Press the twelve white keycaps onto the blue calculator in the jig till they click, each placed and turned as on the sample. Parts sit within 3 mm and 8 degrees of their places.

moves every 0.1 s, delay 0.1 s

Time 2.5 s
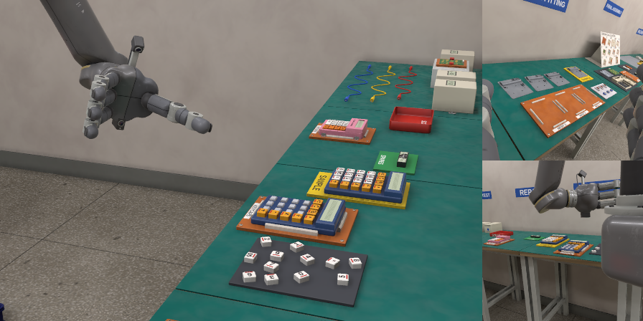C521 R464574486544507410414475456152t500408676i530590678m500590678r470590678e397486508

hold
B500500502
B501500509
B502500519
B504500528
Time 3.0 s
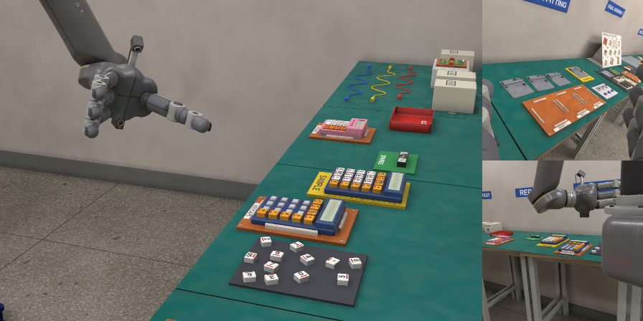C521 R463574489546507412415475454152t500408676i530590678m500590678r470590678e396486509

B505500536
R500500501 B505500544
B506500552
B507500559
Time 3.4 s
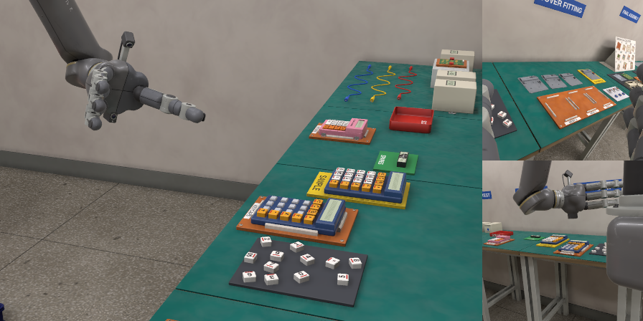C521 R461574501555507417420475445152t500408676i530590678m500590678r470590678e392486513

B508500565
B508501569
R499500500 B509501574
B509501576
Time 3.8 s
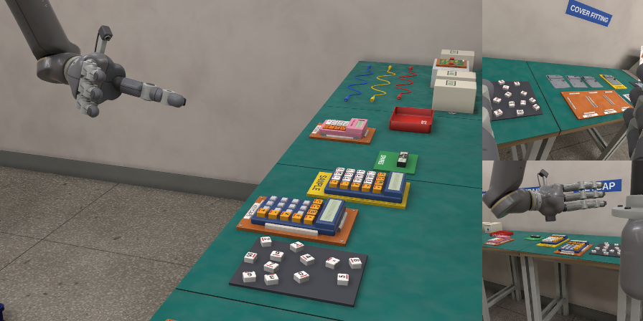C521 R452574523571507430433475430152t500408676i530590678m500590678r470590678e383486520

B510501578
B510501579
B510501580
B509501579
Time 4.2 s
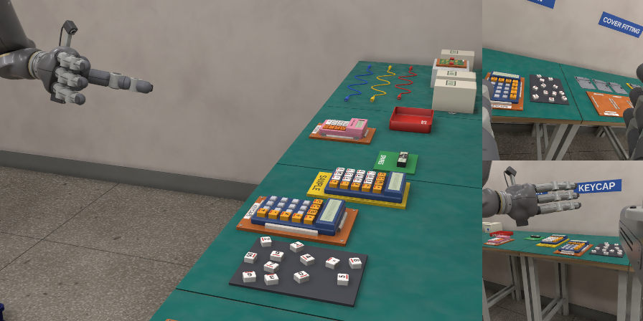C521 R436574545586507449452475416152t500408676i530590678m500590678r470590678e370486526

B509501577
B509501574
B508501569
B508501565
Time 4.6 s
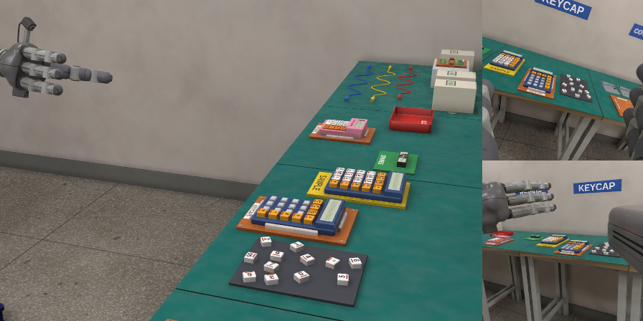C521 R415574563595507471473475407152t500408676i530590678m500590678r470590678e356486529

B507501559
B506501552
B505501545
B505501537
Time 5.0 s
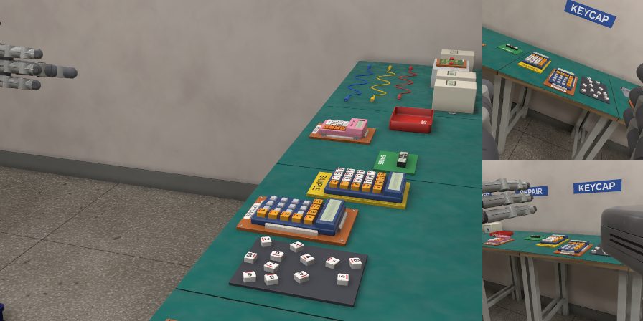C521 R396574573599507489492475404152t500408676i530590678m500590678r470590678e343486528

B503500528
B502500520
R501499499 B501500512
hold
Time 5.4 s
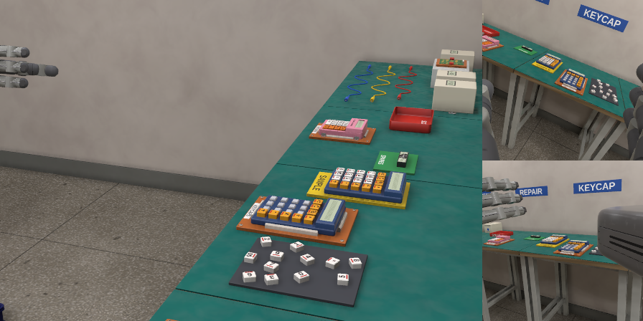C521 R389574576600507496498475403152t500408676i530590678m500590678r470590678e339486528

R502500500
hold
hold
hold
R500504500e500504500
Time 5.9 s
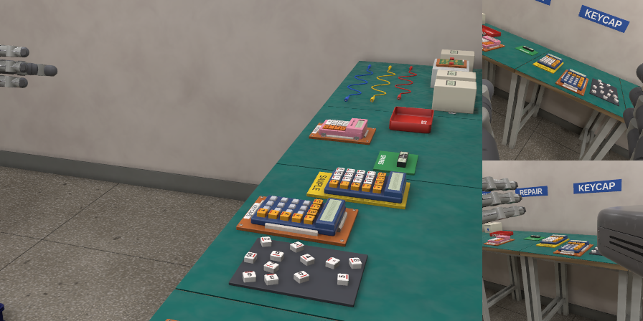C521 R390574576600507496498475403152t500408676i530590678m500590678r470590678e339486527

R500511500e500511500
R500518500e500518500
R500524500e500523501
R500526499e499525502
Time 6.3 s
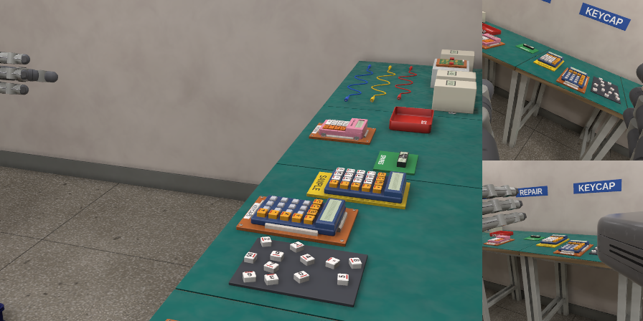C521 R389578576600507496498475403152t500408676i530590678m500590678r470590678e339491528

R500523500e499522501
R501520500e500520500
R501520500e501520500
R500520499e501520500
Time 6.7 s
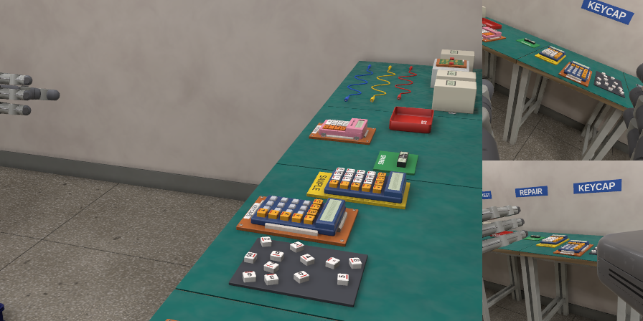C521 R390589576600507496498475403152t500408676i530590678m500590678r470590678e338501528

R500517500e500518498
R500509500e501512496
hold
hold
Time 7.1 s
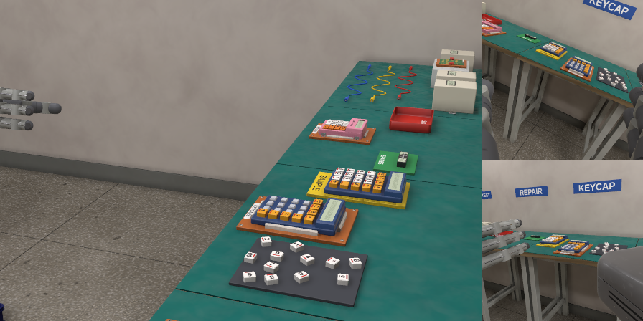C521 R390596576600507496498475403152t500408676i530590678m500590678r470590678e339509528

hold
hold
hold
Ri500502499r500502499
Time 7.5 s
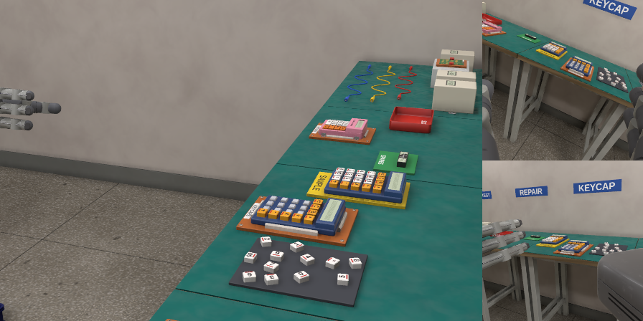C521 R390596576600507496498475403152t500408676i530590678m500590678r470590678e339509527

Ri500511495r500511495
Ri500517491r500517491
Ri500523487r500523487
Ri500521487r500521487
Ri500519487r500519487
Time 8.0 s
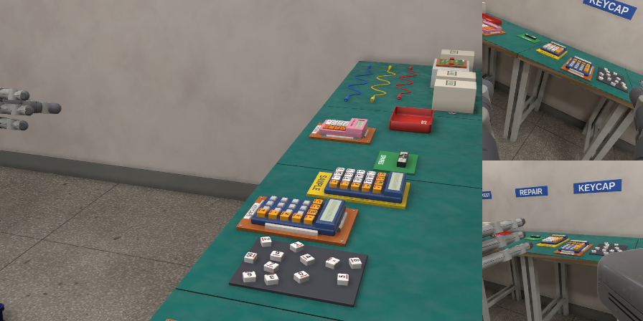C521 R390596576600507496498475403152t500408676i530605671m500590678r470605671e339509527

Ri500512491r500512491
hold
hold
R509501497504500501500t500509500m500492500
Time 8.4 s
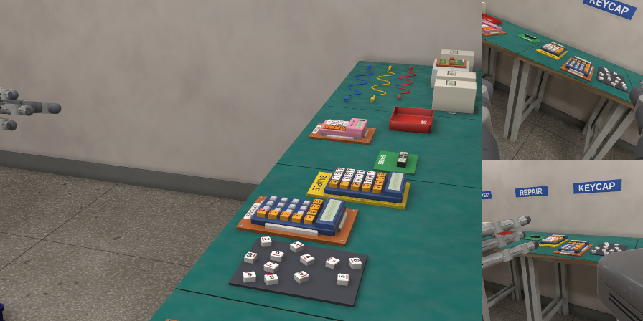C521 R390596576600507496498475403152t500407676i530624658m500590678r470624658e339509527

R520501495509501502500t500512500m500488500
R532501492515501504500t500511500m500489500
R539501491522502506500t500509499m500490499
R545501489530504508500t500508499m500489499
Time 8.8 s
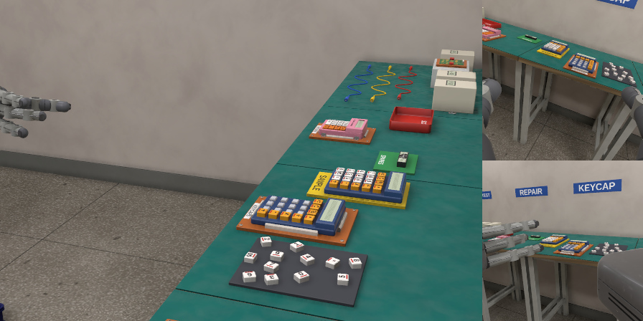C521 R398597574599510496498488401138t500418677i530624658m500579679r470624658e345505527

R547502488536506509500t500507500m500489500
R546502488540507510500t500507500m500488500
R544501489541509511500t500507500m500487500
R542501489541511512500t500507500m500488500
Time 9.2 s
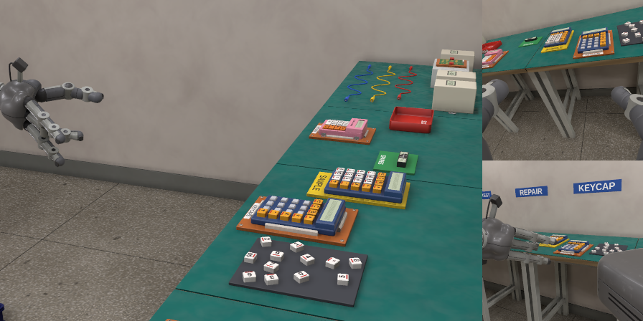C521 R420598569596527498486546412115t500427676i530624658m500565678r470624658e365493519

R540501489541513513500t500508500m500488500
R539501490541515513500t500508499m500495500
R538501490540517514500t500509500m500495500
R537501490539518514500t500509500
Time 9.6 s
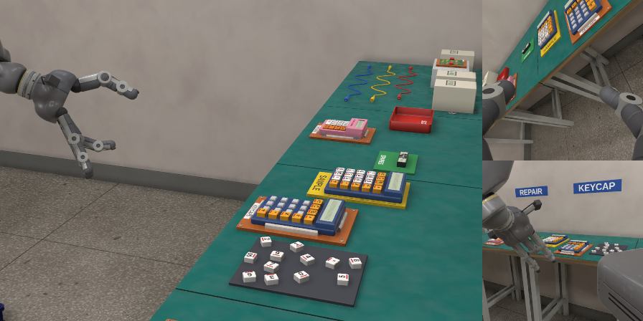C521 R438599564589545501459583461095t500435676i530624658m500553678r470624658e377485507

R537501490538520514500t500510500
R537501491538522514500t500502500m500493500
R537501491537523515500t500515499i500498502m500472495r500498502
R537502490535524515500t500502500i500501499m500501500r500501499
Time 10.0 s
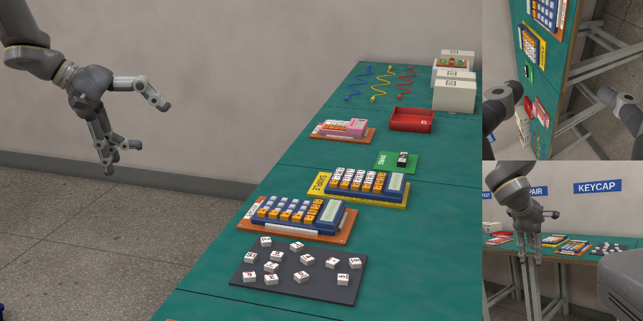C521 R452600561581559505441579519084t500443676i530624658m500550678r470624658e383482498

R538502490534526515500t500504500m500507501
R539502490533527516500t500499500
R539502490532528516500m500507500
R540503490530529516500
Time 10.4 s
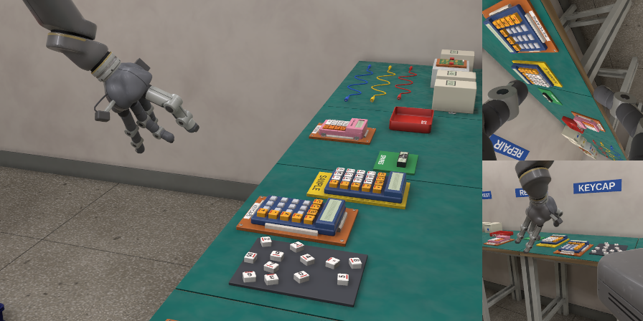C521 R469601557568573510447539575078t500448676i530623658m500549678r470623658e389480490

R541504490528530516500
R542504490525529516500
R541504489522528515500
R543504489520527515500
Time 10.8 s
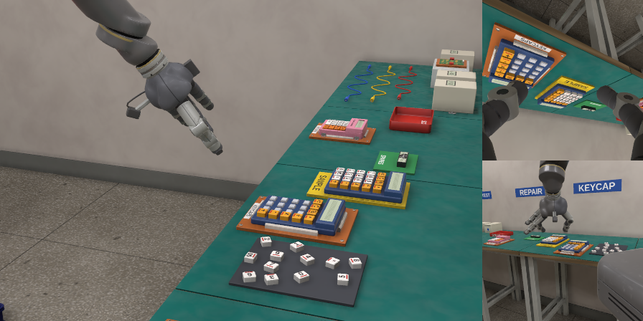C521 R487603552555582515485492599080t500448676i530623658m500551678r470623658e398481488

R545505489518527514500
R548506489516525513500
R549507489513521511500
R546507489510517509500
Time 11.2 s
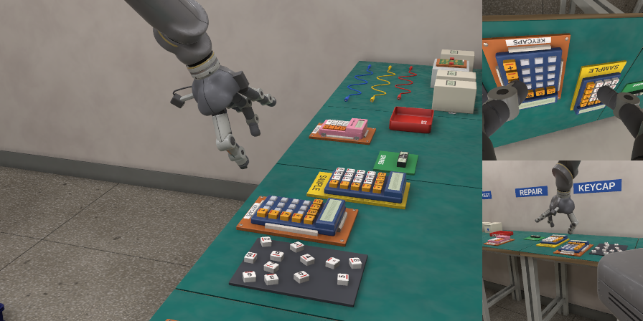C521 R507605548543588518530467589080t500448676i530623658m500551678r470623658e415486484

R541507491508513507500
R532507493506509505500
R523506496504506503500
R514503498502504501500
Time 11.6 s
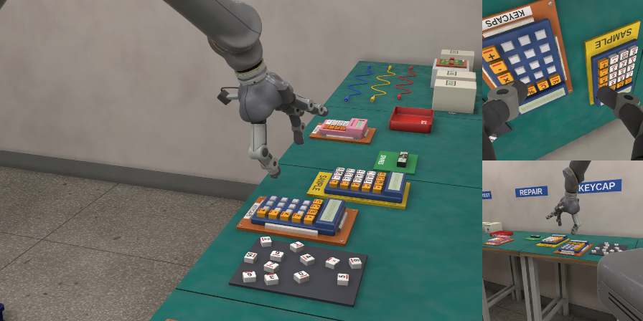C521 R525609544537591521552461576080t500448676i530623658m500551678r470623658e429495481

R505501499
hold
R500500500500500500500
R500500500
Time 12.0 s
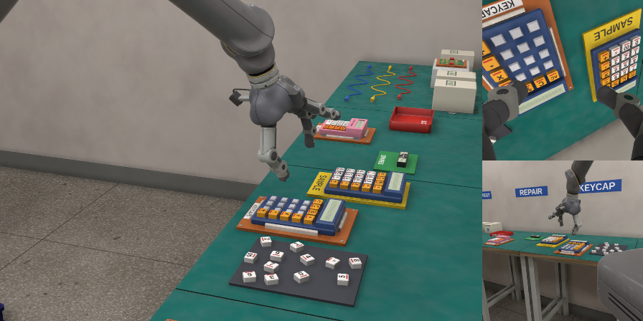C521 R528610543537591521555461573080t500448676i530623658m500551678r470623658e432497481

Rt500501500m500499500
R501501493501504501500t500508493m500491493
R505502484503510502500t500512487m500488488
R508504474506520503500t500512485m500487484
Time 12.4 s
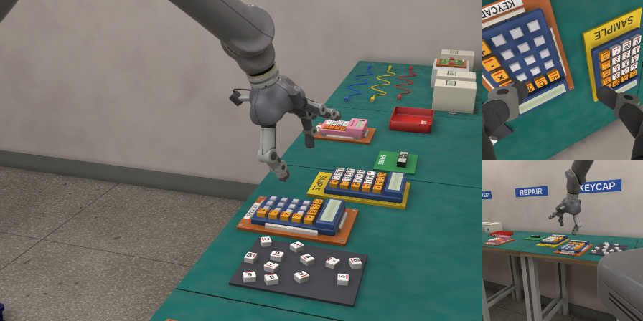C521 R528610542536591521557461572076t500449675i530623658m500548677r470623658e432497481

R509505468510530505500t500512487m500488488
R508506467512536506500t500509491m500489493
R508506468512539506500t500506495m500489497
R508506471512540505500t500503498m500493499
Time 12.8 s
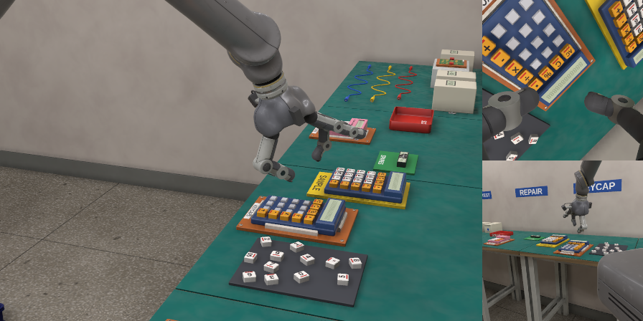C521 R533612527538591517586459528041t500466658i530623658m500530661r470623658e431496481

R507506473512540505500t500502501m500495500
R506507474513539505500t500504502m500495500
R507506474513539504500t500508501
R508506473513540504500t500506500
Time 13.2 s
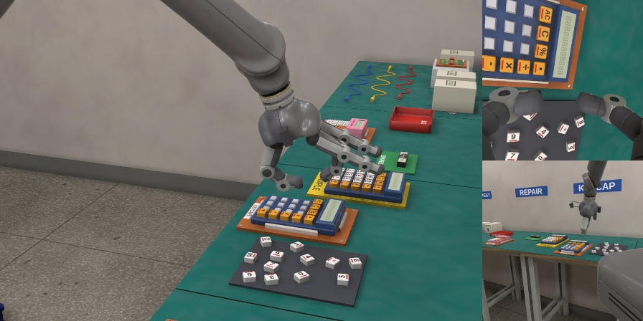C521 R536615515539591511588467465030t500470658i530623658m500523660r470623658e431496485

R508507473513540503500t500504500
R508509471513539503500t500503500
R509510468513538503500t500499500i500501499m500497499r500501499e508507502
R511511467511534502500t500504498i500498501m500490496r500498501e510508498
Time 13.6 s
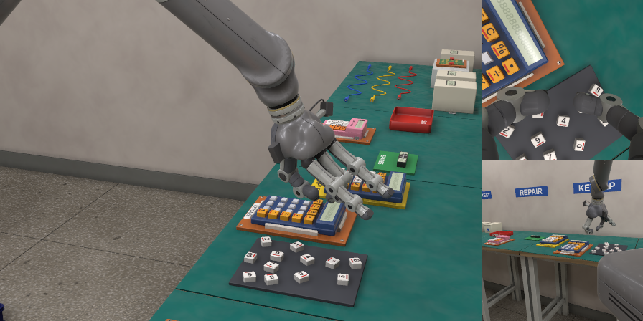C521 R539618504539592506557481420024t500474658i530623658m500521660r470623658e432498487

R512514464509529502500t500502499i500501499m500497499r500501499e513510497
R511514470507521501500t500502500i500504497m500502501r500504497
R510511478505513500500i500505496r500505496
R506507488502506500500m500504502
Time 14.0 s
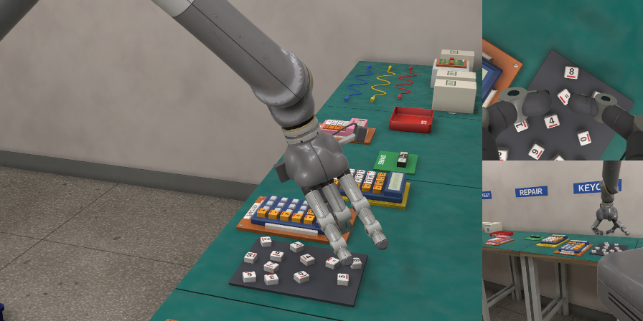C521 R544624489538592503517496401017t500477657i530621660m500517658r470621660e437502486

R502503496500502500500i500501499
hold
hold
R501501500500500501500
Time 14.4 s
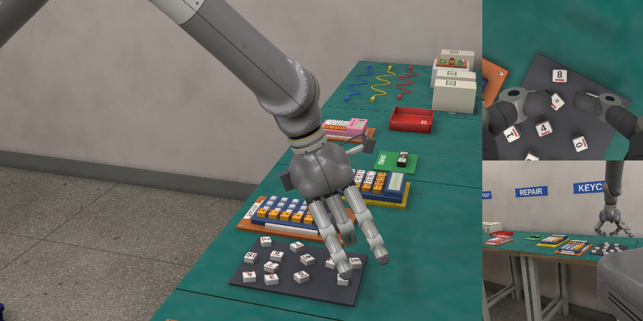C521 R546626486538592502511498401021t500477658i530624657m500520660r470624657e439504485

R507508501499500508500e515516499
R514515502498500517500e530534500
R515519502497500520500e535545502
R511519502497499519500
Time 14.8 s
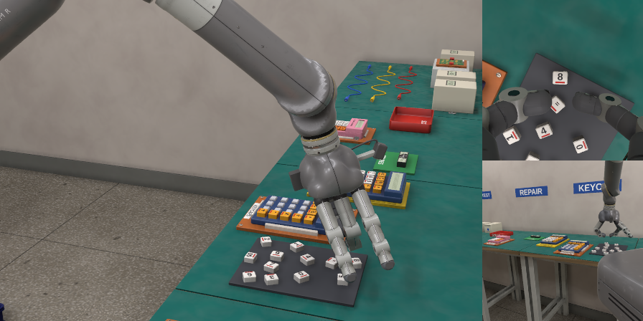C521 R549630487523597500511498401021t500477657i530624657m500520660r470624657e449517486

R506518502498500516500
R504516501498500511500
R501512501499500506500
R500507501500500503500
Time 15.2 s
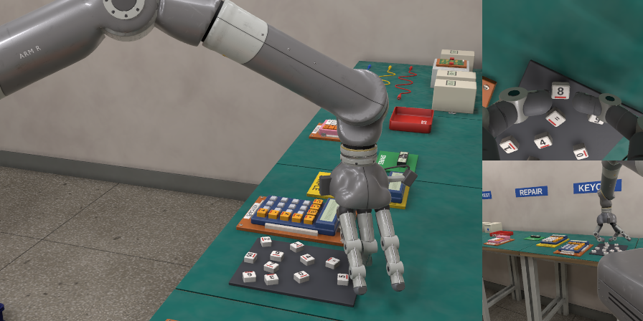C521 R551638488502600496512496401021t500477657i530624657m500520660r470624657e459533486

R500503500t500505500m500495500
hold
Rm500495500
Rt500500501m500498500
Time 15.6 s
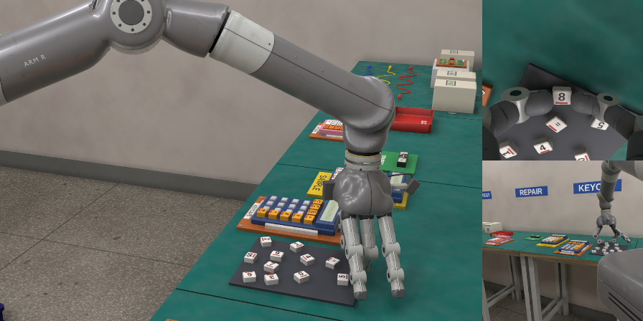C521 R551639488500600497512497401015t500479658i530624657m500518660r470624657e459534485

Rt500500499i500498502m500497498r500499501
Ri500495504r500496503
Rt500502499i500494505r500495504
Rm500498499
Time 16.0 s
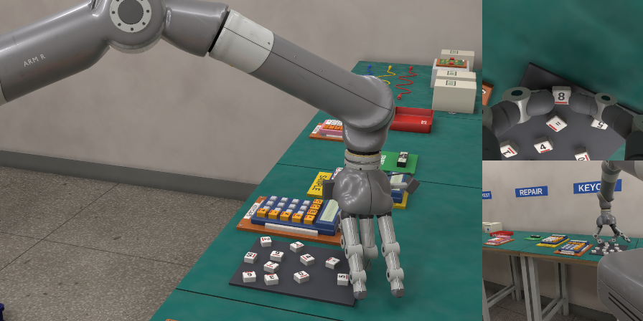C521 R551639488500600497512497401014t500479658i530623659m500516660r470623658e459534485

Ri500495504r500494505
Rt500502499i500495504r500494505
hold
R499495501500500499500
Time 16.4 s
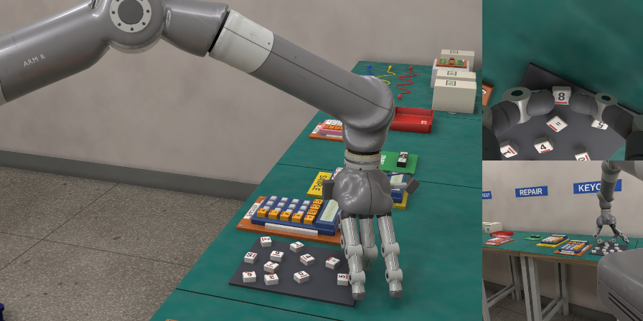C521 R551639488500600497512497401014t500480658i530616664m500516660r470616664e459534485

R498484504500502498500
R494477511501504495500
R489478521503505489500
R485482528504507485500
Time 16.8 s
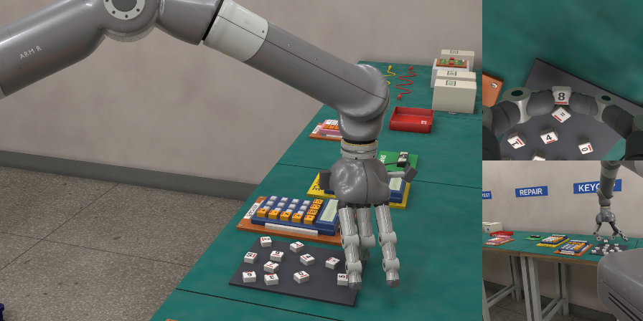C521 R550633490504600497509497400014t500480658i530614666m500516660r470614666e456528487

R481485534506509483500
R479489540509511481500
R477491545510513485500
R475492548510514493500
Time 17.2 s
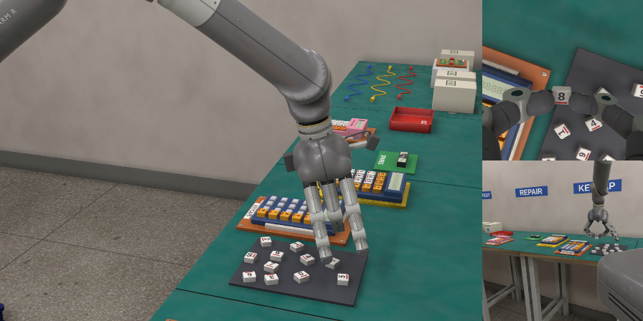C521 R543627505530595505495507400014t500480658i530614666m500516660r470614666e440508493

R477495550509513500500
R479498548508510502500
R482500541506507503500
R486500528504505502500
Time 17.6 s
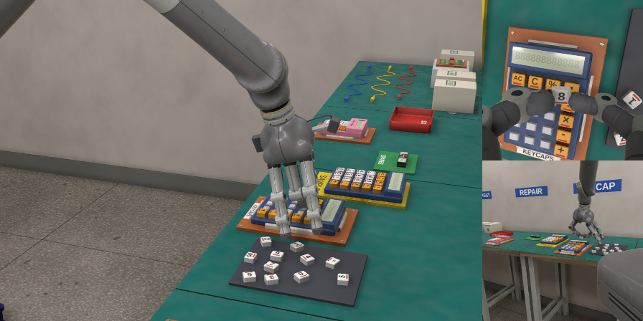C521 R533624527536593512477521405014t500480658i530614666m500516660r470614666e429503502

R492501517
R497500507501500501500
hold
hold
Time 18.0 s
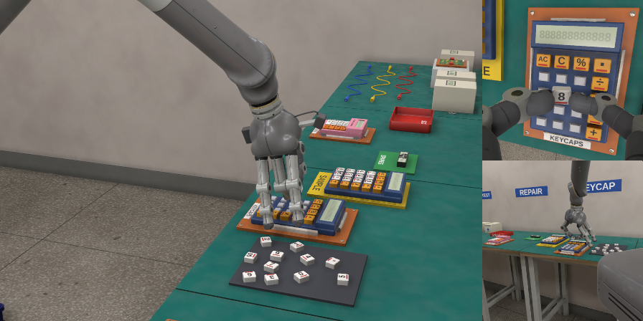C521 R529625535534593514472524407014t500480658i530614666m500516660r470614666e427504506

R500500500
R502503502498500503500
R508508504494500511500e519522509
R512511506492500517500e532536507
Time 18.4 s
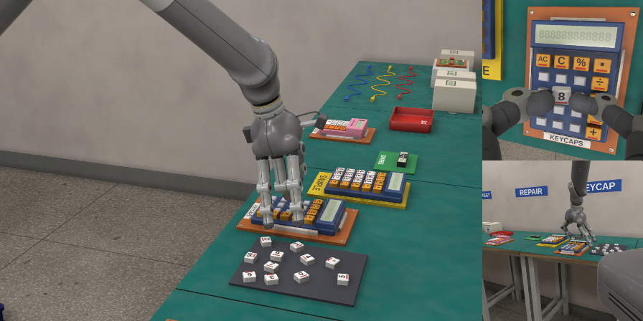C521 R529625535532594513472522407014t500480658i530614666m500516660r470614666e427505506

R511513504491500519500e536543504
R507513502492500518500e535547504
R505512502494500513500e526540503
R502511501497500507500
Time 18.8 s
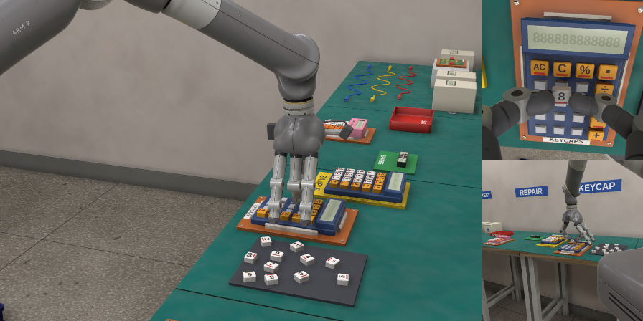C521 R533630537506600500468502405014t500480658i530614666m500516660r470614666e442523509

R500507501499500503500
R499504500i500499500m500498500
R500503500t500501499m500499500
R500502500t500499500i500501500m500500499
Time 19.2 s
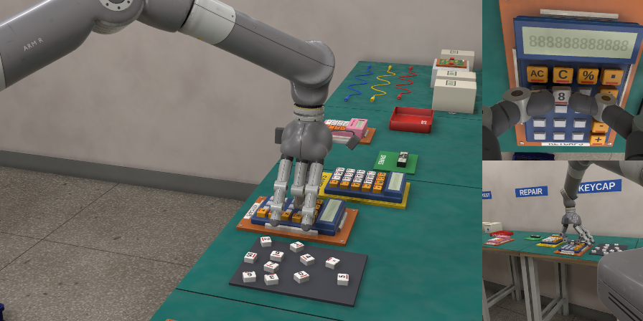C521 R533634537499600497468497405014t500480658i530614666m500516660r470614666e446530510

Rt500498500m500502499
R500500500t500497500
R500498500t500498500i500501499m500503500r500502498
R499496499t500502500i500510492m500500501r500510491
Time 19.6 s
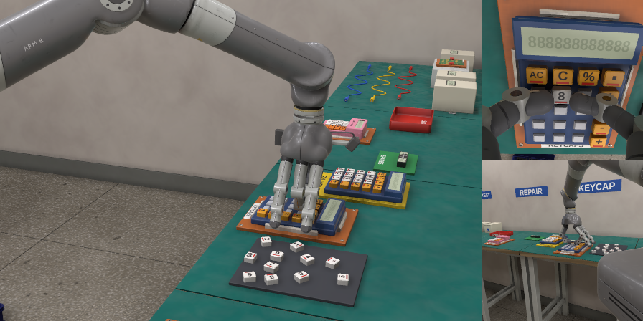C521 R533634537499600497468497405016t500478658i530615665m500518659r470614666e446530510

R499496499t500506500m500496500r500511491
R500499500
Rt500505500m500495500
Rt500504500m500495500
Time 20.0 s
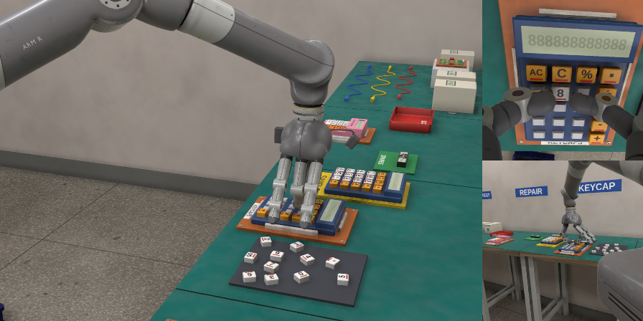C521 R533633537499600497468497405010t500482658i530624658m500515660r470625657e446530510

Rt500503500
Rt500503500m500495500
Rt500504500m500495500
R500501500t500504500
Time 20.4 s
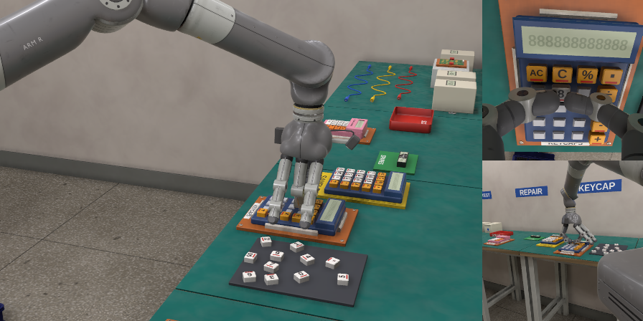C521 R533634537499600497468497405003t500485658i530624657m500511660r470625657e446530510

R500503500t500504500m500497500
R500508500t500500499m500499499
R500513500t500501499i500497503m500497499r500497502
R499515499i500495504m500497499r500496504
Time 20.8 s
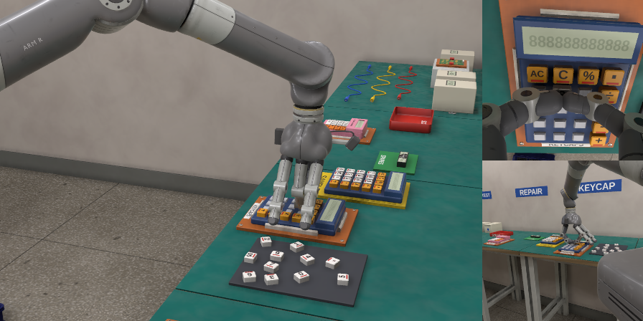C521 R533634537500600497468497405000t500488658i530624657m500508660r470625657e446530510

Ri500494505r500495504
Rr500493506
Ri500495504
Ri500495504r500495504
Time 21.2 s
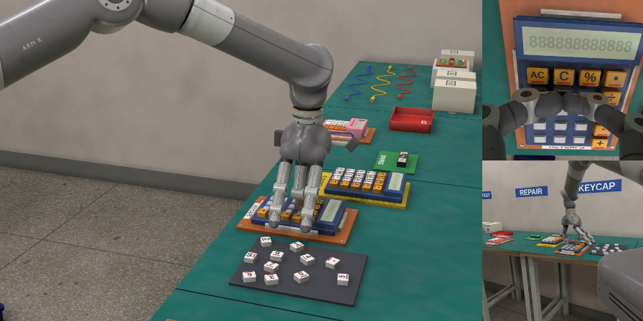C521 R533635538500600498468498405000t500489656i530619662m500508658r470619662e446530510

R498501497499496501500t500499502i500497502m500499501r500498501
R497484494499491500500t500495502i500503497m500505502r500504497
R494475487501482497500t500492501i500508493m500510501r500509493
R490477479502472492500t500491501i500509492m500511501r500509493
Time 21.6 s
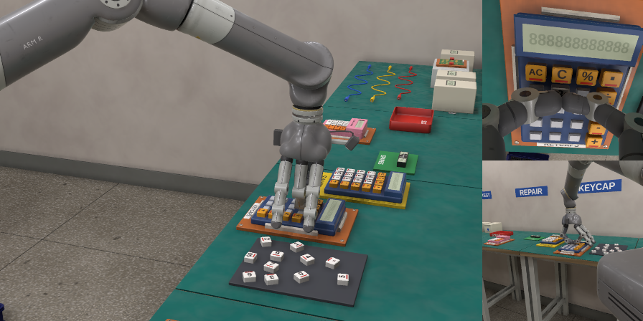C521 R533633536500600497475497403000t500487657i530615664m500509660r470616664e445527509

R487487473502466489500
R486493473500461487500m500504500
R486496473498459485500t500498500
R487498473495458484500i500501500
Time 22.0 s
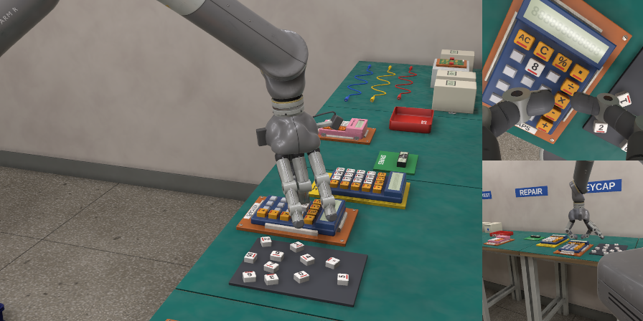C521 R528626526516599503525499403017t500479658i530624657m500519660r470624658e436507499

R488499473492458485500
R488500474490458487500
R488500475487458489500
R489501475485458492500
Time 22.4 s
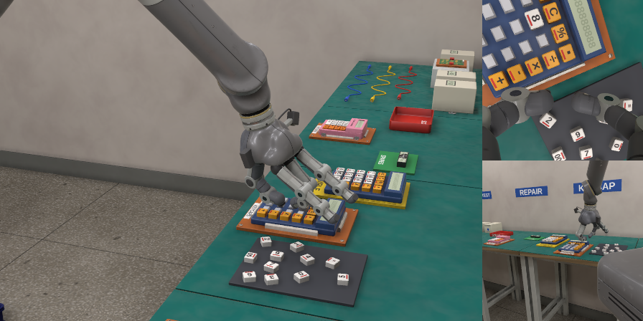C521 R523625514534593510576478439018t500478658i530625656m500519660r470624657e429495484

R489501475484458494500
R490502474483458496500
R489502473482458497500
R488502472482459497500
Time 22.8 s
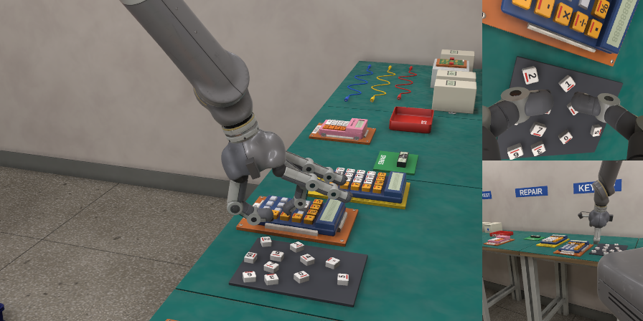C521 R518625503538592511592462505018t500478658i530625657m500519660r470625657e427491472

R488502471483460497500
R488503470484463498500
R489503472486468498500e496498474
R490502478490477499500e496498480
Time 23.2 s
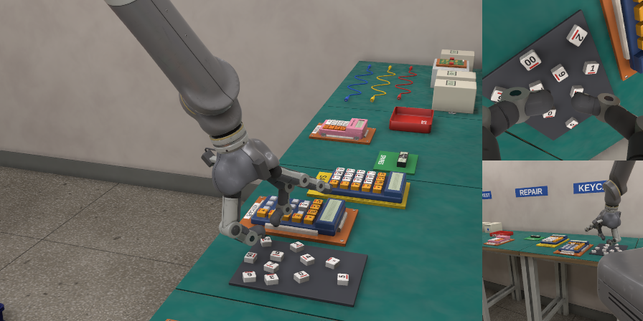C521 R513626490536593509568467566018t500478658i530625657m500519660r470625657e425489461

R493501484494487500500
R497501493497495500500
hold
hold
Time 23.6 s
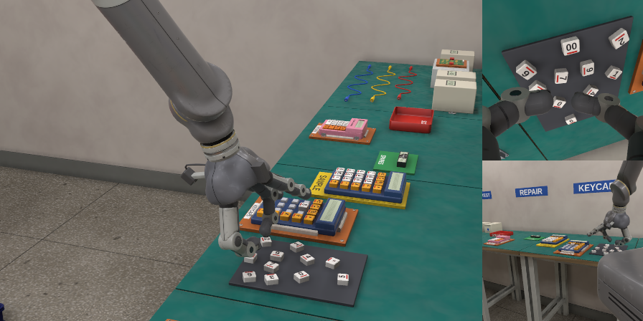C521 R509627483536593507549475583018t500478658i530625657m500519660r470625657e424488455

hold
R507508500498500509500
R513516501497500518500
R515520502497501521500
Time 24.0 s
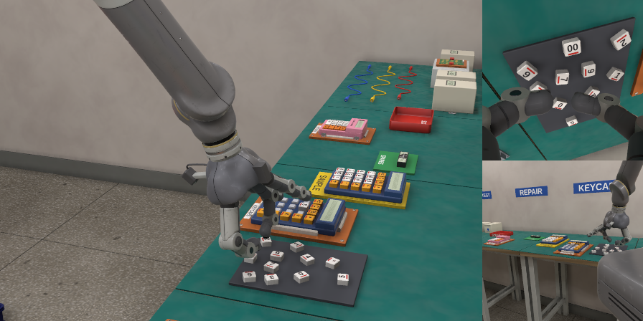C521 R510628483531595506550479584018t500478658i530625657m500519660r470625657e427490454

R510519503497501520500
R504516503498500514500
R502513501499500507500
R500508499
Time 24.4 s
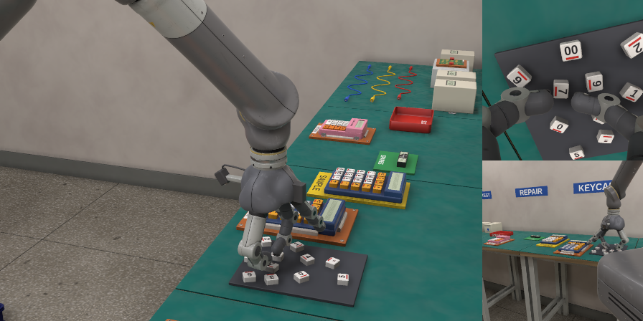C521 R514637484503600502554497584018t500478658i530625657m500519660r470625657e443504452

R500504500500500500500t500505500m500496500
R500502500m500495500
Rt500505500m500495500
Rt500504500m500495500
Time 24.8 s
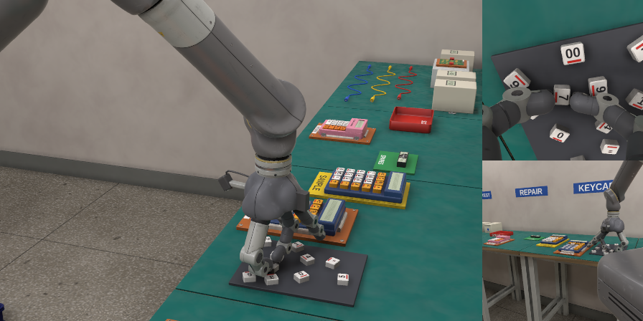C521 R514639484501600501554498584013t500481658i530625657m500517660r470625657e445506452

Rt500500499i500499501m500498499
Ri500497503r500497502
Ri500495504m500498498r500496504
Ri500495504r500494505
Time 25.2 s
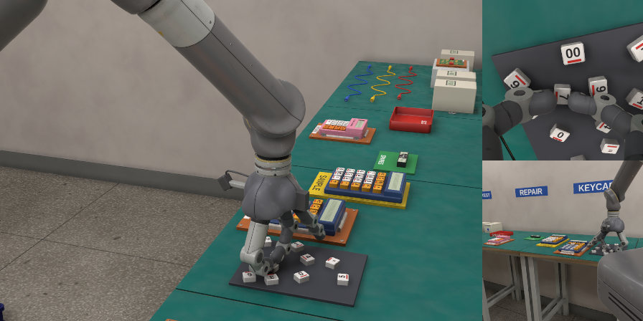C521 R514639484501600501554498584011t500481658i530624658m500515660r470624658e445506452

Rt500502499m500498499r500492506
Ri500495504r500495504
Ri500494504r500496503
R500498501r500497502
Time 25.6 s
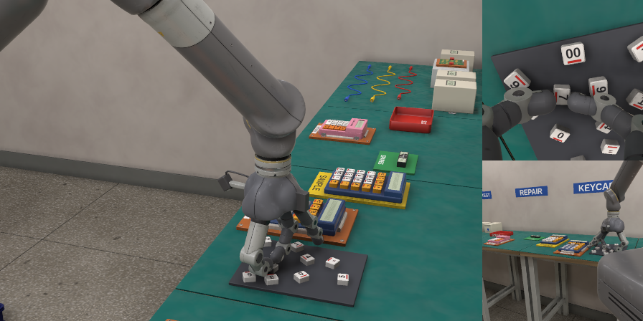C521 R514639484501600501554498584011t500481658i530619662m500515660r470616664e445506452

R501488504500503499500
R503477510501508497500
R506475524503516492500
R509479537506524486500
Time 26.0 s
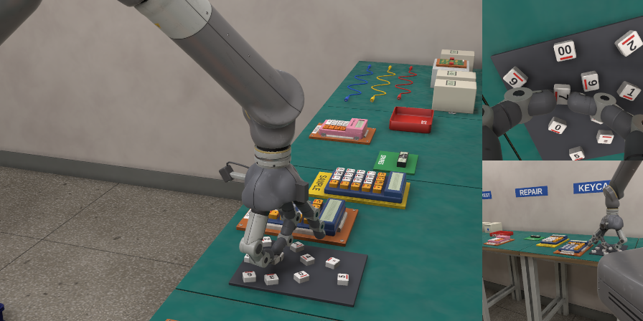C521 R515634486504600502559496581011t500481658i530613666m500515660r470613666e442503454

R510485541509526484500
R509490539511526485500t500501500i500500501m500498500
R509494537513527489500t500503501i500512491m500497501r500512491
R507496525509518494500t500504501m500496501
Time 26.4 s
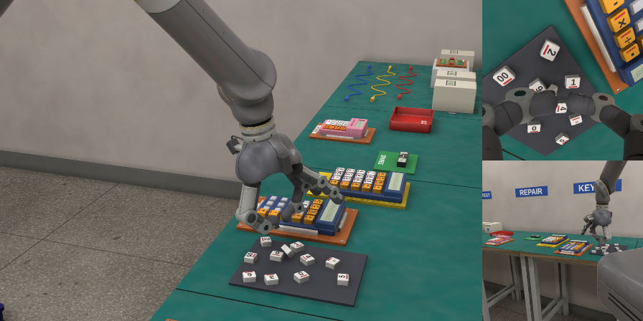C521 R520627505529595509584470546007t500483657i530614665m500513659r470613666e433495467

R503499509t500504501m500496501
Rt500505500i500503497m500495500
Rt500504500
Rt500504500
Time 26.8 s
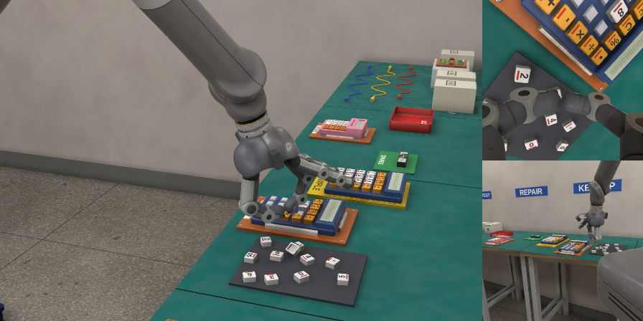C521 R522626509533594511587465535000t500487658i530624657m500509660r470624657e433495469

R500500499501503501500t500499499m500500499
R502500495502511504500t500495499m500504499
R503501491504521508500t500491500m500509500
R504501490505532511500t500490500m500512500
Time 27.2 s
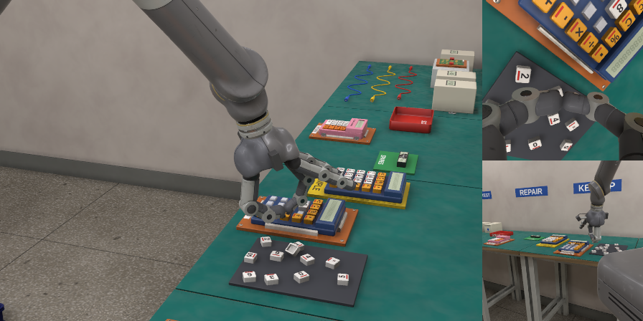C521 R522626508531594510590467528000t500487658i530624657m500509660r470625657e433495470

R505501489504541513500t500492500
R504501491502544513500
R504502491499543512500
R505501490497541511500
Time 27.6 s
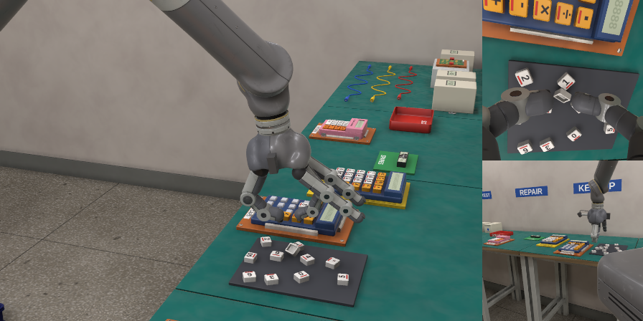C521 R523627503515599501592487463020t500478658i530624657m500521660r470625657e439501478

R504502490496536509500
R503503490495526506500
R503502492496515504500
R502501496498506502500
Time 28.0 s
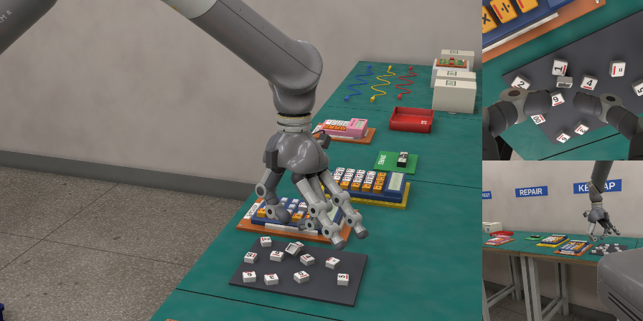C521 R525628499500600491566493425021t500477658i530624657m500521660r470625657e443508484

R500501498
hold
hold
R500507500500498500500
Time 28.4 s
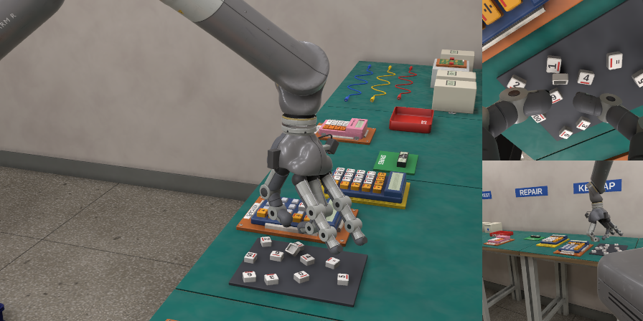C521 R525628498499600490563493423021t500477658i530624657m500521660r470625657e443508484

R500513500500497500500e505505497
R500515500500498500500
R501513500500498499500
R500511500
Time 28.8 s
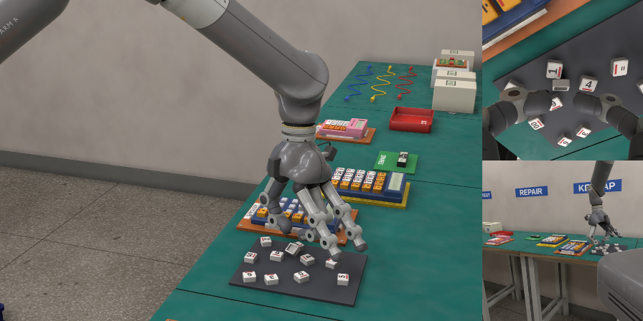C521 R525632498499599490566493425021t500477658i530625657m500521660r470625657e445510484

R500509500t500505500m500496500
R500506500t500506500m500495500
R500504500m500495500
Rt500504500m500495500
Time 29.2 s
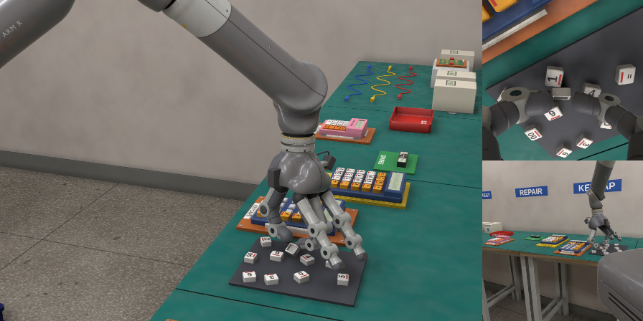C521 R525637498500599490566493426016t500480658i530624657m500519660r470625657e446512484

Rt500499500m500498499
Rt500500499i500496504m500497498r500498502
Ri500493506r500496504
Rt500502499i500493506m500497499r500495504
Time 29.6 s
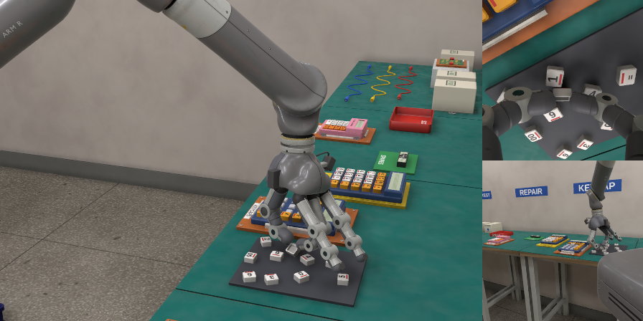C521 R525637498500600490567493426014t500480658i530624657m500517660r470624657e446512484

Ri500496503r500496504
Ri500496503r500497503
R500499500i500496503r500496503
R500496500i500496503r500497502
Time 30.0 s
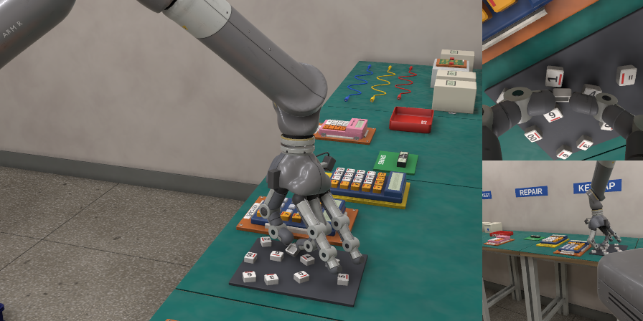C521 R525637498500600490566493426014t500480658i530617663m500517660r470619662e447512484

R500491498503497500500r500499500
R500488495507493499500
R501489489513488498500
R502492486518483497500
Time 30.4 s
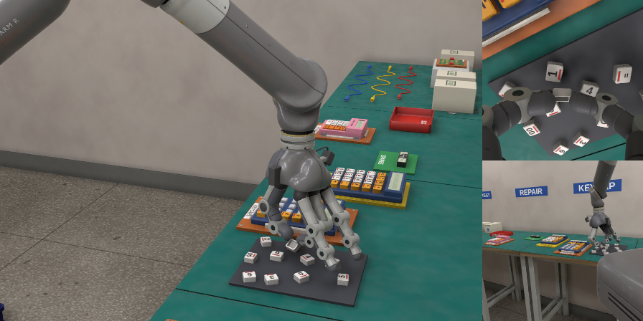C521 R525634497501600495570496429013t500480658i530614666m500517661r470612668e445509480

R503495485520481495500
R502497485520482493500e498495454
R501499486519483492500e498498462
R502500487519484491500e500504459
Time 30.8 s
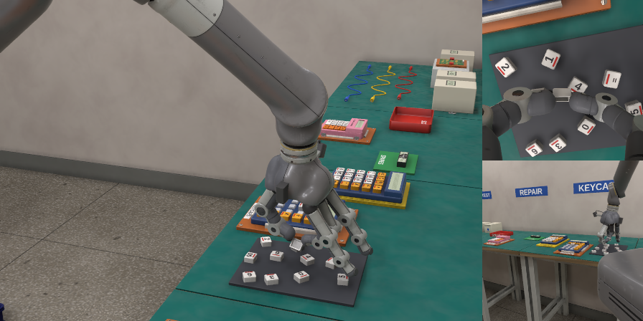C521 R526631491506597523587506451013t500480658i530614666m500517661r470612668e444505460

R503502486519485490500e502509453
R502503486519485489500e502516446
R502504487519486488500e501522441
R502507487519488487500
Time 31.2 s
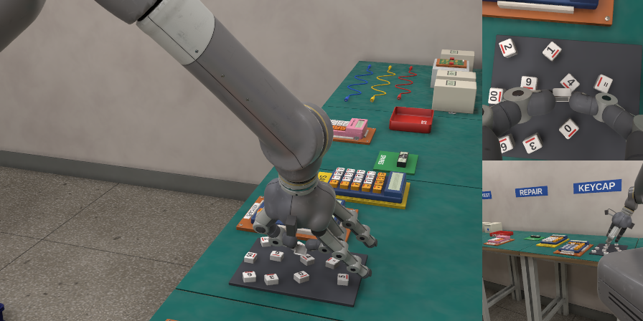C521 R527632486511586550597502475013t500480658i530614666m500517661r470612668e445509441

R502508489516491489500
R501509494510494493500
R500509498505497496500
R500507500
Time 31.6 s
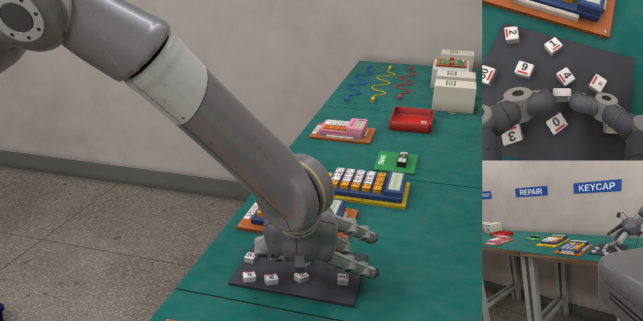C521 R528634482514571569599491489013t500480658i530614666m500517661r470612668e445520421

R500504499t500501499m500498499r500503498
Rt500501500m500499500r500501500
Rt500498500m500502500
Rt500497500m500503500
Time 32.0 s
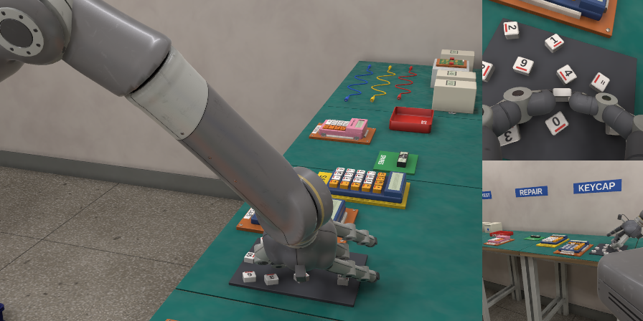C521 R528636482515570570599490490014t500480658i530614666m500517661r470613667e446522419

Rt500496500m500504500r500498501
Ri500505496r500506496
Ri500508494r500509493
Ri500509493r500511491
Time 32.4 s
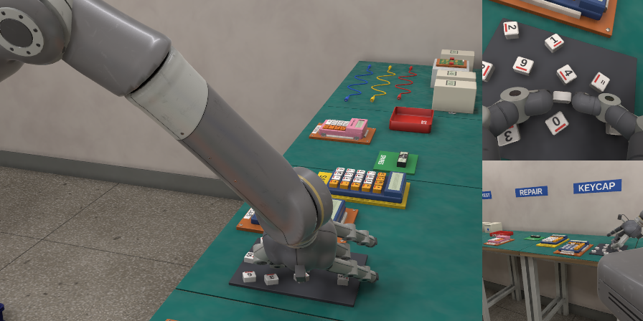C521 R528637482515570570599490489020t500477658i530616664m500521661r470614666e446522419

R500498500i500506495m500500499r500508493
R500494500i500503497
R500492501495500501500i500502498r500503497
R500492502486500502500i500504496
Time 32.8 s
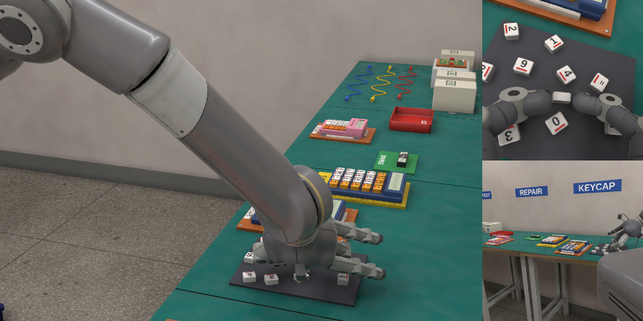C521 R528635482515570570599490489021t500477658i530622660m500521660r470623658e445521419

R500491504478500502500e497467549
R499490504471500503500e495467558
R500490503467500503500e495472562
R501490504466500503500i500505496e497481562
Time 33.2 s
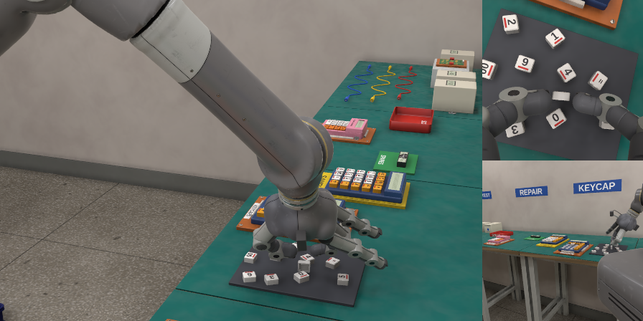C521 R528632483512588546599491492021t500476658i530622660m500521660r470624657e444509437

R501492505466500503500e500491560
R501493504467501503500i500503497e503500555
R502495504468501502500e505507554
R502497503469501502500e507514556
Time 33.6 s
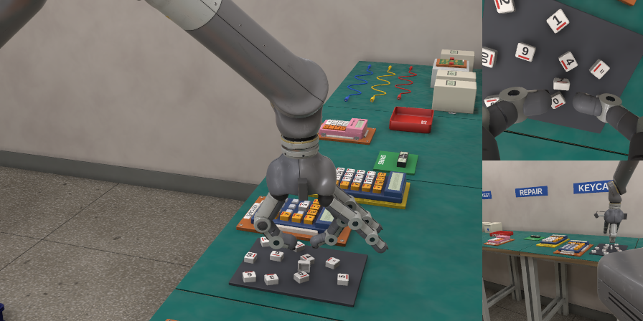C521 R528629483507600494600493496021t500476658i530625656m500521660r470624657e445506467

R501498503473501502500
R500499503478501501500
R500500501486500500500
R500500501494500500500
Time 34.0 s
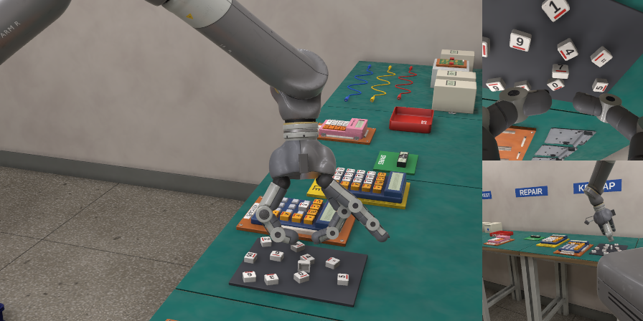C521 R528628484505593463600494497021t500476658i530625656m500521660r470624657e446511482

hold
hold
R500502500
R500508500499502500500
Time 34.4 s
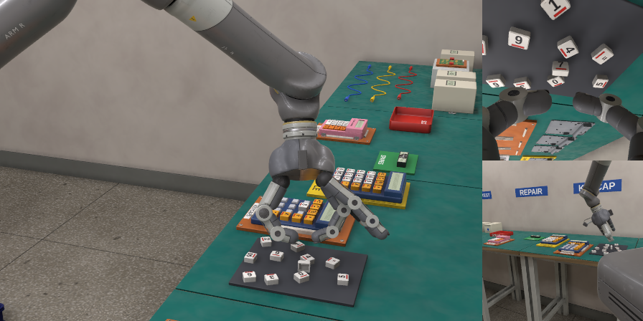C521 R528628484505591458600493497021t500476658i530625656m500521660r470624657e447512484

R500513499499505500500
R500515500500505500500
R500512499500503500500
R499511499
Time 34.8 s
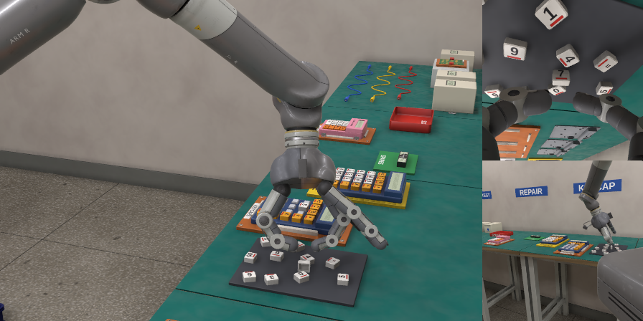C521 R528632484502590457599493492021t500476658i530625656m500521660r470624657e449516486

R500509500t500504500m500496500
R500506500t500505500m500495500
R500504500t500505500
Rt500504500m500495500
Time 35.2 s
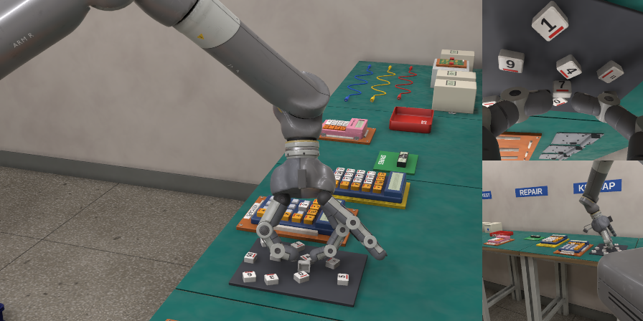C521 R528636483502590457599494491016t500479658i530625656m500518660r470624657e450518486

Rt500499500m500499500
Rt500500499i500496504m500497498r500497503
Ri500493506r500496504
Rt500502499i500493506m500497499r500495504
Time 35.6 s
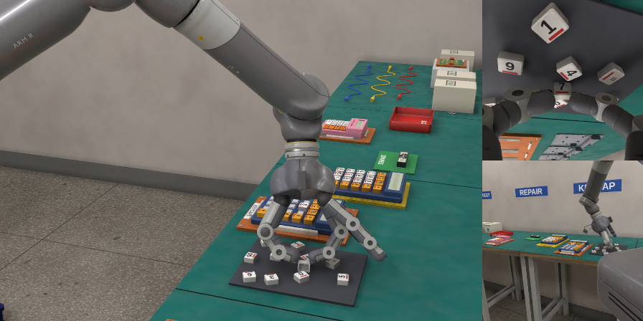C521 R528637483502590457599493491014t500480658i530625657m500517660r470624657e450518486

Rm500497499r500493506
Ri500496503r500493505
R500499500i500496503r500494504
R500497500501500500500i500496503
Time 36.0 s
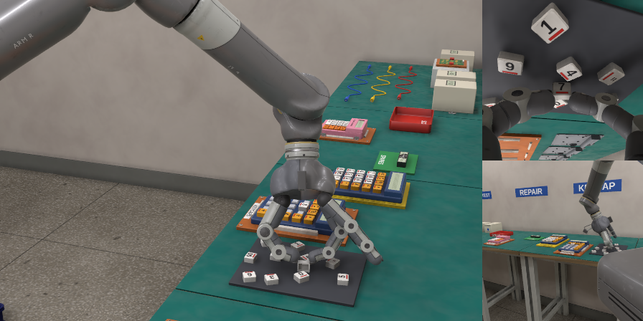C521 R528637483502590457599493491014t500480658i530617663m500517660r470616664e450518486

R500494499506500499500
R500493498512500498500
R499494496520500497500
R499497497526500496500
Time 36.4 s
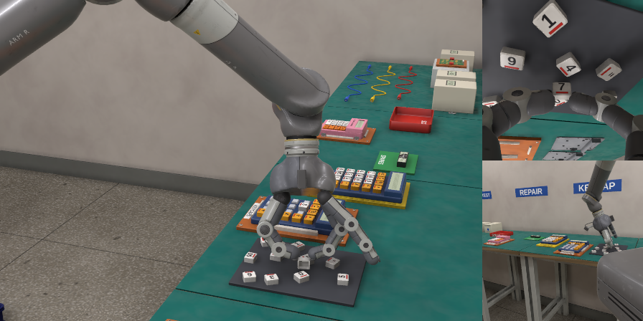C521 R528635483503594465599493490014t500480658i530614665m500517660r470613666e449514481

R499498496529500495500e490480446
R499499496530500495500e489485448
R499500496531500495500e492493448
R500501496531501494500e495501444
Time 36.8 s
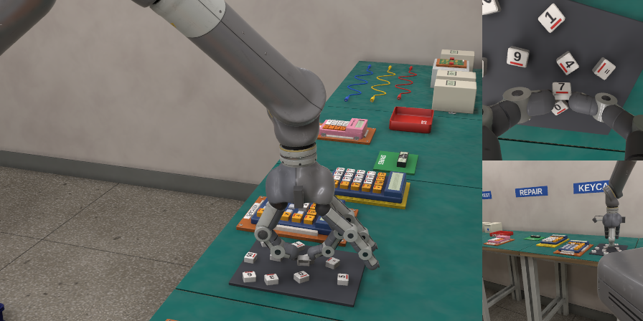C521 R528634483510599504599491487014t500480658i530614665m500517660r470613666e445506460

R500503496529501495500e498509442
R500504496527501495500e500516443
R501505497521501496500
R500506498514501498500
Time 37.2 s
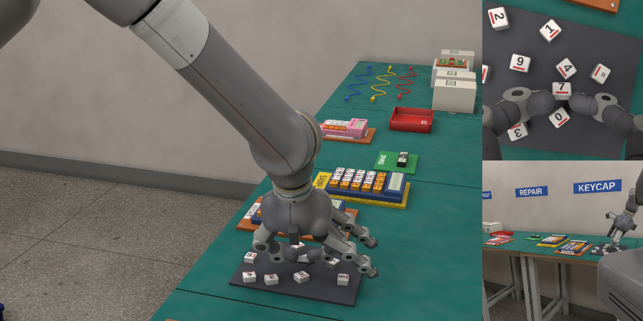C521 R528636482518586547598490482014t500480658i530614665m500517660r470613666e444510433

R500505500507500499500
R500504501t500501499i500499501
Rt500501500i500499500m500499500
R500501500t500499500i500500499m500501500
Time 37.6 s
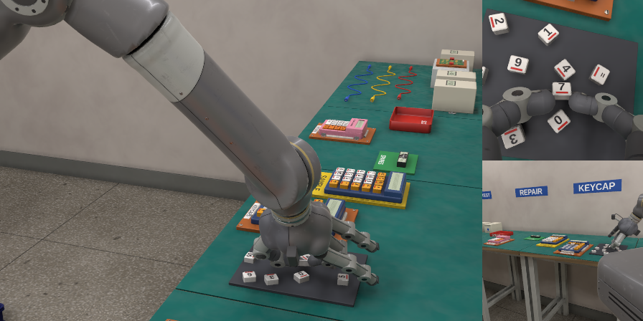C521 R528637482519582555598490481014t500480658i530614666m500517660r470613666e444514428

Rt500498500i500501499m500502500
Rt500496500m500504500
Rt500497500i500505497m500504500r500505497
Ri500507495r500508494
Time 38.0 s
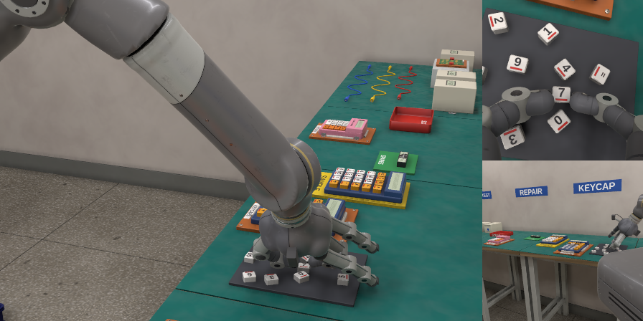C521 R528637482519582555598490481017t500478658i530615665m500518660r470613666e444514428

Ri500507494r500508494
R499499500i500506495r500507495
R499493500498501499500
R499486501494501497500r500503498
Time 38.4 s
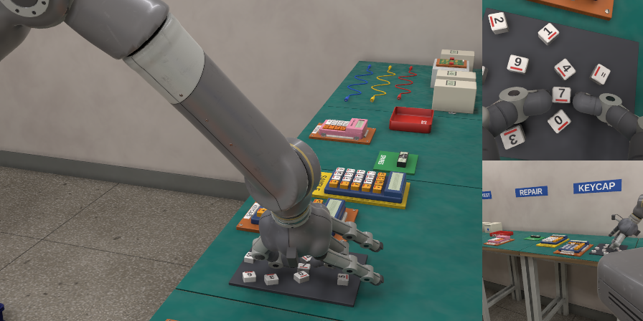C521 R528637482519582555598490481021t500477658i530622659m500521660r470622659e444514428

R498486502487502494500i500501499r500501499
R497492502481503491500e485470538
R497494503478504490500e485472545
R498495502481504491500r500503497e487477546
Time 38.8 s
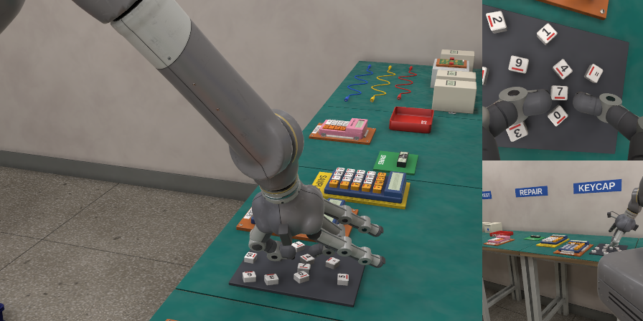C521 R527633482528588539596478481021t500476658i530624657m500521660r470623659e439503438

R499495502486502493500e490484542
R498496501488502495500e491488540
R498496501489502496500
R497496502489502496500
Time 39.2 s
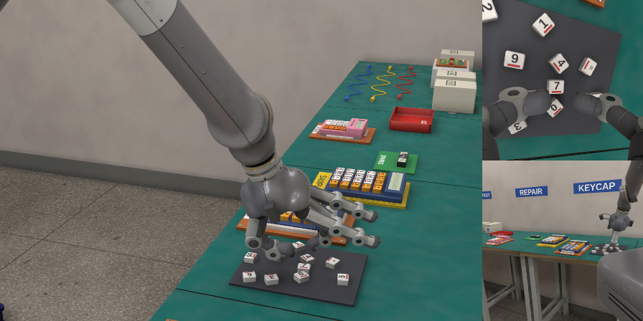C521 R527631482539590517592464483022t500476658i530625657m500521660r470622659e434496456

R496494501491502498500
R492491500494501502500
R491492499497500504500
R496496499
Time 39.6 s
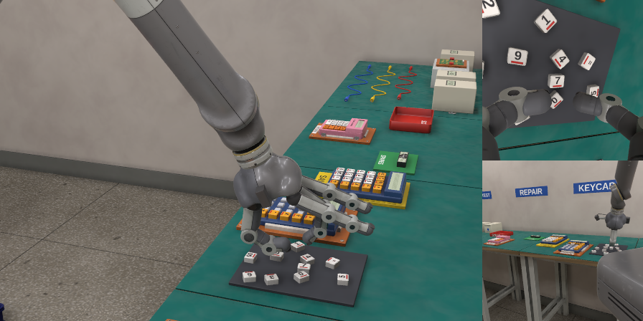C521 R525628483541591505590460486022t500476658i530625657m500521660r470622659e430492470

hold
hold
hold
R507508501499502510500e516512498
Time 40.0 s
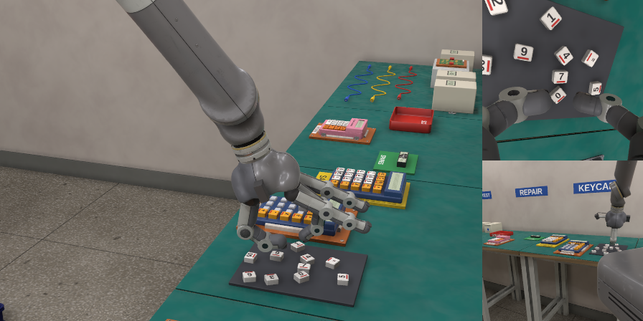C521 R524627482539592505591462486022t500476658i530625657m500521660r470622659e429492470

R513516502499504519500e532526501
R514520502498505522500e537533505
R510519502498504520500
R505515501498502514500
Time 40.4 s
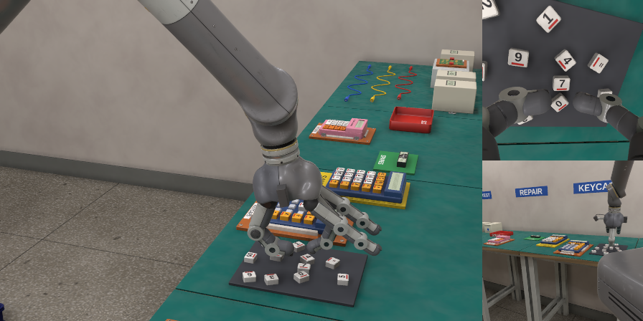C521 R528634483514599501597486482022t500476658i530625657m500521660r470622659e444505471

R502513500499501508500
R500508500
R500504499t500505500m500495500r500502498
hold
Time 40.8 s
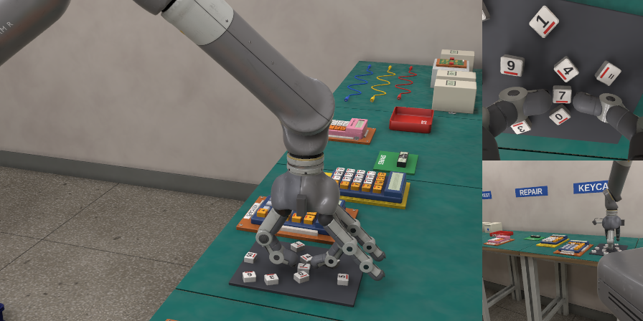C521 R528639483503600499598497481021t500476658i530625657m500521660r470622659e448510472

Rt500505500m500495500
Rt500504500m500495500
Rt500499499m500498499
Rt500500498i500496504m500497498r500501499
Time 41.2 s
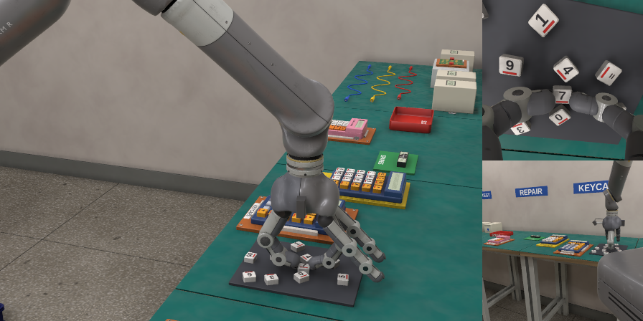C521 R528639483504600499598496480014t500480659i530625657m500517661r470621660e448510472

Rt500500498i500494505r500499501
Rt500502499i500494505m500497499r500498501
Rr500499501
Ri500495504r500499501
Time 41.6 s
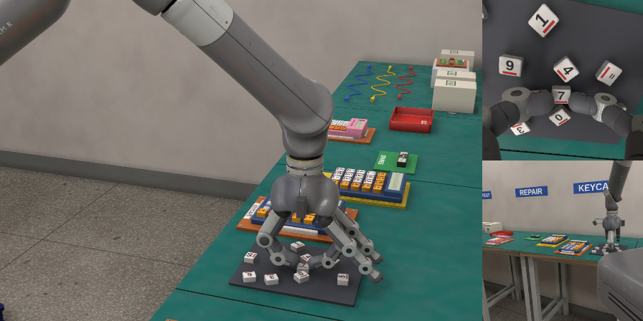C521 R528639483504600499598496480014t500479658i530619661m500516660r470620661e448510472

Ri500495504r500496503
R500498501r500498501
R500489503500503500500
R500479508500508498500r500498501
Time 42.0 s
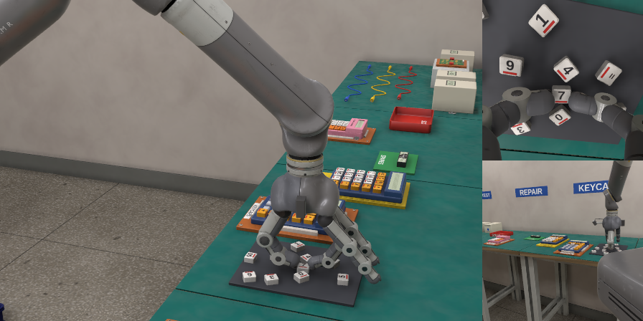C521 R528639483504600499598496480013t500479658i530615665m500516661r470616664e448510472

R500476522502518492500r500496503
R499479535505526487500
R499485539509531485500
R500490538511533485500
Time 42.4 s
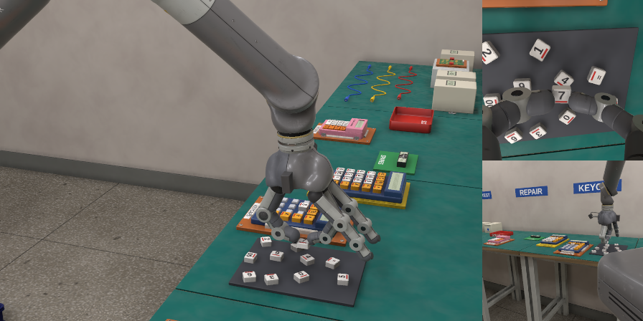C521 R529630492515599501589487456013t500480658i530614666m500516661r470614666e440503478

R500493537514534487500
R500494538516534491500
R501495537516534497500
R502496538516534501500
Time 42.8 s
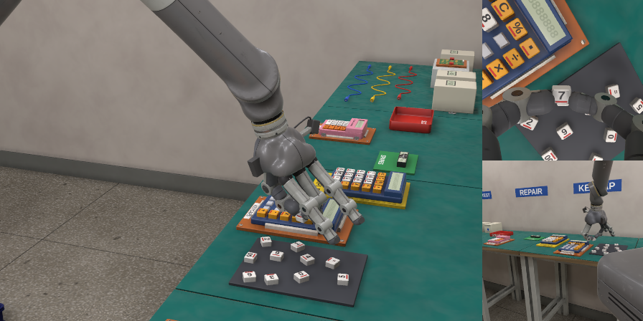C521 R529626509535593508552487415013t500480658i530614666m500516661r470613666e431498488

R502498540516534504500
R502498541515532505500
R502498542514529505500
R502500540512525504500
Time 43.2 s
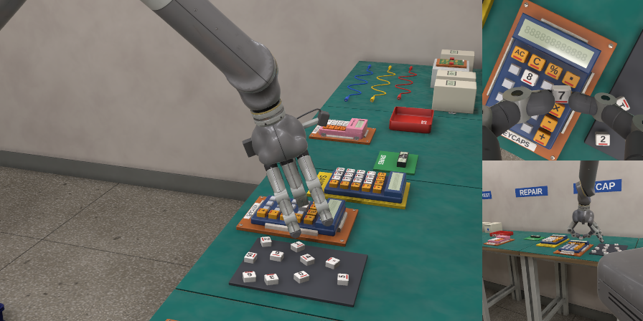C521 R530624529535593512497514401013t500480658i530614666m500516661r470613666e428503504

R502500531508517503500
R501501521505510502500
R500500510503504501500
hold
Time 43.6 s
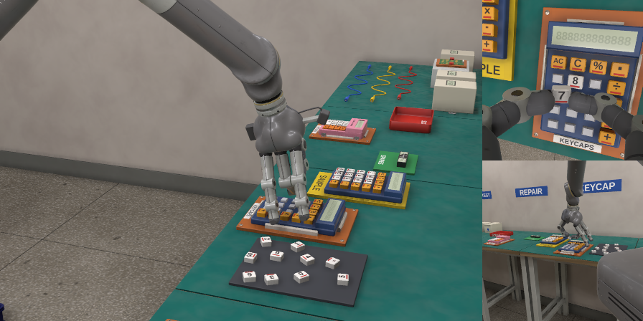C521 R531624541534593514474524406013t500480658i530614666m500516661r470613666e427507510

R500500500500500500500
R500500500
hold
hold
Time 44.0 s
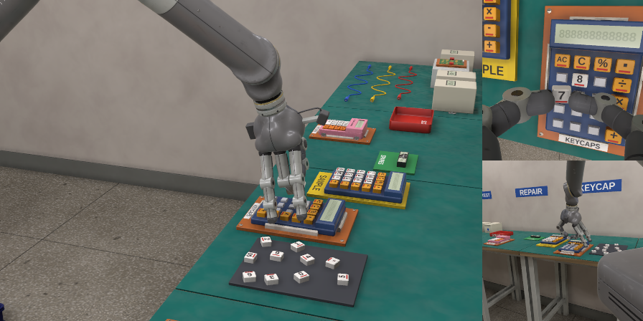C521 R531625542534593514473524407013t500480658i530614666m500516661r470613666e427507510

hold
R505505503497500508500e515515502
R511510505493500515500e529533505
R513513504491500517500e533543508
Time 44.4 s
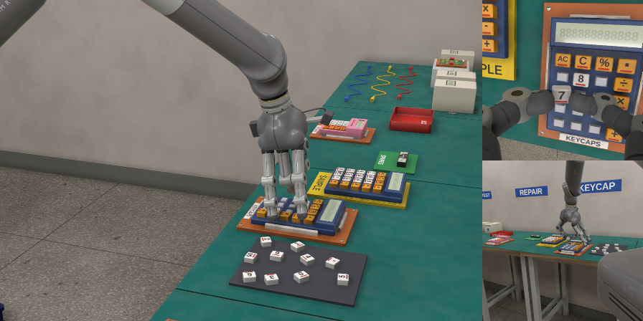C521 R532625543526596511471519406013t500480658i530614666m500516661r470613666e429509511

R508512503492500516500e531545507
R505511503492500515500
R503511502494500512500
R501510501497500507500
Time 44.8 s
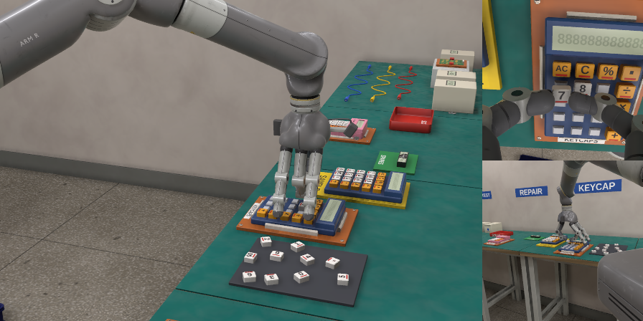C521 R535631544503600498469499405013t500480658i530614666m500516661r470613666e443529514

R500506500
R500505500m500497498
R500505500t500501500m500498499
Rt500499500m500501500
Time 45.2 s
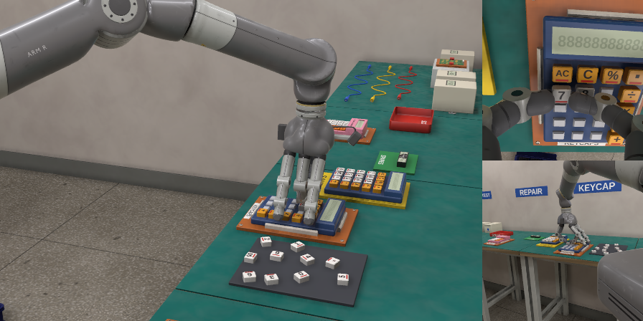C521 R535634544499600497469497405013t500479658i530614666m500516660r470613666e446537514

R500500500t500498500m500502500
Rt500497499m500503500
R500498500t500498500
R500496500t500502500i500505496m500499500r500506495
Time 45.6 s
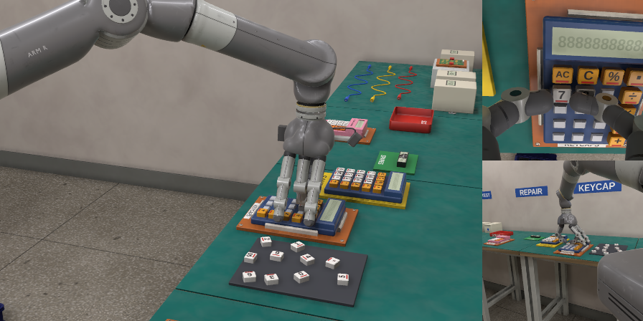C521 R535634544499600497469497405017t500478658i530614666m500518660r470613666e446537514

Rt500506500i500511491m500495500r500512490
hold
Rt500505500m500495500
Rt500504500m500495500
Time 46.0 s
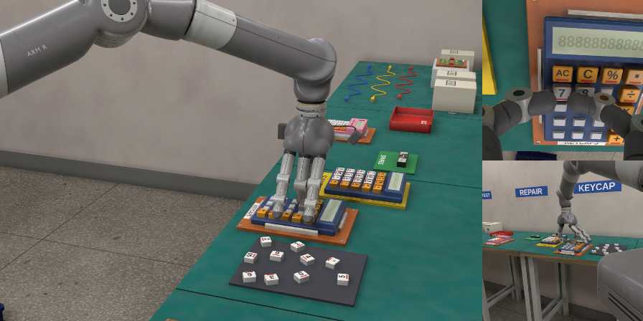C521 R535633544499600497469497405009t500482658i530623658m500514660r470623658e446536514

Rt500503500m500495500
Rt500504500m500495500
Rt500504500m500496500
R500502500t500504500
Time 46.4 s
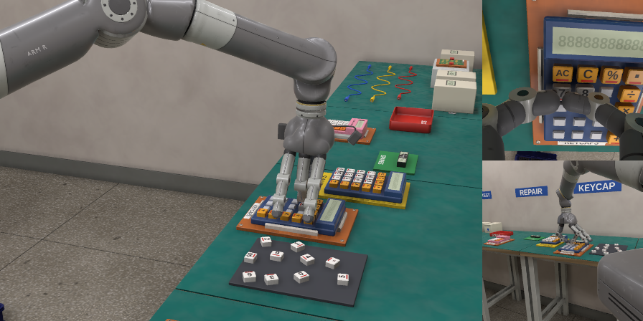C521 R535633544499600497469497405000t500486658i530624657m500509660r470624657e446536514

R500504500t500505500
R500508500t500501499i500499500m500497499r500500501
R500513499t500501499i500497503m500496498r500497503
R500515499i500494505r500495505
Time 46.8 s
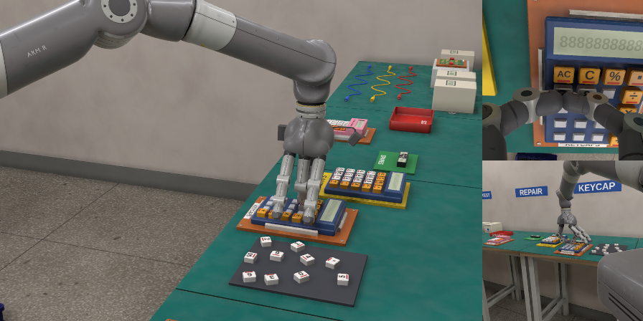C521 R535634544500600497469497405000t500488658i530623658m500508660r470625657e446537514

Ri500493506r500493506
Ri500496503r500494505
Ri500501499r500497502
Ri500505496r500497502
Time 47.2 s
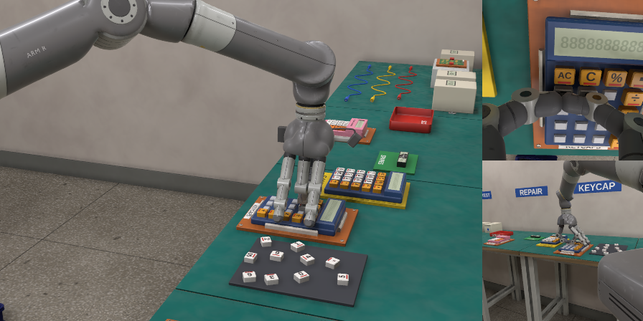C521 R535635544500600497469498405000t500488656i530614666m500507658r470618663e447537514

R498501496t500499501m500499501r500499500
R497483492500500500500t500495502i500505496m500505502r500504497
R494475486502500496500t500492501i500505496m500511501r500508494
R491478481504500492500t500492501i500505496m500512500r500508493
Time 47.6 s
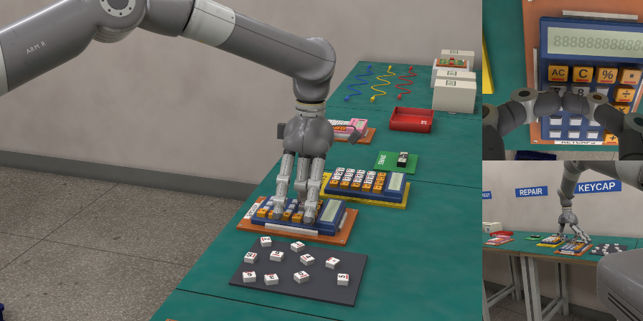C521 R535631542501600498469498405000t500486657i530617664m500509660r470618662e445534513

R488489478504501491500i500505496
R489494477504501490500i500505495r500502498
R488494475505501489500t500498500
R485496470505500488500i500504496
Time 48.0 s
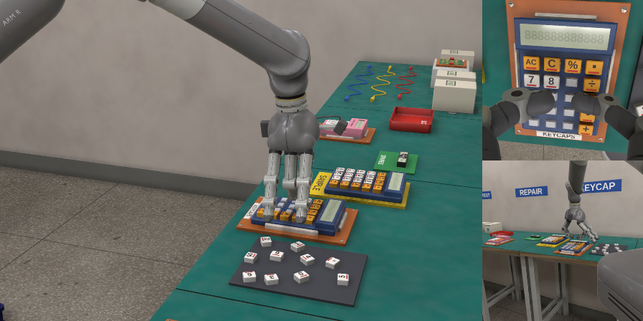C521 R530626532516599505469510406017t500479658i530621660m500520660r470625657e435514509

R483499465505500486500
R480500460503501488500
R478501452500502493500
R477503448498502498500
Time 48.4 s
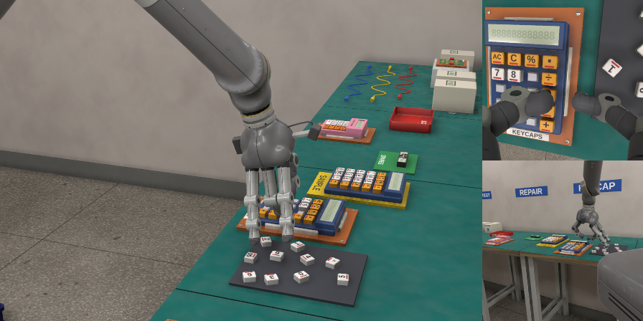C521 R521625513534593510470521407018t500478658i530621660m500520660r470625657e424496495

R478504450i500505496
R481504457498501501500
R486504469497501501500
R491503481i500501499
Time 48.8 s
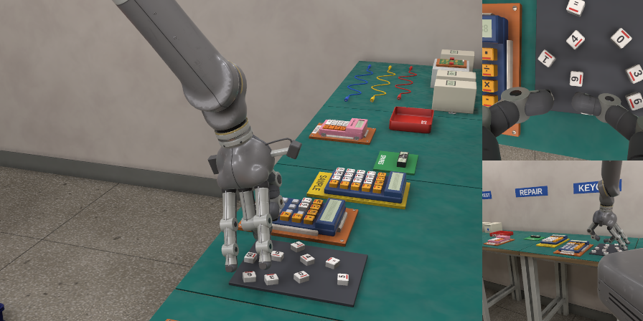C521 R513626495535594508469519407018t500478658i530625657m500520660r470625657e421491487

R496501492
hold
hold
hold
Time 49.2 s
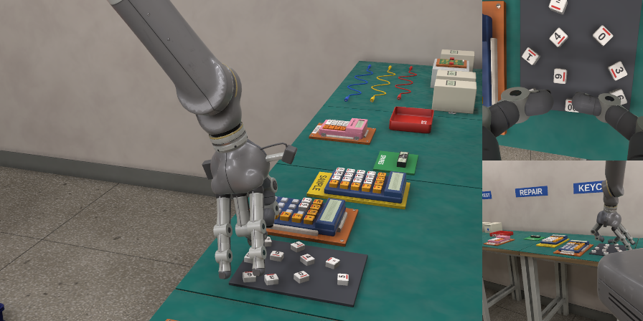C521 R512627492534594506469518407018t500478658i530625656m500520660r470625657e421490485

R508508502498500509500
R514516504496500518500
R515521504495500522500
R510519502495500520500
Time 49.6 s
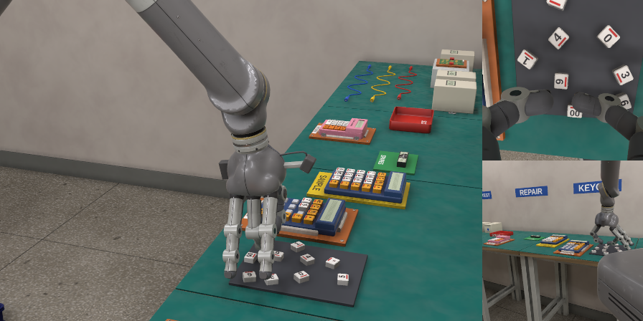C521 R515632493517598502467508406018t500478658i530625656m500520660r470625657e427496491

R505516500497500513500
R502513500499500507500
R500508500
R500505501t500504500m500496500
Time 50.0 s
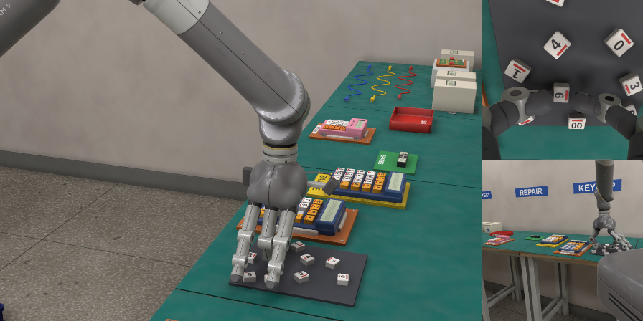C521 R517638493499600498466498406018t500478658i530625656m500520660r470625657e439509496

R500502501500500500500t500505500m500495500
hold
Rt500504500m500495500
Rt500499500m500499500
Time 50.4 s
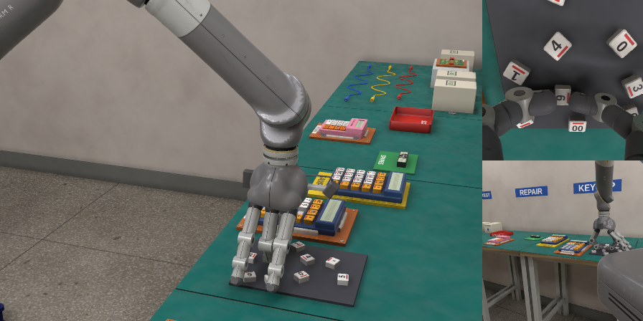C521 R517639493499600498466498406011t500482658i530625656m500516660r470625657e439510496

Rt500500499i500497503m500498499r500497503
Ri500495505r500493506
Rt500502499i500494505m500497499r500493506
hold
Ri500497503r500496503
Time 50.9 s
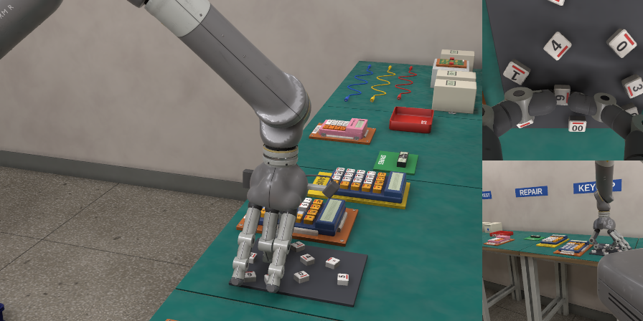C521 R517639493499600498466498406011t500481658i530620661m500515660r470619662e439509496

Ri500496503r500496503
R500499500500499500500i500495503r500496503
R500493500500496500500i500497502r500497502
R500487501500491499500i500497502
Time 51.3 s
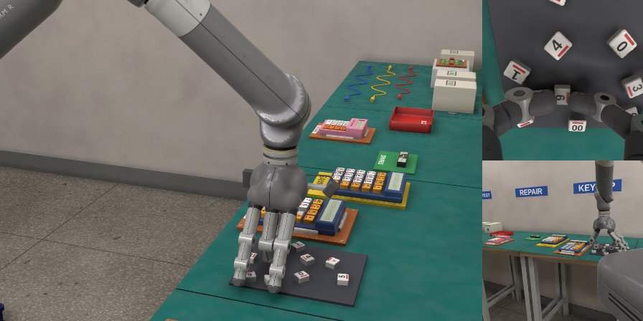C521 R517639494499600498467498406011t500482658i530615665m500515660r470615665e439509496

R501485503500480498500
R501486506500468496500
R502487508500460493500
R501488510499455491500
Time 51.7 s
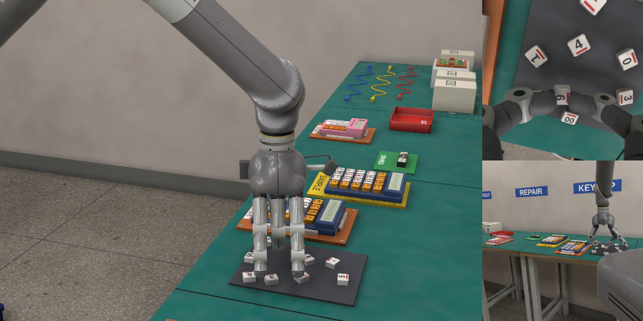C521 R518632496507600499513499401011t500482658i530613666m500515660r470613666e435503491

R502491511498453490500
R502493512496453490500
R502494511495453490500
R502495511494454489500
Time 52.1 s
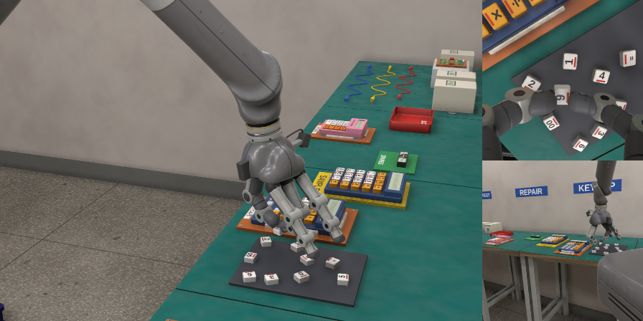C521 R519628501519598503569489428011t500482658i530613666m500515660r470613666e432498485

R502496511492454489500
R502496511490454489500
R502497511489454490500
R503497511488455491500
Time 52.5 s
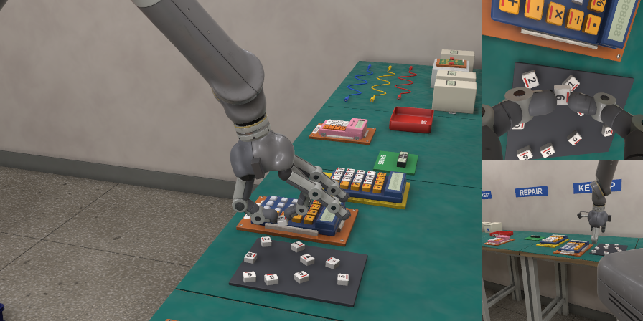C521 R520627506531595508595469493011t500482658i530613666m500515660r470613666e429494479

R503497511487455491500
R503498511486455492500
R503498511485455493500
R503498511484455494500
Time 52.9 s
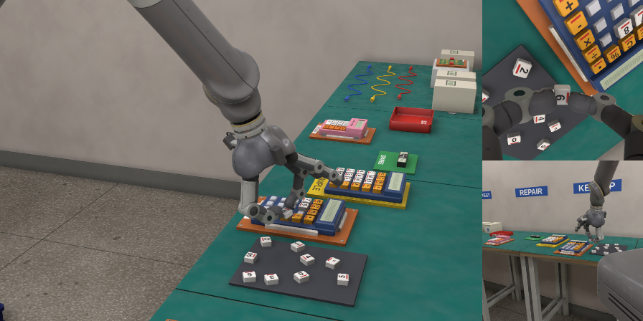C521 R521625511536592512570464562011t500482658i530613666m500515660r470613666e430494473

R503498511484454494500
R504498512484455494500
R504499512484455494500
R504499513484455494500
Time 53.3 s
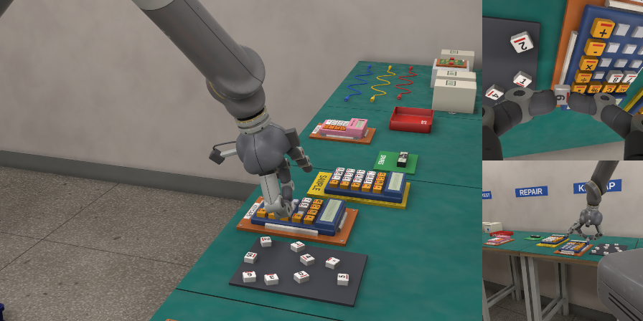C521 R523625516535592514508481598011t500482658i530613666m500515660r470613666e434496468

R504499513484455494500
R504499513485456493500e512510488
R504499514486458493500
R504500514487462494500
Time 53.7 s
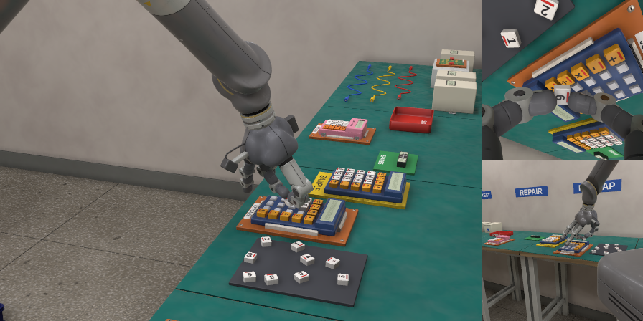C521 R525624522534593516443507582011t500482658i530613666m500515660r470613666e439500463

R504500514488467495500
R503500512490472495500
R502500510493479496500
R502501508495486497500
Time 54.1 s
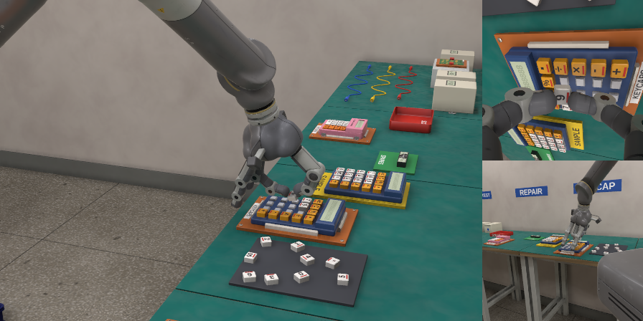C521 R526624528534593516413524544011t500482658i530613666m500515660r470613666e443503461

R501501505497492499500
R500500501
hold
hold
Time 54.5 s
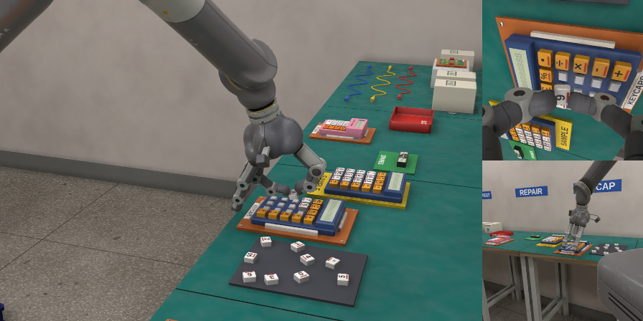C521 R527624529533593516410527533011t500482658i530613666m500515660r470613666e444505462

R507506502496500508500e513515508
R512511504492500517500e526532518
R512515506492500520500
R508514505492501520500
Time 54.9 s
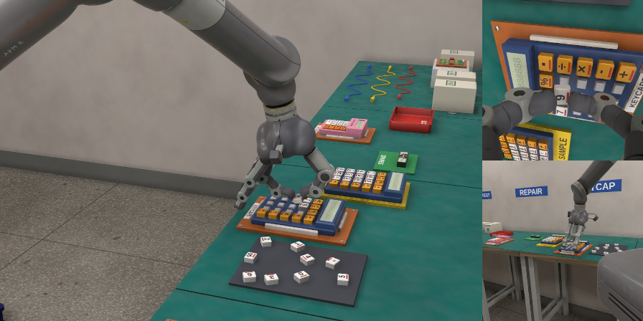C521 R530628530518598509406514532011t500482658i530613666m500515660r470613666e450512465

R505512503493501515500e522541522
R502511502496500508500
R500508500498500503500
R500505500
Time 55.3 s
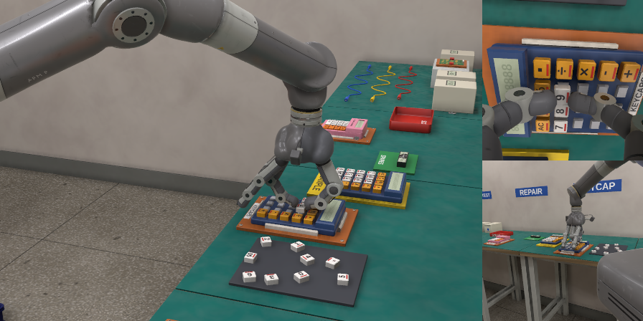C521 R531633531498600501405498532011t500482658i530613666m500515660r470613666e459528474

R500504500t500501500m500498499
R500502499500500500500t500500501m500499500
Rt500498500m500502500
R500500500t500497500m500503500
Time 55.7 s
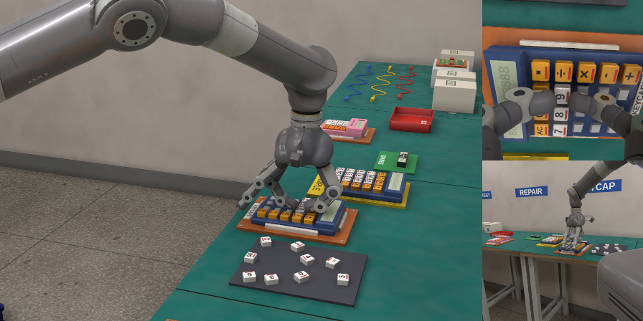C521 R531634531498600501405498532011t500482658i530613666m500516661r470613666e459529474

R500499500
R500497500t500498500
R499497501t500506500i500512491m500495500r500511491
Rt500506500
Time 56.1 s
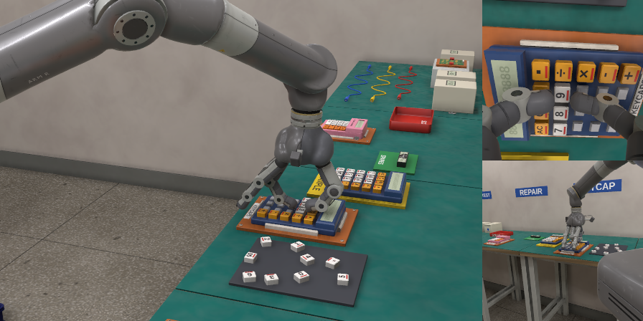C521 R531634531498600501405498532016t500479658i530613666m500518660r470613666e459529474

R500500500r500510492
Rt500504500m500494500
Rt500504500m500494500
R500500500
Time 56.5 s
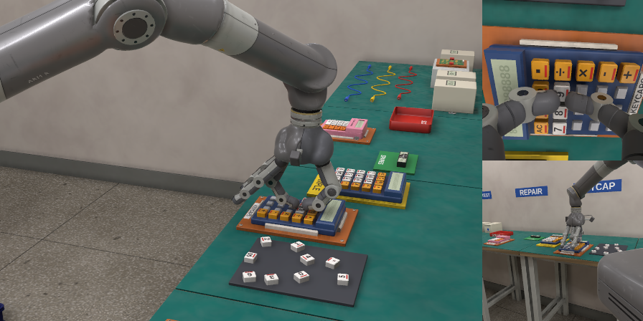C521 R531633531498600501405498532003t500485658i530623658m500511661r470625657e459528474

Rt500504499m500496499
R500501500t500502499m500499499
R500503500i500499500m500497498r500497503
R500507500t500501499i500498502m500496498r500494505
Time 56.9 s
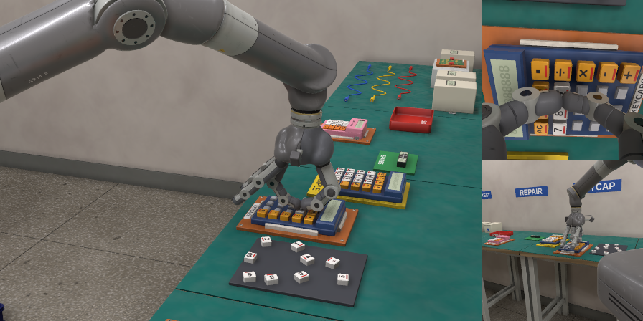C521 R531634531498600501405498532000t500488658i530623658m500508660r470625657e459529474

R500512500i500497502r500493506
R499514500i500499501r500496504
Rr500495504
R499513499i500501499r500497502
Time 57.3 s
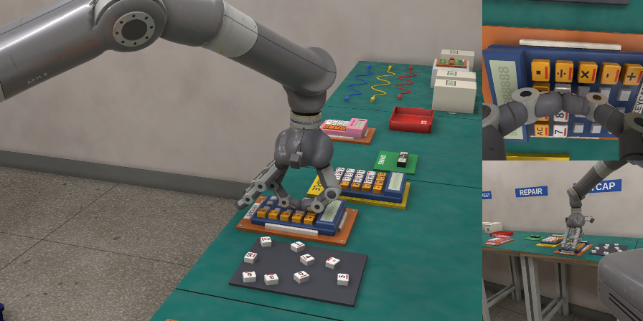C521 R531635531499600501405499532000t500488656i530617663m500507658r470619662e460529474

Rr500499500
hold
R499502498500503501500t500499501i500501499m500499501r500503498
R498485496500509500500t500496502i500503497m500504502
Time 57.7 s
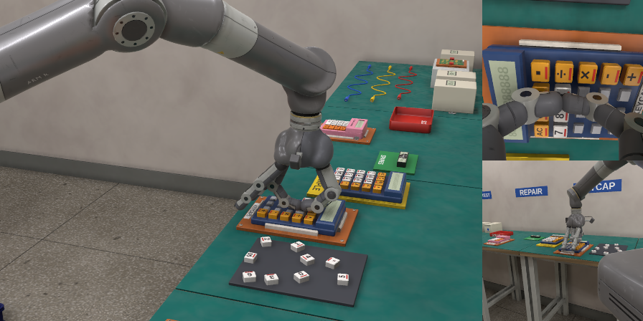C521 R531635531499600501405499532000t500488656i530618663m500507658r470612667e460529474

R497475490502518496500t500492501i500506495m500510501r500511491
R496476483506527491500t500491501i500506495m500512501r500509492
R495486478508532489500r500509492e472454486
R496493477511535489500r500505496e466454498
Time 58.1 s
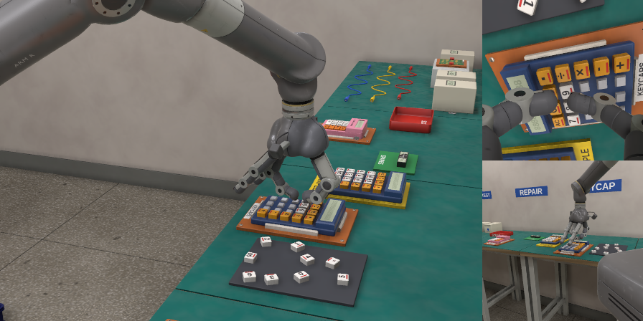C521 R530627526509599506421504561013t500481658i530624658m500517660r470618663e454518469

R495496478513537489500r500508493e464459508
R495498474514540491500r500505496e468467509
R497498473515542493500r500503497
R497500474516543497500
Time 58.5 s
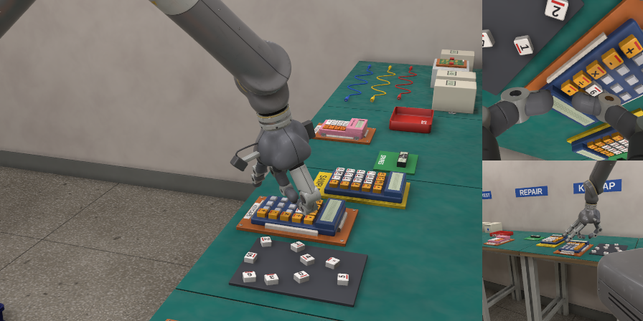C521 R528625515530595513469496595019t500478658i530624657m500520660r470624657e439501470

R497501475516543501500
R497502474515544504500
R497503473515544505500
R496503472514541504500
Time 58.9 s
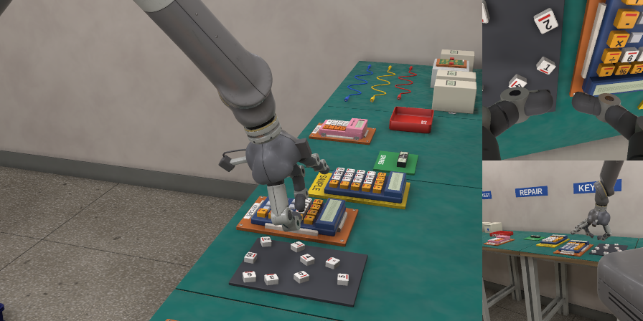C521 R527625504537592513535473590019t500478658i530624657m500520661r470625657e433495472

R496503471513538503500
R497503475510529502500
R498503481506519502500
R499502489503510501500
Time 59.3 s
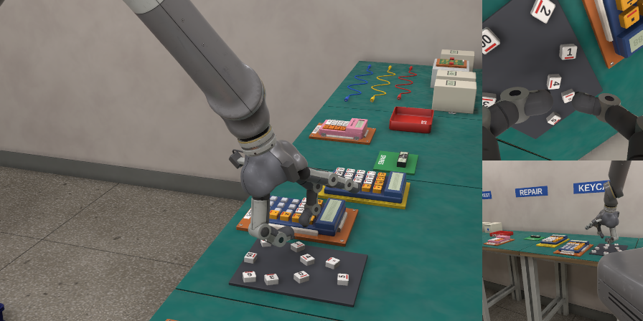C521 R526627492539591510575462555019t500478658i530624657m500520661r470625657e431493472

R499501496
hold
R500500500499500500500
hold
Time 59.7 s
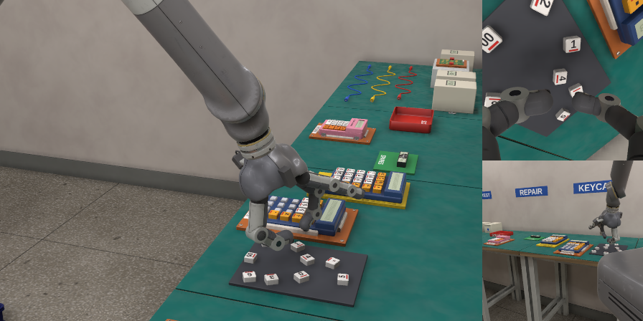C521 R526627490539592509578462550019t500478658i530624657m500520661r470625657e430493472

hold
R507508501498500510500
R514516502497500519500
R515520503496500522500
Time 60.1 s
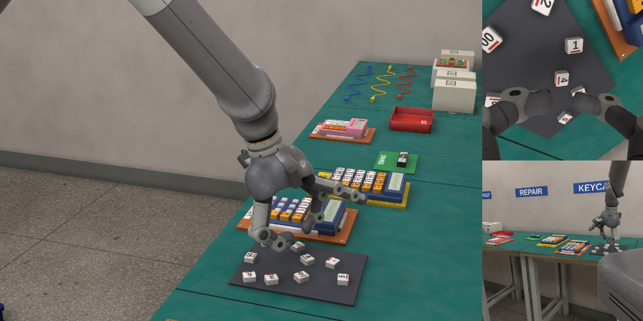C521 R528631490526596506582475551019t500478658i530624657m500520660r470625657e437499475

R510519502496500521500
R505515501497500514500
R502513500499501507500
R500508500500501503500
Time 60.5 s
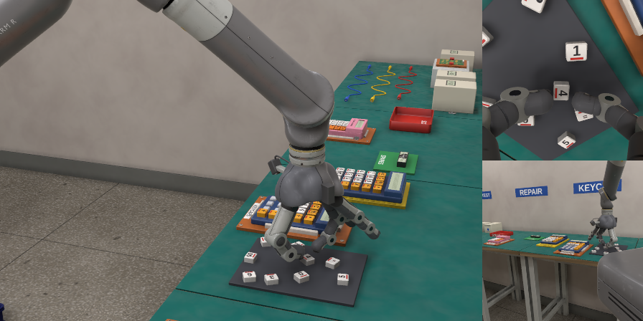C521 R531637491504600502586495551019t500478658i530624657m500520660r470625657e447510478

R500504500500500501500t500505500m500495500
hold
Rt500505500m500494500
Rt500504500m500494500
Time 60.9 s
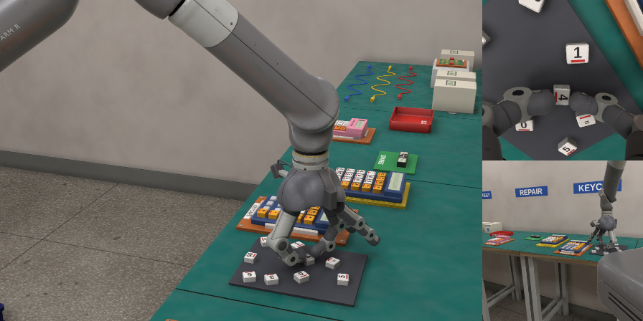C521 R531639491503600502586497551012t500481658i530624657m500516661r470625657e449513478

Rt500499499m500498499
Rt500500499i500498502m500497498r500496504
Rt500500498i500496504r500493506
Rt500502499i500495504m500497499r500493506
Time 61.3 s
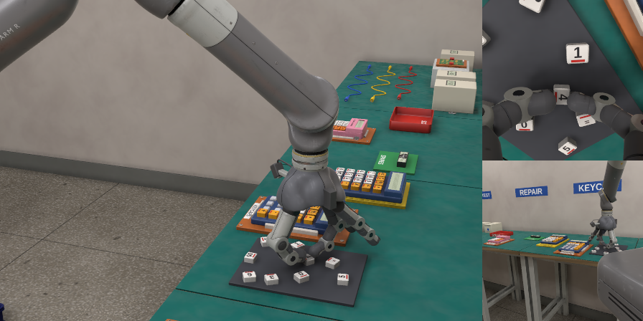C521 R531639491503600502586497551011t500481658i530624658m500515660r470624658e449513478

Rr500496503
Rt500503499i500497502r500496503
Ri500495504r500496503
R500499501
R500488504500502499500t500502499i500495503r500497502
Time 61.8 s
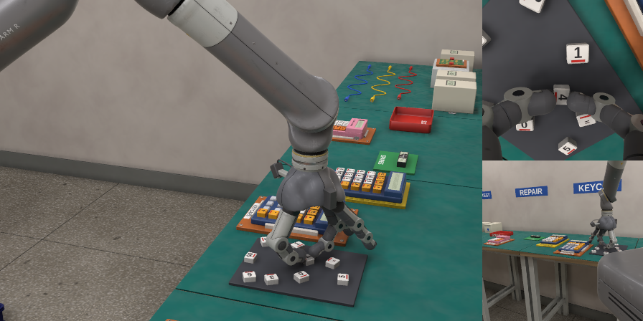C521 R531639491503600502586497551011t500481658i530617663m500515661r470616664e449513478

R499477510501506496500
R496473526504513488500
R493477541508519481500
R492483549512523480500
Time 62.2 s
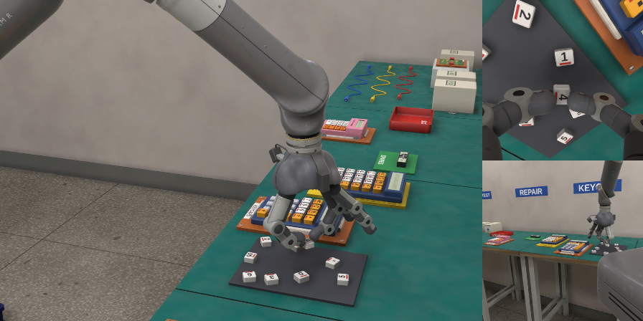C521 R530631496512599504590488541011t500481658i530612666m500515661r470613666e442506480

R493489550514526483500
R494493552515527491500
R495494556514526499500
R496496554512523503500
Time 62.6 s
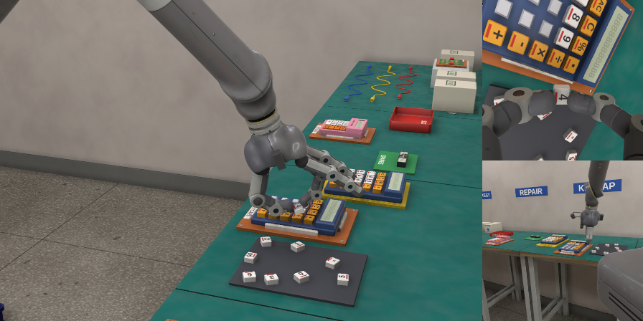C521 R528625519538592513593462500010t500481658i530613666m500515661r470613666e429497490

R496499550511518504500
R496500538508512503500
R498500525504507501500
R499500512
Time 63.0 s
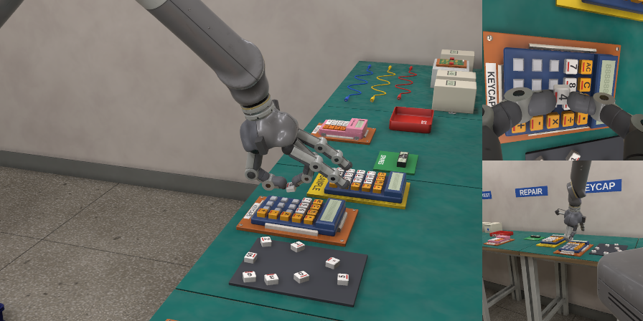C521 R526624540537591517590469468010t500481658i530613666m500515661r470613666e426501502

R499500503501500500500
R500500499
hold
R501501501499500502500
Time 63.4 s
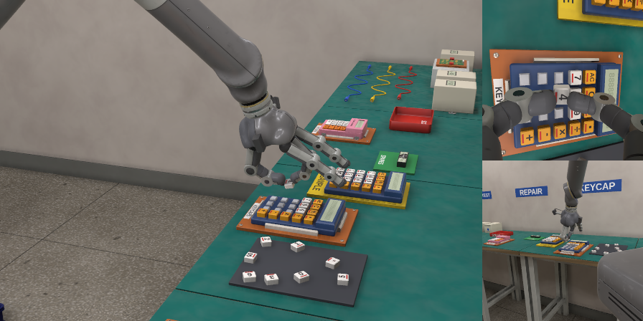C521 R526624543538591518589470465010t500481658i530613666m500515661r470613666e426502504

R505505503496500509500
R510510506492499515500e525530512
R511514506490499518500e533538508
R509514503490500518500e536544505
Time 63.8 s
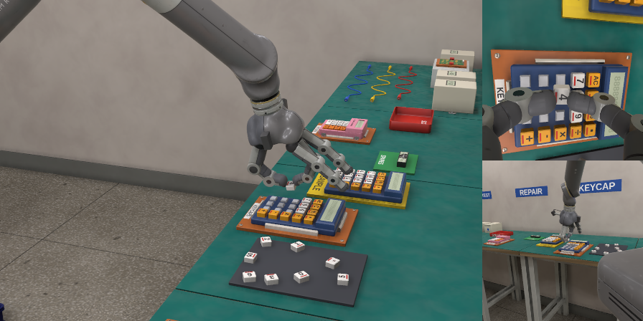C521 R527627545526596512592479467010t500481658i530613666m500515661r470613666e431508507

R506512502491501515500e530542505
R503510501495501509500e518529505
R500508501498500504500e508515503
R499505500
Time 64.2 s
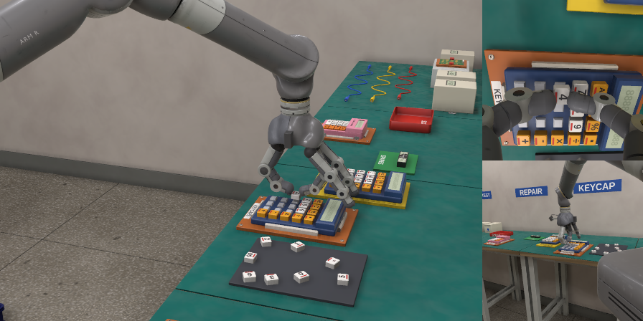C521 R530633545504600499595496468010t500481658i530613666m500515661r470613666e443525510

R500504500m500498499
R500503500t500501500m500499500
R500501500t500499500m500501500
R500500500t500497500m500503500
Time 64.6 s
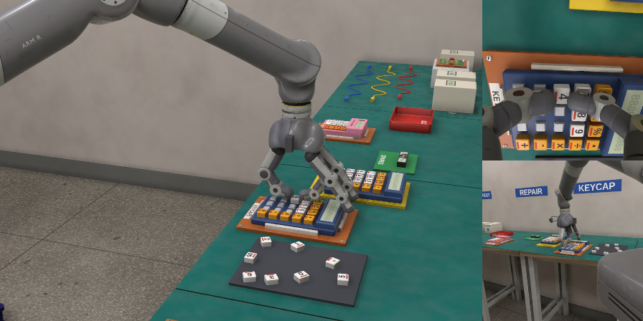C521 R530634545504600499595496468011t500481658i530613666m500515661r470613666e444527510

R500499500
R500497500t500499500
R500496500t500506500i500512491m500494500r500511491
R500498500m500494500
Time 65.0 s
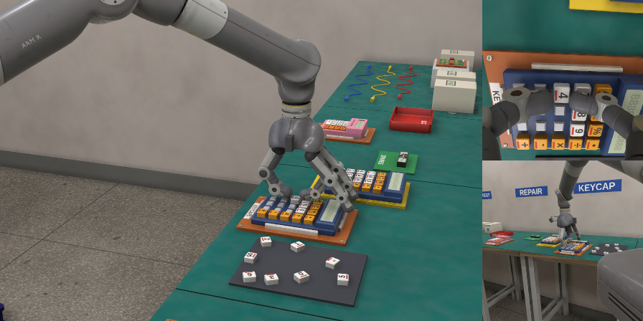C521 R530634545503600499595496468015t500479658i530613666m500517661r470613666e444526510

Rr500510492
R500501500t500505500m500494500
Rm500494500
Rt500504500
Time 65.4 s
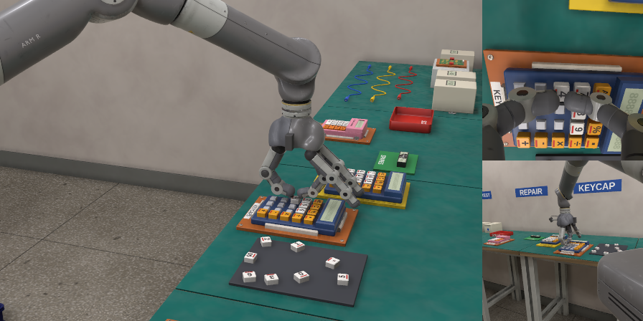C521 R530633545504600499595496468003t500485658i530624657m500511661r470625657e444526510

Rt500504499m500498499
R500501500t500500499m500498499
R500503500t500501498i500497503m500496497r500496503
R500506500i500494505m500496498r500493506
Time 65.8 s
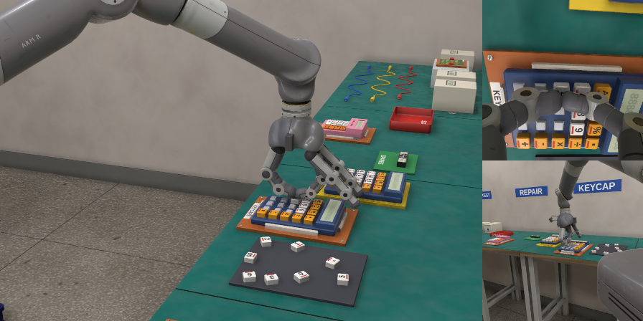C521 R530634545504600499595496469000t500487658i530624657m500507660r470624657e444527510

R500511500i500493506r500493506
R500514500i500494505r500494505
R500514500i500494504r500494504
Ri500495503
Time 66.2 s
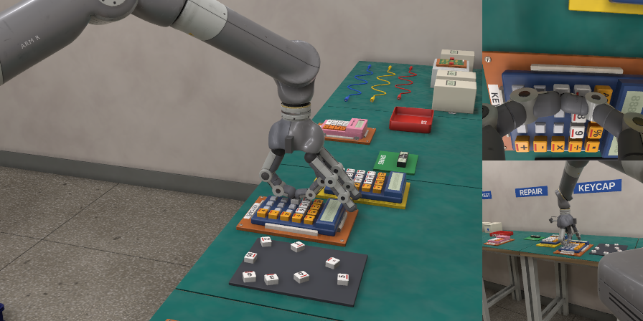C521 R530635546504600499595496469000t500487656i530618663m500506658r470617663e444527510

Rr500497502
hold
R500505498500499501500t500501502m500499501
R500488494500496500500t500498502i500504497m500504502r500504497
R502475483500490497500t500493502i500508495m500511502r500509493
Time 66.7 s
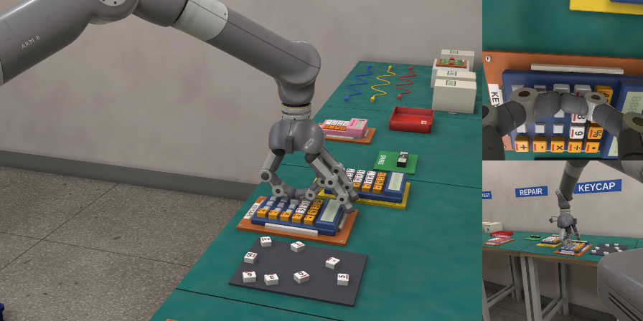C521 R530634545504600500595496470000t500487657i530613665m500506659r470613666e444527510

R503474468502481492500t500490501i500509494m500514500r500511492
R503484457503475487500i500508494
R503493454502471484500t500495500
R503496455500469482500r500501499
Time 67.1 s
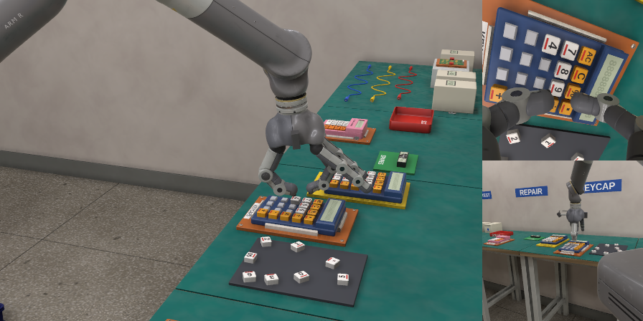C521 R532626530518598506598482500018t500478658i530623659m500520660r470624657e439512499

R504498455496467482500
R504500453492465483500
R505502453488464487500
R506502453485465492500
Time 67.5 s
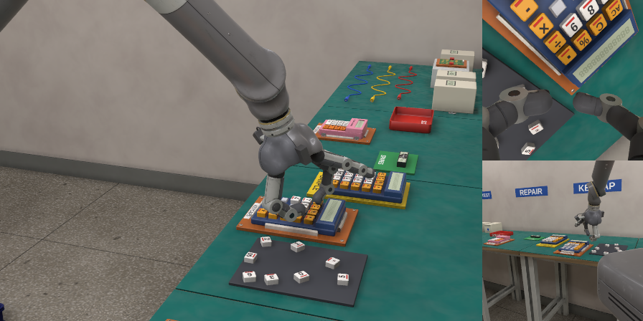C521 R534625510538592513577461551021t500477658i530624657m500521660r470625657e435499481

R507502452483466495500
R507503451483467497500
R507503451484470498500
R507503453486475498500
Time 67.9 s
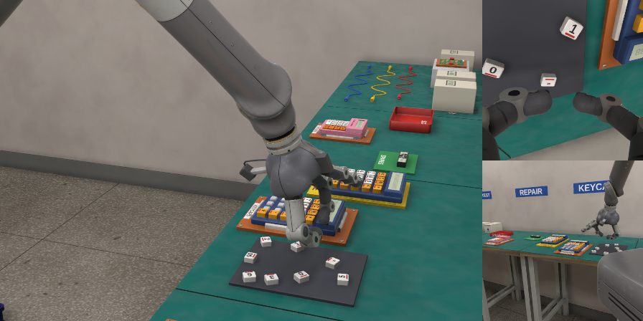C521 R537626489539592510536475590021t500477658i530624657m500521660r470625657e437498465

R504503463490483499500
R503502475494490500500
R502501487497495500500
hold
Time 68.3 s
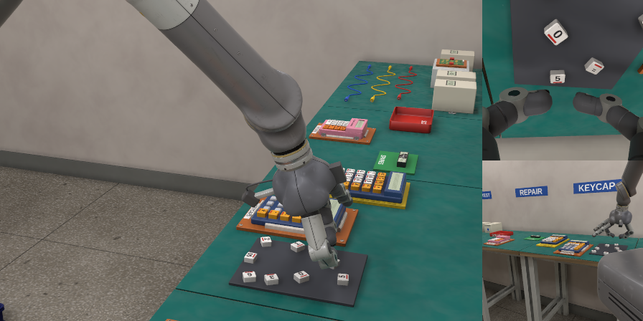C521 R539627474538592507513487598021t500477658i530624657m500521660r470625657e438499454

hold
hold
R507507500499500509500
R514515500498500519500e531532506
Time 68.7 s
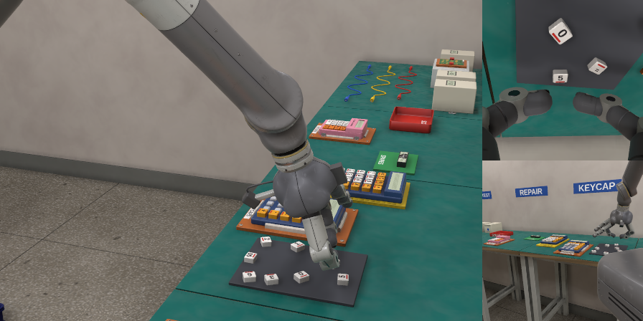C521 R539628474536593507513488598021t500477658i530624657m500521660r470625657e438499453

R516520501498500523500e538542511
R511519503498499522500
R505516500499500515500
R502514500500500509500
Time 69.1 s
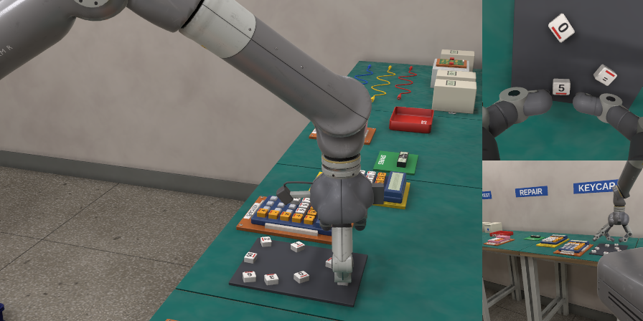C521 R544636474506600504515495599021t500477658i530624657m500521660r470625657e453516457

R500508500
R500504500t500504500m500497500
R500502500t500506500m500495500
hold
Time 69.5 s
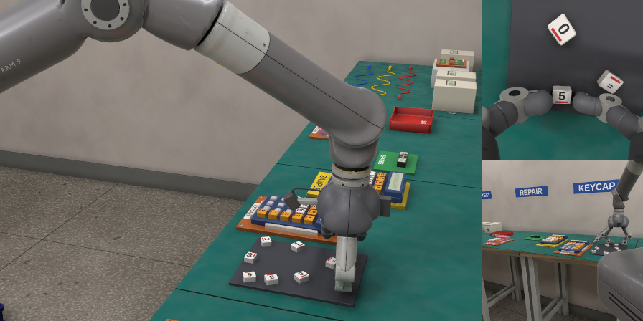C521 R544639474500600504515496599019t500478658i530624657m500520660r470625657e458523457

Rt500504500m500495500
Rt500499500m500499500
Rt500500499i500498502m500498499r500496504
Ri500496503m500498498r500493506
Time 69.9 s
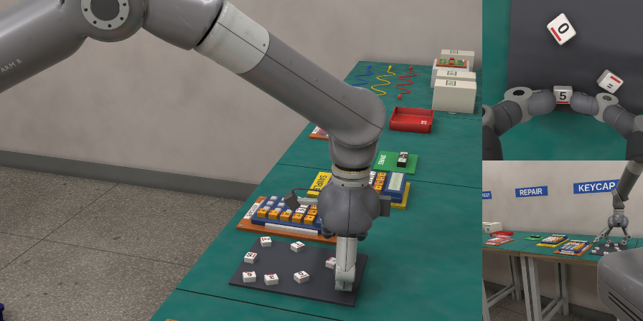C521 R544639474501600504515496599014t500481658i530624657m500518660r470625657e458523457

Rt500501499i500495504m500497499
Ri500496503r500496503
Ri500494504r500497503
Ri500494504r500496503
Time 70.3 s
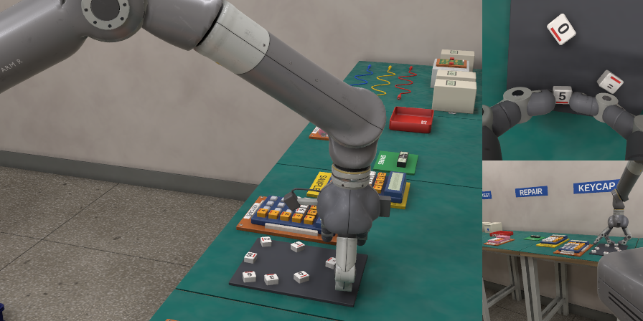C521 R544639474501600504515496599014t500480658i530619662m500517660r470618663e458523457

R500499500499501500500i500495504
R500492501499503500500r500499501
R499485503500507499500r500499501
R496481511501516497500
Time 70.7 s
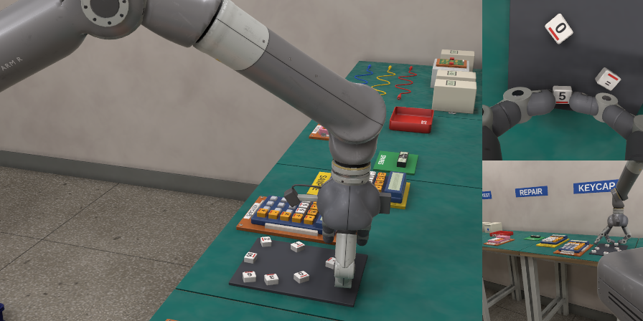C521 R544636475501600503521496598014t500480658i530614666m500517660r470616665e456521458

R492481520502526495500r500502498
R490485526503533492500e478470527
R490489527505537490500r500502499e474470535
R490491527508540490500r500498501
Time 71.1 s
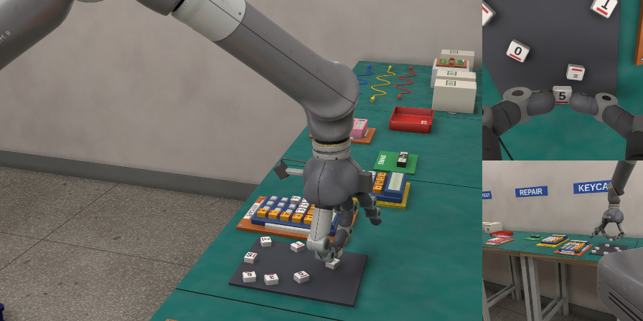C521 R540629485515599505562487577014t500480658i530613666m500517660r470617663e447509469

R490493525510541490500
R490495525512541491500
R490495527515542492500r500498501
R490496526516543494500
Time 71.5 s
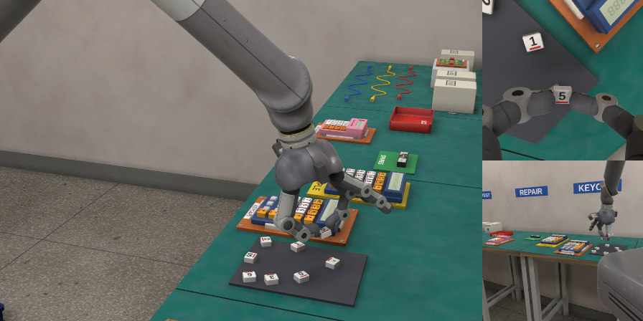C521 R537627495531595507590469530014t500480658i530613666m500517660r470614665e439502477

R490497524518543497500
R491498525518542500500
R492498525518542503500
R492498527518542504500
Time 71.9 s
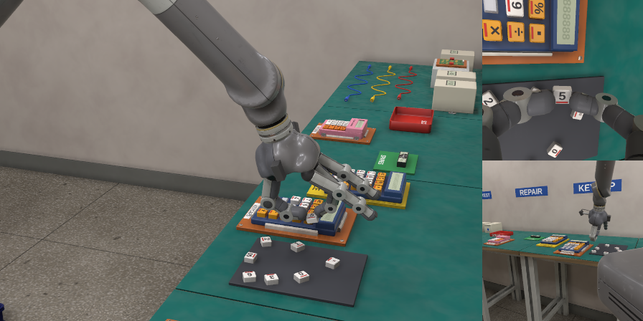C521 R533625506539592509586468460014t500480658i530613666m500517660r470612666e432498488

R491498527518542505500
R491498528518541506500
R492498528518541507500
R492499529517539507500
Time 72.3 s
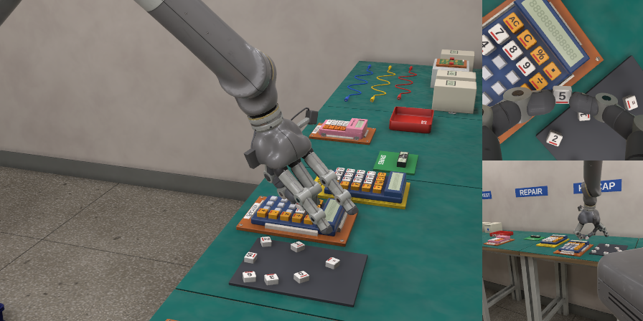C521 R529624518537592510543493410014t500480658i530613666m500517660r470612666e426500501

R491500529516536506500
R491500527514532506500
R492500524511526505500
R494500521509520504500
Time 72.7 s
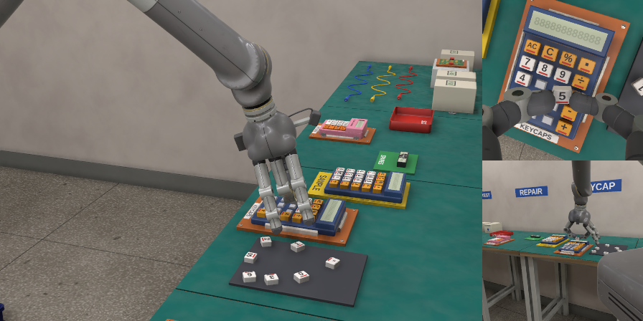C521 R525624531534593513491517402014t500480658i530613666m500517660r470612666e421504513

R495501517506514503500
R497500511504508502500
R499500504
hold
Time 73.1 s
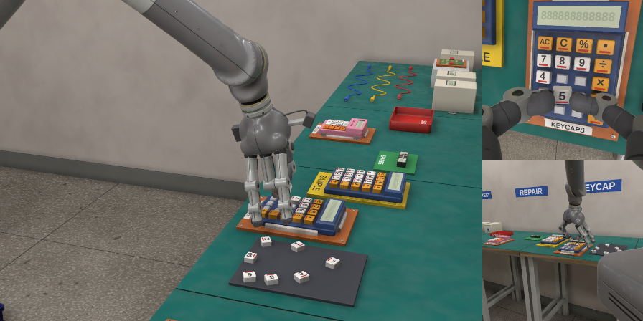C521 R523624537533593514472524407014t500480658i530613666m500517660r470612666e418506518

hold
R501501501499500501500
R505506504496500509500e514517507
R510512506492500517500e532532506
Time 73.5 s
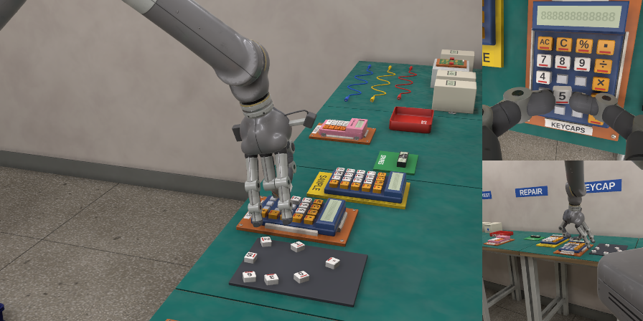C521 R524625538528595512471520406014t500480658i530613666m500517660r470612666e420509519

R512515505490500520500e540540502
R510514502490500519500e540545500
R505512501493500514500
R502511501496500508500
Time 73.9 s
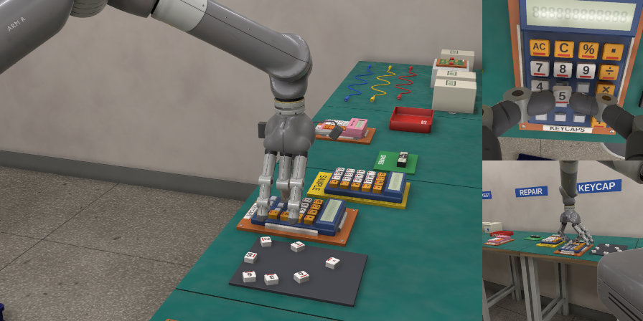C521 R527631539504600499468500405014t500480658i530613666m500517660r470612666e433523520

R500507501
R500505500
R500504500t500501500m500499499
Rt500499500m500501500
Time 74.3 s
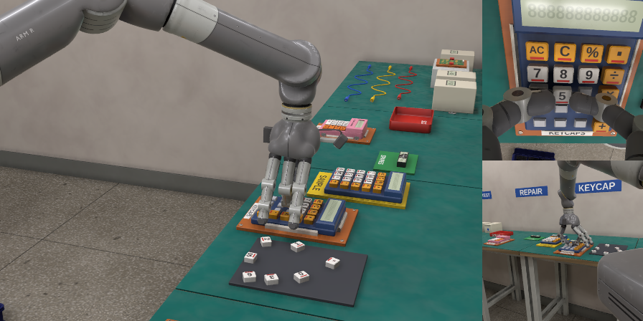C521 R527634539499600496468496405014t500480658i530613666m500517660r470612666e438530520

Rt500498500m500502500
Rt500497500m500502500
R500498499
R500496499t500500501i500506496m500499500r500506496
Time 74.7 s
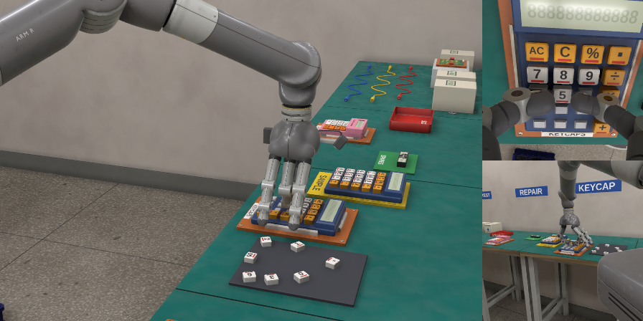C521 R527634539499600497468497405016t500479657i530613666m500519660r470612666e438530520

Rt500505501i500511491m500495500r500512491
hold
R500501500500500501500t500505500m500495500
Rt500504500m500495500
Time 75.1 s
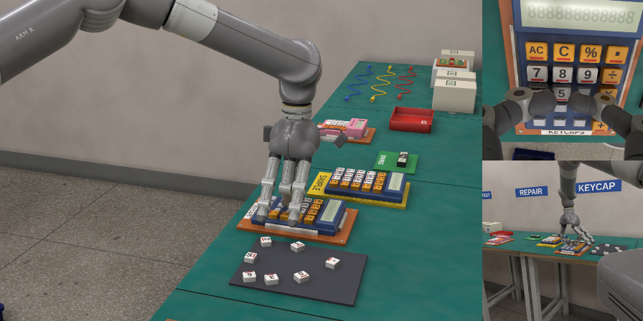C521 R527633539499600497468497405010t500482658i530623659m500515660r470623659e438530520

Rt500504500m500495500
Rm500495500r500501499
Rt500504500m500495500
R500501500t500504500
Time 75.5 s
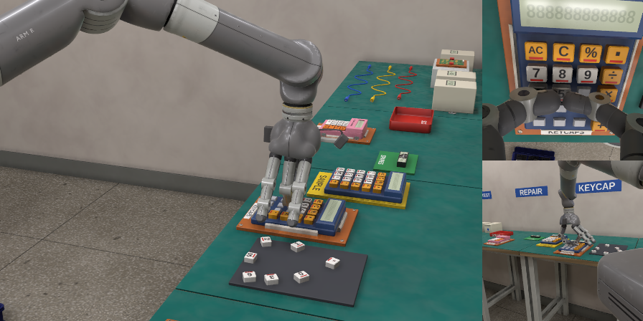C521 R527634539498600497468496405000t500486659i530624657m500510660r470624657e438530520

R500503500t500505499
R500508500t500502498i500498501m500497498r500498502
R500513499i500495505m500496498r500494505
R499515499i500494505r500493506
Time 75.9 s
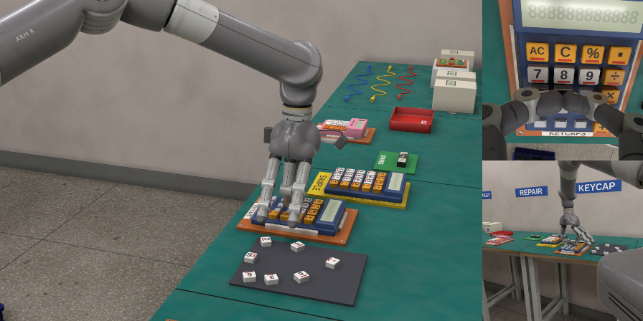C521 R528634539499600497468497405000t500489657i530623658m500508660r470624657e438531520

Ri500494505r500494505
Ri500495504r500494504
Ri500495504
Rr500496503
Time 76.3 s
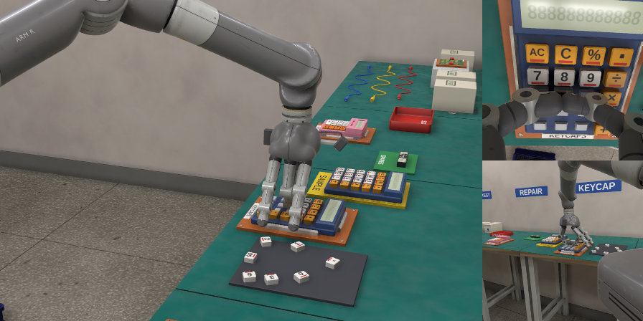C521 R528635539499600497468497405000t500488655i530617663m500507658r470616664e439531520

R498500496500499500500t500499502i500499501m500499501r500500501
R496483492500498500500t500495502i500504496m500505502r500505497
R492474483501497496500t500492501i500509492m500511501r500509493
R488478474503495492500t500491501i500510492m500512501
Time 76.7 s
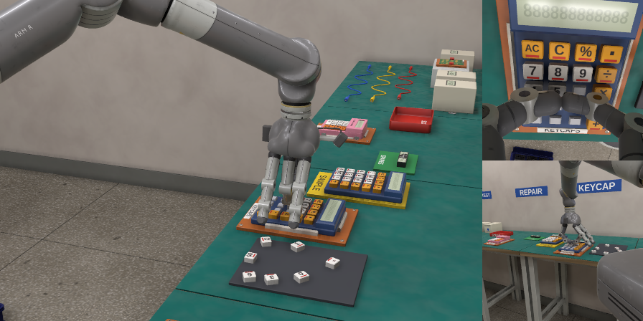C521 R527631537500600498470498405000t500486657i530616664m500509660r470617664e437528519

R485488468504495490500r500506495
R485493466503494489500m500504500r500503497
R482495463502492486500
R480497460502491485500r500502498
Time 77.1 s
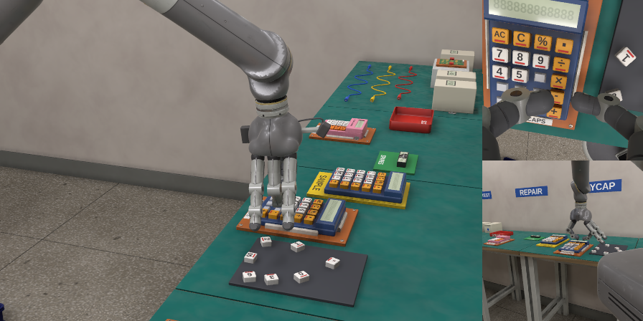C521 R521625523517598504480508402018t500479658i530625657m500519660r470623659e426509513

R479499454500490487500r500504496e480466468
R478501448497489490500
R476503445494489494500r500504496
R476503445492489498500
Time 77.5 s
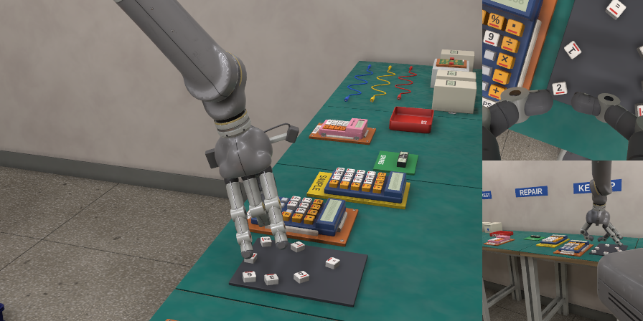C521 R510625499534594507500507400018t500478658i530625657m500519660r470622659e416491494

R478504449492490500500
R480504453493492501500r500504496
R485503463495495501500
R490502474497497501500
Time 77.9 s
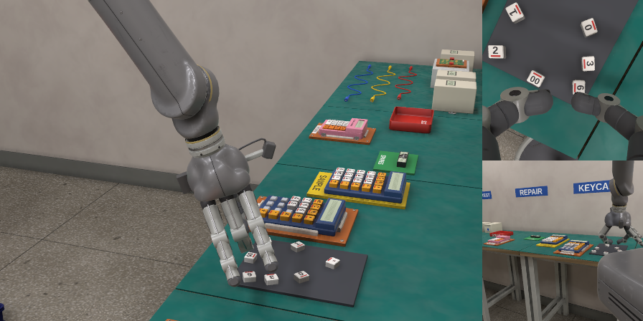C521 R501626478534594502512497401018t500478658i530625657m500519660r470622659e414486483

R495502487498499501500
R498501496
hold
hold
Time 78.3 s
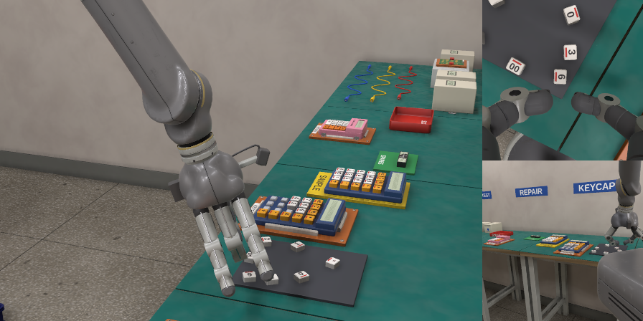C521 R500627475533594501514496401018t500478658i530625657m500519660r470622659e414485482

R507508501499500508500
R513516502498500517500
R514521502497500520500
R509520501497500519500
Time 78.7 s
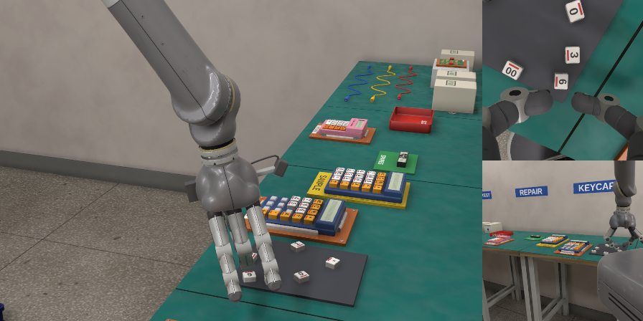C521 R503632476518598499514496401018t500478658i530625657m500519660r470622659e421491488

R504516500499500513500
R502512500500500507500
R500508500
R500504501t500505500m500496500r500503497
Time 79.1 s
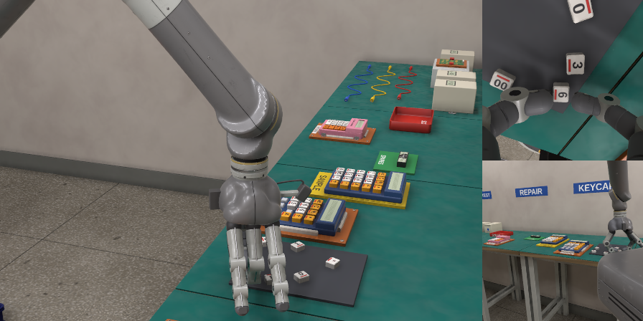C521 R504639476500600497515497401018t500478658i530625657m500519660r470622659e433502493

R500502500m500495500
Rt500505500
Rt500504500m500495500r500503497
Rt500499499m500499499
Rt500500499i500497502m500497499r500501499
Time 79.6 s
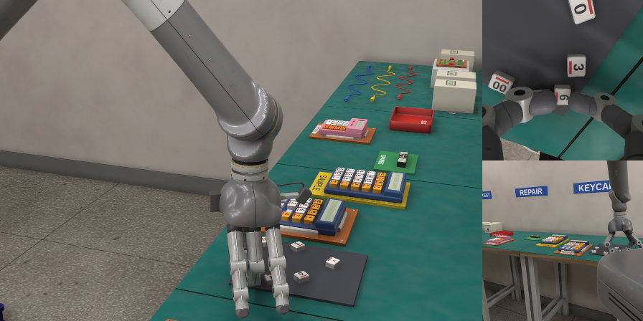C521 R505639476501600497515497401011t500482659i530625657m500516661r470621660e434502493

Ri500496504m500497498r500499500
Rt500502499i500495504m500497499r500499501
Ri500498502
Rr500501499
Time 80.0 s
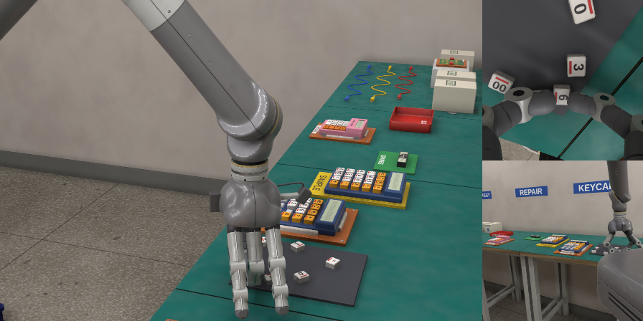C521 R504639476501600497515497401011t500481658i530619662m500515660r470617664e434502493

Ri500497503
R500498501i500498501
R501489503500497499500r500498501
R502479508500494498500i500501499r500497502
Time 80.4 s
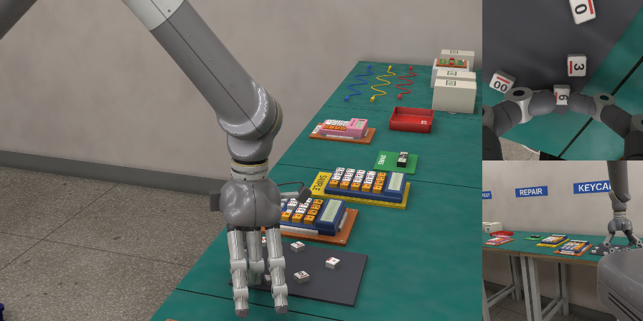C521 R505638476501600497516497401011t500481658i530615665m500515660r470618663e433502493

R506475522500487492500
R510478537501480485500r500497502
R511483543501476481500
R511488542500474481500
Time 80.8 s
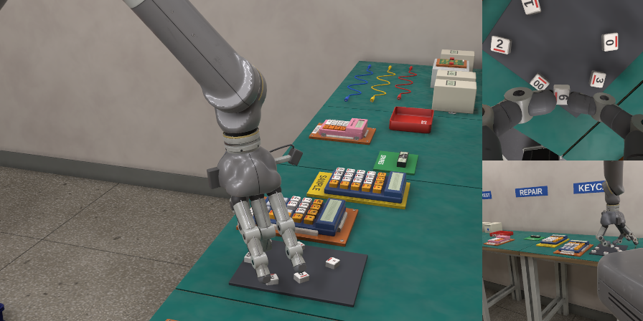C521 R508628488517599500538493408011t500481658i530614666m500515660r470614665e425495492

R512492543499472484500
R513494545497472488500
R514496547495472492500
R515497547494472495500
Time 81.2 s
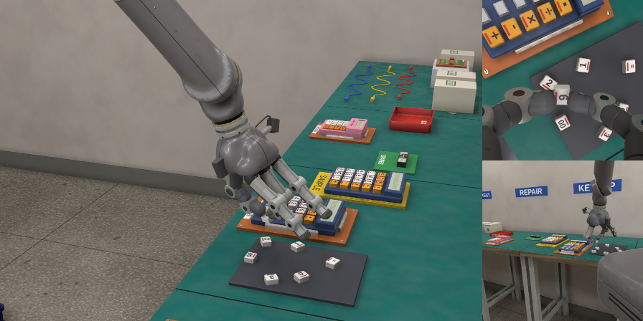C521 R514625507536593508570479431011t500481658i530614666m500515660r470613666e419491490

R515498546495475496500
R513499542496480497500
R510500532498487498500
R507501522499493498500
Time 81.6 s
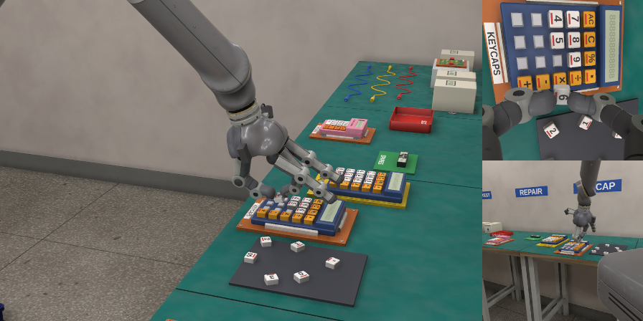C521 R520624528537592514588470463011t500481658i530614666m500515660r470613666e424496496

R503501510500497499500
hold
R500500499
hold
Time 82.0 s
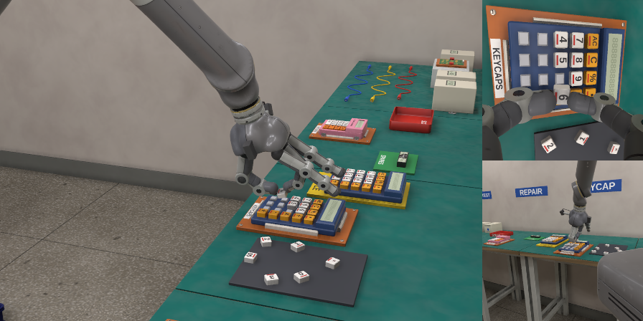C521 R521624531537592515589470465011t500481658i530614666m500515660r470613666e424497497

R501501500500500501500
R505505503496500508500
R511511505492500516500e525526513
R512515505491500520500e533536514
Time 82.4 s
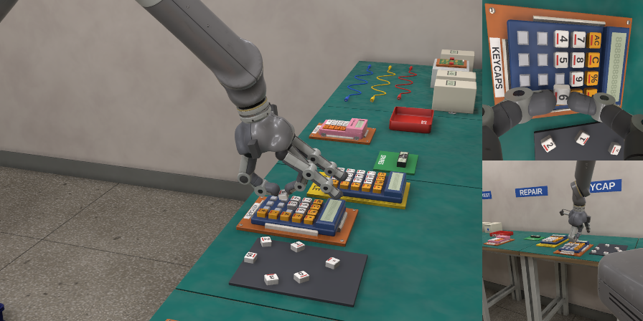C521 R522626532529595511591476467011t500481658i530614666m500515660r470613666e426499498

R510515502491500520500e534542513
R505512502493500515500e526534507
R501510502496500508500
R500507500
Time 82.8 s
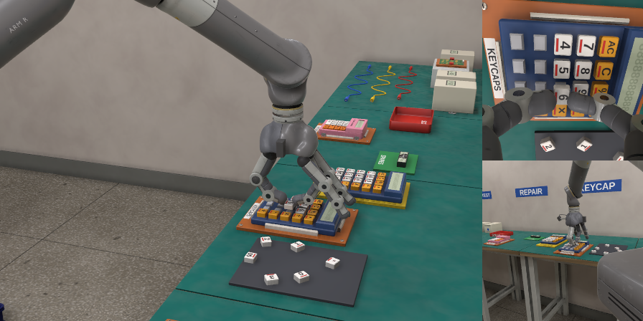C521 R526632533504600500595496468011t500481658i530614666m500515660r470613666e440515503

R500505500i500504497
R500503500t500501500i500502499m500499500
R500502500t500499500i500500501m500501500
Rt500498500m500502500
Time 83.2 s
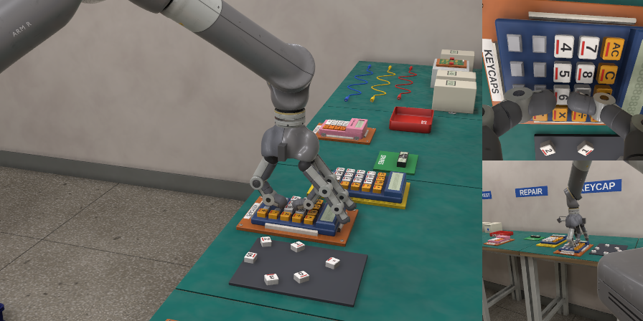C521 R526634533503600499595496468011t500481658i530616665m500515660r470613666e442518504

R500499500t500497500i500499501m500503500
R500498499t500499500
R500496499t500503500i500507494m500498500r500511491
Rt500506500i500510491m500495500
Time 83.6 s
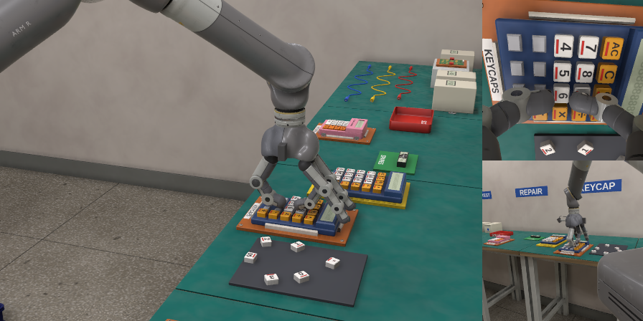C521 R526634533504600499595496468015t500479658i530615666m500517660r470613666e442517504

Rt500506500r500510492
R500501500t500505500m500495500
Rt500504500m500494500
R500500500t500504500
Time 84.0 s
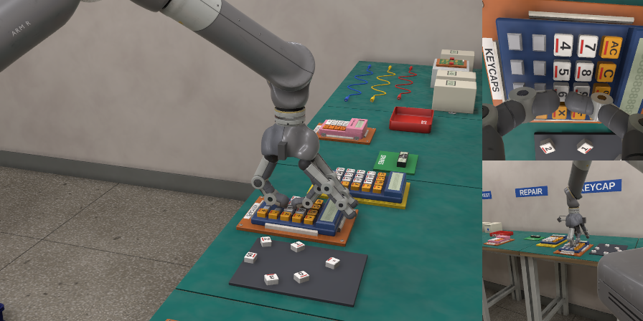C521 R526633533504600499595496468003t500485658i530619662m500512660r470625657e442517504

Rt500504500m500496500
Rt500505499
R500501500t500501498i500504496m500496498r500498502
R500504500t500501499i500502498r500494505
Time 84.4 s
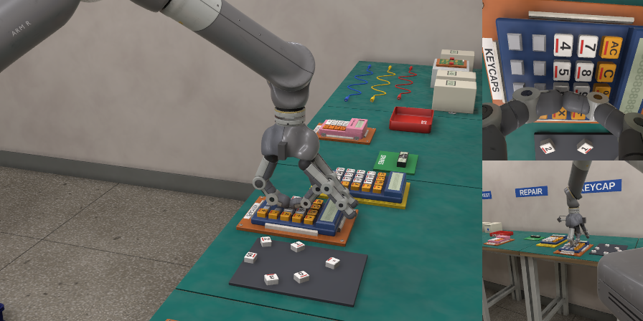C521 R526633533504600499595496468000t500489659i530619662m500509661r470625657e442517504

R500508500t500501499i500501499m500495498r500493506
R499513500i500501499r500492506
R499514500i500501499r500494505
R499514500t500501500
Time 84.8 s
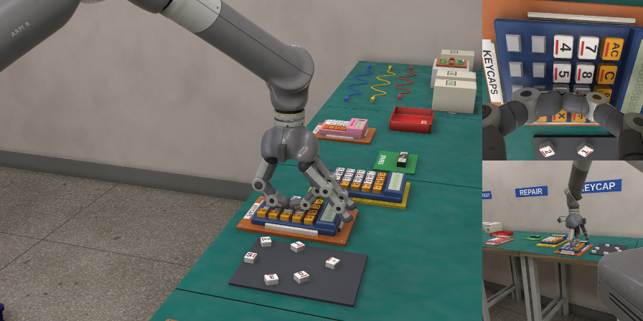C521 R526635533504600500595496468000t500488656i530616664m500507659r470616664e442518504

R500513500r500497502
Rm500497500
R499512500
R499500499500504500500t500500502m500500501r500502499
R499484498500510499500t500495502i500507494m500506501r500507495
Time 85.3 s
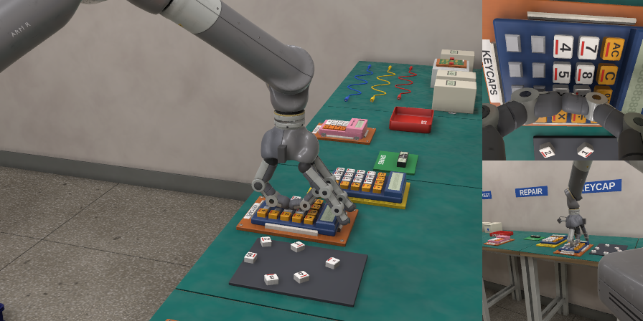C521 R526635533504600500595496468000t500488656i530615665m500507659r470613666e442517504

R498475491504521494500t500490502i500508493m500512501r500510492
R496476484508533489500t500490500m500513500r500509492
R495486479511540487500i500508493r500506495
R496493480513541487500t500496500
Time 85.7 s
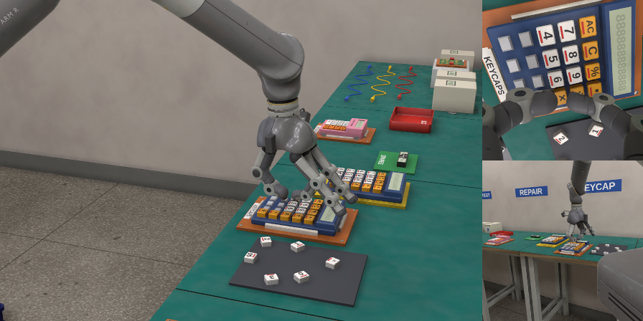C521 R525627529513599503580491440012t500481658i530617663m500516660r470622659e435508502

R496497479515541490500i500507494
R497499479516541493500
R498500479515542497500i500505496
R497501480514542502500i500502498
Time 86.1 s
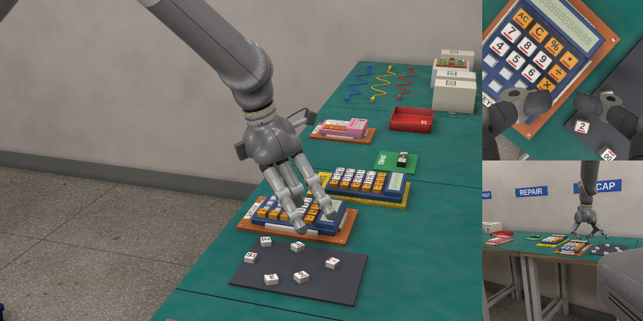C521 R524625520533594510527501404021t500477658i530623659m500521660r470625657e425499500

R497502479514541504500
R498503478514541505500
R498503477513539505500i500502498
R498503478512537505500
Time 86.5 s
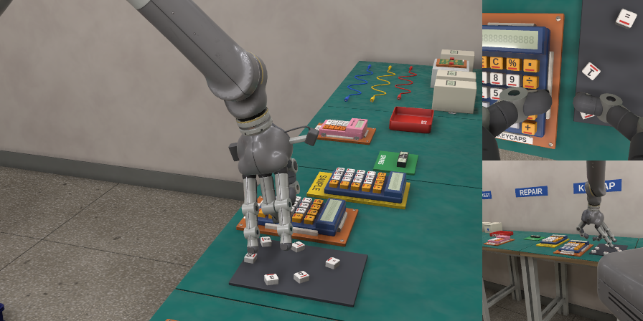C521 R523626509534594509456524414021t500477658i530623659m500521660r470625657e422499503

R498503480509529503500i500503497
R498503485506519502500
R499502491503510501500
R500500496
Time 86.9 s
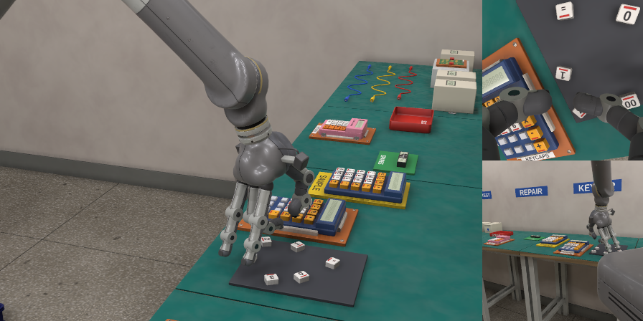C521 R522627502533594508427531439021t500477658i530622659m500521660r470625657e423499504

R500500499
hold
hold
R506506502498500507500
R513513504496500516500
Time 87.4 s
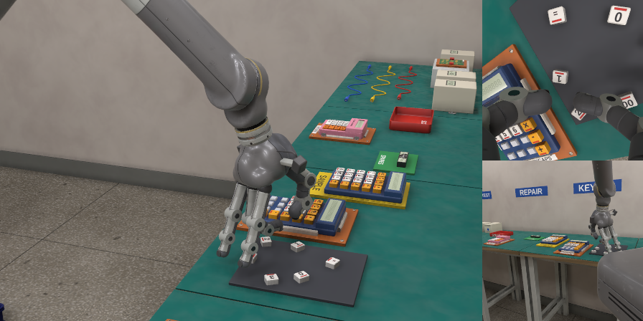C521 R522627501533594508425531442021t500477658i530622659m500521660r470625657e423499504

R515519505494500521500
R511520503494500521500
R506518500496500516500
R503515500498500509500
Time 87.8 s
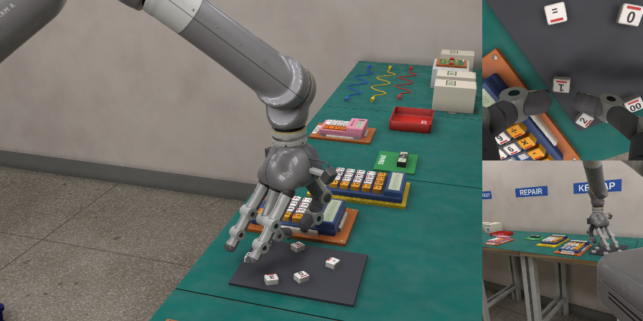C521 R526634502506600500420505440021t500477658i530622659m500521660r470625657e436517511

R501509500499500504500
R500505501t500502500i500503498m500498500
Rt500505500m500495500
hold
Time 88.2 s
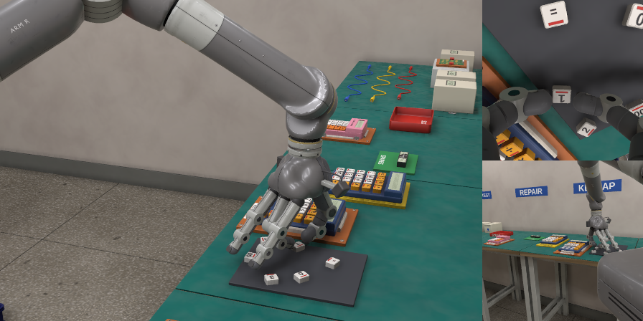C521 R527639502497600497420496440021t500477658i530623659m500521660r470625657e442524511

Rt500504500m500495500
R500500500t500504500m500495500
Rt500499499i500499501m500498499r500499501
Rt500500498i500495504r500496503
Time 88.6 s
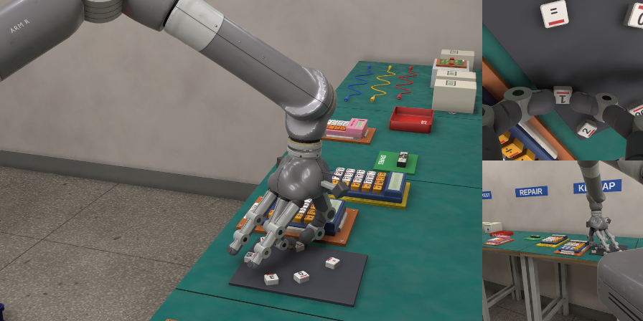C521 R527639502497600498420496440014t500481659i530624657m500517661r470625657e442524511

Rt500500498i500493506m500498498r500495504
Rt500502499i500493506m500497499r500495504
Ri500494505r500493505
hold
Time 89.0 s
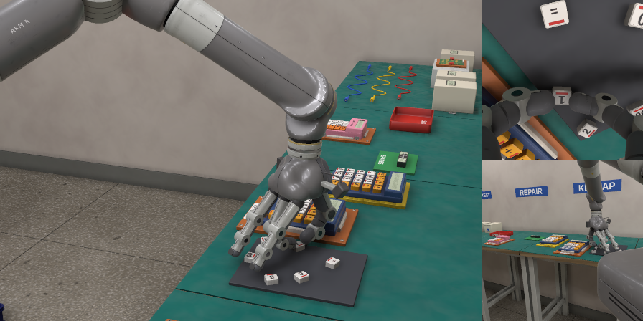C521 R527639502497600498420496440014t500480658i530619662m500517660r470620661e442524511

Ri500496503r500495504
R500495500500497500500
R499487501501492499500
R498482505501482497500
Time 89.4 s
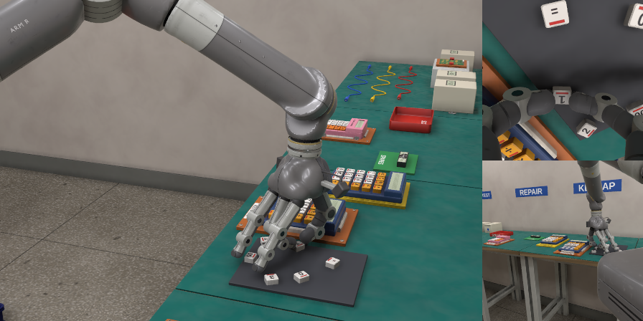C521 R527637503497600498422497437014t500480658i530614666m500517661r470614665e441522510

R497482510500471495500
R497485515500462492500
R496487517499455489500
R495489518498452486500
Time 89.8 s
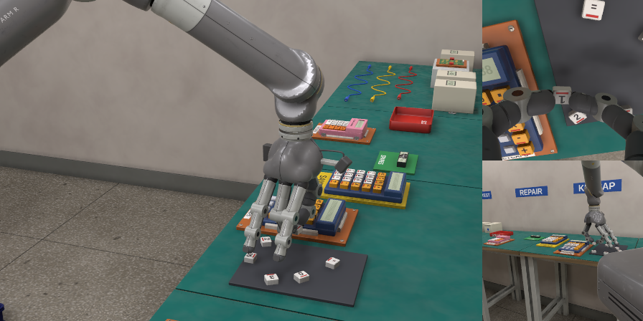C521 R526631507506600499452502412014t500480658i530614666m500517661r470614666e436514508

R495492519496452486500
R495494518494452486500
R496496517492452486500
R496496516490453487500
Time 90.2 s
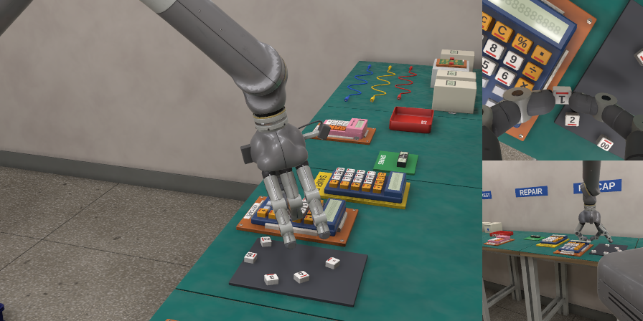C521 R525627515526597505525498403013t500480658i530613666m500517661r470614666e428502502

R496496517489453488500
R496497518487453490500
R497497517485453491500
R497498518485453492500
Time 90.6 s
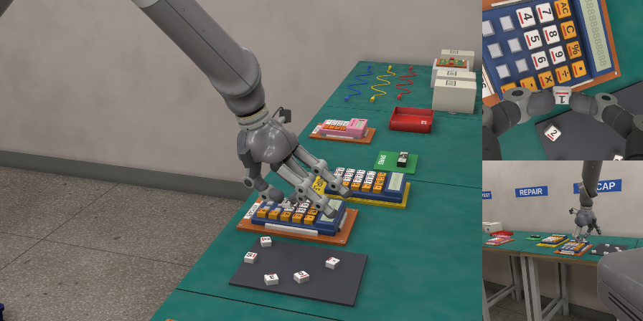C521 R523625524538592512585471456013t500480658i530613666m500517661r470614666e427496492

R497498518484453493500
R497498518484453493500
R497498520484453492500
R497499519485455492500
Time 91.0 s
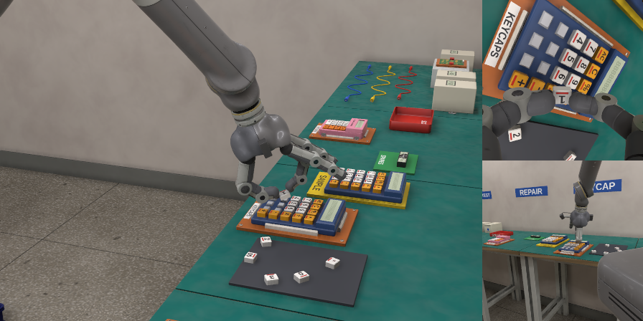C521 R522625531538591517589459522013t500480658i530613666m500517661r470614666e429496488

R497499519486458493500
R497500519488464494500
R498500518491470495500
R497501515493477496500
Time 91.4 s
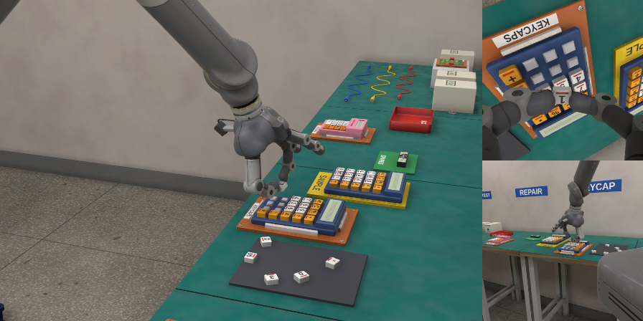C521 R520624540536591520551462577013t500480658i530613666m500517661r470614666e432497485

R498500512495483497500m500496498r500499501
R499500508497490498500
R500500503
hold
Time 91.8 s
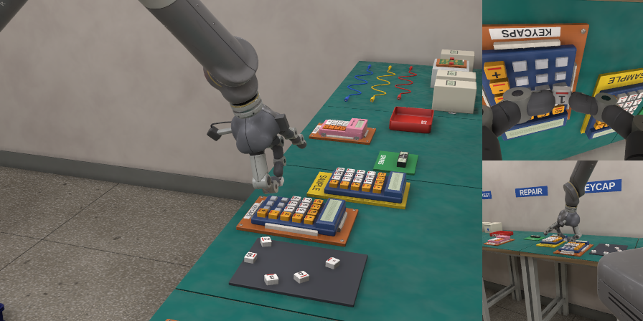C521 R520624545535591522525468591013t500480658i530613666m500517660r470613666e434499484

Rr500501499
hold
R504504502497500506500
R510510505492500514500r500499500e522526512
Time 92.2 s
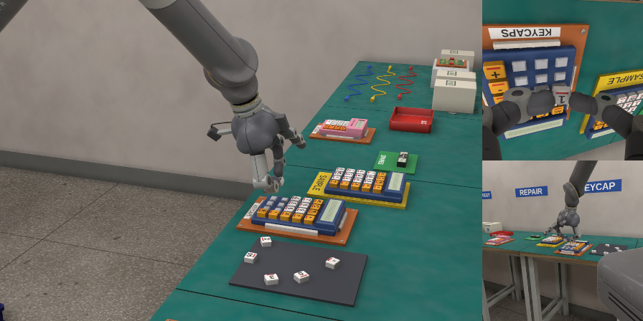C521 R520624545534592522526469591013t500480658i530613666m500517660r470614666e434499484

R512514506489500519500e526536524
R509515507489500520500e526543528
R506513505491500516500
R502511501495500510500
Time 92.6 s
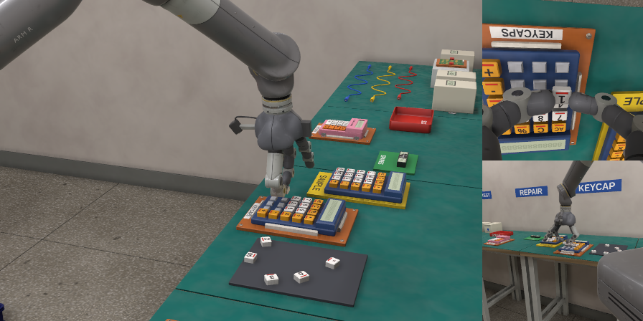C521 R524631548507599507531491595013t500480658i530613666m500517660r470612666e445513492

R500507500498500504500
R500505499
R500505500t500501500m500498499
Rt500501500m500499500
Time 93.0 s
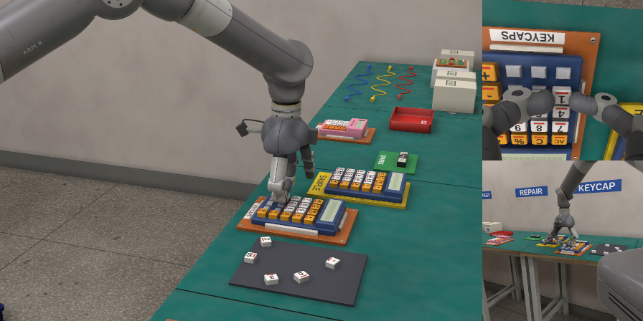C521 R524634548501600504531496595013t500480658i530613666m500517660r470612666e449522496

Rt500499500m500501500
Rt500497500m500503500
R500499500
R501497500t500498500i500505497m500503500r500505497
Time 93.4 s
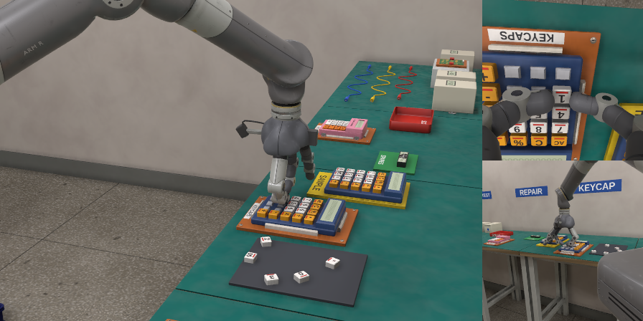C521 R524634548501600504531496595016t500479658i530613666m500518660r470612666e449522496

R501496500t500506500i500511491m500495500r500512491
hold
R500500500
R500501500t500505499m500494499r500503497
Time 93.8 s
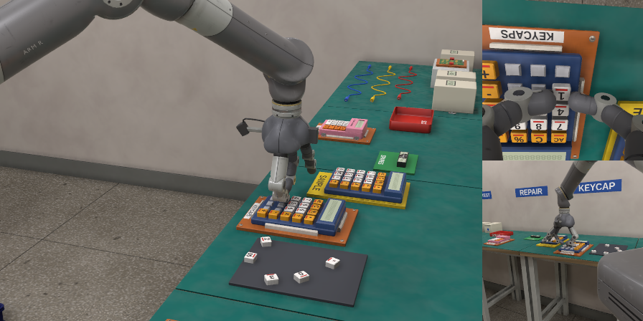C521 R524633548501600504531496595008t500483658i530623658m500514660r470623658e449521496

Rm500494500
Rt500503500
Rt500504500m500495500
R500501500t500504500
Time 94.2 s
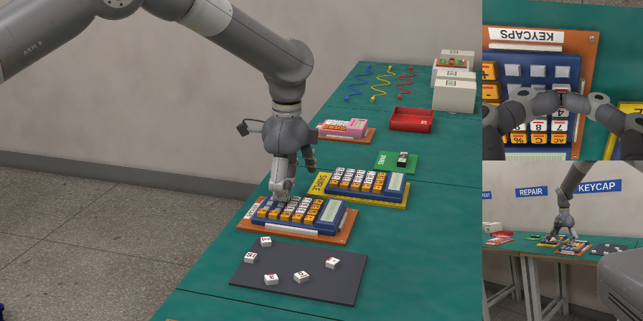C521 R524634548501600504531496595000t500486658i530624657m500509660r470624657e449522496

R500503500t500504500
R500506500t500500499m500498499
R500511500t500501499i500496504m500496498r500497503
R500515500499500501500i500493506r500495504
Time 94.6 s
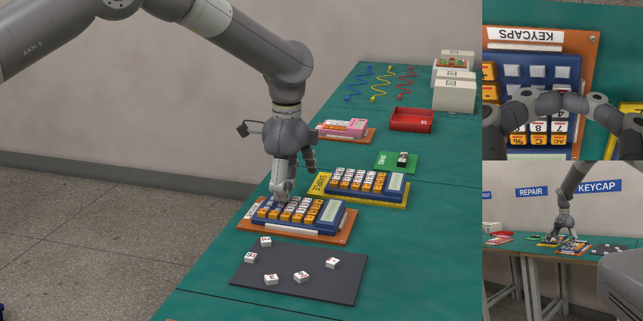C521 R524634548502600504531496595000t500488657i530624657m500508660r470624657e449522496

Ri500493506r500494505
R499513500i500496503r500493505
Ri500497502r500495504
Ri500497502r500496503
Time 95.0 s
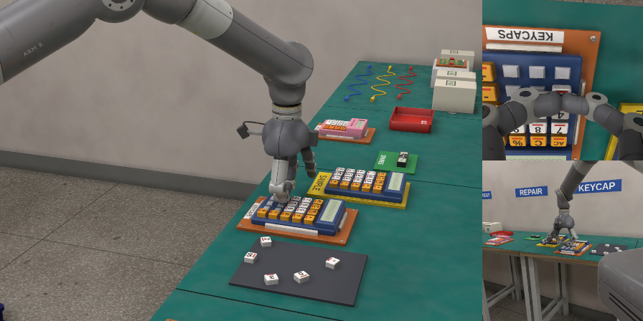C521 R524635548502600503532496595000t500488656i530618663m500507658r470618662e449523496

R499506498t500500502m500498501
R498489494501502500500t500497502i500502498m500504501r500502498
R496476486502505498500t500491502i500507494m500510501r500507495
R494474472505509493500t500490500i500509493m500513500r500508494
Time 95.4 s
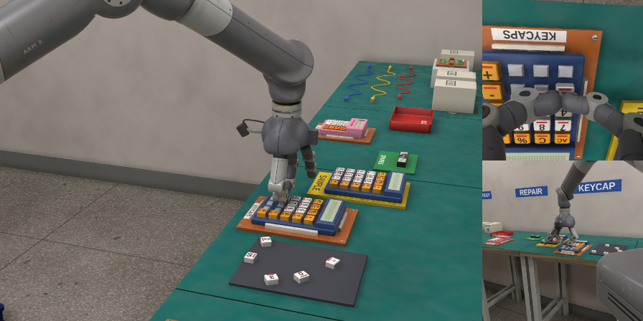C521 R524632546502600504534496594000t500487657i530616664m500509660r470616663e449521495

R491484461506513490500t500491500i500507494r500506495
R490492456508516489500t500495500r500503497
R489495456510517487500
R488498452510519486500r500502499
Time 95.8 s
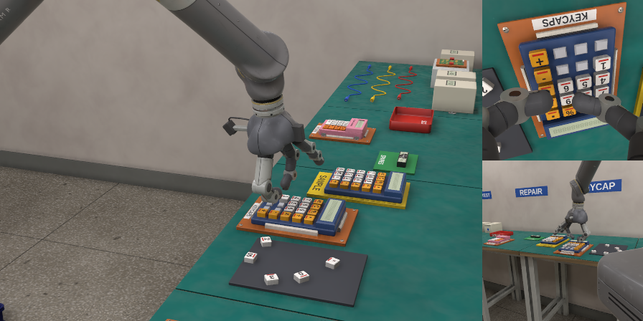C521 R520625529519597512551479584019t500478657i530624657m500520660r470623658e438503484

R488500450510521488500
R489501449509523492500
R490502448507523497500
R489503447505522500500
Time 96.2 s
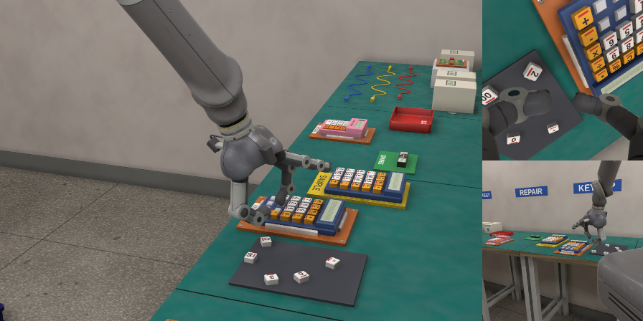C521 R516625507539591516570459558021t500477658i530624657m500521660r470625657e426491474

R489503447504522501500
R490503449503520500500
R491504452502516500500
R493503461501511501500
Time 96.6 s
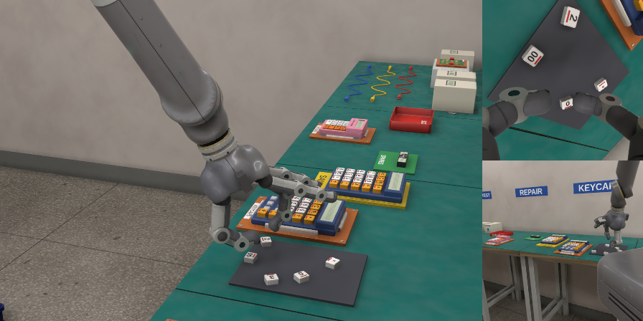C521 R511626482544590508585456528021t500477658i530624657m500521660r470625657e421486466

R495502472501507501500
R497501485500504500500
hold
R500500500
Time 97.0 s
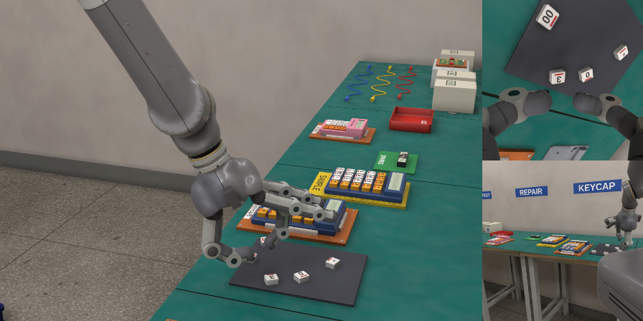C521 R509627473544590506587456522021t500477658i530624657m500521660r470625657e420486463

hold
hold
R504505501499500506500
R510513501498500514500
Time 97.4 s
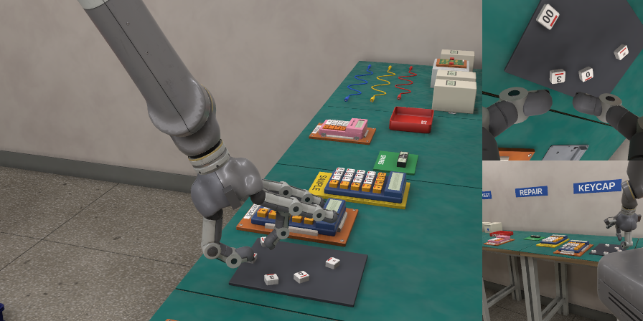C521 R509627474543590506588457522021t500477658i530624657m500521660r470625657e420486463

R513519501498500519500
R511520500498500521500
R506517500499500516500
R503514501499500509500
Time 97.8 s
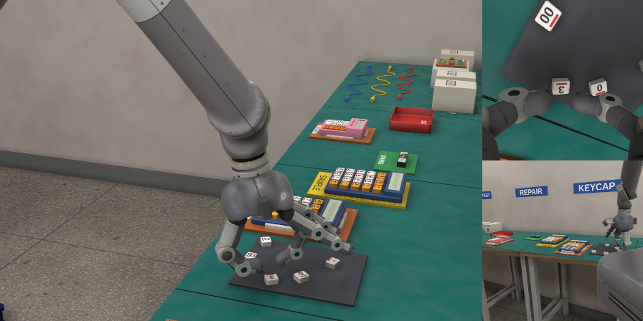C521 R514636474514599503596486523021t500477658i530624657m500521660r470625657e435497467

R500509500499500504500
R500505500t500501500m500499500
R500503500t500505500m500495500
hold
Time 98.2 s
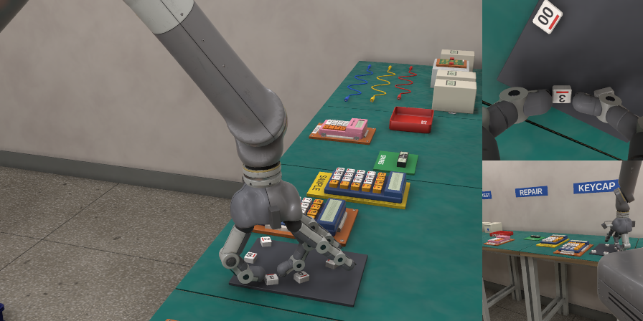C521 R514639474510599502597490523019t500478658i530624657m500520660r470625657e438499468

Rt500505500m500495500
Rt500504500m500495500
Rt500500499i500498502m500497498r500499501
Ri500497503r500497503
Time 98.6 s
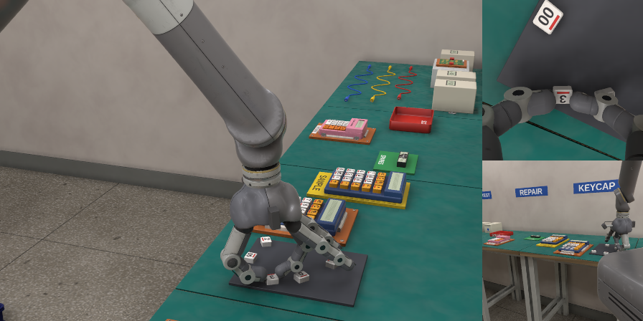C521 R514639474510599502597489523013t500481658i530624657m500517661r470625657e438499468

Ri500496504r500495504
Ri500494505r500495504
Ri500493506m500498499
Ri500493505r500495504
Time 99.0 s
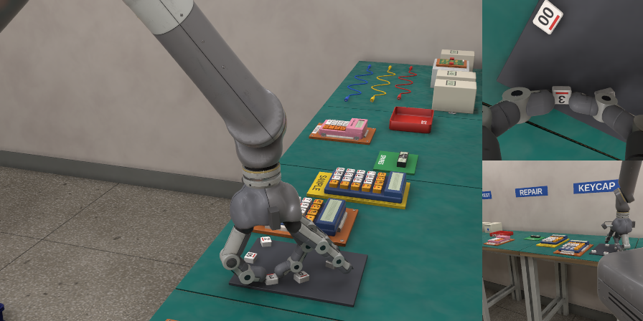C521 R514639474510599502597489523014t500480657i530618662m500517660r470619662e438499468

Ri500495504r500494504
R500493502501499500500
R500482505501497499500
R500475516500491494500
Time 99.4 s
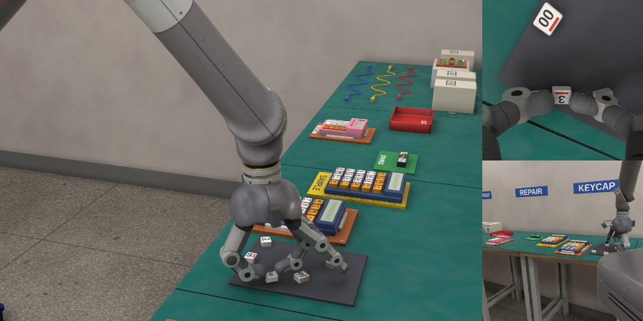C521 R514637475510599503596489524014t500479657i530614666m500517660r470613666e438499468

R500476534501484487500
R499481544501479483500
R499487545501476481500
R500491546500474482500
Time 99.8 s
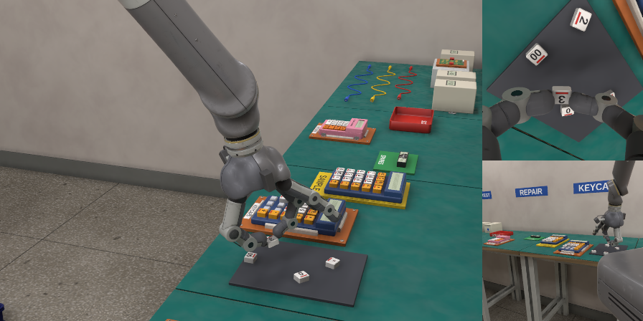C521 R514627490529595509583470547014t500479657i530614666m500517660r470613666e428491469

R501494547498473486500
R501496549496473492500
R502496551495473495500
R502497550496476497500
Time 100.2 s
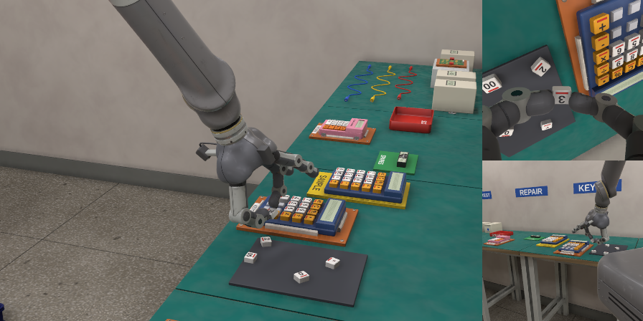C521 R515625511539590520550461577014t500479657i530614666m500517660r470613666e426490470

R502499547497480498500
R501500538498485498500
R501501527499491498500
R500501515500496499500
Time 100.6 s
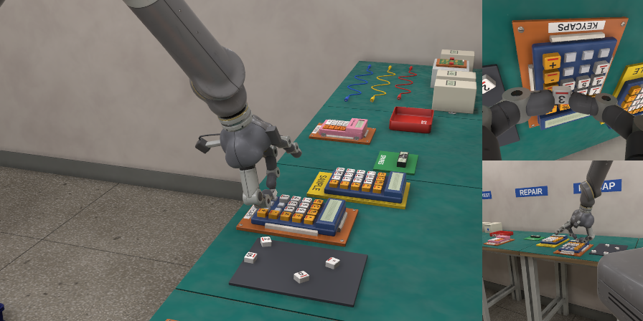C521 R515624531536590526525464590014t500479657i530614666m500517660r470613666e430494475

R500500505
R500499501
hold
hold
R504504501497500506500
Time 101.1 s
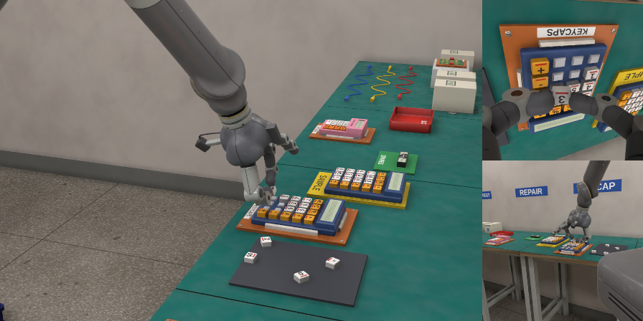C521 R515624533536589526524464590014t500479657i530614666m500517660r470613666e431494475

R509509504493499514500
R512514507491500519500
R510516506490500521500
R506514503491500517500
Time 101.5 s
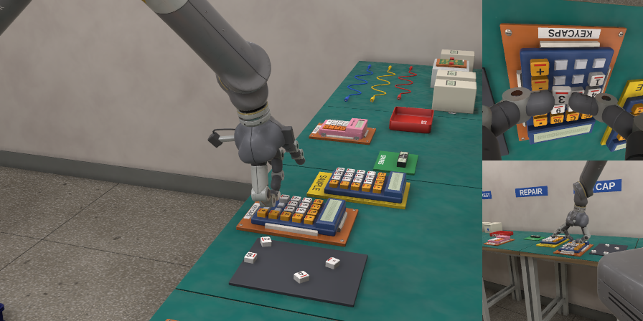C521 R518628534520596519529476593014t500479657i530613666m500517660r470613666e439502478

R503511501495500509500
R500507500498500503500
R499505500
R500504500m500499500
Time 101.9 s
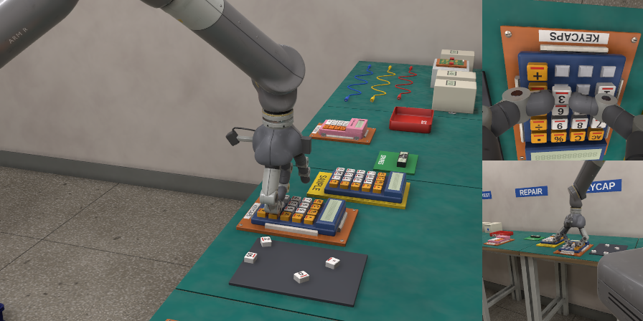C521 R519633535503599510531490594014t500479657i530613666m500517660r470613666e447512483

R500503500t500499500m500499500
Rt500498500m500501500
R500501500m500502500
R500499500
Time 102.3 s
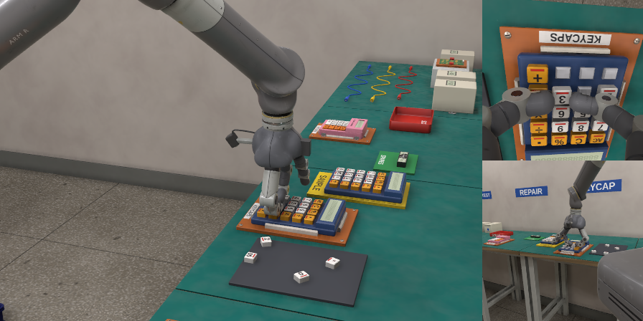C521 R520634535503599510531490594014t500480657i530613666m500517660r470613666e447512483

R500497500t500498501
R500497500t500505501i500511491m500495500r500512491
hold
hold
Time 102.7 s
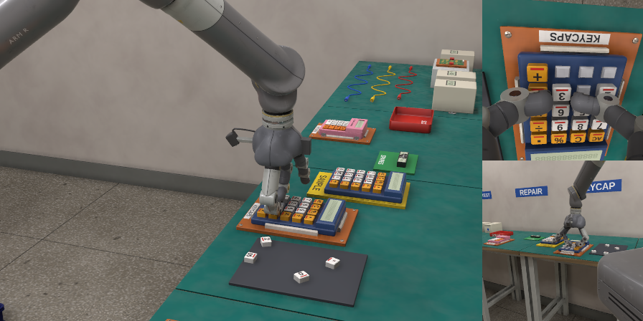C521 R520633535503599510531490594014t500480657i530618663m500517660r470619662e447512483

Rt500504500m500495500
Rt500503500m500495500
Rt500503500m500495500
Rt500504500m500495500
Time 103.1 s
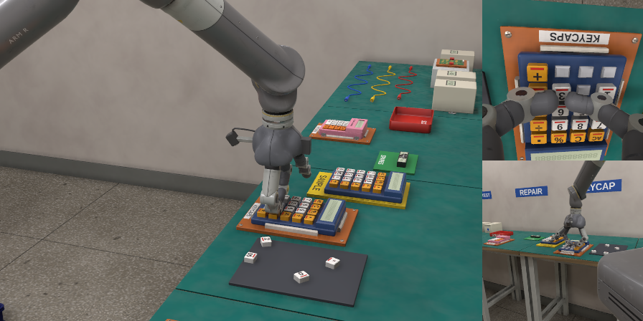C521 R520633535503599510531490594004t500484658i530624657m500512660r470625657e447512483

R500501500t500504500
R500504500t500504500
R500508500t500505500
R500513500t500501499i500498502m500496498r500498501
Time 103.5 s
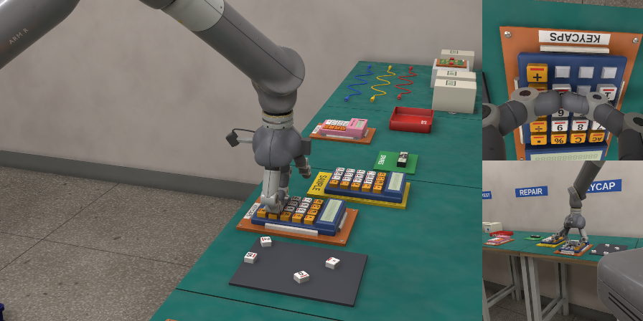C521 R520634535503599510531490594000t500488658i530624657m500508661r470625657e447512483

R500515501i500494505r500496503
R500514501500500501500r500495504
Ri500495504m500497500r500493505
Ri500495504r500494505
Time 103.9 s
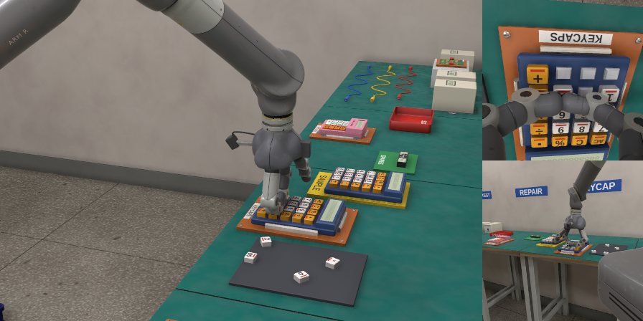C521 R520635535504599510531490594000t500488655i530620661m500507659r470621660e447513484

Ri500495504r500494504
R500502498500501500500t500499502i500497502m500499500r500498502
R500484493501503499500t500495503i500503498m500505501r500503498
R500473480503507494500t500490502i500508493m500511501r500508494
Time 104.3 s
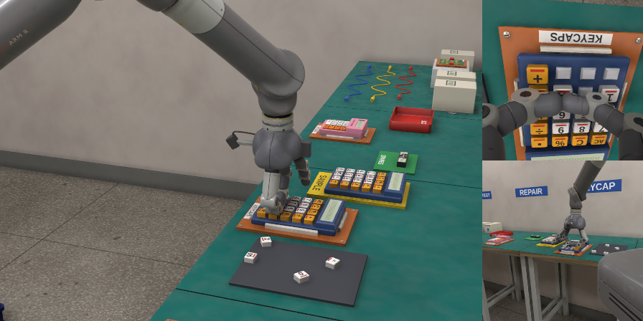C521 R520635535504599509532490594000t500488656i530615665m500507659r470615665e447512484

R499475463506512488500t500490501i500509492m500513501r500509493
R499486452507515484500
R500495446508519483500i500503497m500505500
R499498442508523485500i500503497
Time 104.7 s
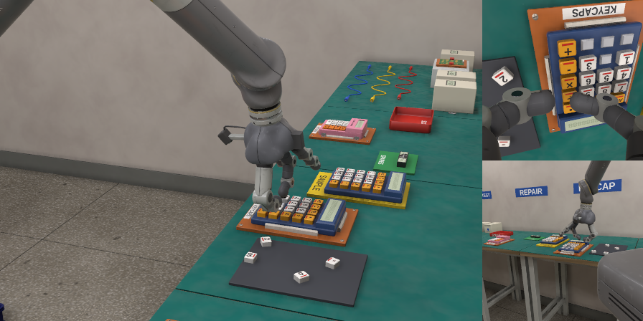C521 R520626521521597515544477587017t500479658i530619662m500519660r470624658e436498474

R501501439505524492500i500503497
R503503440503523499500i500503497
R503504443502520502500
R502504448501517502500
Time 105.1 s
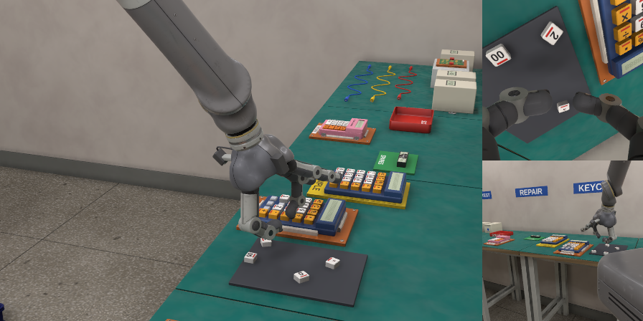C521 R521626494539591512567463564021t500477658i530617664m500521660r470625657e428491467

R501503461500511501500
R501502476500506501500
R501501489
hold
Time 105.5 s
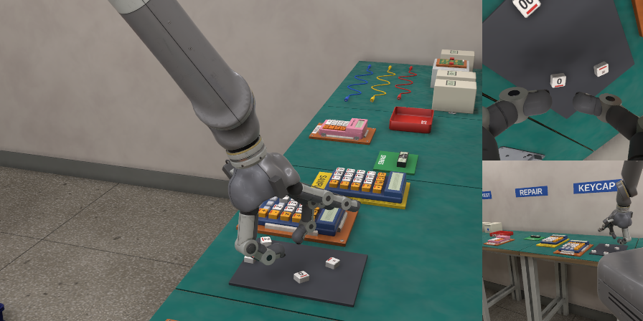C521 R521627476539592506579464549021t500477658i530616665m500521660r470625657e428491462

R500500501499500500500
hold
hold
R507508500499500509500
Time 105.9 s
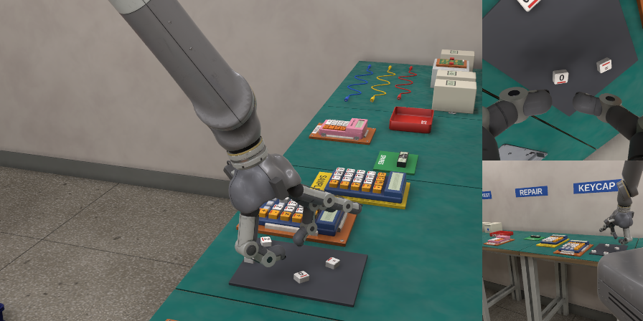C521 R521627476539592506579464549021t500477658i530616665m500521660r470625657e428491463

R514516501498500519500
R515520502498500522500
R510519501498500520500
R505515500498500514500
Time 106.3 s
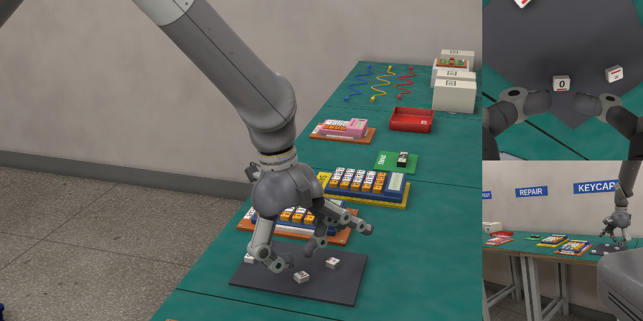C521 R526633476517598503585484550021t500477658i530616665m500521660r470625657e439500464

R503513500499500508500
R501509500i500506495
R500504500t500504500i500509492m500496500
R500501500t500505500m500495500
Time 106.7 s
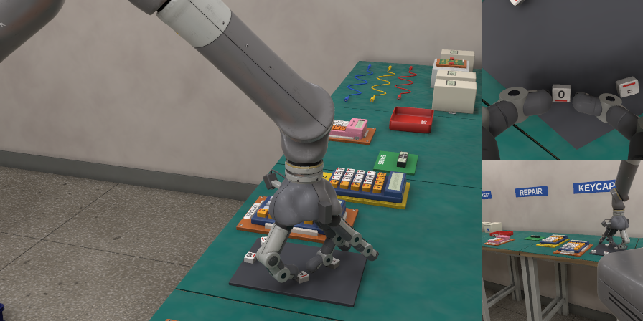C521 R527639476503600502586497550021t500477658i530616664m500521660r470625657e448509465

Rt500505500
Rt500504500m500495500
R500500500t500499500m500499500
Rt500500499i500503498m500497498r500497502
Ri500501499r500496504
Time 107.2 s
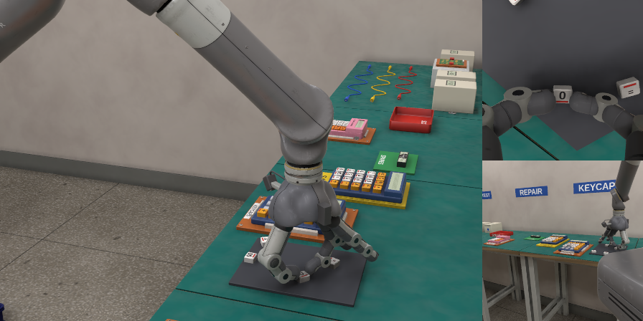C521 R527639476503600502586496550014t500480658i530620661m500517661r470625657e448509465

Rt500502499i500499500m500496498r500495504
Ri500498502m500497499r500493505
Ri500495504r500495504
Ri500494504r500495504
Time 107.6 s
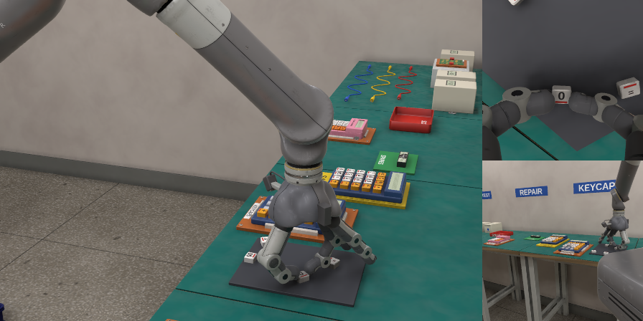C521 R527639476503600502586497550014t500480658i530620661m500517660r470617663e448509465

R500498501i500497502r500497503
R499489504500504500500i500497502r500497502
R498480509500510498500
R495478521502520494500r500502499
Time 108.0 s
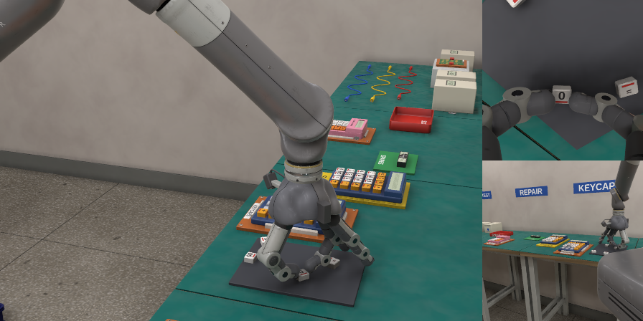C521 R527636477504600502589496546014t500480658i530615665m500517660r470614666e445506467

R492481534504529491500r500500499
R491485539506533489500
R492490538508535488500
R492493535511537489500
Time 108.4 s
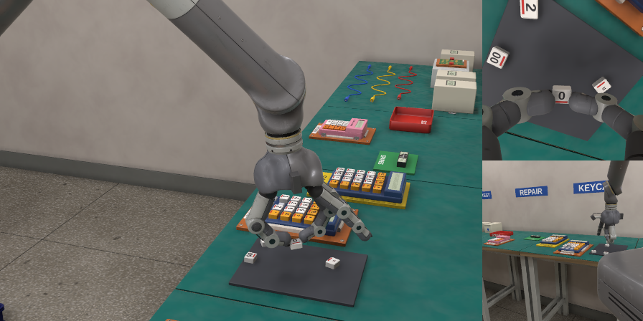C521 R524629490517599504598483510014t500480658i530613666m500517660r470613666e437499475

R492495534513537491500
R493496533515537493500
R493497533516537496500
R494496534516537500500
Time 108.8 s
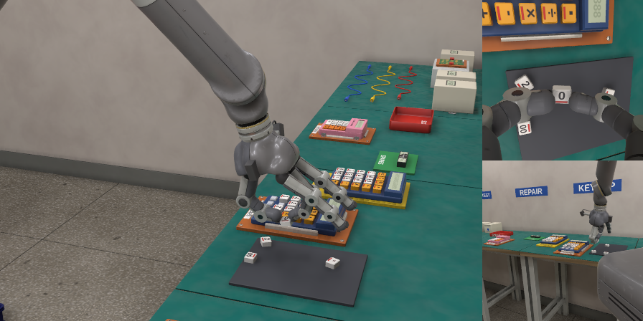C521 R521626505534594508584474452014t500480658i530613666m500517660r470613665e427494486

R494497535516536503500
R494498535516536505500
R494498535516536506500
R493498537516535506500
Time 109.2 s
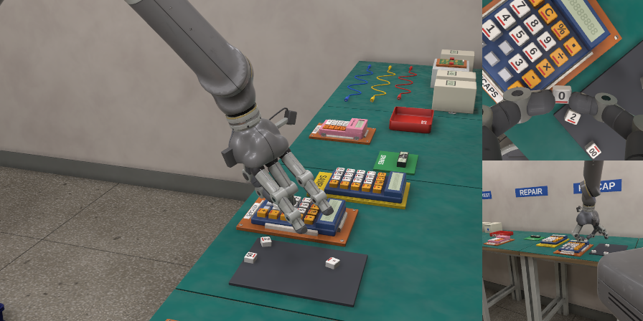C521 R519625520536593511544493410014t500480658i530613666m500517660r470613665e421495498

R494499539515533506500
R494500539513531506500
R494500537512526506500
R494500530509518504500
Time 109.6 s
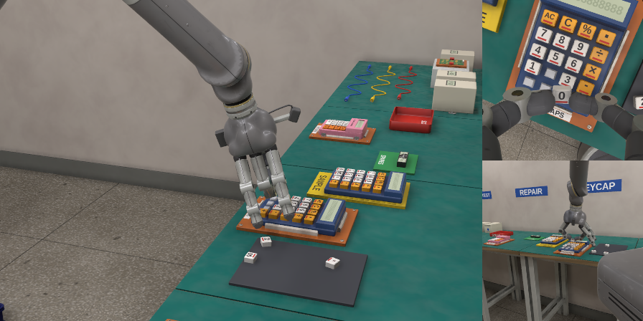C521 R516624537533593514493517402014t500480658i530613666m500517660r470613665e416499510

R496501520505511503500
R499501510503505501500
R500500503501501500500
hold
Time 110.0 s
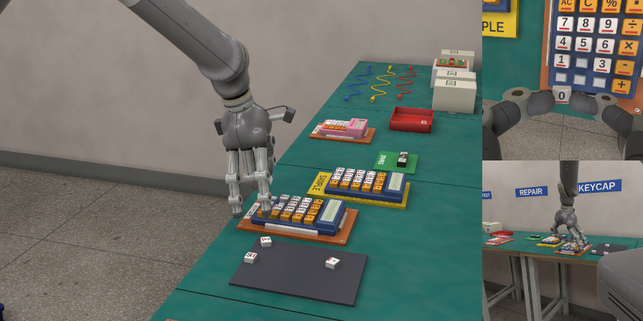C521 R514625547532593517473526407014t500480658i530613666m500517660r470613665e414502516

R500500500500500500500
hold
R501501500499500502500
R505506503495500509500e514516508
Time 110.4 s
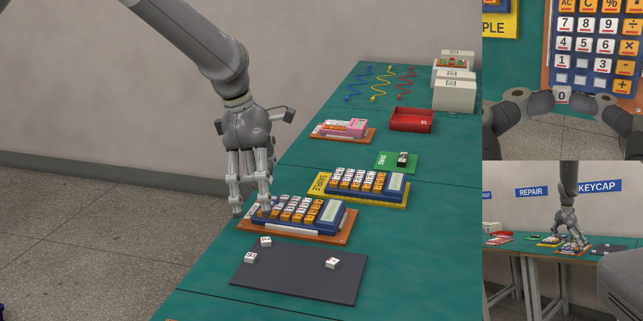C521 R514625547531594516472526407014t500480658i530613666m500517660r470613665e415503516

R510511507491500516500e530531511
R512515507488500519500e537541511
R509515504488500518500e538545509
R505513502492500513500
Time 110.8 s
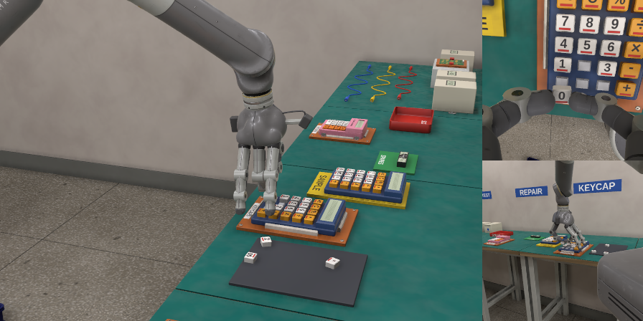C521 R517629549512599505469508405014t500480658i530613666m500517660r470613665e425514520

R502510501497500507500
R500506500499500503500
R500504500r500500501
R500504500t500501500m500499500
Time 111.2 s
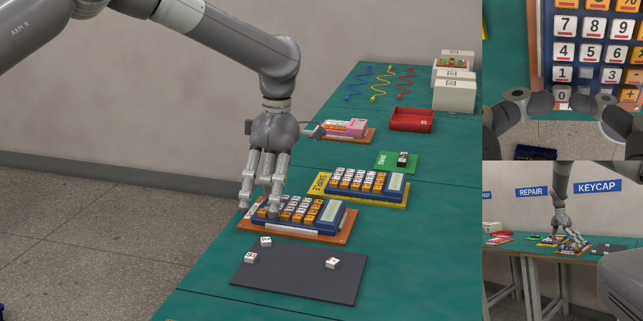C521 R518634549499600496469496405014t500480658i530613666m500517660r470613665e433526522

R500502500t500499500m500501500r500499500
Rt500498500m500502500r500499500
R500499500t500497500m500503500
R500498500t500498500i500503498m500503500r500504497
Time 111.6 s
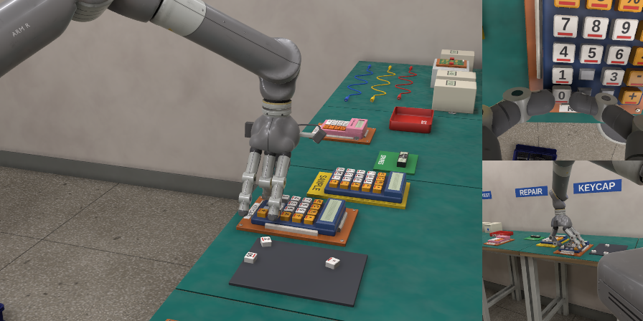C521 R518634549499600496469496405015t500479658i530613666m500518660r470612666e433526522

R500496500t500503500i500511491m500498500r500512491
Rt500506500i500511491m500495500r500512491
hold
R500501499t500505500m500495500
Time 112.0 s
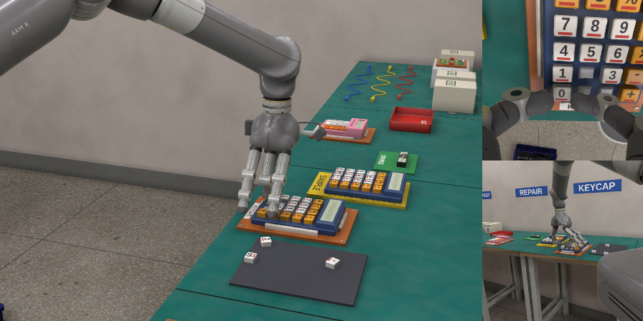C521 R518633549499600496469496405014t500480658i530621660m500517660r470621659e433525522

Rt500504500m500495500
Rt500504500m500495500
Rt500504500m500494500
Rt500504499
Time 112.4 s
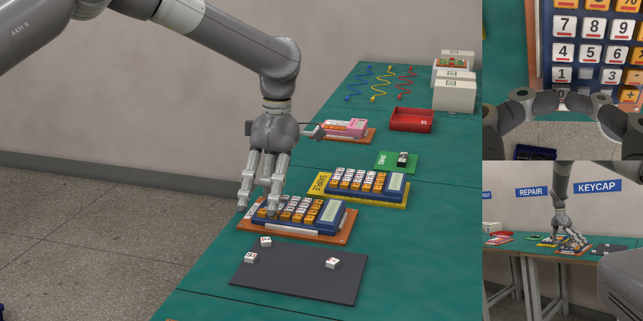C521 R518634549499600496469496405003t500485658i530624657m500511660r470624657e433525522

R500501500t500505499
R499504500t500501499m500498499
R499508500t500501499i500496504m500496498r500496504
R499514500i500494505r500495505
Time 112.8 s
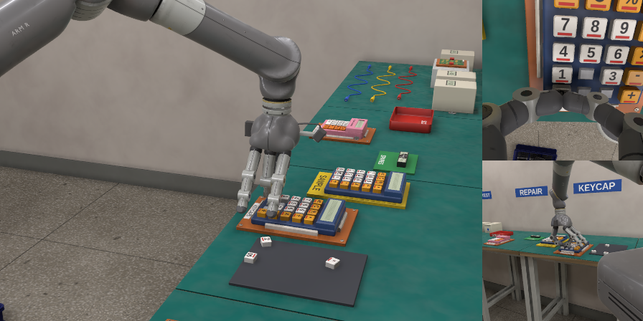C521 R518634549499600497469496405000t500489658i530624657m500508661r470624657e433525522

R500515500i500493506r500493506
Rr500495504
Ri500495504r500498502
Rr500497502
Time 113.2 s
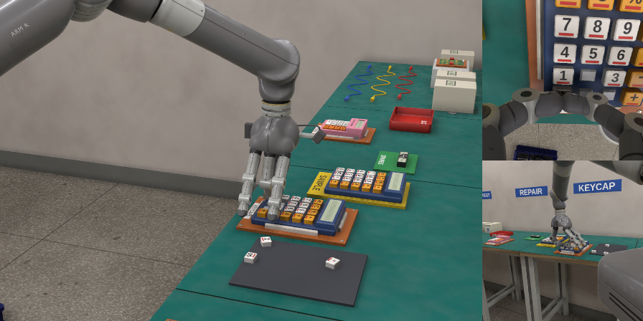C521 R518635549500600497469497405000t500489655i530618662m500507658r470618663e434526522

R499512499r500497502
R498498496500499500500t500499502i500500499m500500501r500498501
R497480491501497498500t500494502i500505496m500506502r500504496
R496473484503495493500t500490502i500509492m500512501r500509493
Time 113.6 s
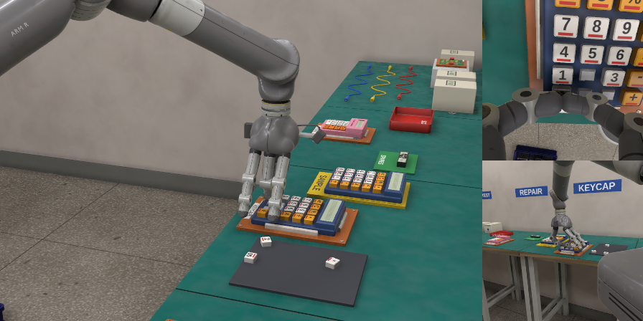C521 R518634548500600497470497405000t500487657i530614665m500508660r470615665e431522520

R493479477506493488500t500490501i500510492m500512500r500509493
R492491473506492485500
R491494470506491485500t500496500
R488496459503487485500
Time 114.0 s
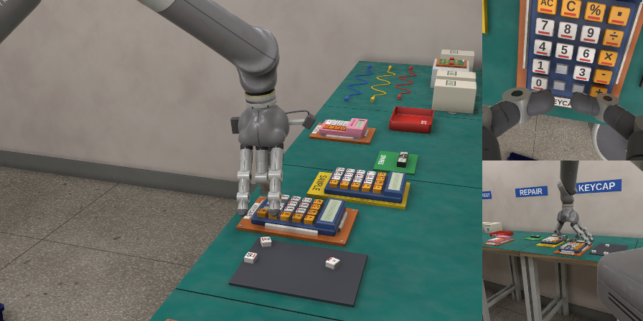C521 R516626540516599505480508402017t500479658i530624657m500519660r470624657e423507514

R487499445498484485500
R487502443495483490500
R488504447493485495500
R491505459493490498500
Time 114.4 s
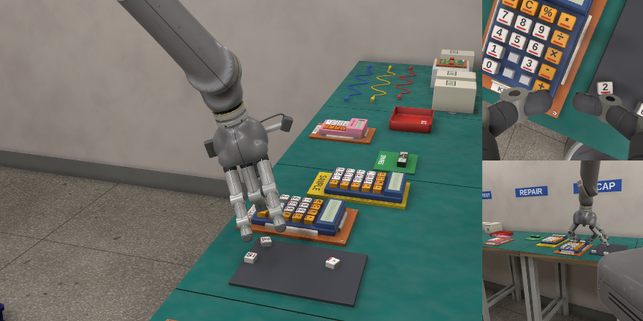C521 R511625519533594511505510401020t500477658i530625656m500521660r470624657e418492497

R493504473495495500500
R496502487
R500501495
hold
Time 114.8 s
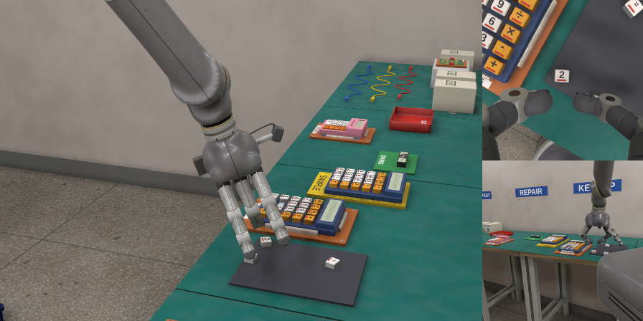C521 R508627506534594508515503401020t500477658i530625656m500521660r470624657e417490490

hold
R507508503497500509500
R513516505494500517500
R514520505493500520500
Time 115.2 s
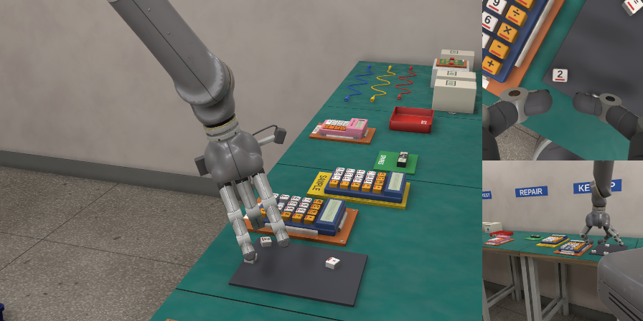C521 R508628506529595506515502401020t500477658i530625656m500521660r470624657e420492493

R510519503494500519500
R506516501496500513500
R502514501498500507500
R500508500499500503500
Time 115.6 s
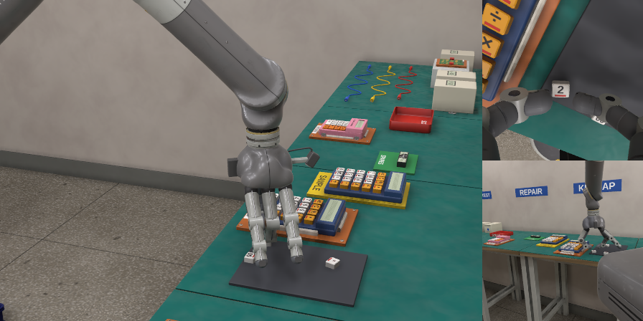C521 R513637507503600497515497401020t500477658i530625656m500521660r470624657e433506501

R500504500t500506500m500496500
Rt500507500m500495500
hold
Rt500504500m500495500
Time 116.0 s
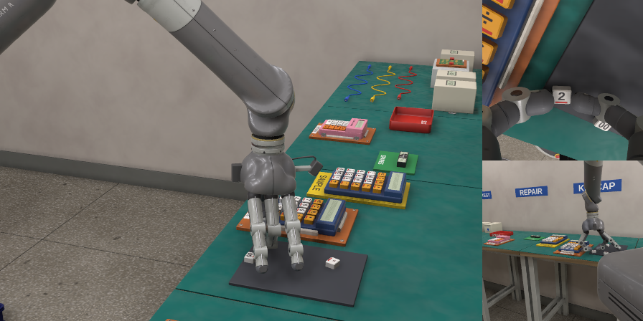C521 R513639507500600496515496401015t500480658i530625656m500518660r470624657e435509502

Rt500500498i500497502m500497498r500499501
Rt500500498i500494505r500497503
Ri500493506r500496504
Rm500498499r500495504
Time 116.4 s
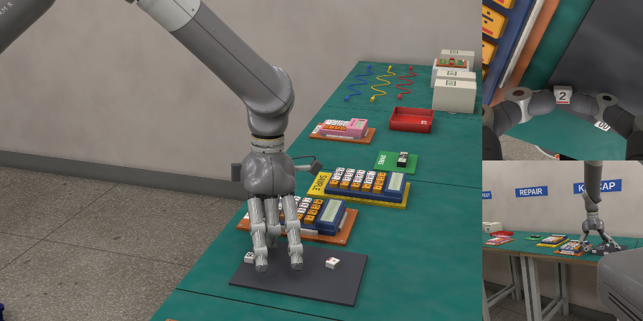C521 R513639507500600496515496401014t500481658i530621659m500517660r470623659e435509502

Ri500494505
hold
Ri500496503r500501499
R500498500
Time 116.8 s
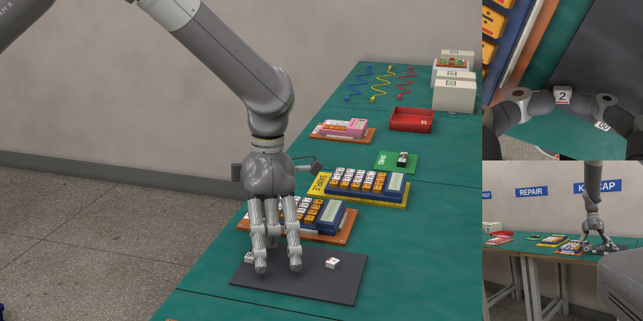C521 R513639507500600496515496401014t500480658i530615664m500517660r470615665e435509502

R500489501501501498500
R500478505502504495500
R500474516506509487500
R502476528510513479500
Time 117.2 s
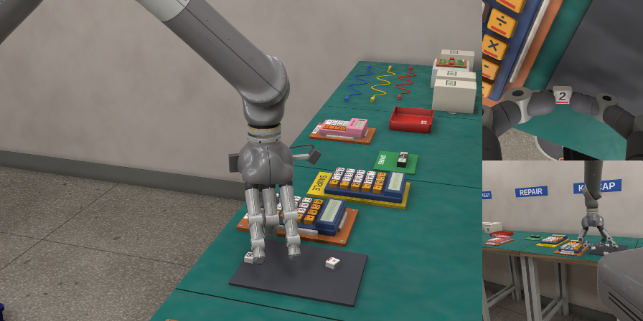C521 R513633509507600499510499401014t500480658i530614665m500517660r470614666e432505501

R503480536512517480500
R505486542513519486500
R507492544512517494500
R507496543509515500500
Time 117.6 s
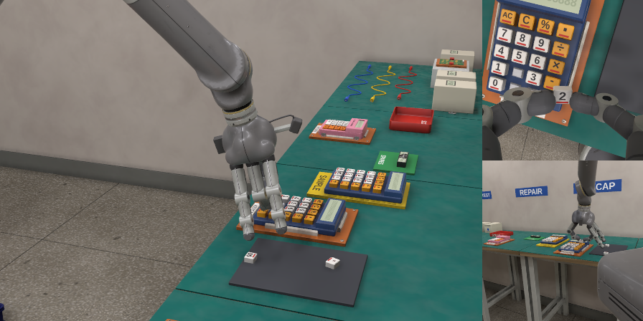C521 R515625526532594511486517402014t500480658i530614666m500517660r470614666e419496503

R506499533506510502500
R504501523504505501500
R502500510502502500500
hold
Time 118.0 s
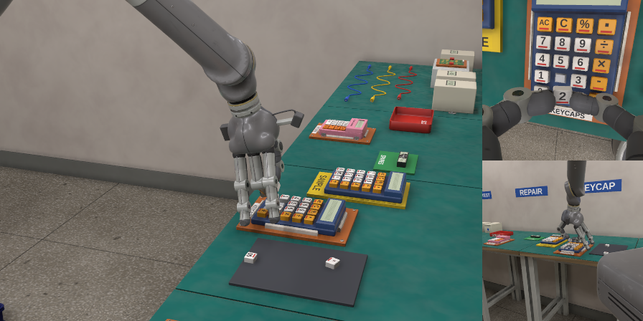C521 R518624539532593515472524407014t500480658i530614666m500517660r470614666e419500510

hold
hold
hold
hold
R506506504496500509500e514516509
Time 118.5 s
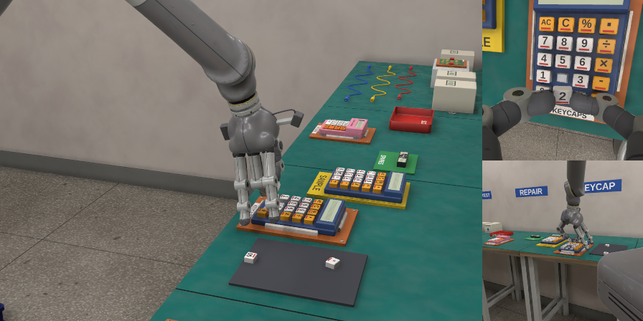C521 R517624539532593515473524407014t500480658i530614666m500517660r470614666e418500510

R512512506491500517500e530534514
R513516506488500520500e538543512
R509515503489500520500e539546508
R505512501493500514500e529536505
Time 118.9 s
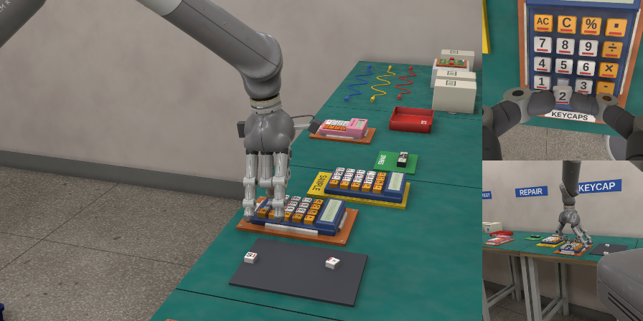C521 R521629541513599504469508405014t500480658i530614666m500517660r470614666e429512514

R502511501497500507500
R499507501
R499505500500500501500t500501500i500499501
Ri500499500m500499500r500502499
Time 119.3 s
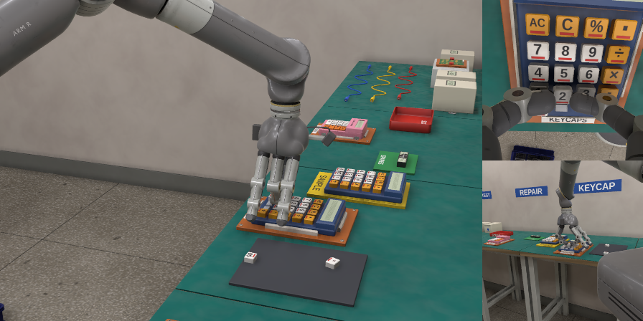C521 R522634541499600497469497405014t500480658i530614666m500517660r470614666e437523516

R501502500t500499500i500500499m500501500r500501500
R500501500t500498500i500501499m500502500
R500500499
R500498499i500501500
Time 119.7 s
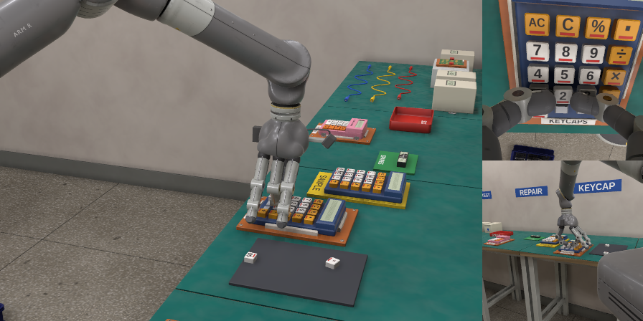C521 R522634541498600497469496405015t500480657i530614665m500519660r470614666e437524516

R499496499t500502501i500510492m500497500r500508493
Rt500505501i500510492m500495500r500511491
Rm500495500
R500501500t500505500m500495500
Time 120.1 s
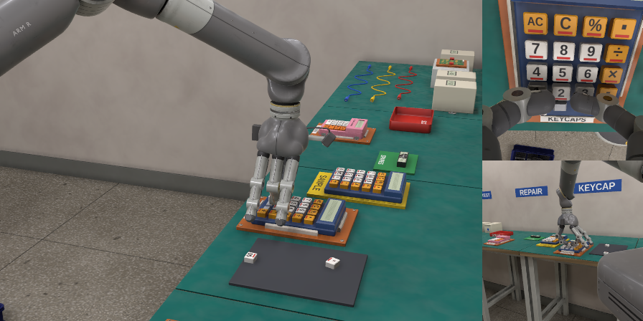C521 R521633541498600497469497405013t500481658i530621660m500517660r470617664e437523516

Rt500504500m500495500
Rt500504500m500495500
Rt500504500m500495500
Rt500504500m500495500
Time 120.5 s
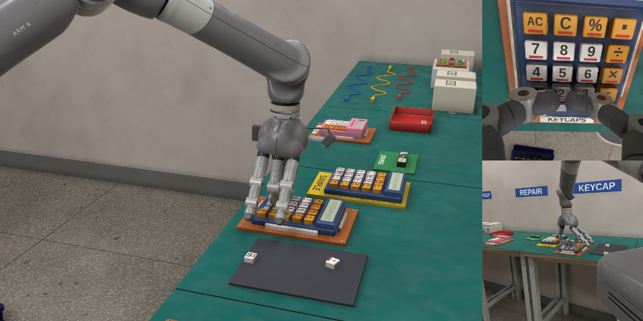C521 R521634541498600497469496405002t500486658i530624657m500511660r470623658e437523516

R500502500t500502500m500499500
R500504500t500501498i500498502m500497498r500499500
R500509499t500502498i500494505m500497498r500497502
R500514499i500493506r500497503
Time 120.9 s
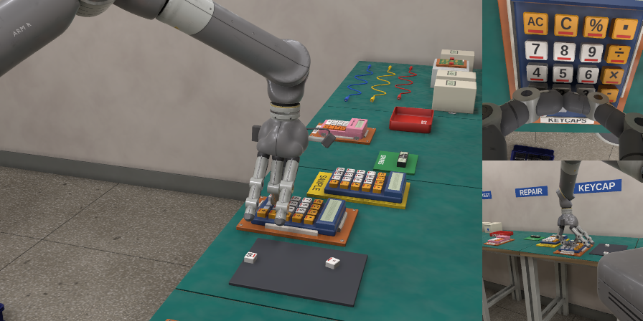C521 R522634541499600497469497405000t500489657i530624658m500509660r470622660e437524516

R500514499i500494505r500499501
Ri500494504
Rr500501499
Rt500500502i500497502
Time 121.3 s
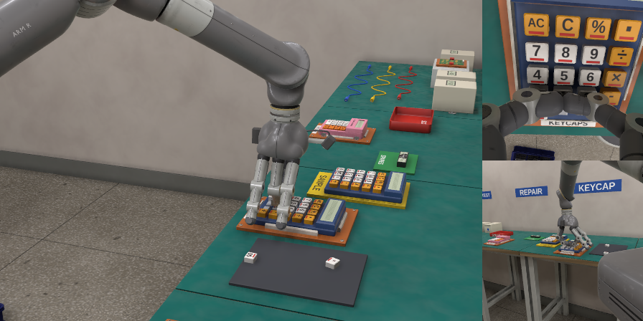C521 R522635541499600497469497405000t500489655i530617663m500508658r470618663e438524516

R499511498i500499501
R498497496500500500500t500498502i500501499m500500501r500504497
R496480492500501499500t500493503i500506496m500506502
R493474484502501494500t500489502i500510492m500511501r500509492
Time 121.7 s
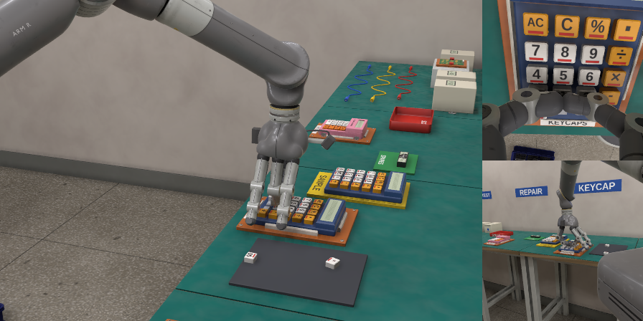C521 R521634541499600497469497405000t500488657i530614665m500509659r470616665e437523516

R488480475505500489500t500490501i500509492m500512501
R486489470506500488500r500505496
R485493466506500487500t500496500m500504500r500505496
R482496462505501485500i500502499r500505496
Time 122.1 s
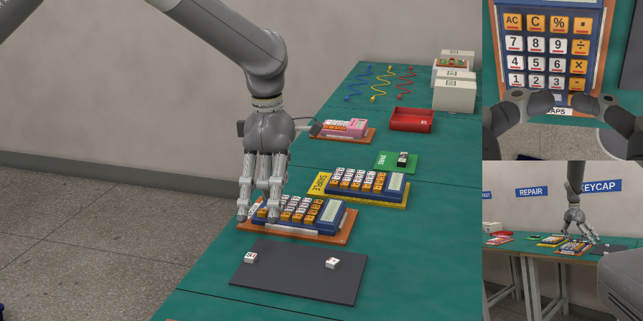C521 R517626531513599504469508405018t500479658i530623658m500520660r470621661e427506509

R479498457504501485500i500500501r500502498
R478501451501501491500i500500501
R479503447498501497500i500499501
R480504451497501500500
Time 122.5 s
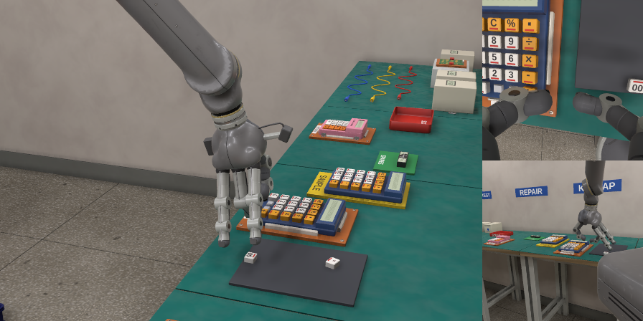C521 R509625512532594509470519406021t500477658i530625657m500521660r470624657e417491495

R481504457497501501500
R486504467497501501500i500501499
R492503479
R496501490
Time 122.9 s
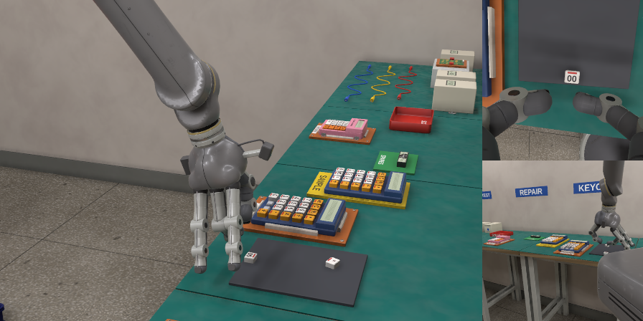C521 R501626493532594506469516406021t500477658i530624658m500521660r470624657e414487486

hold
Ri500502498
hold
R502502501499500502500
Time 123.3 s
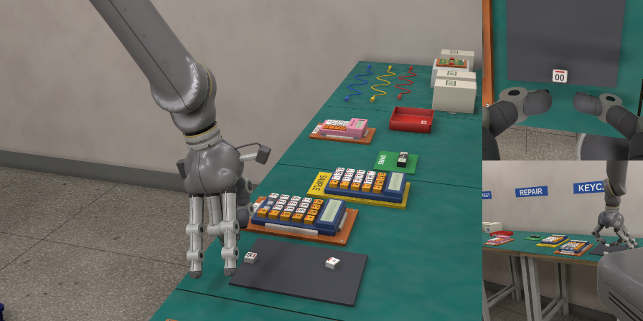C521 R500627491532595505469515406021t500477658i530623658m500521660r470624657e414486485

R508509502497500510500
R513517504496500517500
R513521503495500519500
R509519501496500518500
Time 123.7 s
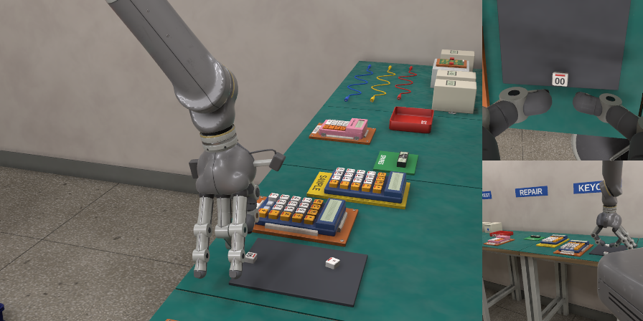C521 R503631492518598501467508406021t500477658i530623659m500521660r470624657e421492492

R505515501497500512500
R502513501499500506500
R500508500500500503500
R500504499t500505500i500502498m500495500
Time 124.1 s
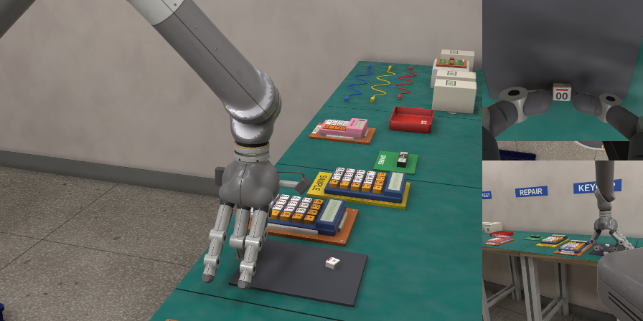C521 R505638492499600497467497406021t500477658i530623659m500521660r470624657e432503497

hold
Rt500505500m500495500
Rt500504500m500495500
Rt500499499m500498499
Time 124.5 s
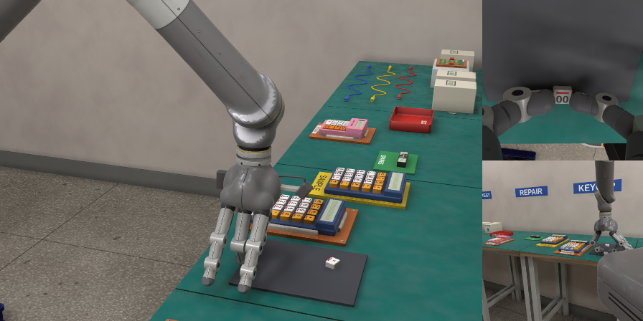C521 R505639492498600497467496406014t500480658i530622659m500517660r470624657e433504497

Rt500500498i500500499m500497498r500496504
Rt500500498i500498501r500494505
Rt500502499i500498502m500497499r500494505
hold
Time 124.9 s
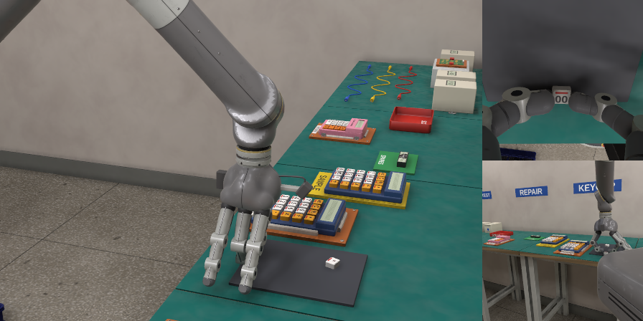C521 R505639492498600497467496406014t500479658i530617663m500516660r470620661e433504497

Ri500502498r500495503
hold
R500498500500499500500r500496503
R500491501500496499500
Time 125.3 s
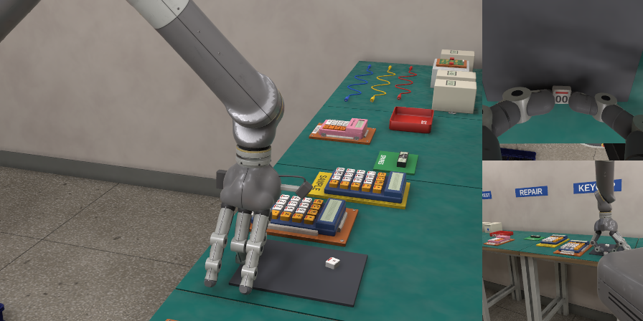C521 R505639492498600497467496406014t500480658i530615665m500516660r470615665e433504497

R500484503500490498500
R500481509500480496500
R501482517500470494500
R502486522500461490500
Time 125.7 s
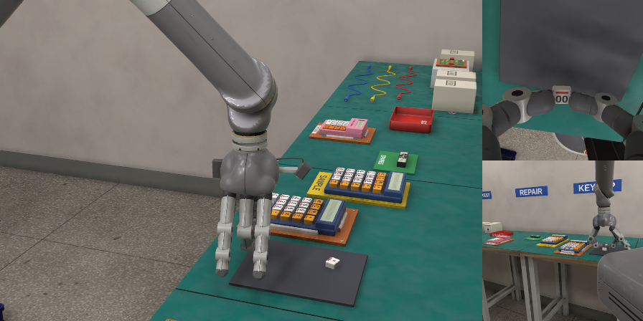C521 R506632495504600497490498401014t500480658i530614666m500516660r470614666e429499495

R502489523499456487500
R502491523498455486500
R501493523496455486500
R502495522494455487500
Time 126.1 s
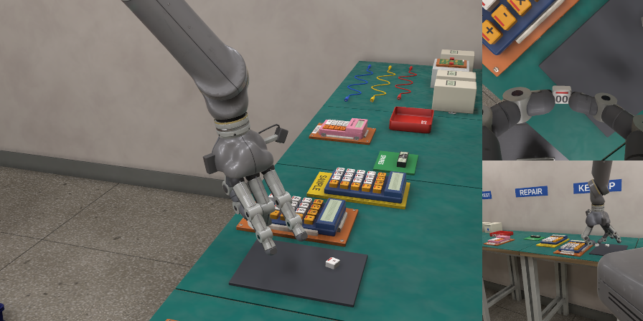C521 R507627505523597503553490416013t500480658i530614666m500516660r470614666e422492490

R502496522492455488500
R502496522490455489500
R503497522489455490500
R503497522488455492500
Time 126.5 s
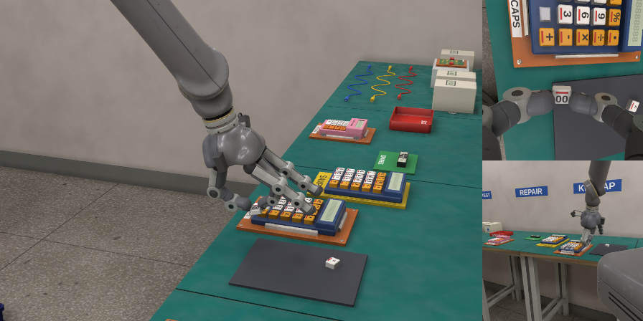C521 R508625515535593511591469472013t500480658i530614666m500516660r470614666e420489484

R504498522486455493500
R504498523486455493500
R503499525486456494500
R504499524487458494500
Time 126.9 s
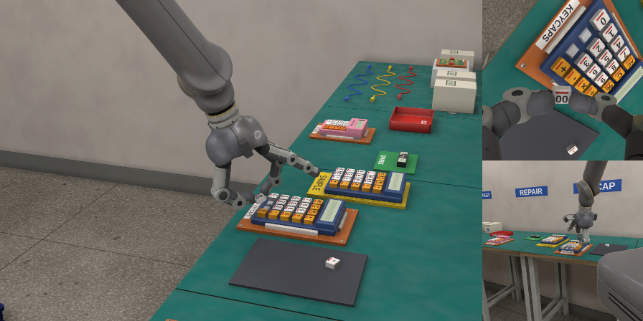C521 R510625526536592517581461543013t500480658i530614666m500516660r470614666e424490481

R504499524489462494500
R504499522491468494500
R503500520493474495500
R502501518495481496500
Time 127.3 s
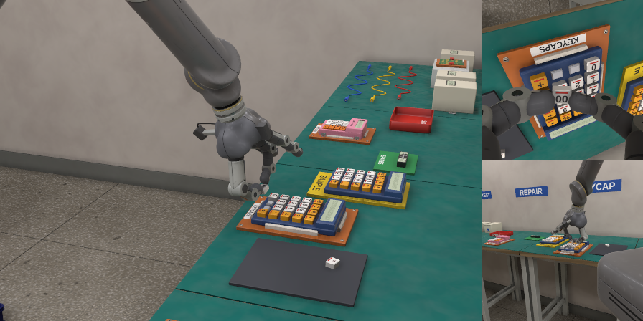C521 R511624536534592520541466584013t500480658i530614666m500516660r470614666e429493478

R503500513497487497500
R501501507499494499500
hold
R500499500500500500500
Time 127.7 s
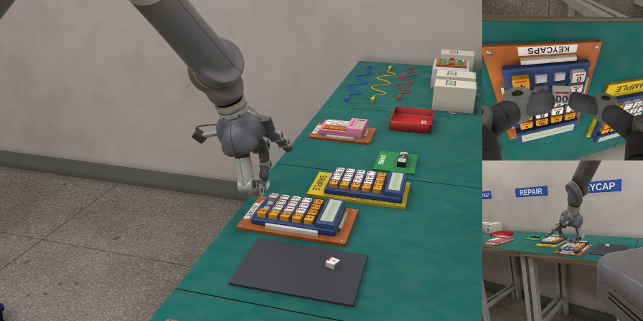C521 R512625541533592522526469591013t500480658i530614666m500516660r470614666e432496479

hold
hold
R506506502495500508500
R511512505490500517500e528529514
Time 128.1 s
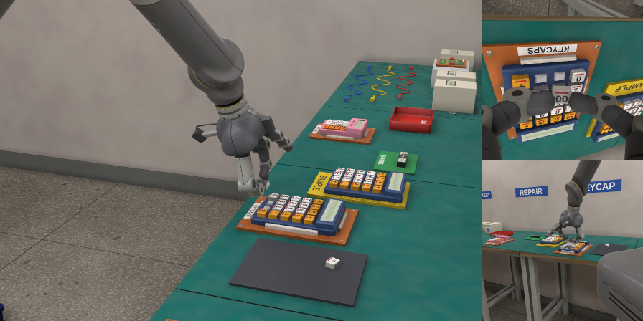C521 R512625541532592521526470592013t500480658i530614666m500516660r470614666e432496479

R512517507489500521500e531537522
R507516507489500520500e530541523
R504512503492500513500
R501510501497501506500
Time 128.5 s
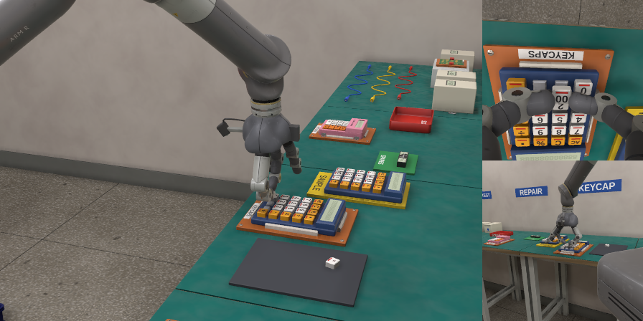C521 R516631543504600505531494595013t500480658i530614666m500516660r470614666e445511486

R500507499499501502500
R500505499i500504497m500497498r500499500
Rt500501500i500502499m500499499r500499500
R499501500t500499500i500501500m500501500r500501500
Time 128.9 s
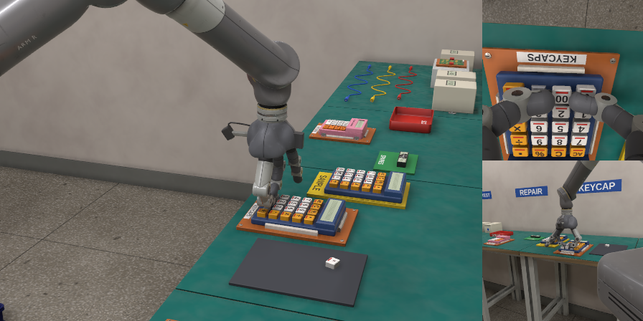C521 R516634543501600503532497595013t500480658i530614666m500516660r470613666e448516489

Rt500498500i500499501m500502500r500501500
R500499500t500497500m500503500
R501498500t500498500
R501496501t500505500i500511491m500496500r500511491
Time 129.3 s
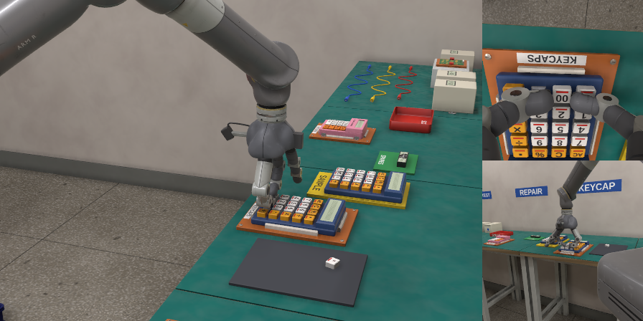C521 R516634543501600503532497595017t500478658i530614666m500518660r470613666e448516489

Rt500506500
R500500500t500506500m500495500
Rt500505500m500495500
Rm500495500
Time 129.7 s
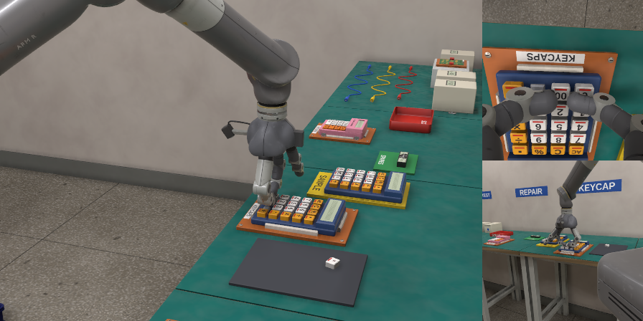C521 R516634543501600503532497595008t500483658i530623659m500514660r470624658e448515489

Rt500504500m500495500
Rt500504500m500495500
Rt500504500m500496500
R499502500t500505499
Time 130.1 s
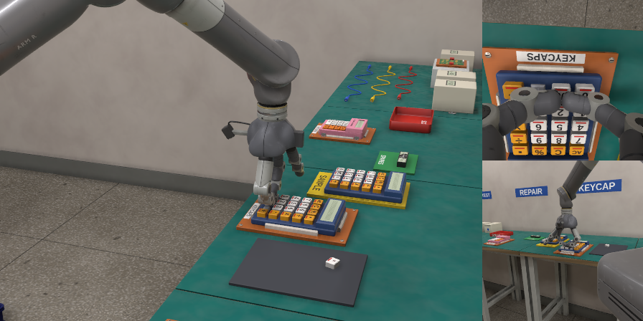C521 R516634543501600503532497595000t500487659i530623658m500509660r470624657e448516489

R499504500t500501498i500501499m500497498r500499500
R500509500t500501498i500498501m500496498r500497502
R500515500t500501499i500497503r500496504
R500514500i500497502r500494505
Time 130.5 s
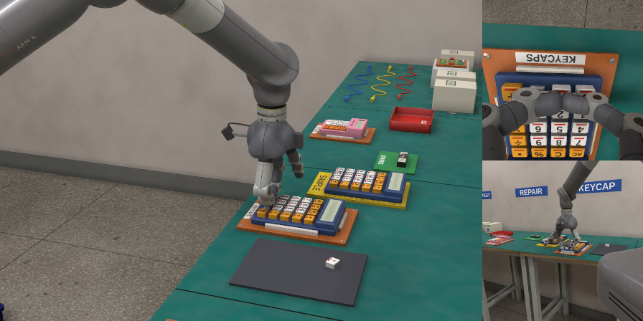C521 R516635543501600504532496595000t500488656i530619662m500507658r470622659e448516489

R499513500i500499500r500494505
Ri500499500r500494504
Ri500495504r500495503
R499510499r500497502
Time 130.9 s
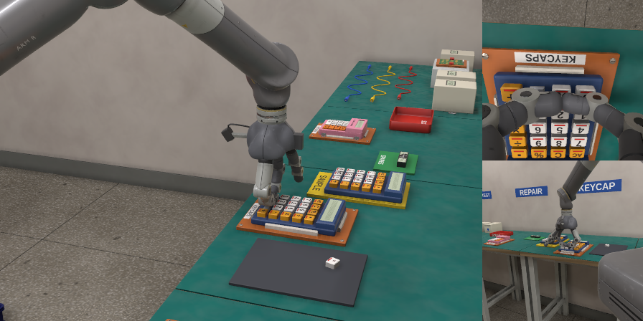C521 R516635543502600503532496595000t500488655i530618662m500507658r470615664e448516489

R500495495500500500500t500498502i500498502m500501501r500501499
R502478489501502498500t500493502i500505496m500508501r500507495
R508472474505504491500t500489502i500510492m500512501r500509493
R512479459508506484500t500490501i500509492m500512501r500508494
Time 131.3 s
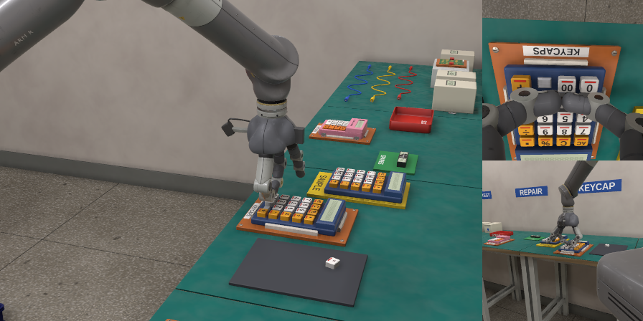C521 R517629540505600505534494594003t500485657i530617663m500511659r470617663e446513487

R515490449509509481500t500493500r500506495
R517496445509511480500
R518500443507511485500
R520502442503511493500i500503497
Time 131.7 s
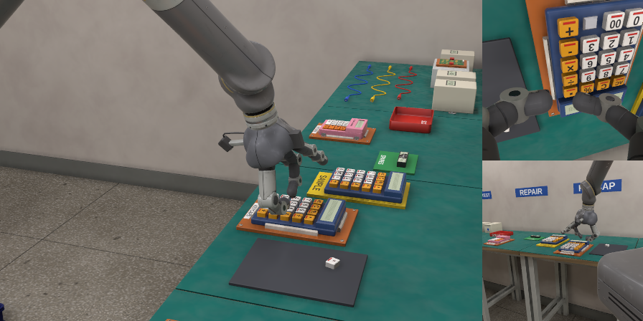C521 R525625518533593515542472586020t500477658i530620661m500521661r470624657e436498473

R521504443501511498500i500503497
R520504447500510499500i500503497
R516503457499507499500i500506495
R511503470499504500500
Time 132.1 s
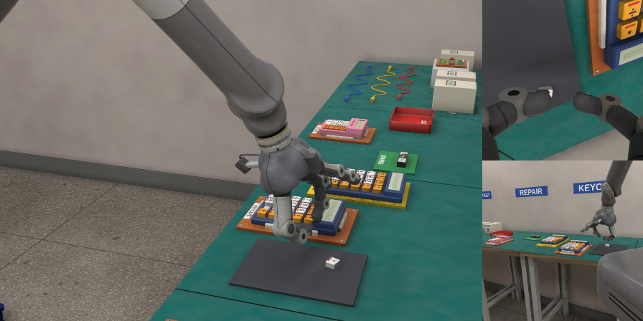C521 R534626493539591511554468578021t500476658i530618663m500521661r470625657e436497464

R505502484499502500500
R502500494
hold
hold
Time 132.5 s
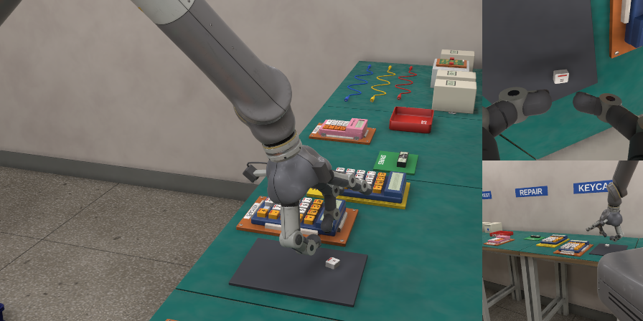C521 R536627487539591509555469577021t500476658i530624657m500521661r470625657e438498461

R501501500500500501500
R507507501498500509500
R514514502497500518500e530530506
R515520503497500522500
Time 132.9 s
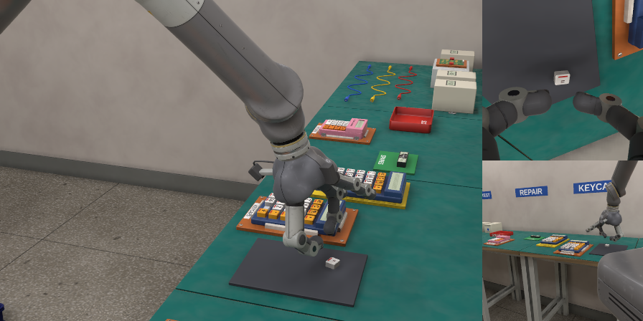C521 R538629487531595507558476578021t500476658i530624657m500521661r470625657e440501461

R511520503497500521500
R506516500497500515500
R502513501498500509500
R500508500
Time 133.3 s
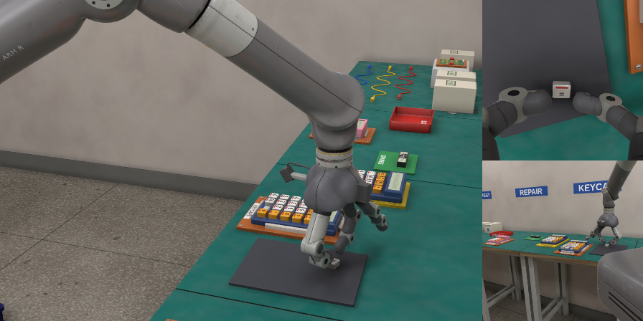C521 R541638488503600502562496578021t500476658i530624657m500521661r470625657e456520465

R500504500500500501500t500503500m500496499
R499502500t500505500m500494499
hold
Rt500504500m500495500
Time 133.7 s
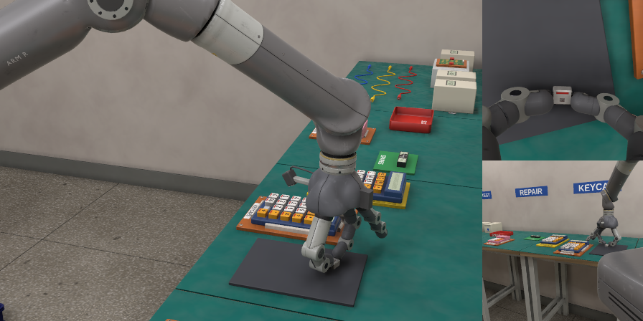C521 R541639488502600502562497578015t500479658i530624657m500517660r470625657e456521466

Rt500499500m500499500
Rt500500499i500498502m500498499r500496503
Ri500496503m500498498r500494505
Rt500502499i500495504m500497499r500494505
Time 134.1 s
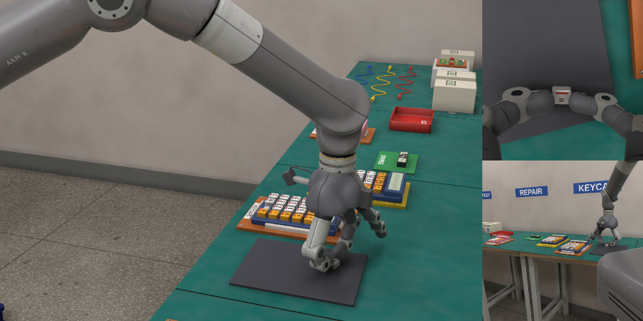C521 R541639488502600502562497578014t500479658i530624658m500516660r470623658e456521466

Ri500496503r500495504
Ri500494504r500495504
Ri500494505r500495504
R500499500
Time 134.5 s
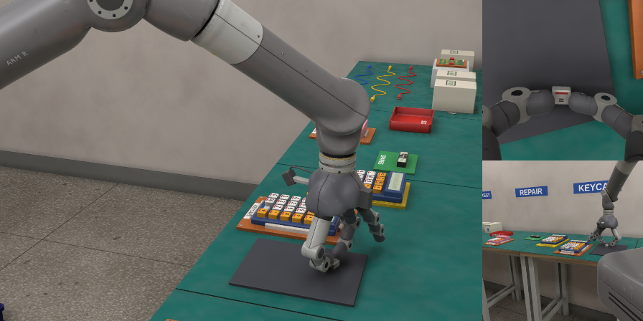C521 R541639488502600502562497578014t500479658i530617663m500516660r470617663e456521466

R498489503500500499500
R495478507501498497500
R487475518502496491500i500501499r500499501
R480480527503494485500
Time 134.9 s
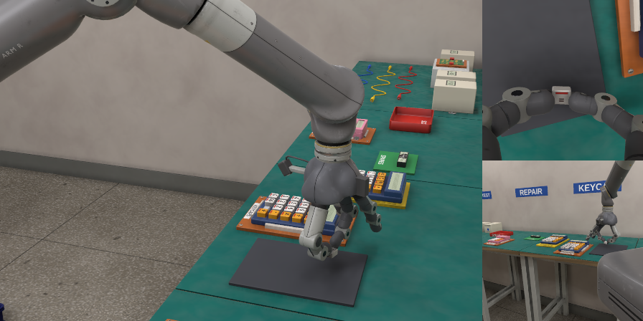C521 R540633490506600504560494579014t500480658i530614666m500516660r470614665e454517465

R474484535504493482500
R470487540504491480500i500499500
R468490544504489482500
R467493548503488490500
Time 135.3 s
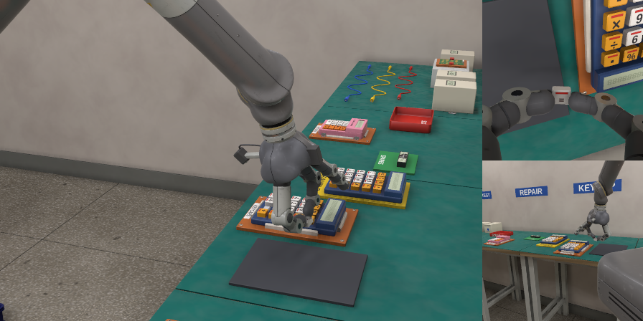C521 R528626507532594512546474585014t500480658i530614665m500516660r470613666e438499468

R468495549501488497500
R470497547500489500500
R473499541500492501500
R479501530500495501500
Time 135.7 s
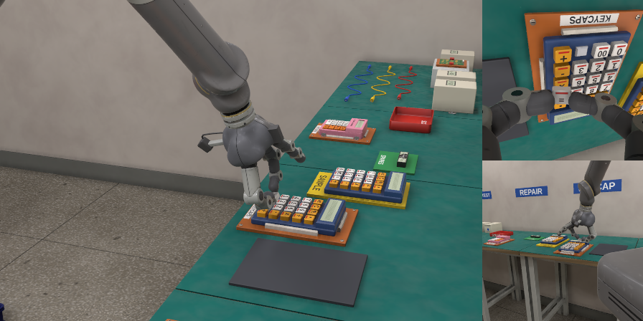C521 R515624528535592519529470591014t500480658i530613666m500516660r470613666e430493475

R487501519501497501500
R495500508
hold
hold
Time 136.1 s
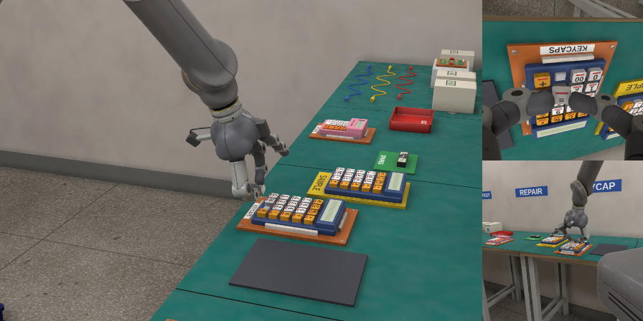C521 R510624535534592521526470592014t500480658i530613666m500516660r470613666e428493479

R500500500
R502502501498500503500
R507507504494500510500
R511513507491500517500e527527516
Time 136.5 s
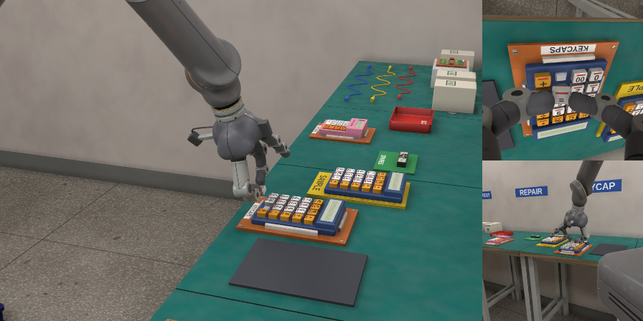C521 R510625535530594519527473592014t500480658i530613666m500516660r470613666e429493479

R511516506490500520500
R507515505490500518500
R504512502493500512500
R501509501497500506500
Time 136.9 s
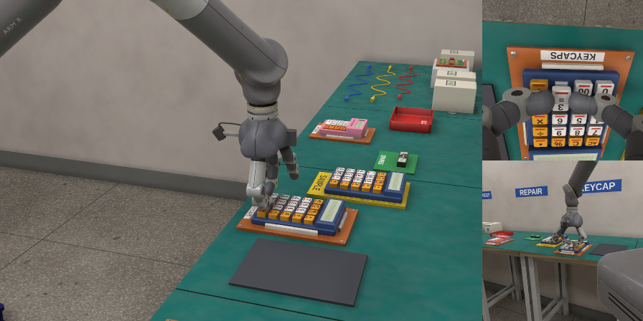C521 R514632537502600504531496595014t500480658i530613666m500516660r470613666e444510487

R499506500
R499504499t500501500m500498499
R500503500m500499500
Rt500499500m500501500
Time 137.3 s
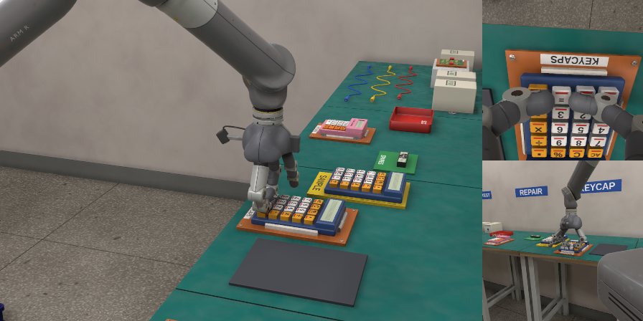C521 R514634537501600503532497595014t500480658i530613666m500516660r470613666e445512488

Rt500497500m500503500
R500500500
R500498500
R500496499t500505501i500511491m500494500r500512491
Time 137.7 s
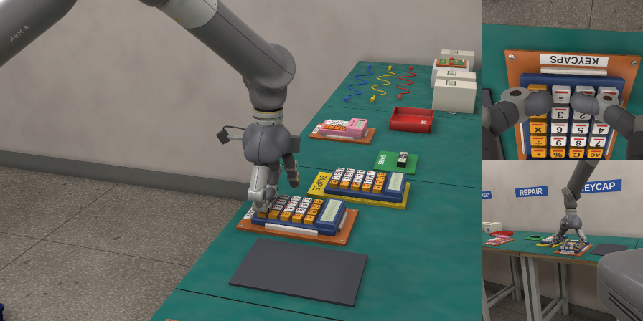C521 R514634537501600503532497595018t500478658i530613666m500519660r470613666e445512488

Rt500506500m500494499
R500500500t500506500
Rt500505500m500495500
Ri500502499m500495500
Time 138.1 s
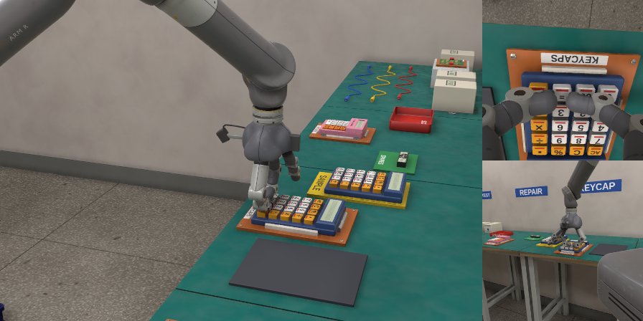C521 R514634537501600503532497595007t500483658i530624657m500513660r470624657e445511488

Rt500503500m500495500
Rt500504500m500495500
Rt500505500m500497500
R500502500
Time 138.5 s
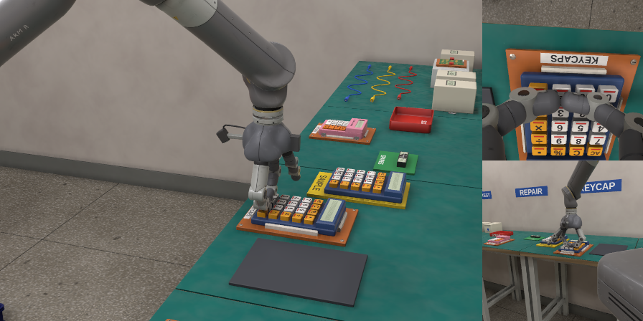C521 R514634537501600503532497595000t500486658i530625656m500508660r470624657e445511488

R500505500t500500499
R500510500t500501498i500496503m500496498r500497503
R500515500t500501499i500495505r500494505
R500514500i500493506r500493506
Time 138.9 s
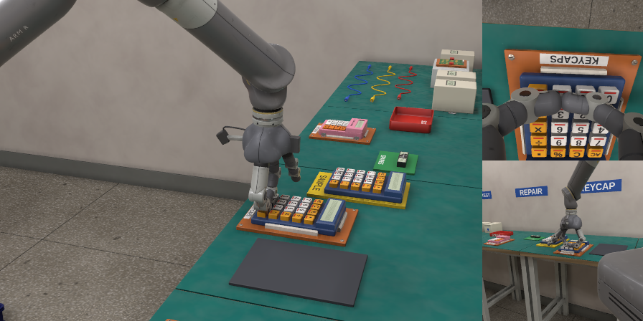C521 R514635537501600503532497595000t500488656i530623658m500507659r470624658e445512488

R500513500i500493506
Ri500495504r500494504
hold
R499508500500500500500t500501502m500498501r500497502
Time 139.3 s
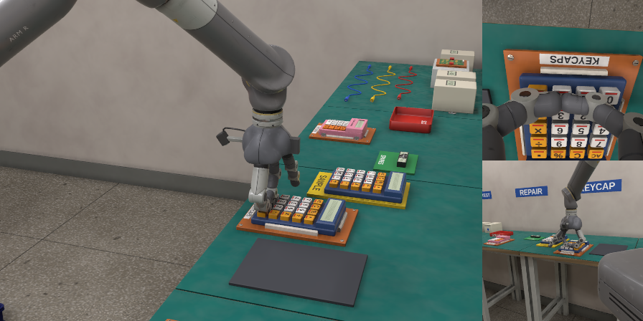C521 R514635537501600503532497595000t500488655i530616664m500507658r470616664e445512488

R499490499501500499500t500498502i500503498m500502501r500503498
R498472499502500496500t500496502i500507494m500506502r500508494
R496464497506500487500t500487501i500508493m500516500r500510492
R492468496510500481500t500479500m500524500
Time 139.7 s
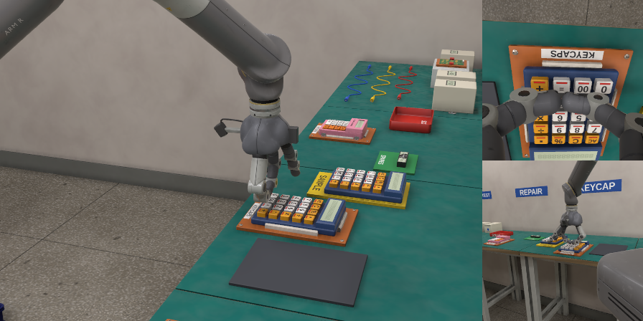C521 R514627537507600506532492595001t500485658i530620662m500510660r470619662e442508487

R490470495511500479500t500477506m500529510
R486465493507500485500t500476515m500525517
R482460491502500493500t500477517m500517515
R483469491i500505496m500512509
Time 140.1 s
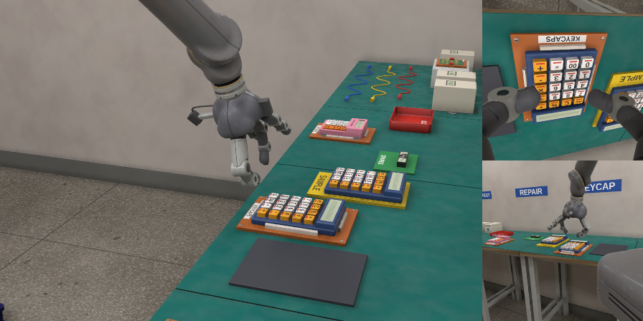C521 R509612534532593518527473592058t500461667i530620661m500542672r470624657e424490479

R486484492499500501500
R492494495t500496502i500505496
Ri500502498
hold
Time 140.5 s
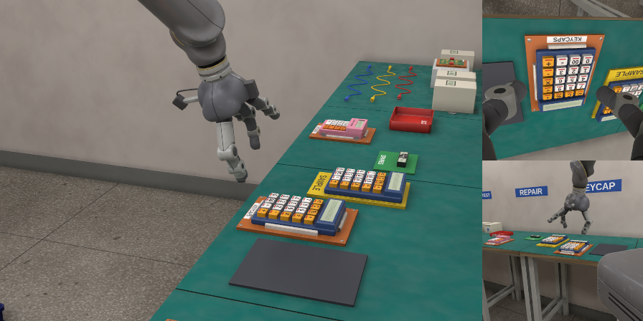C521 R504605531532593517527474593080t500446677i530625657m500550678r470624657e414484475

Ri500501499
hold
hold
hold
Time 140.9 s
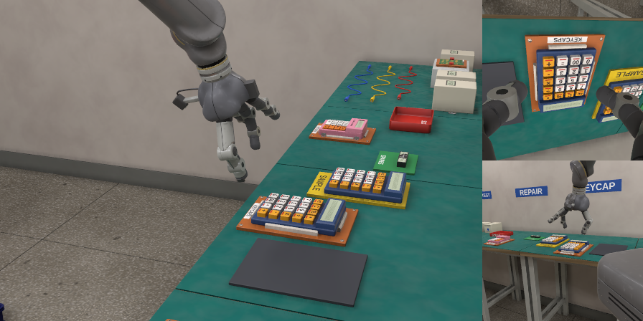C521 R504606531532593517527474593079t500447676i530623658m500550678r470624657e414484475

hold
hold
hold
hold
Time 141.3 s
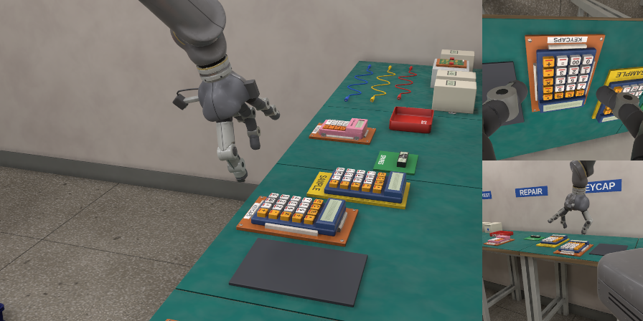C521 R504606532532593517527474593079t500447676i530623658m500550678r470624657e414484475

done
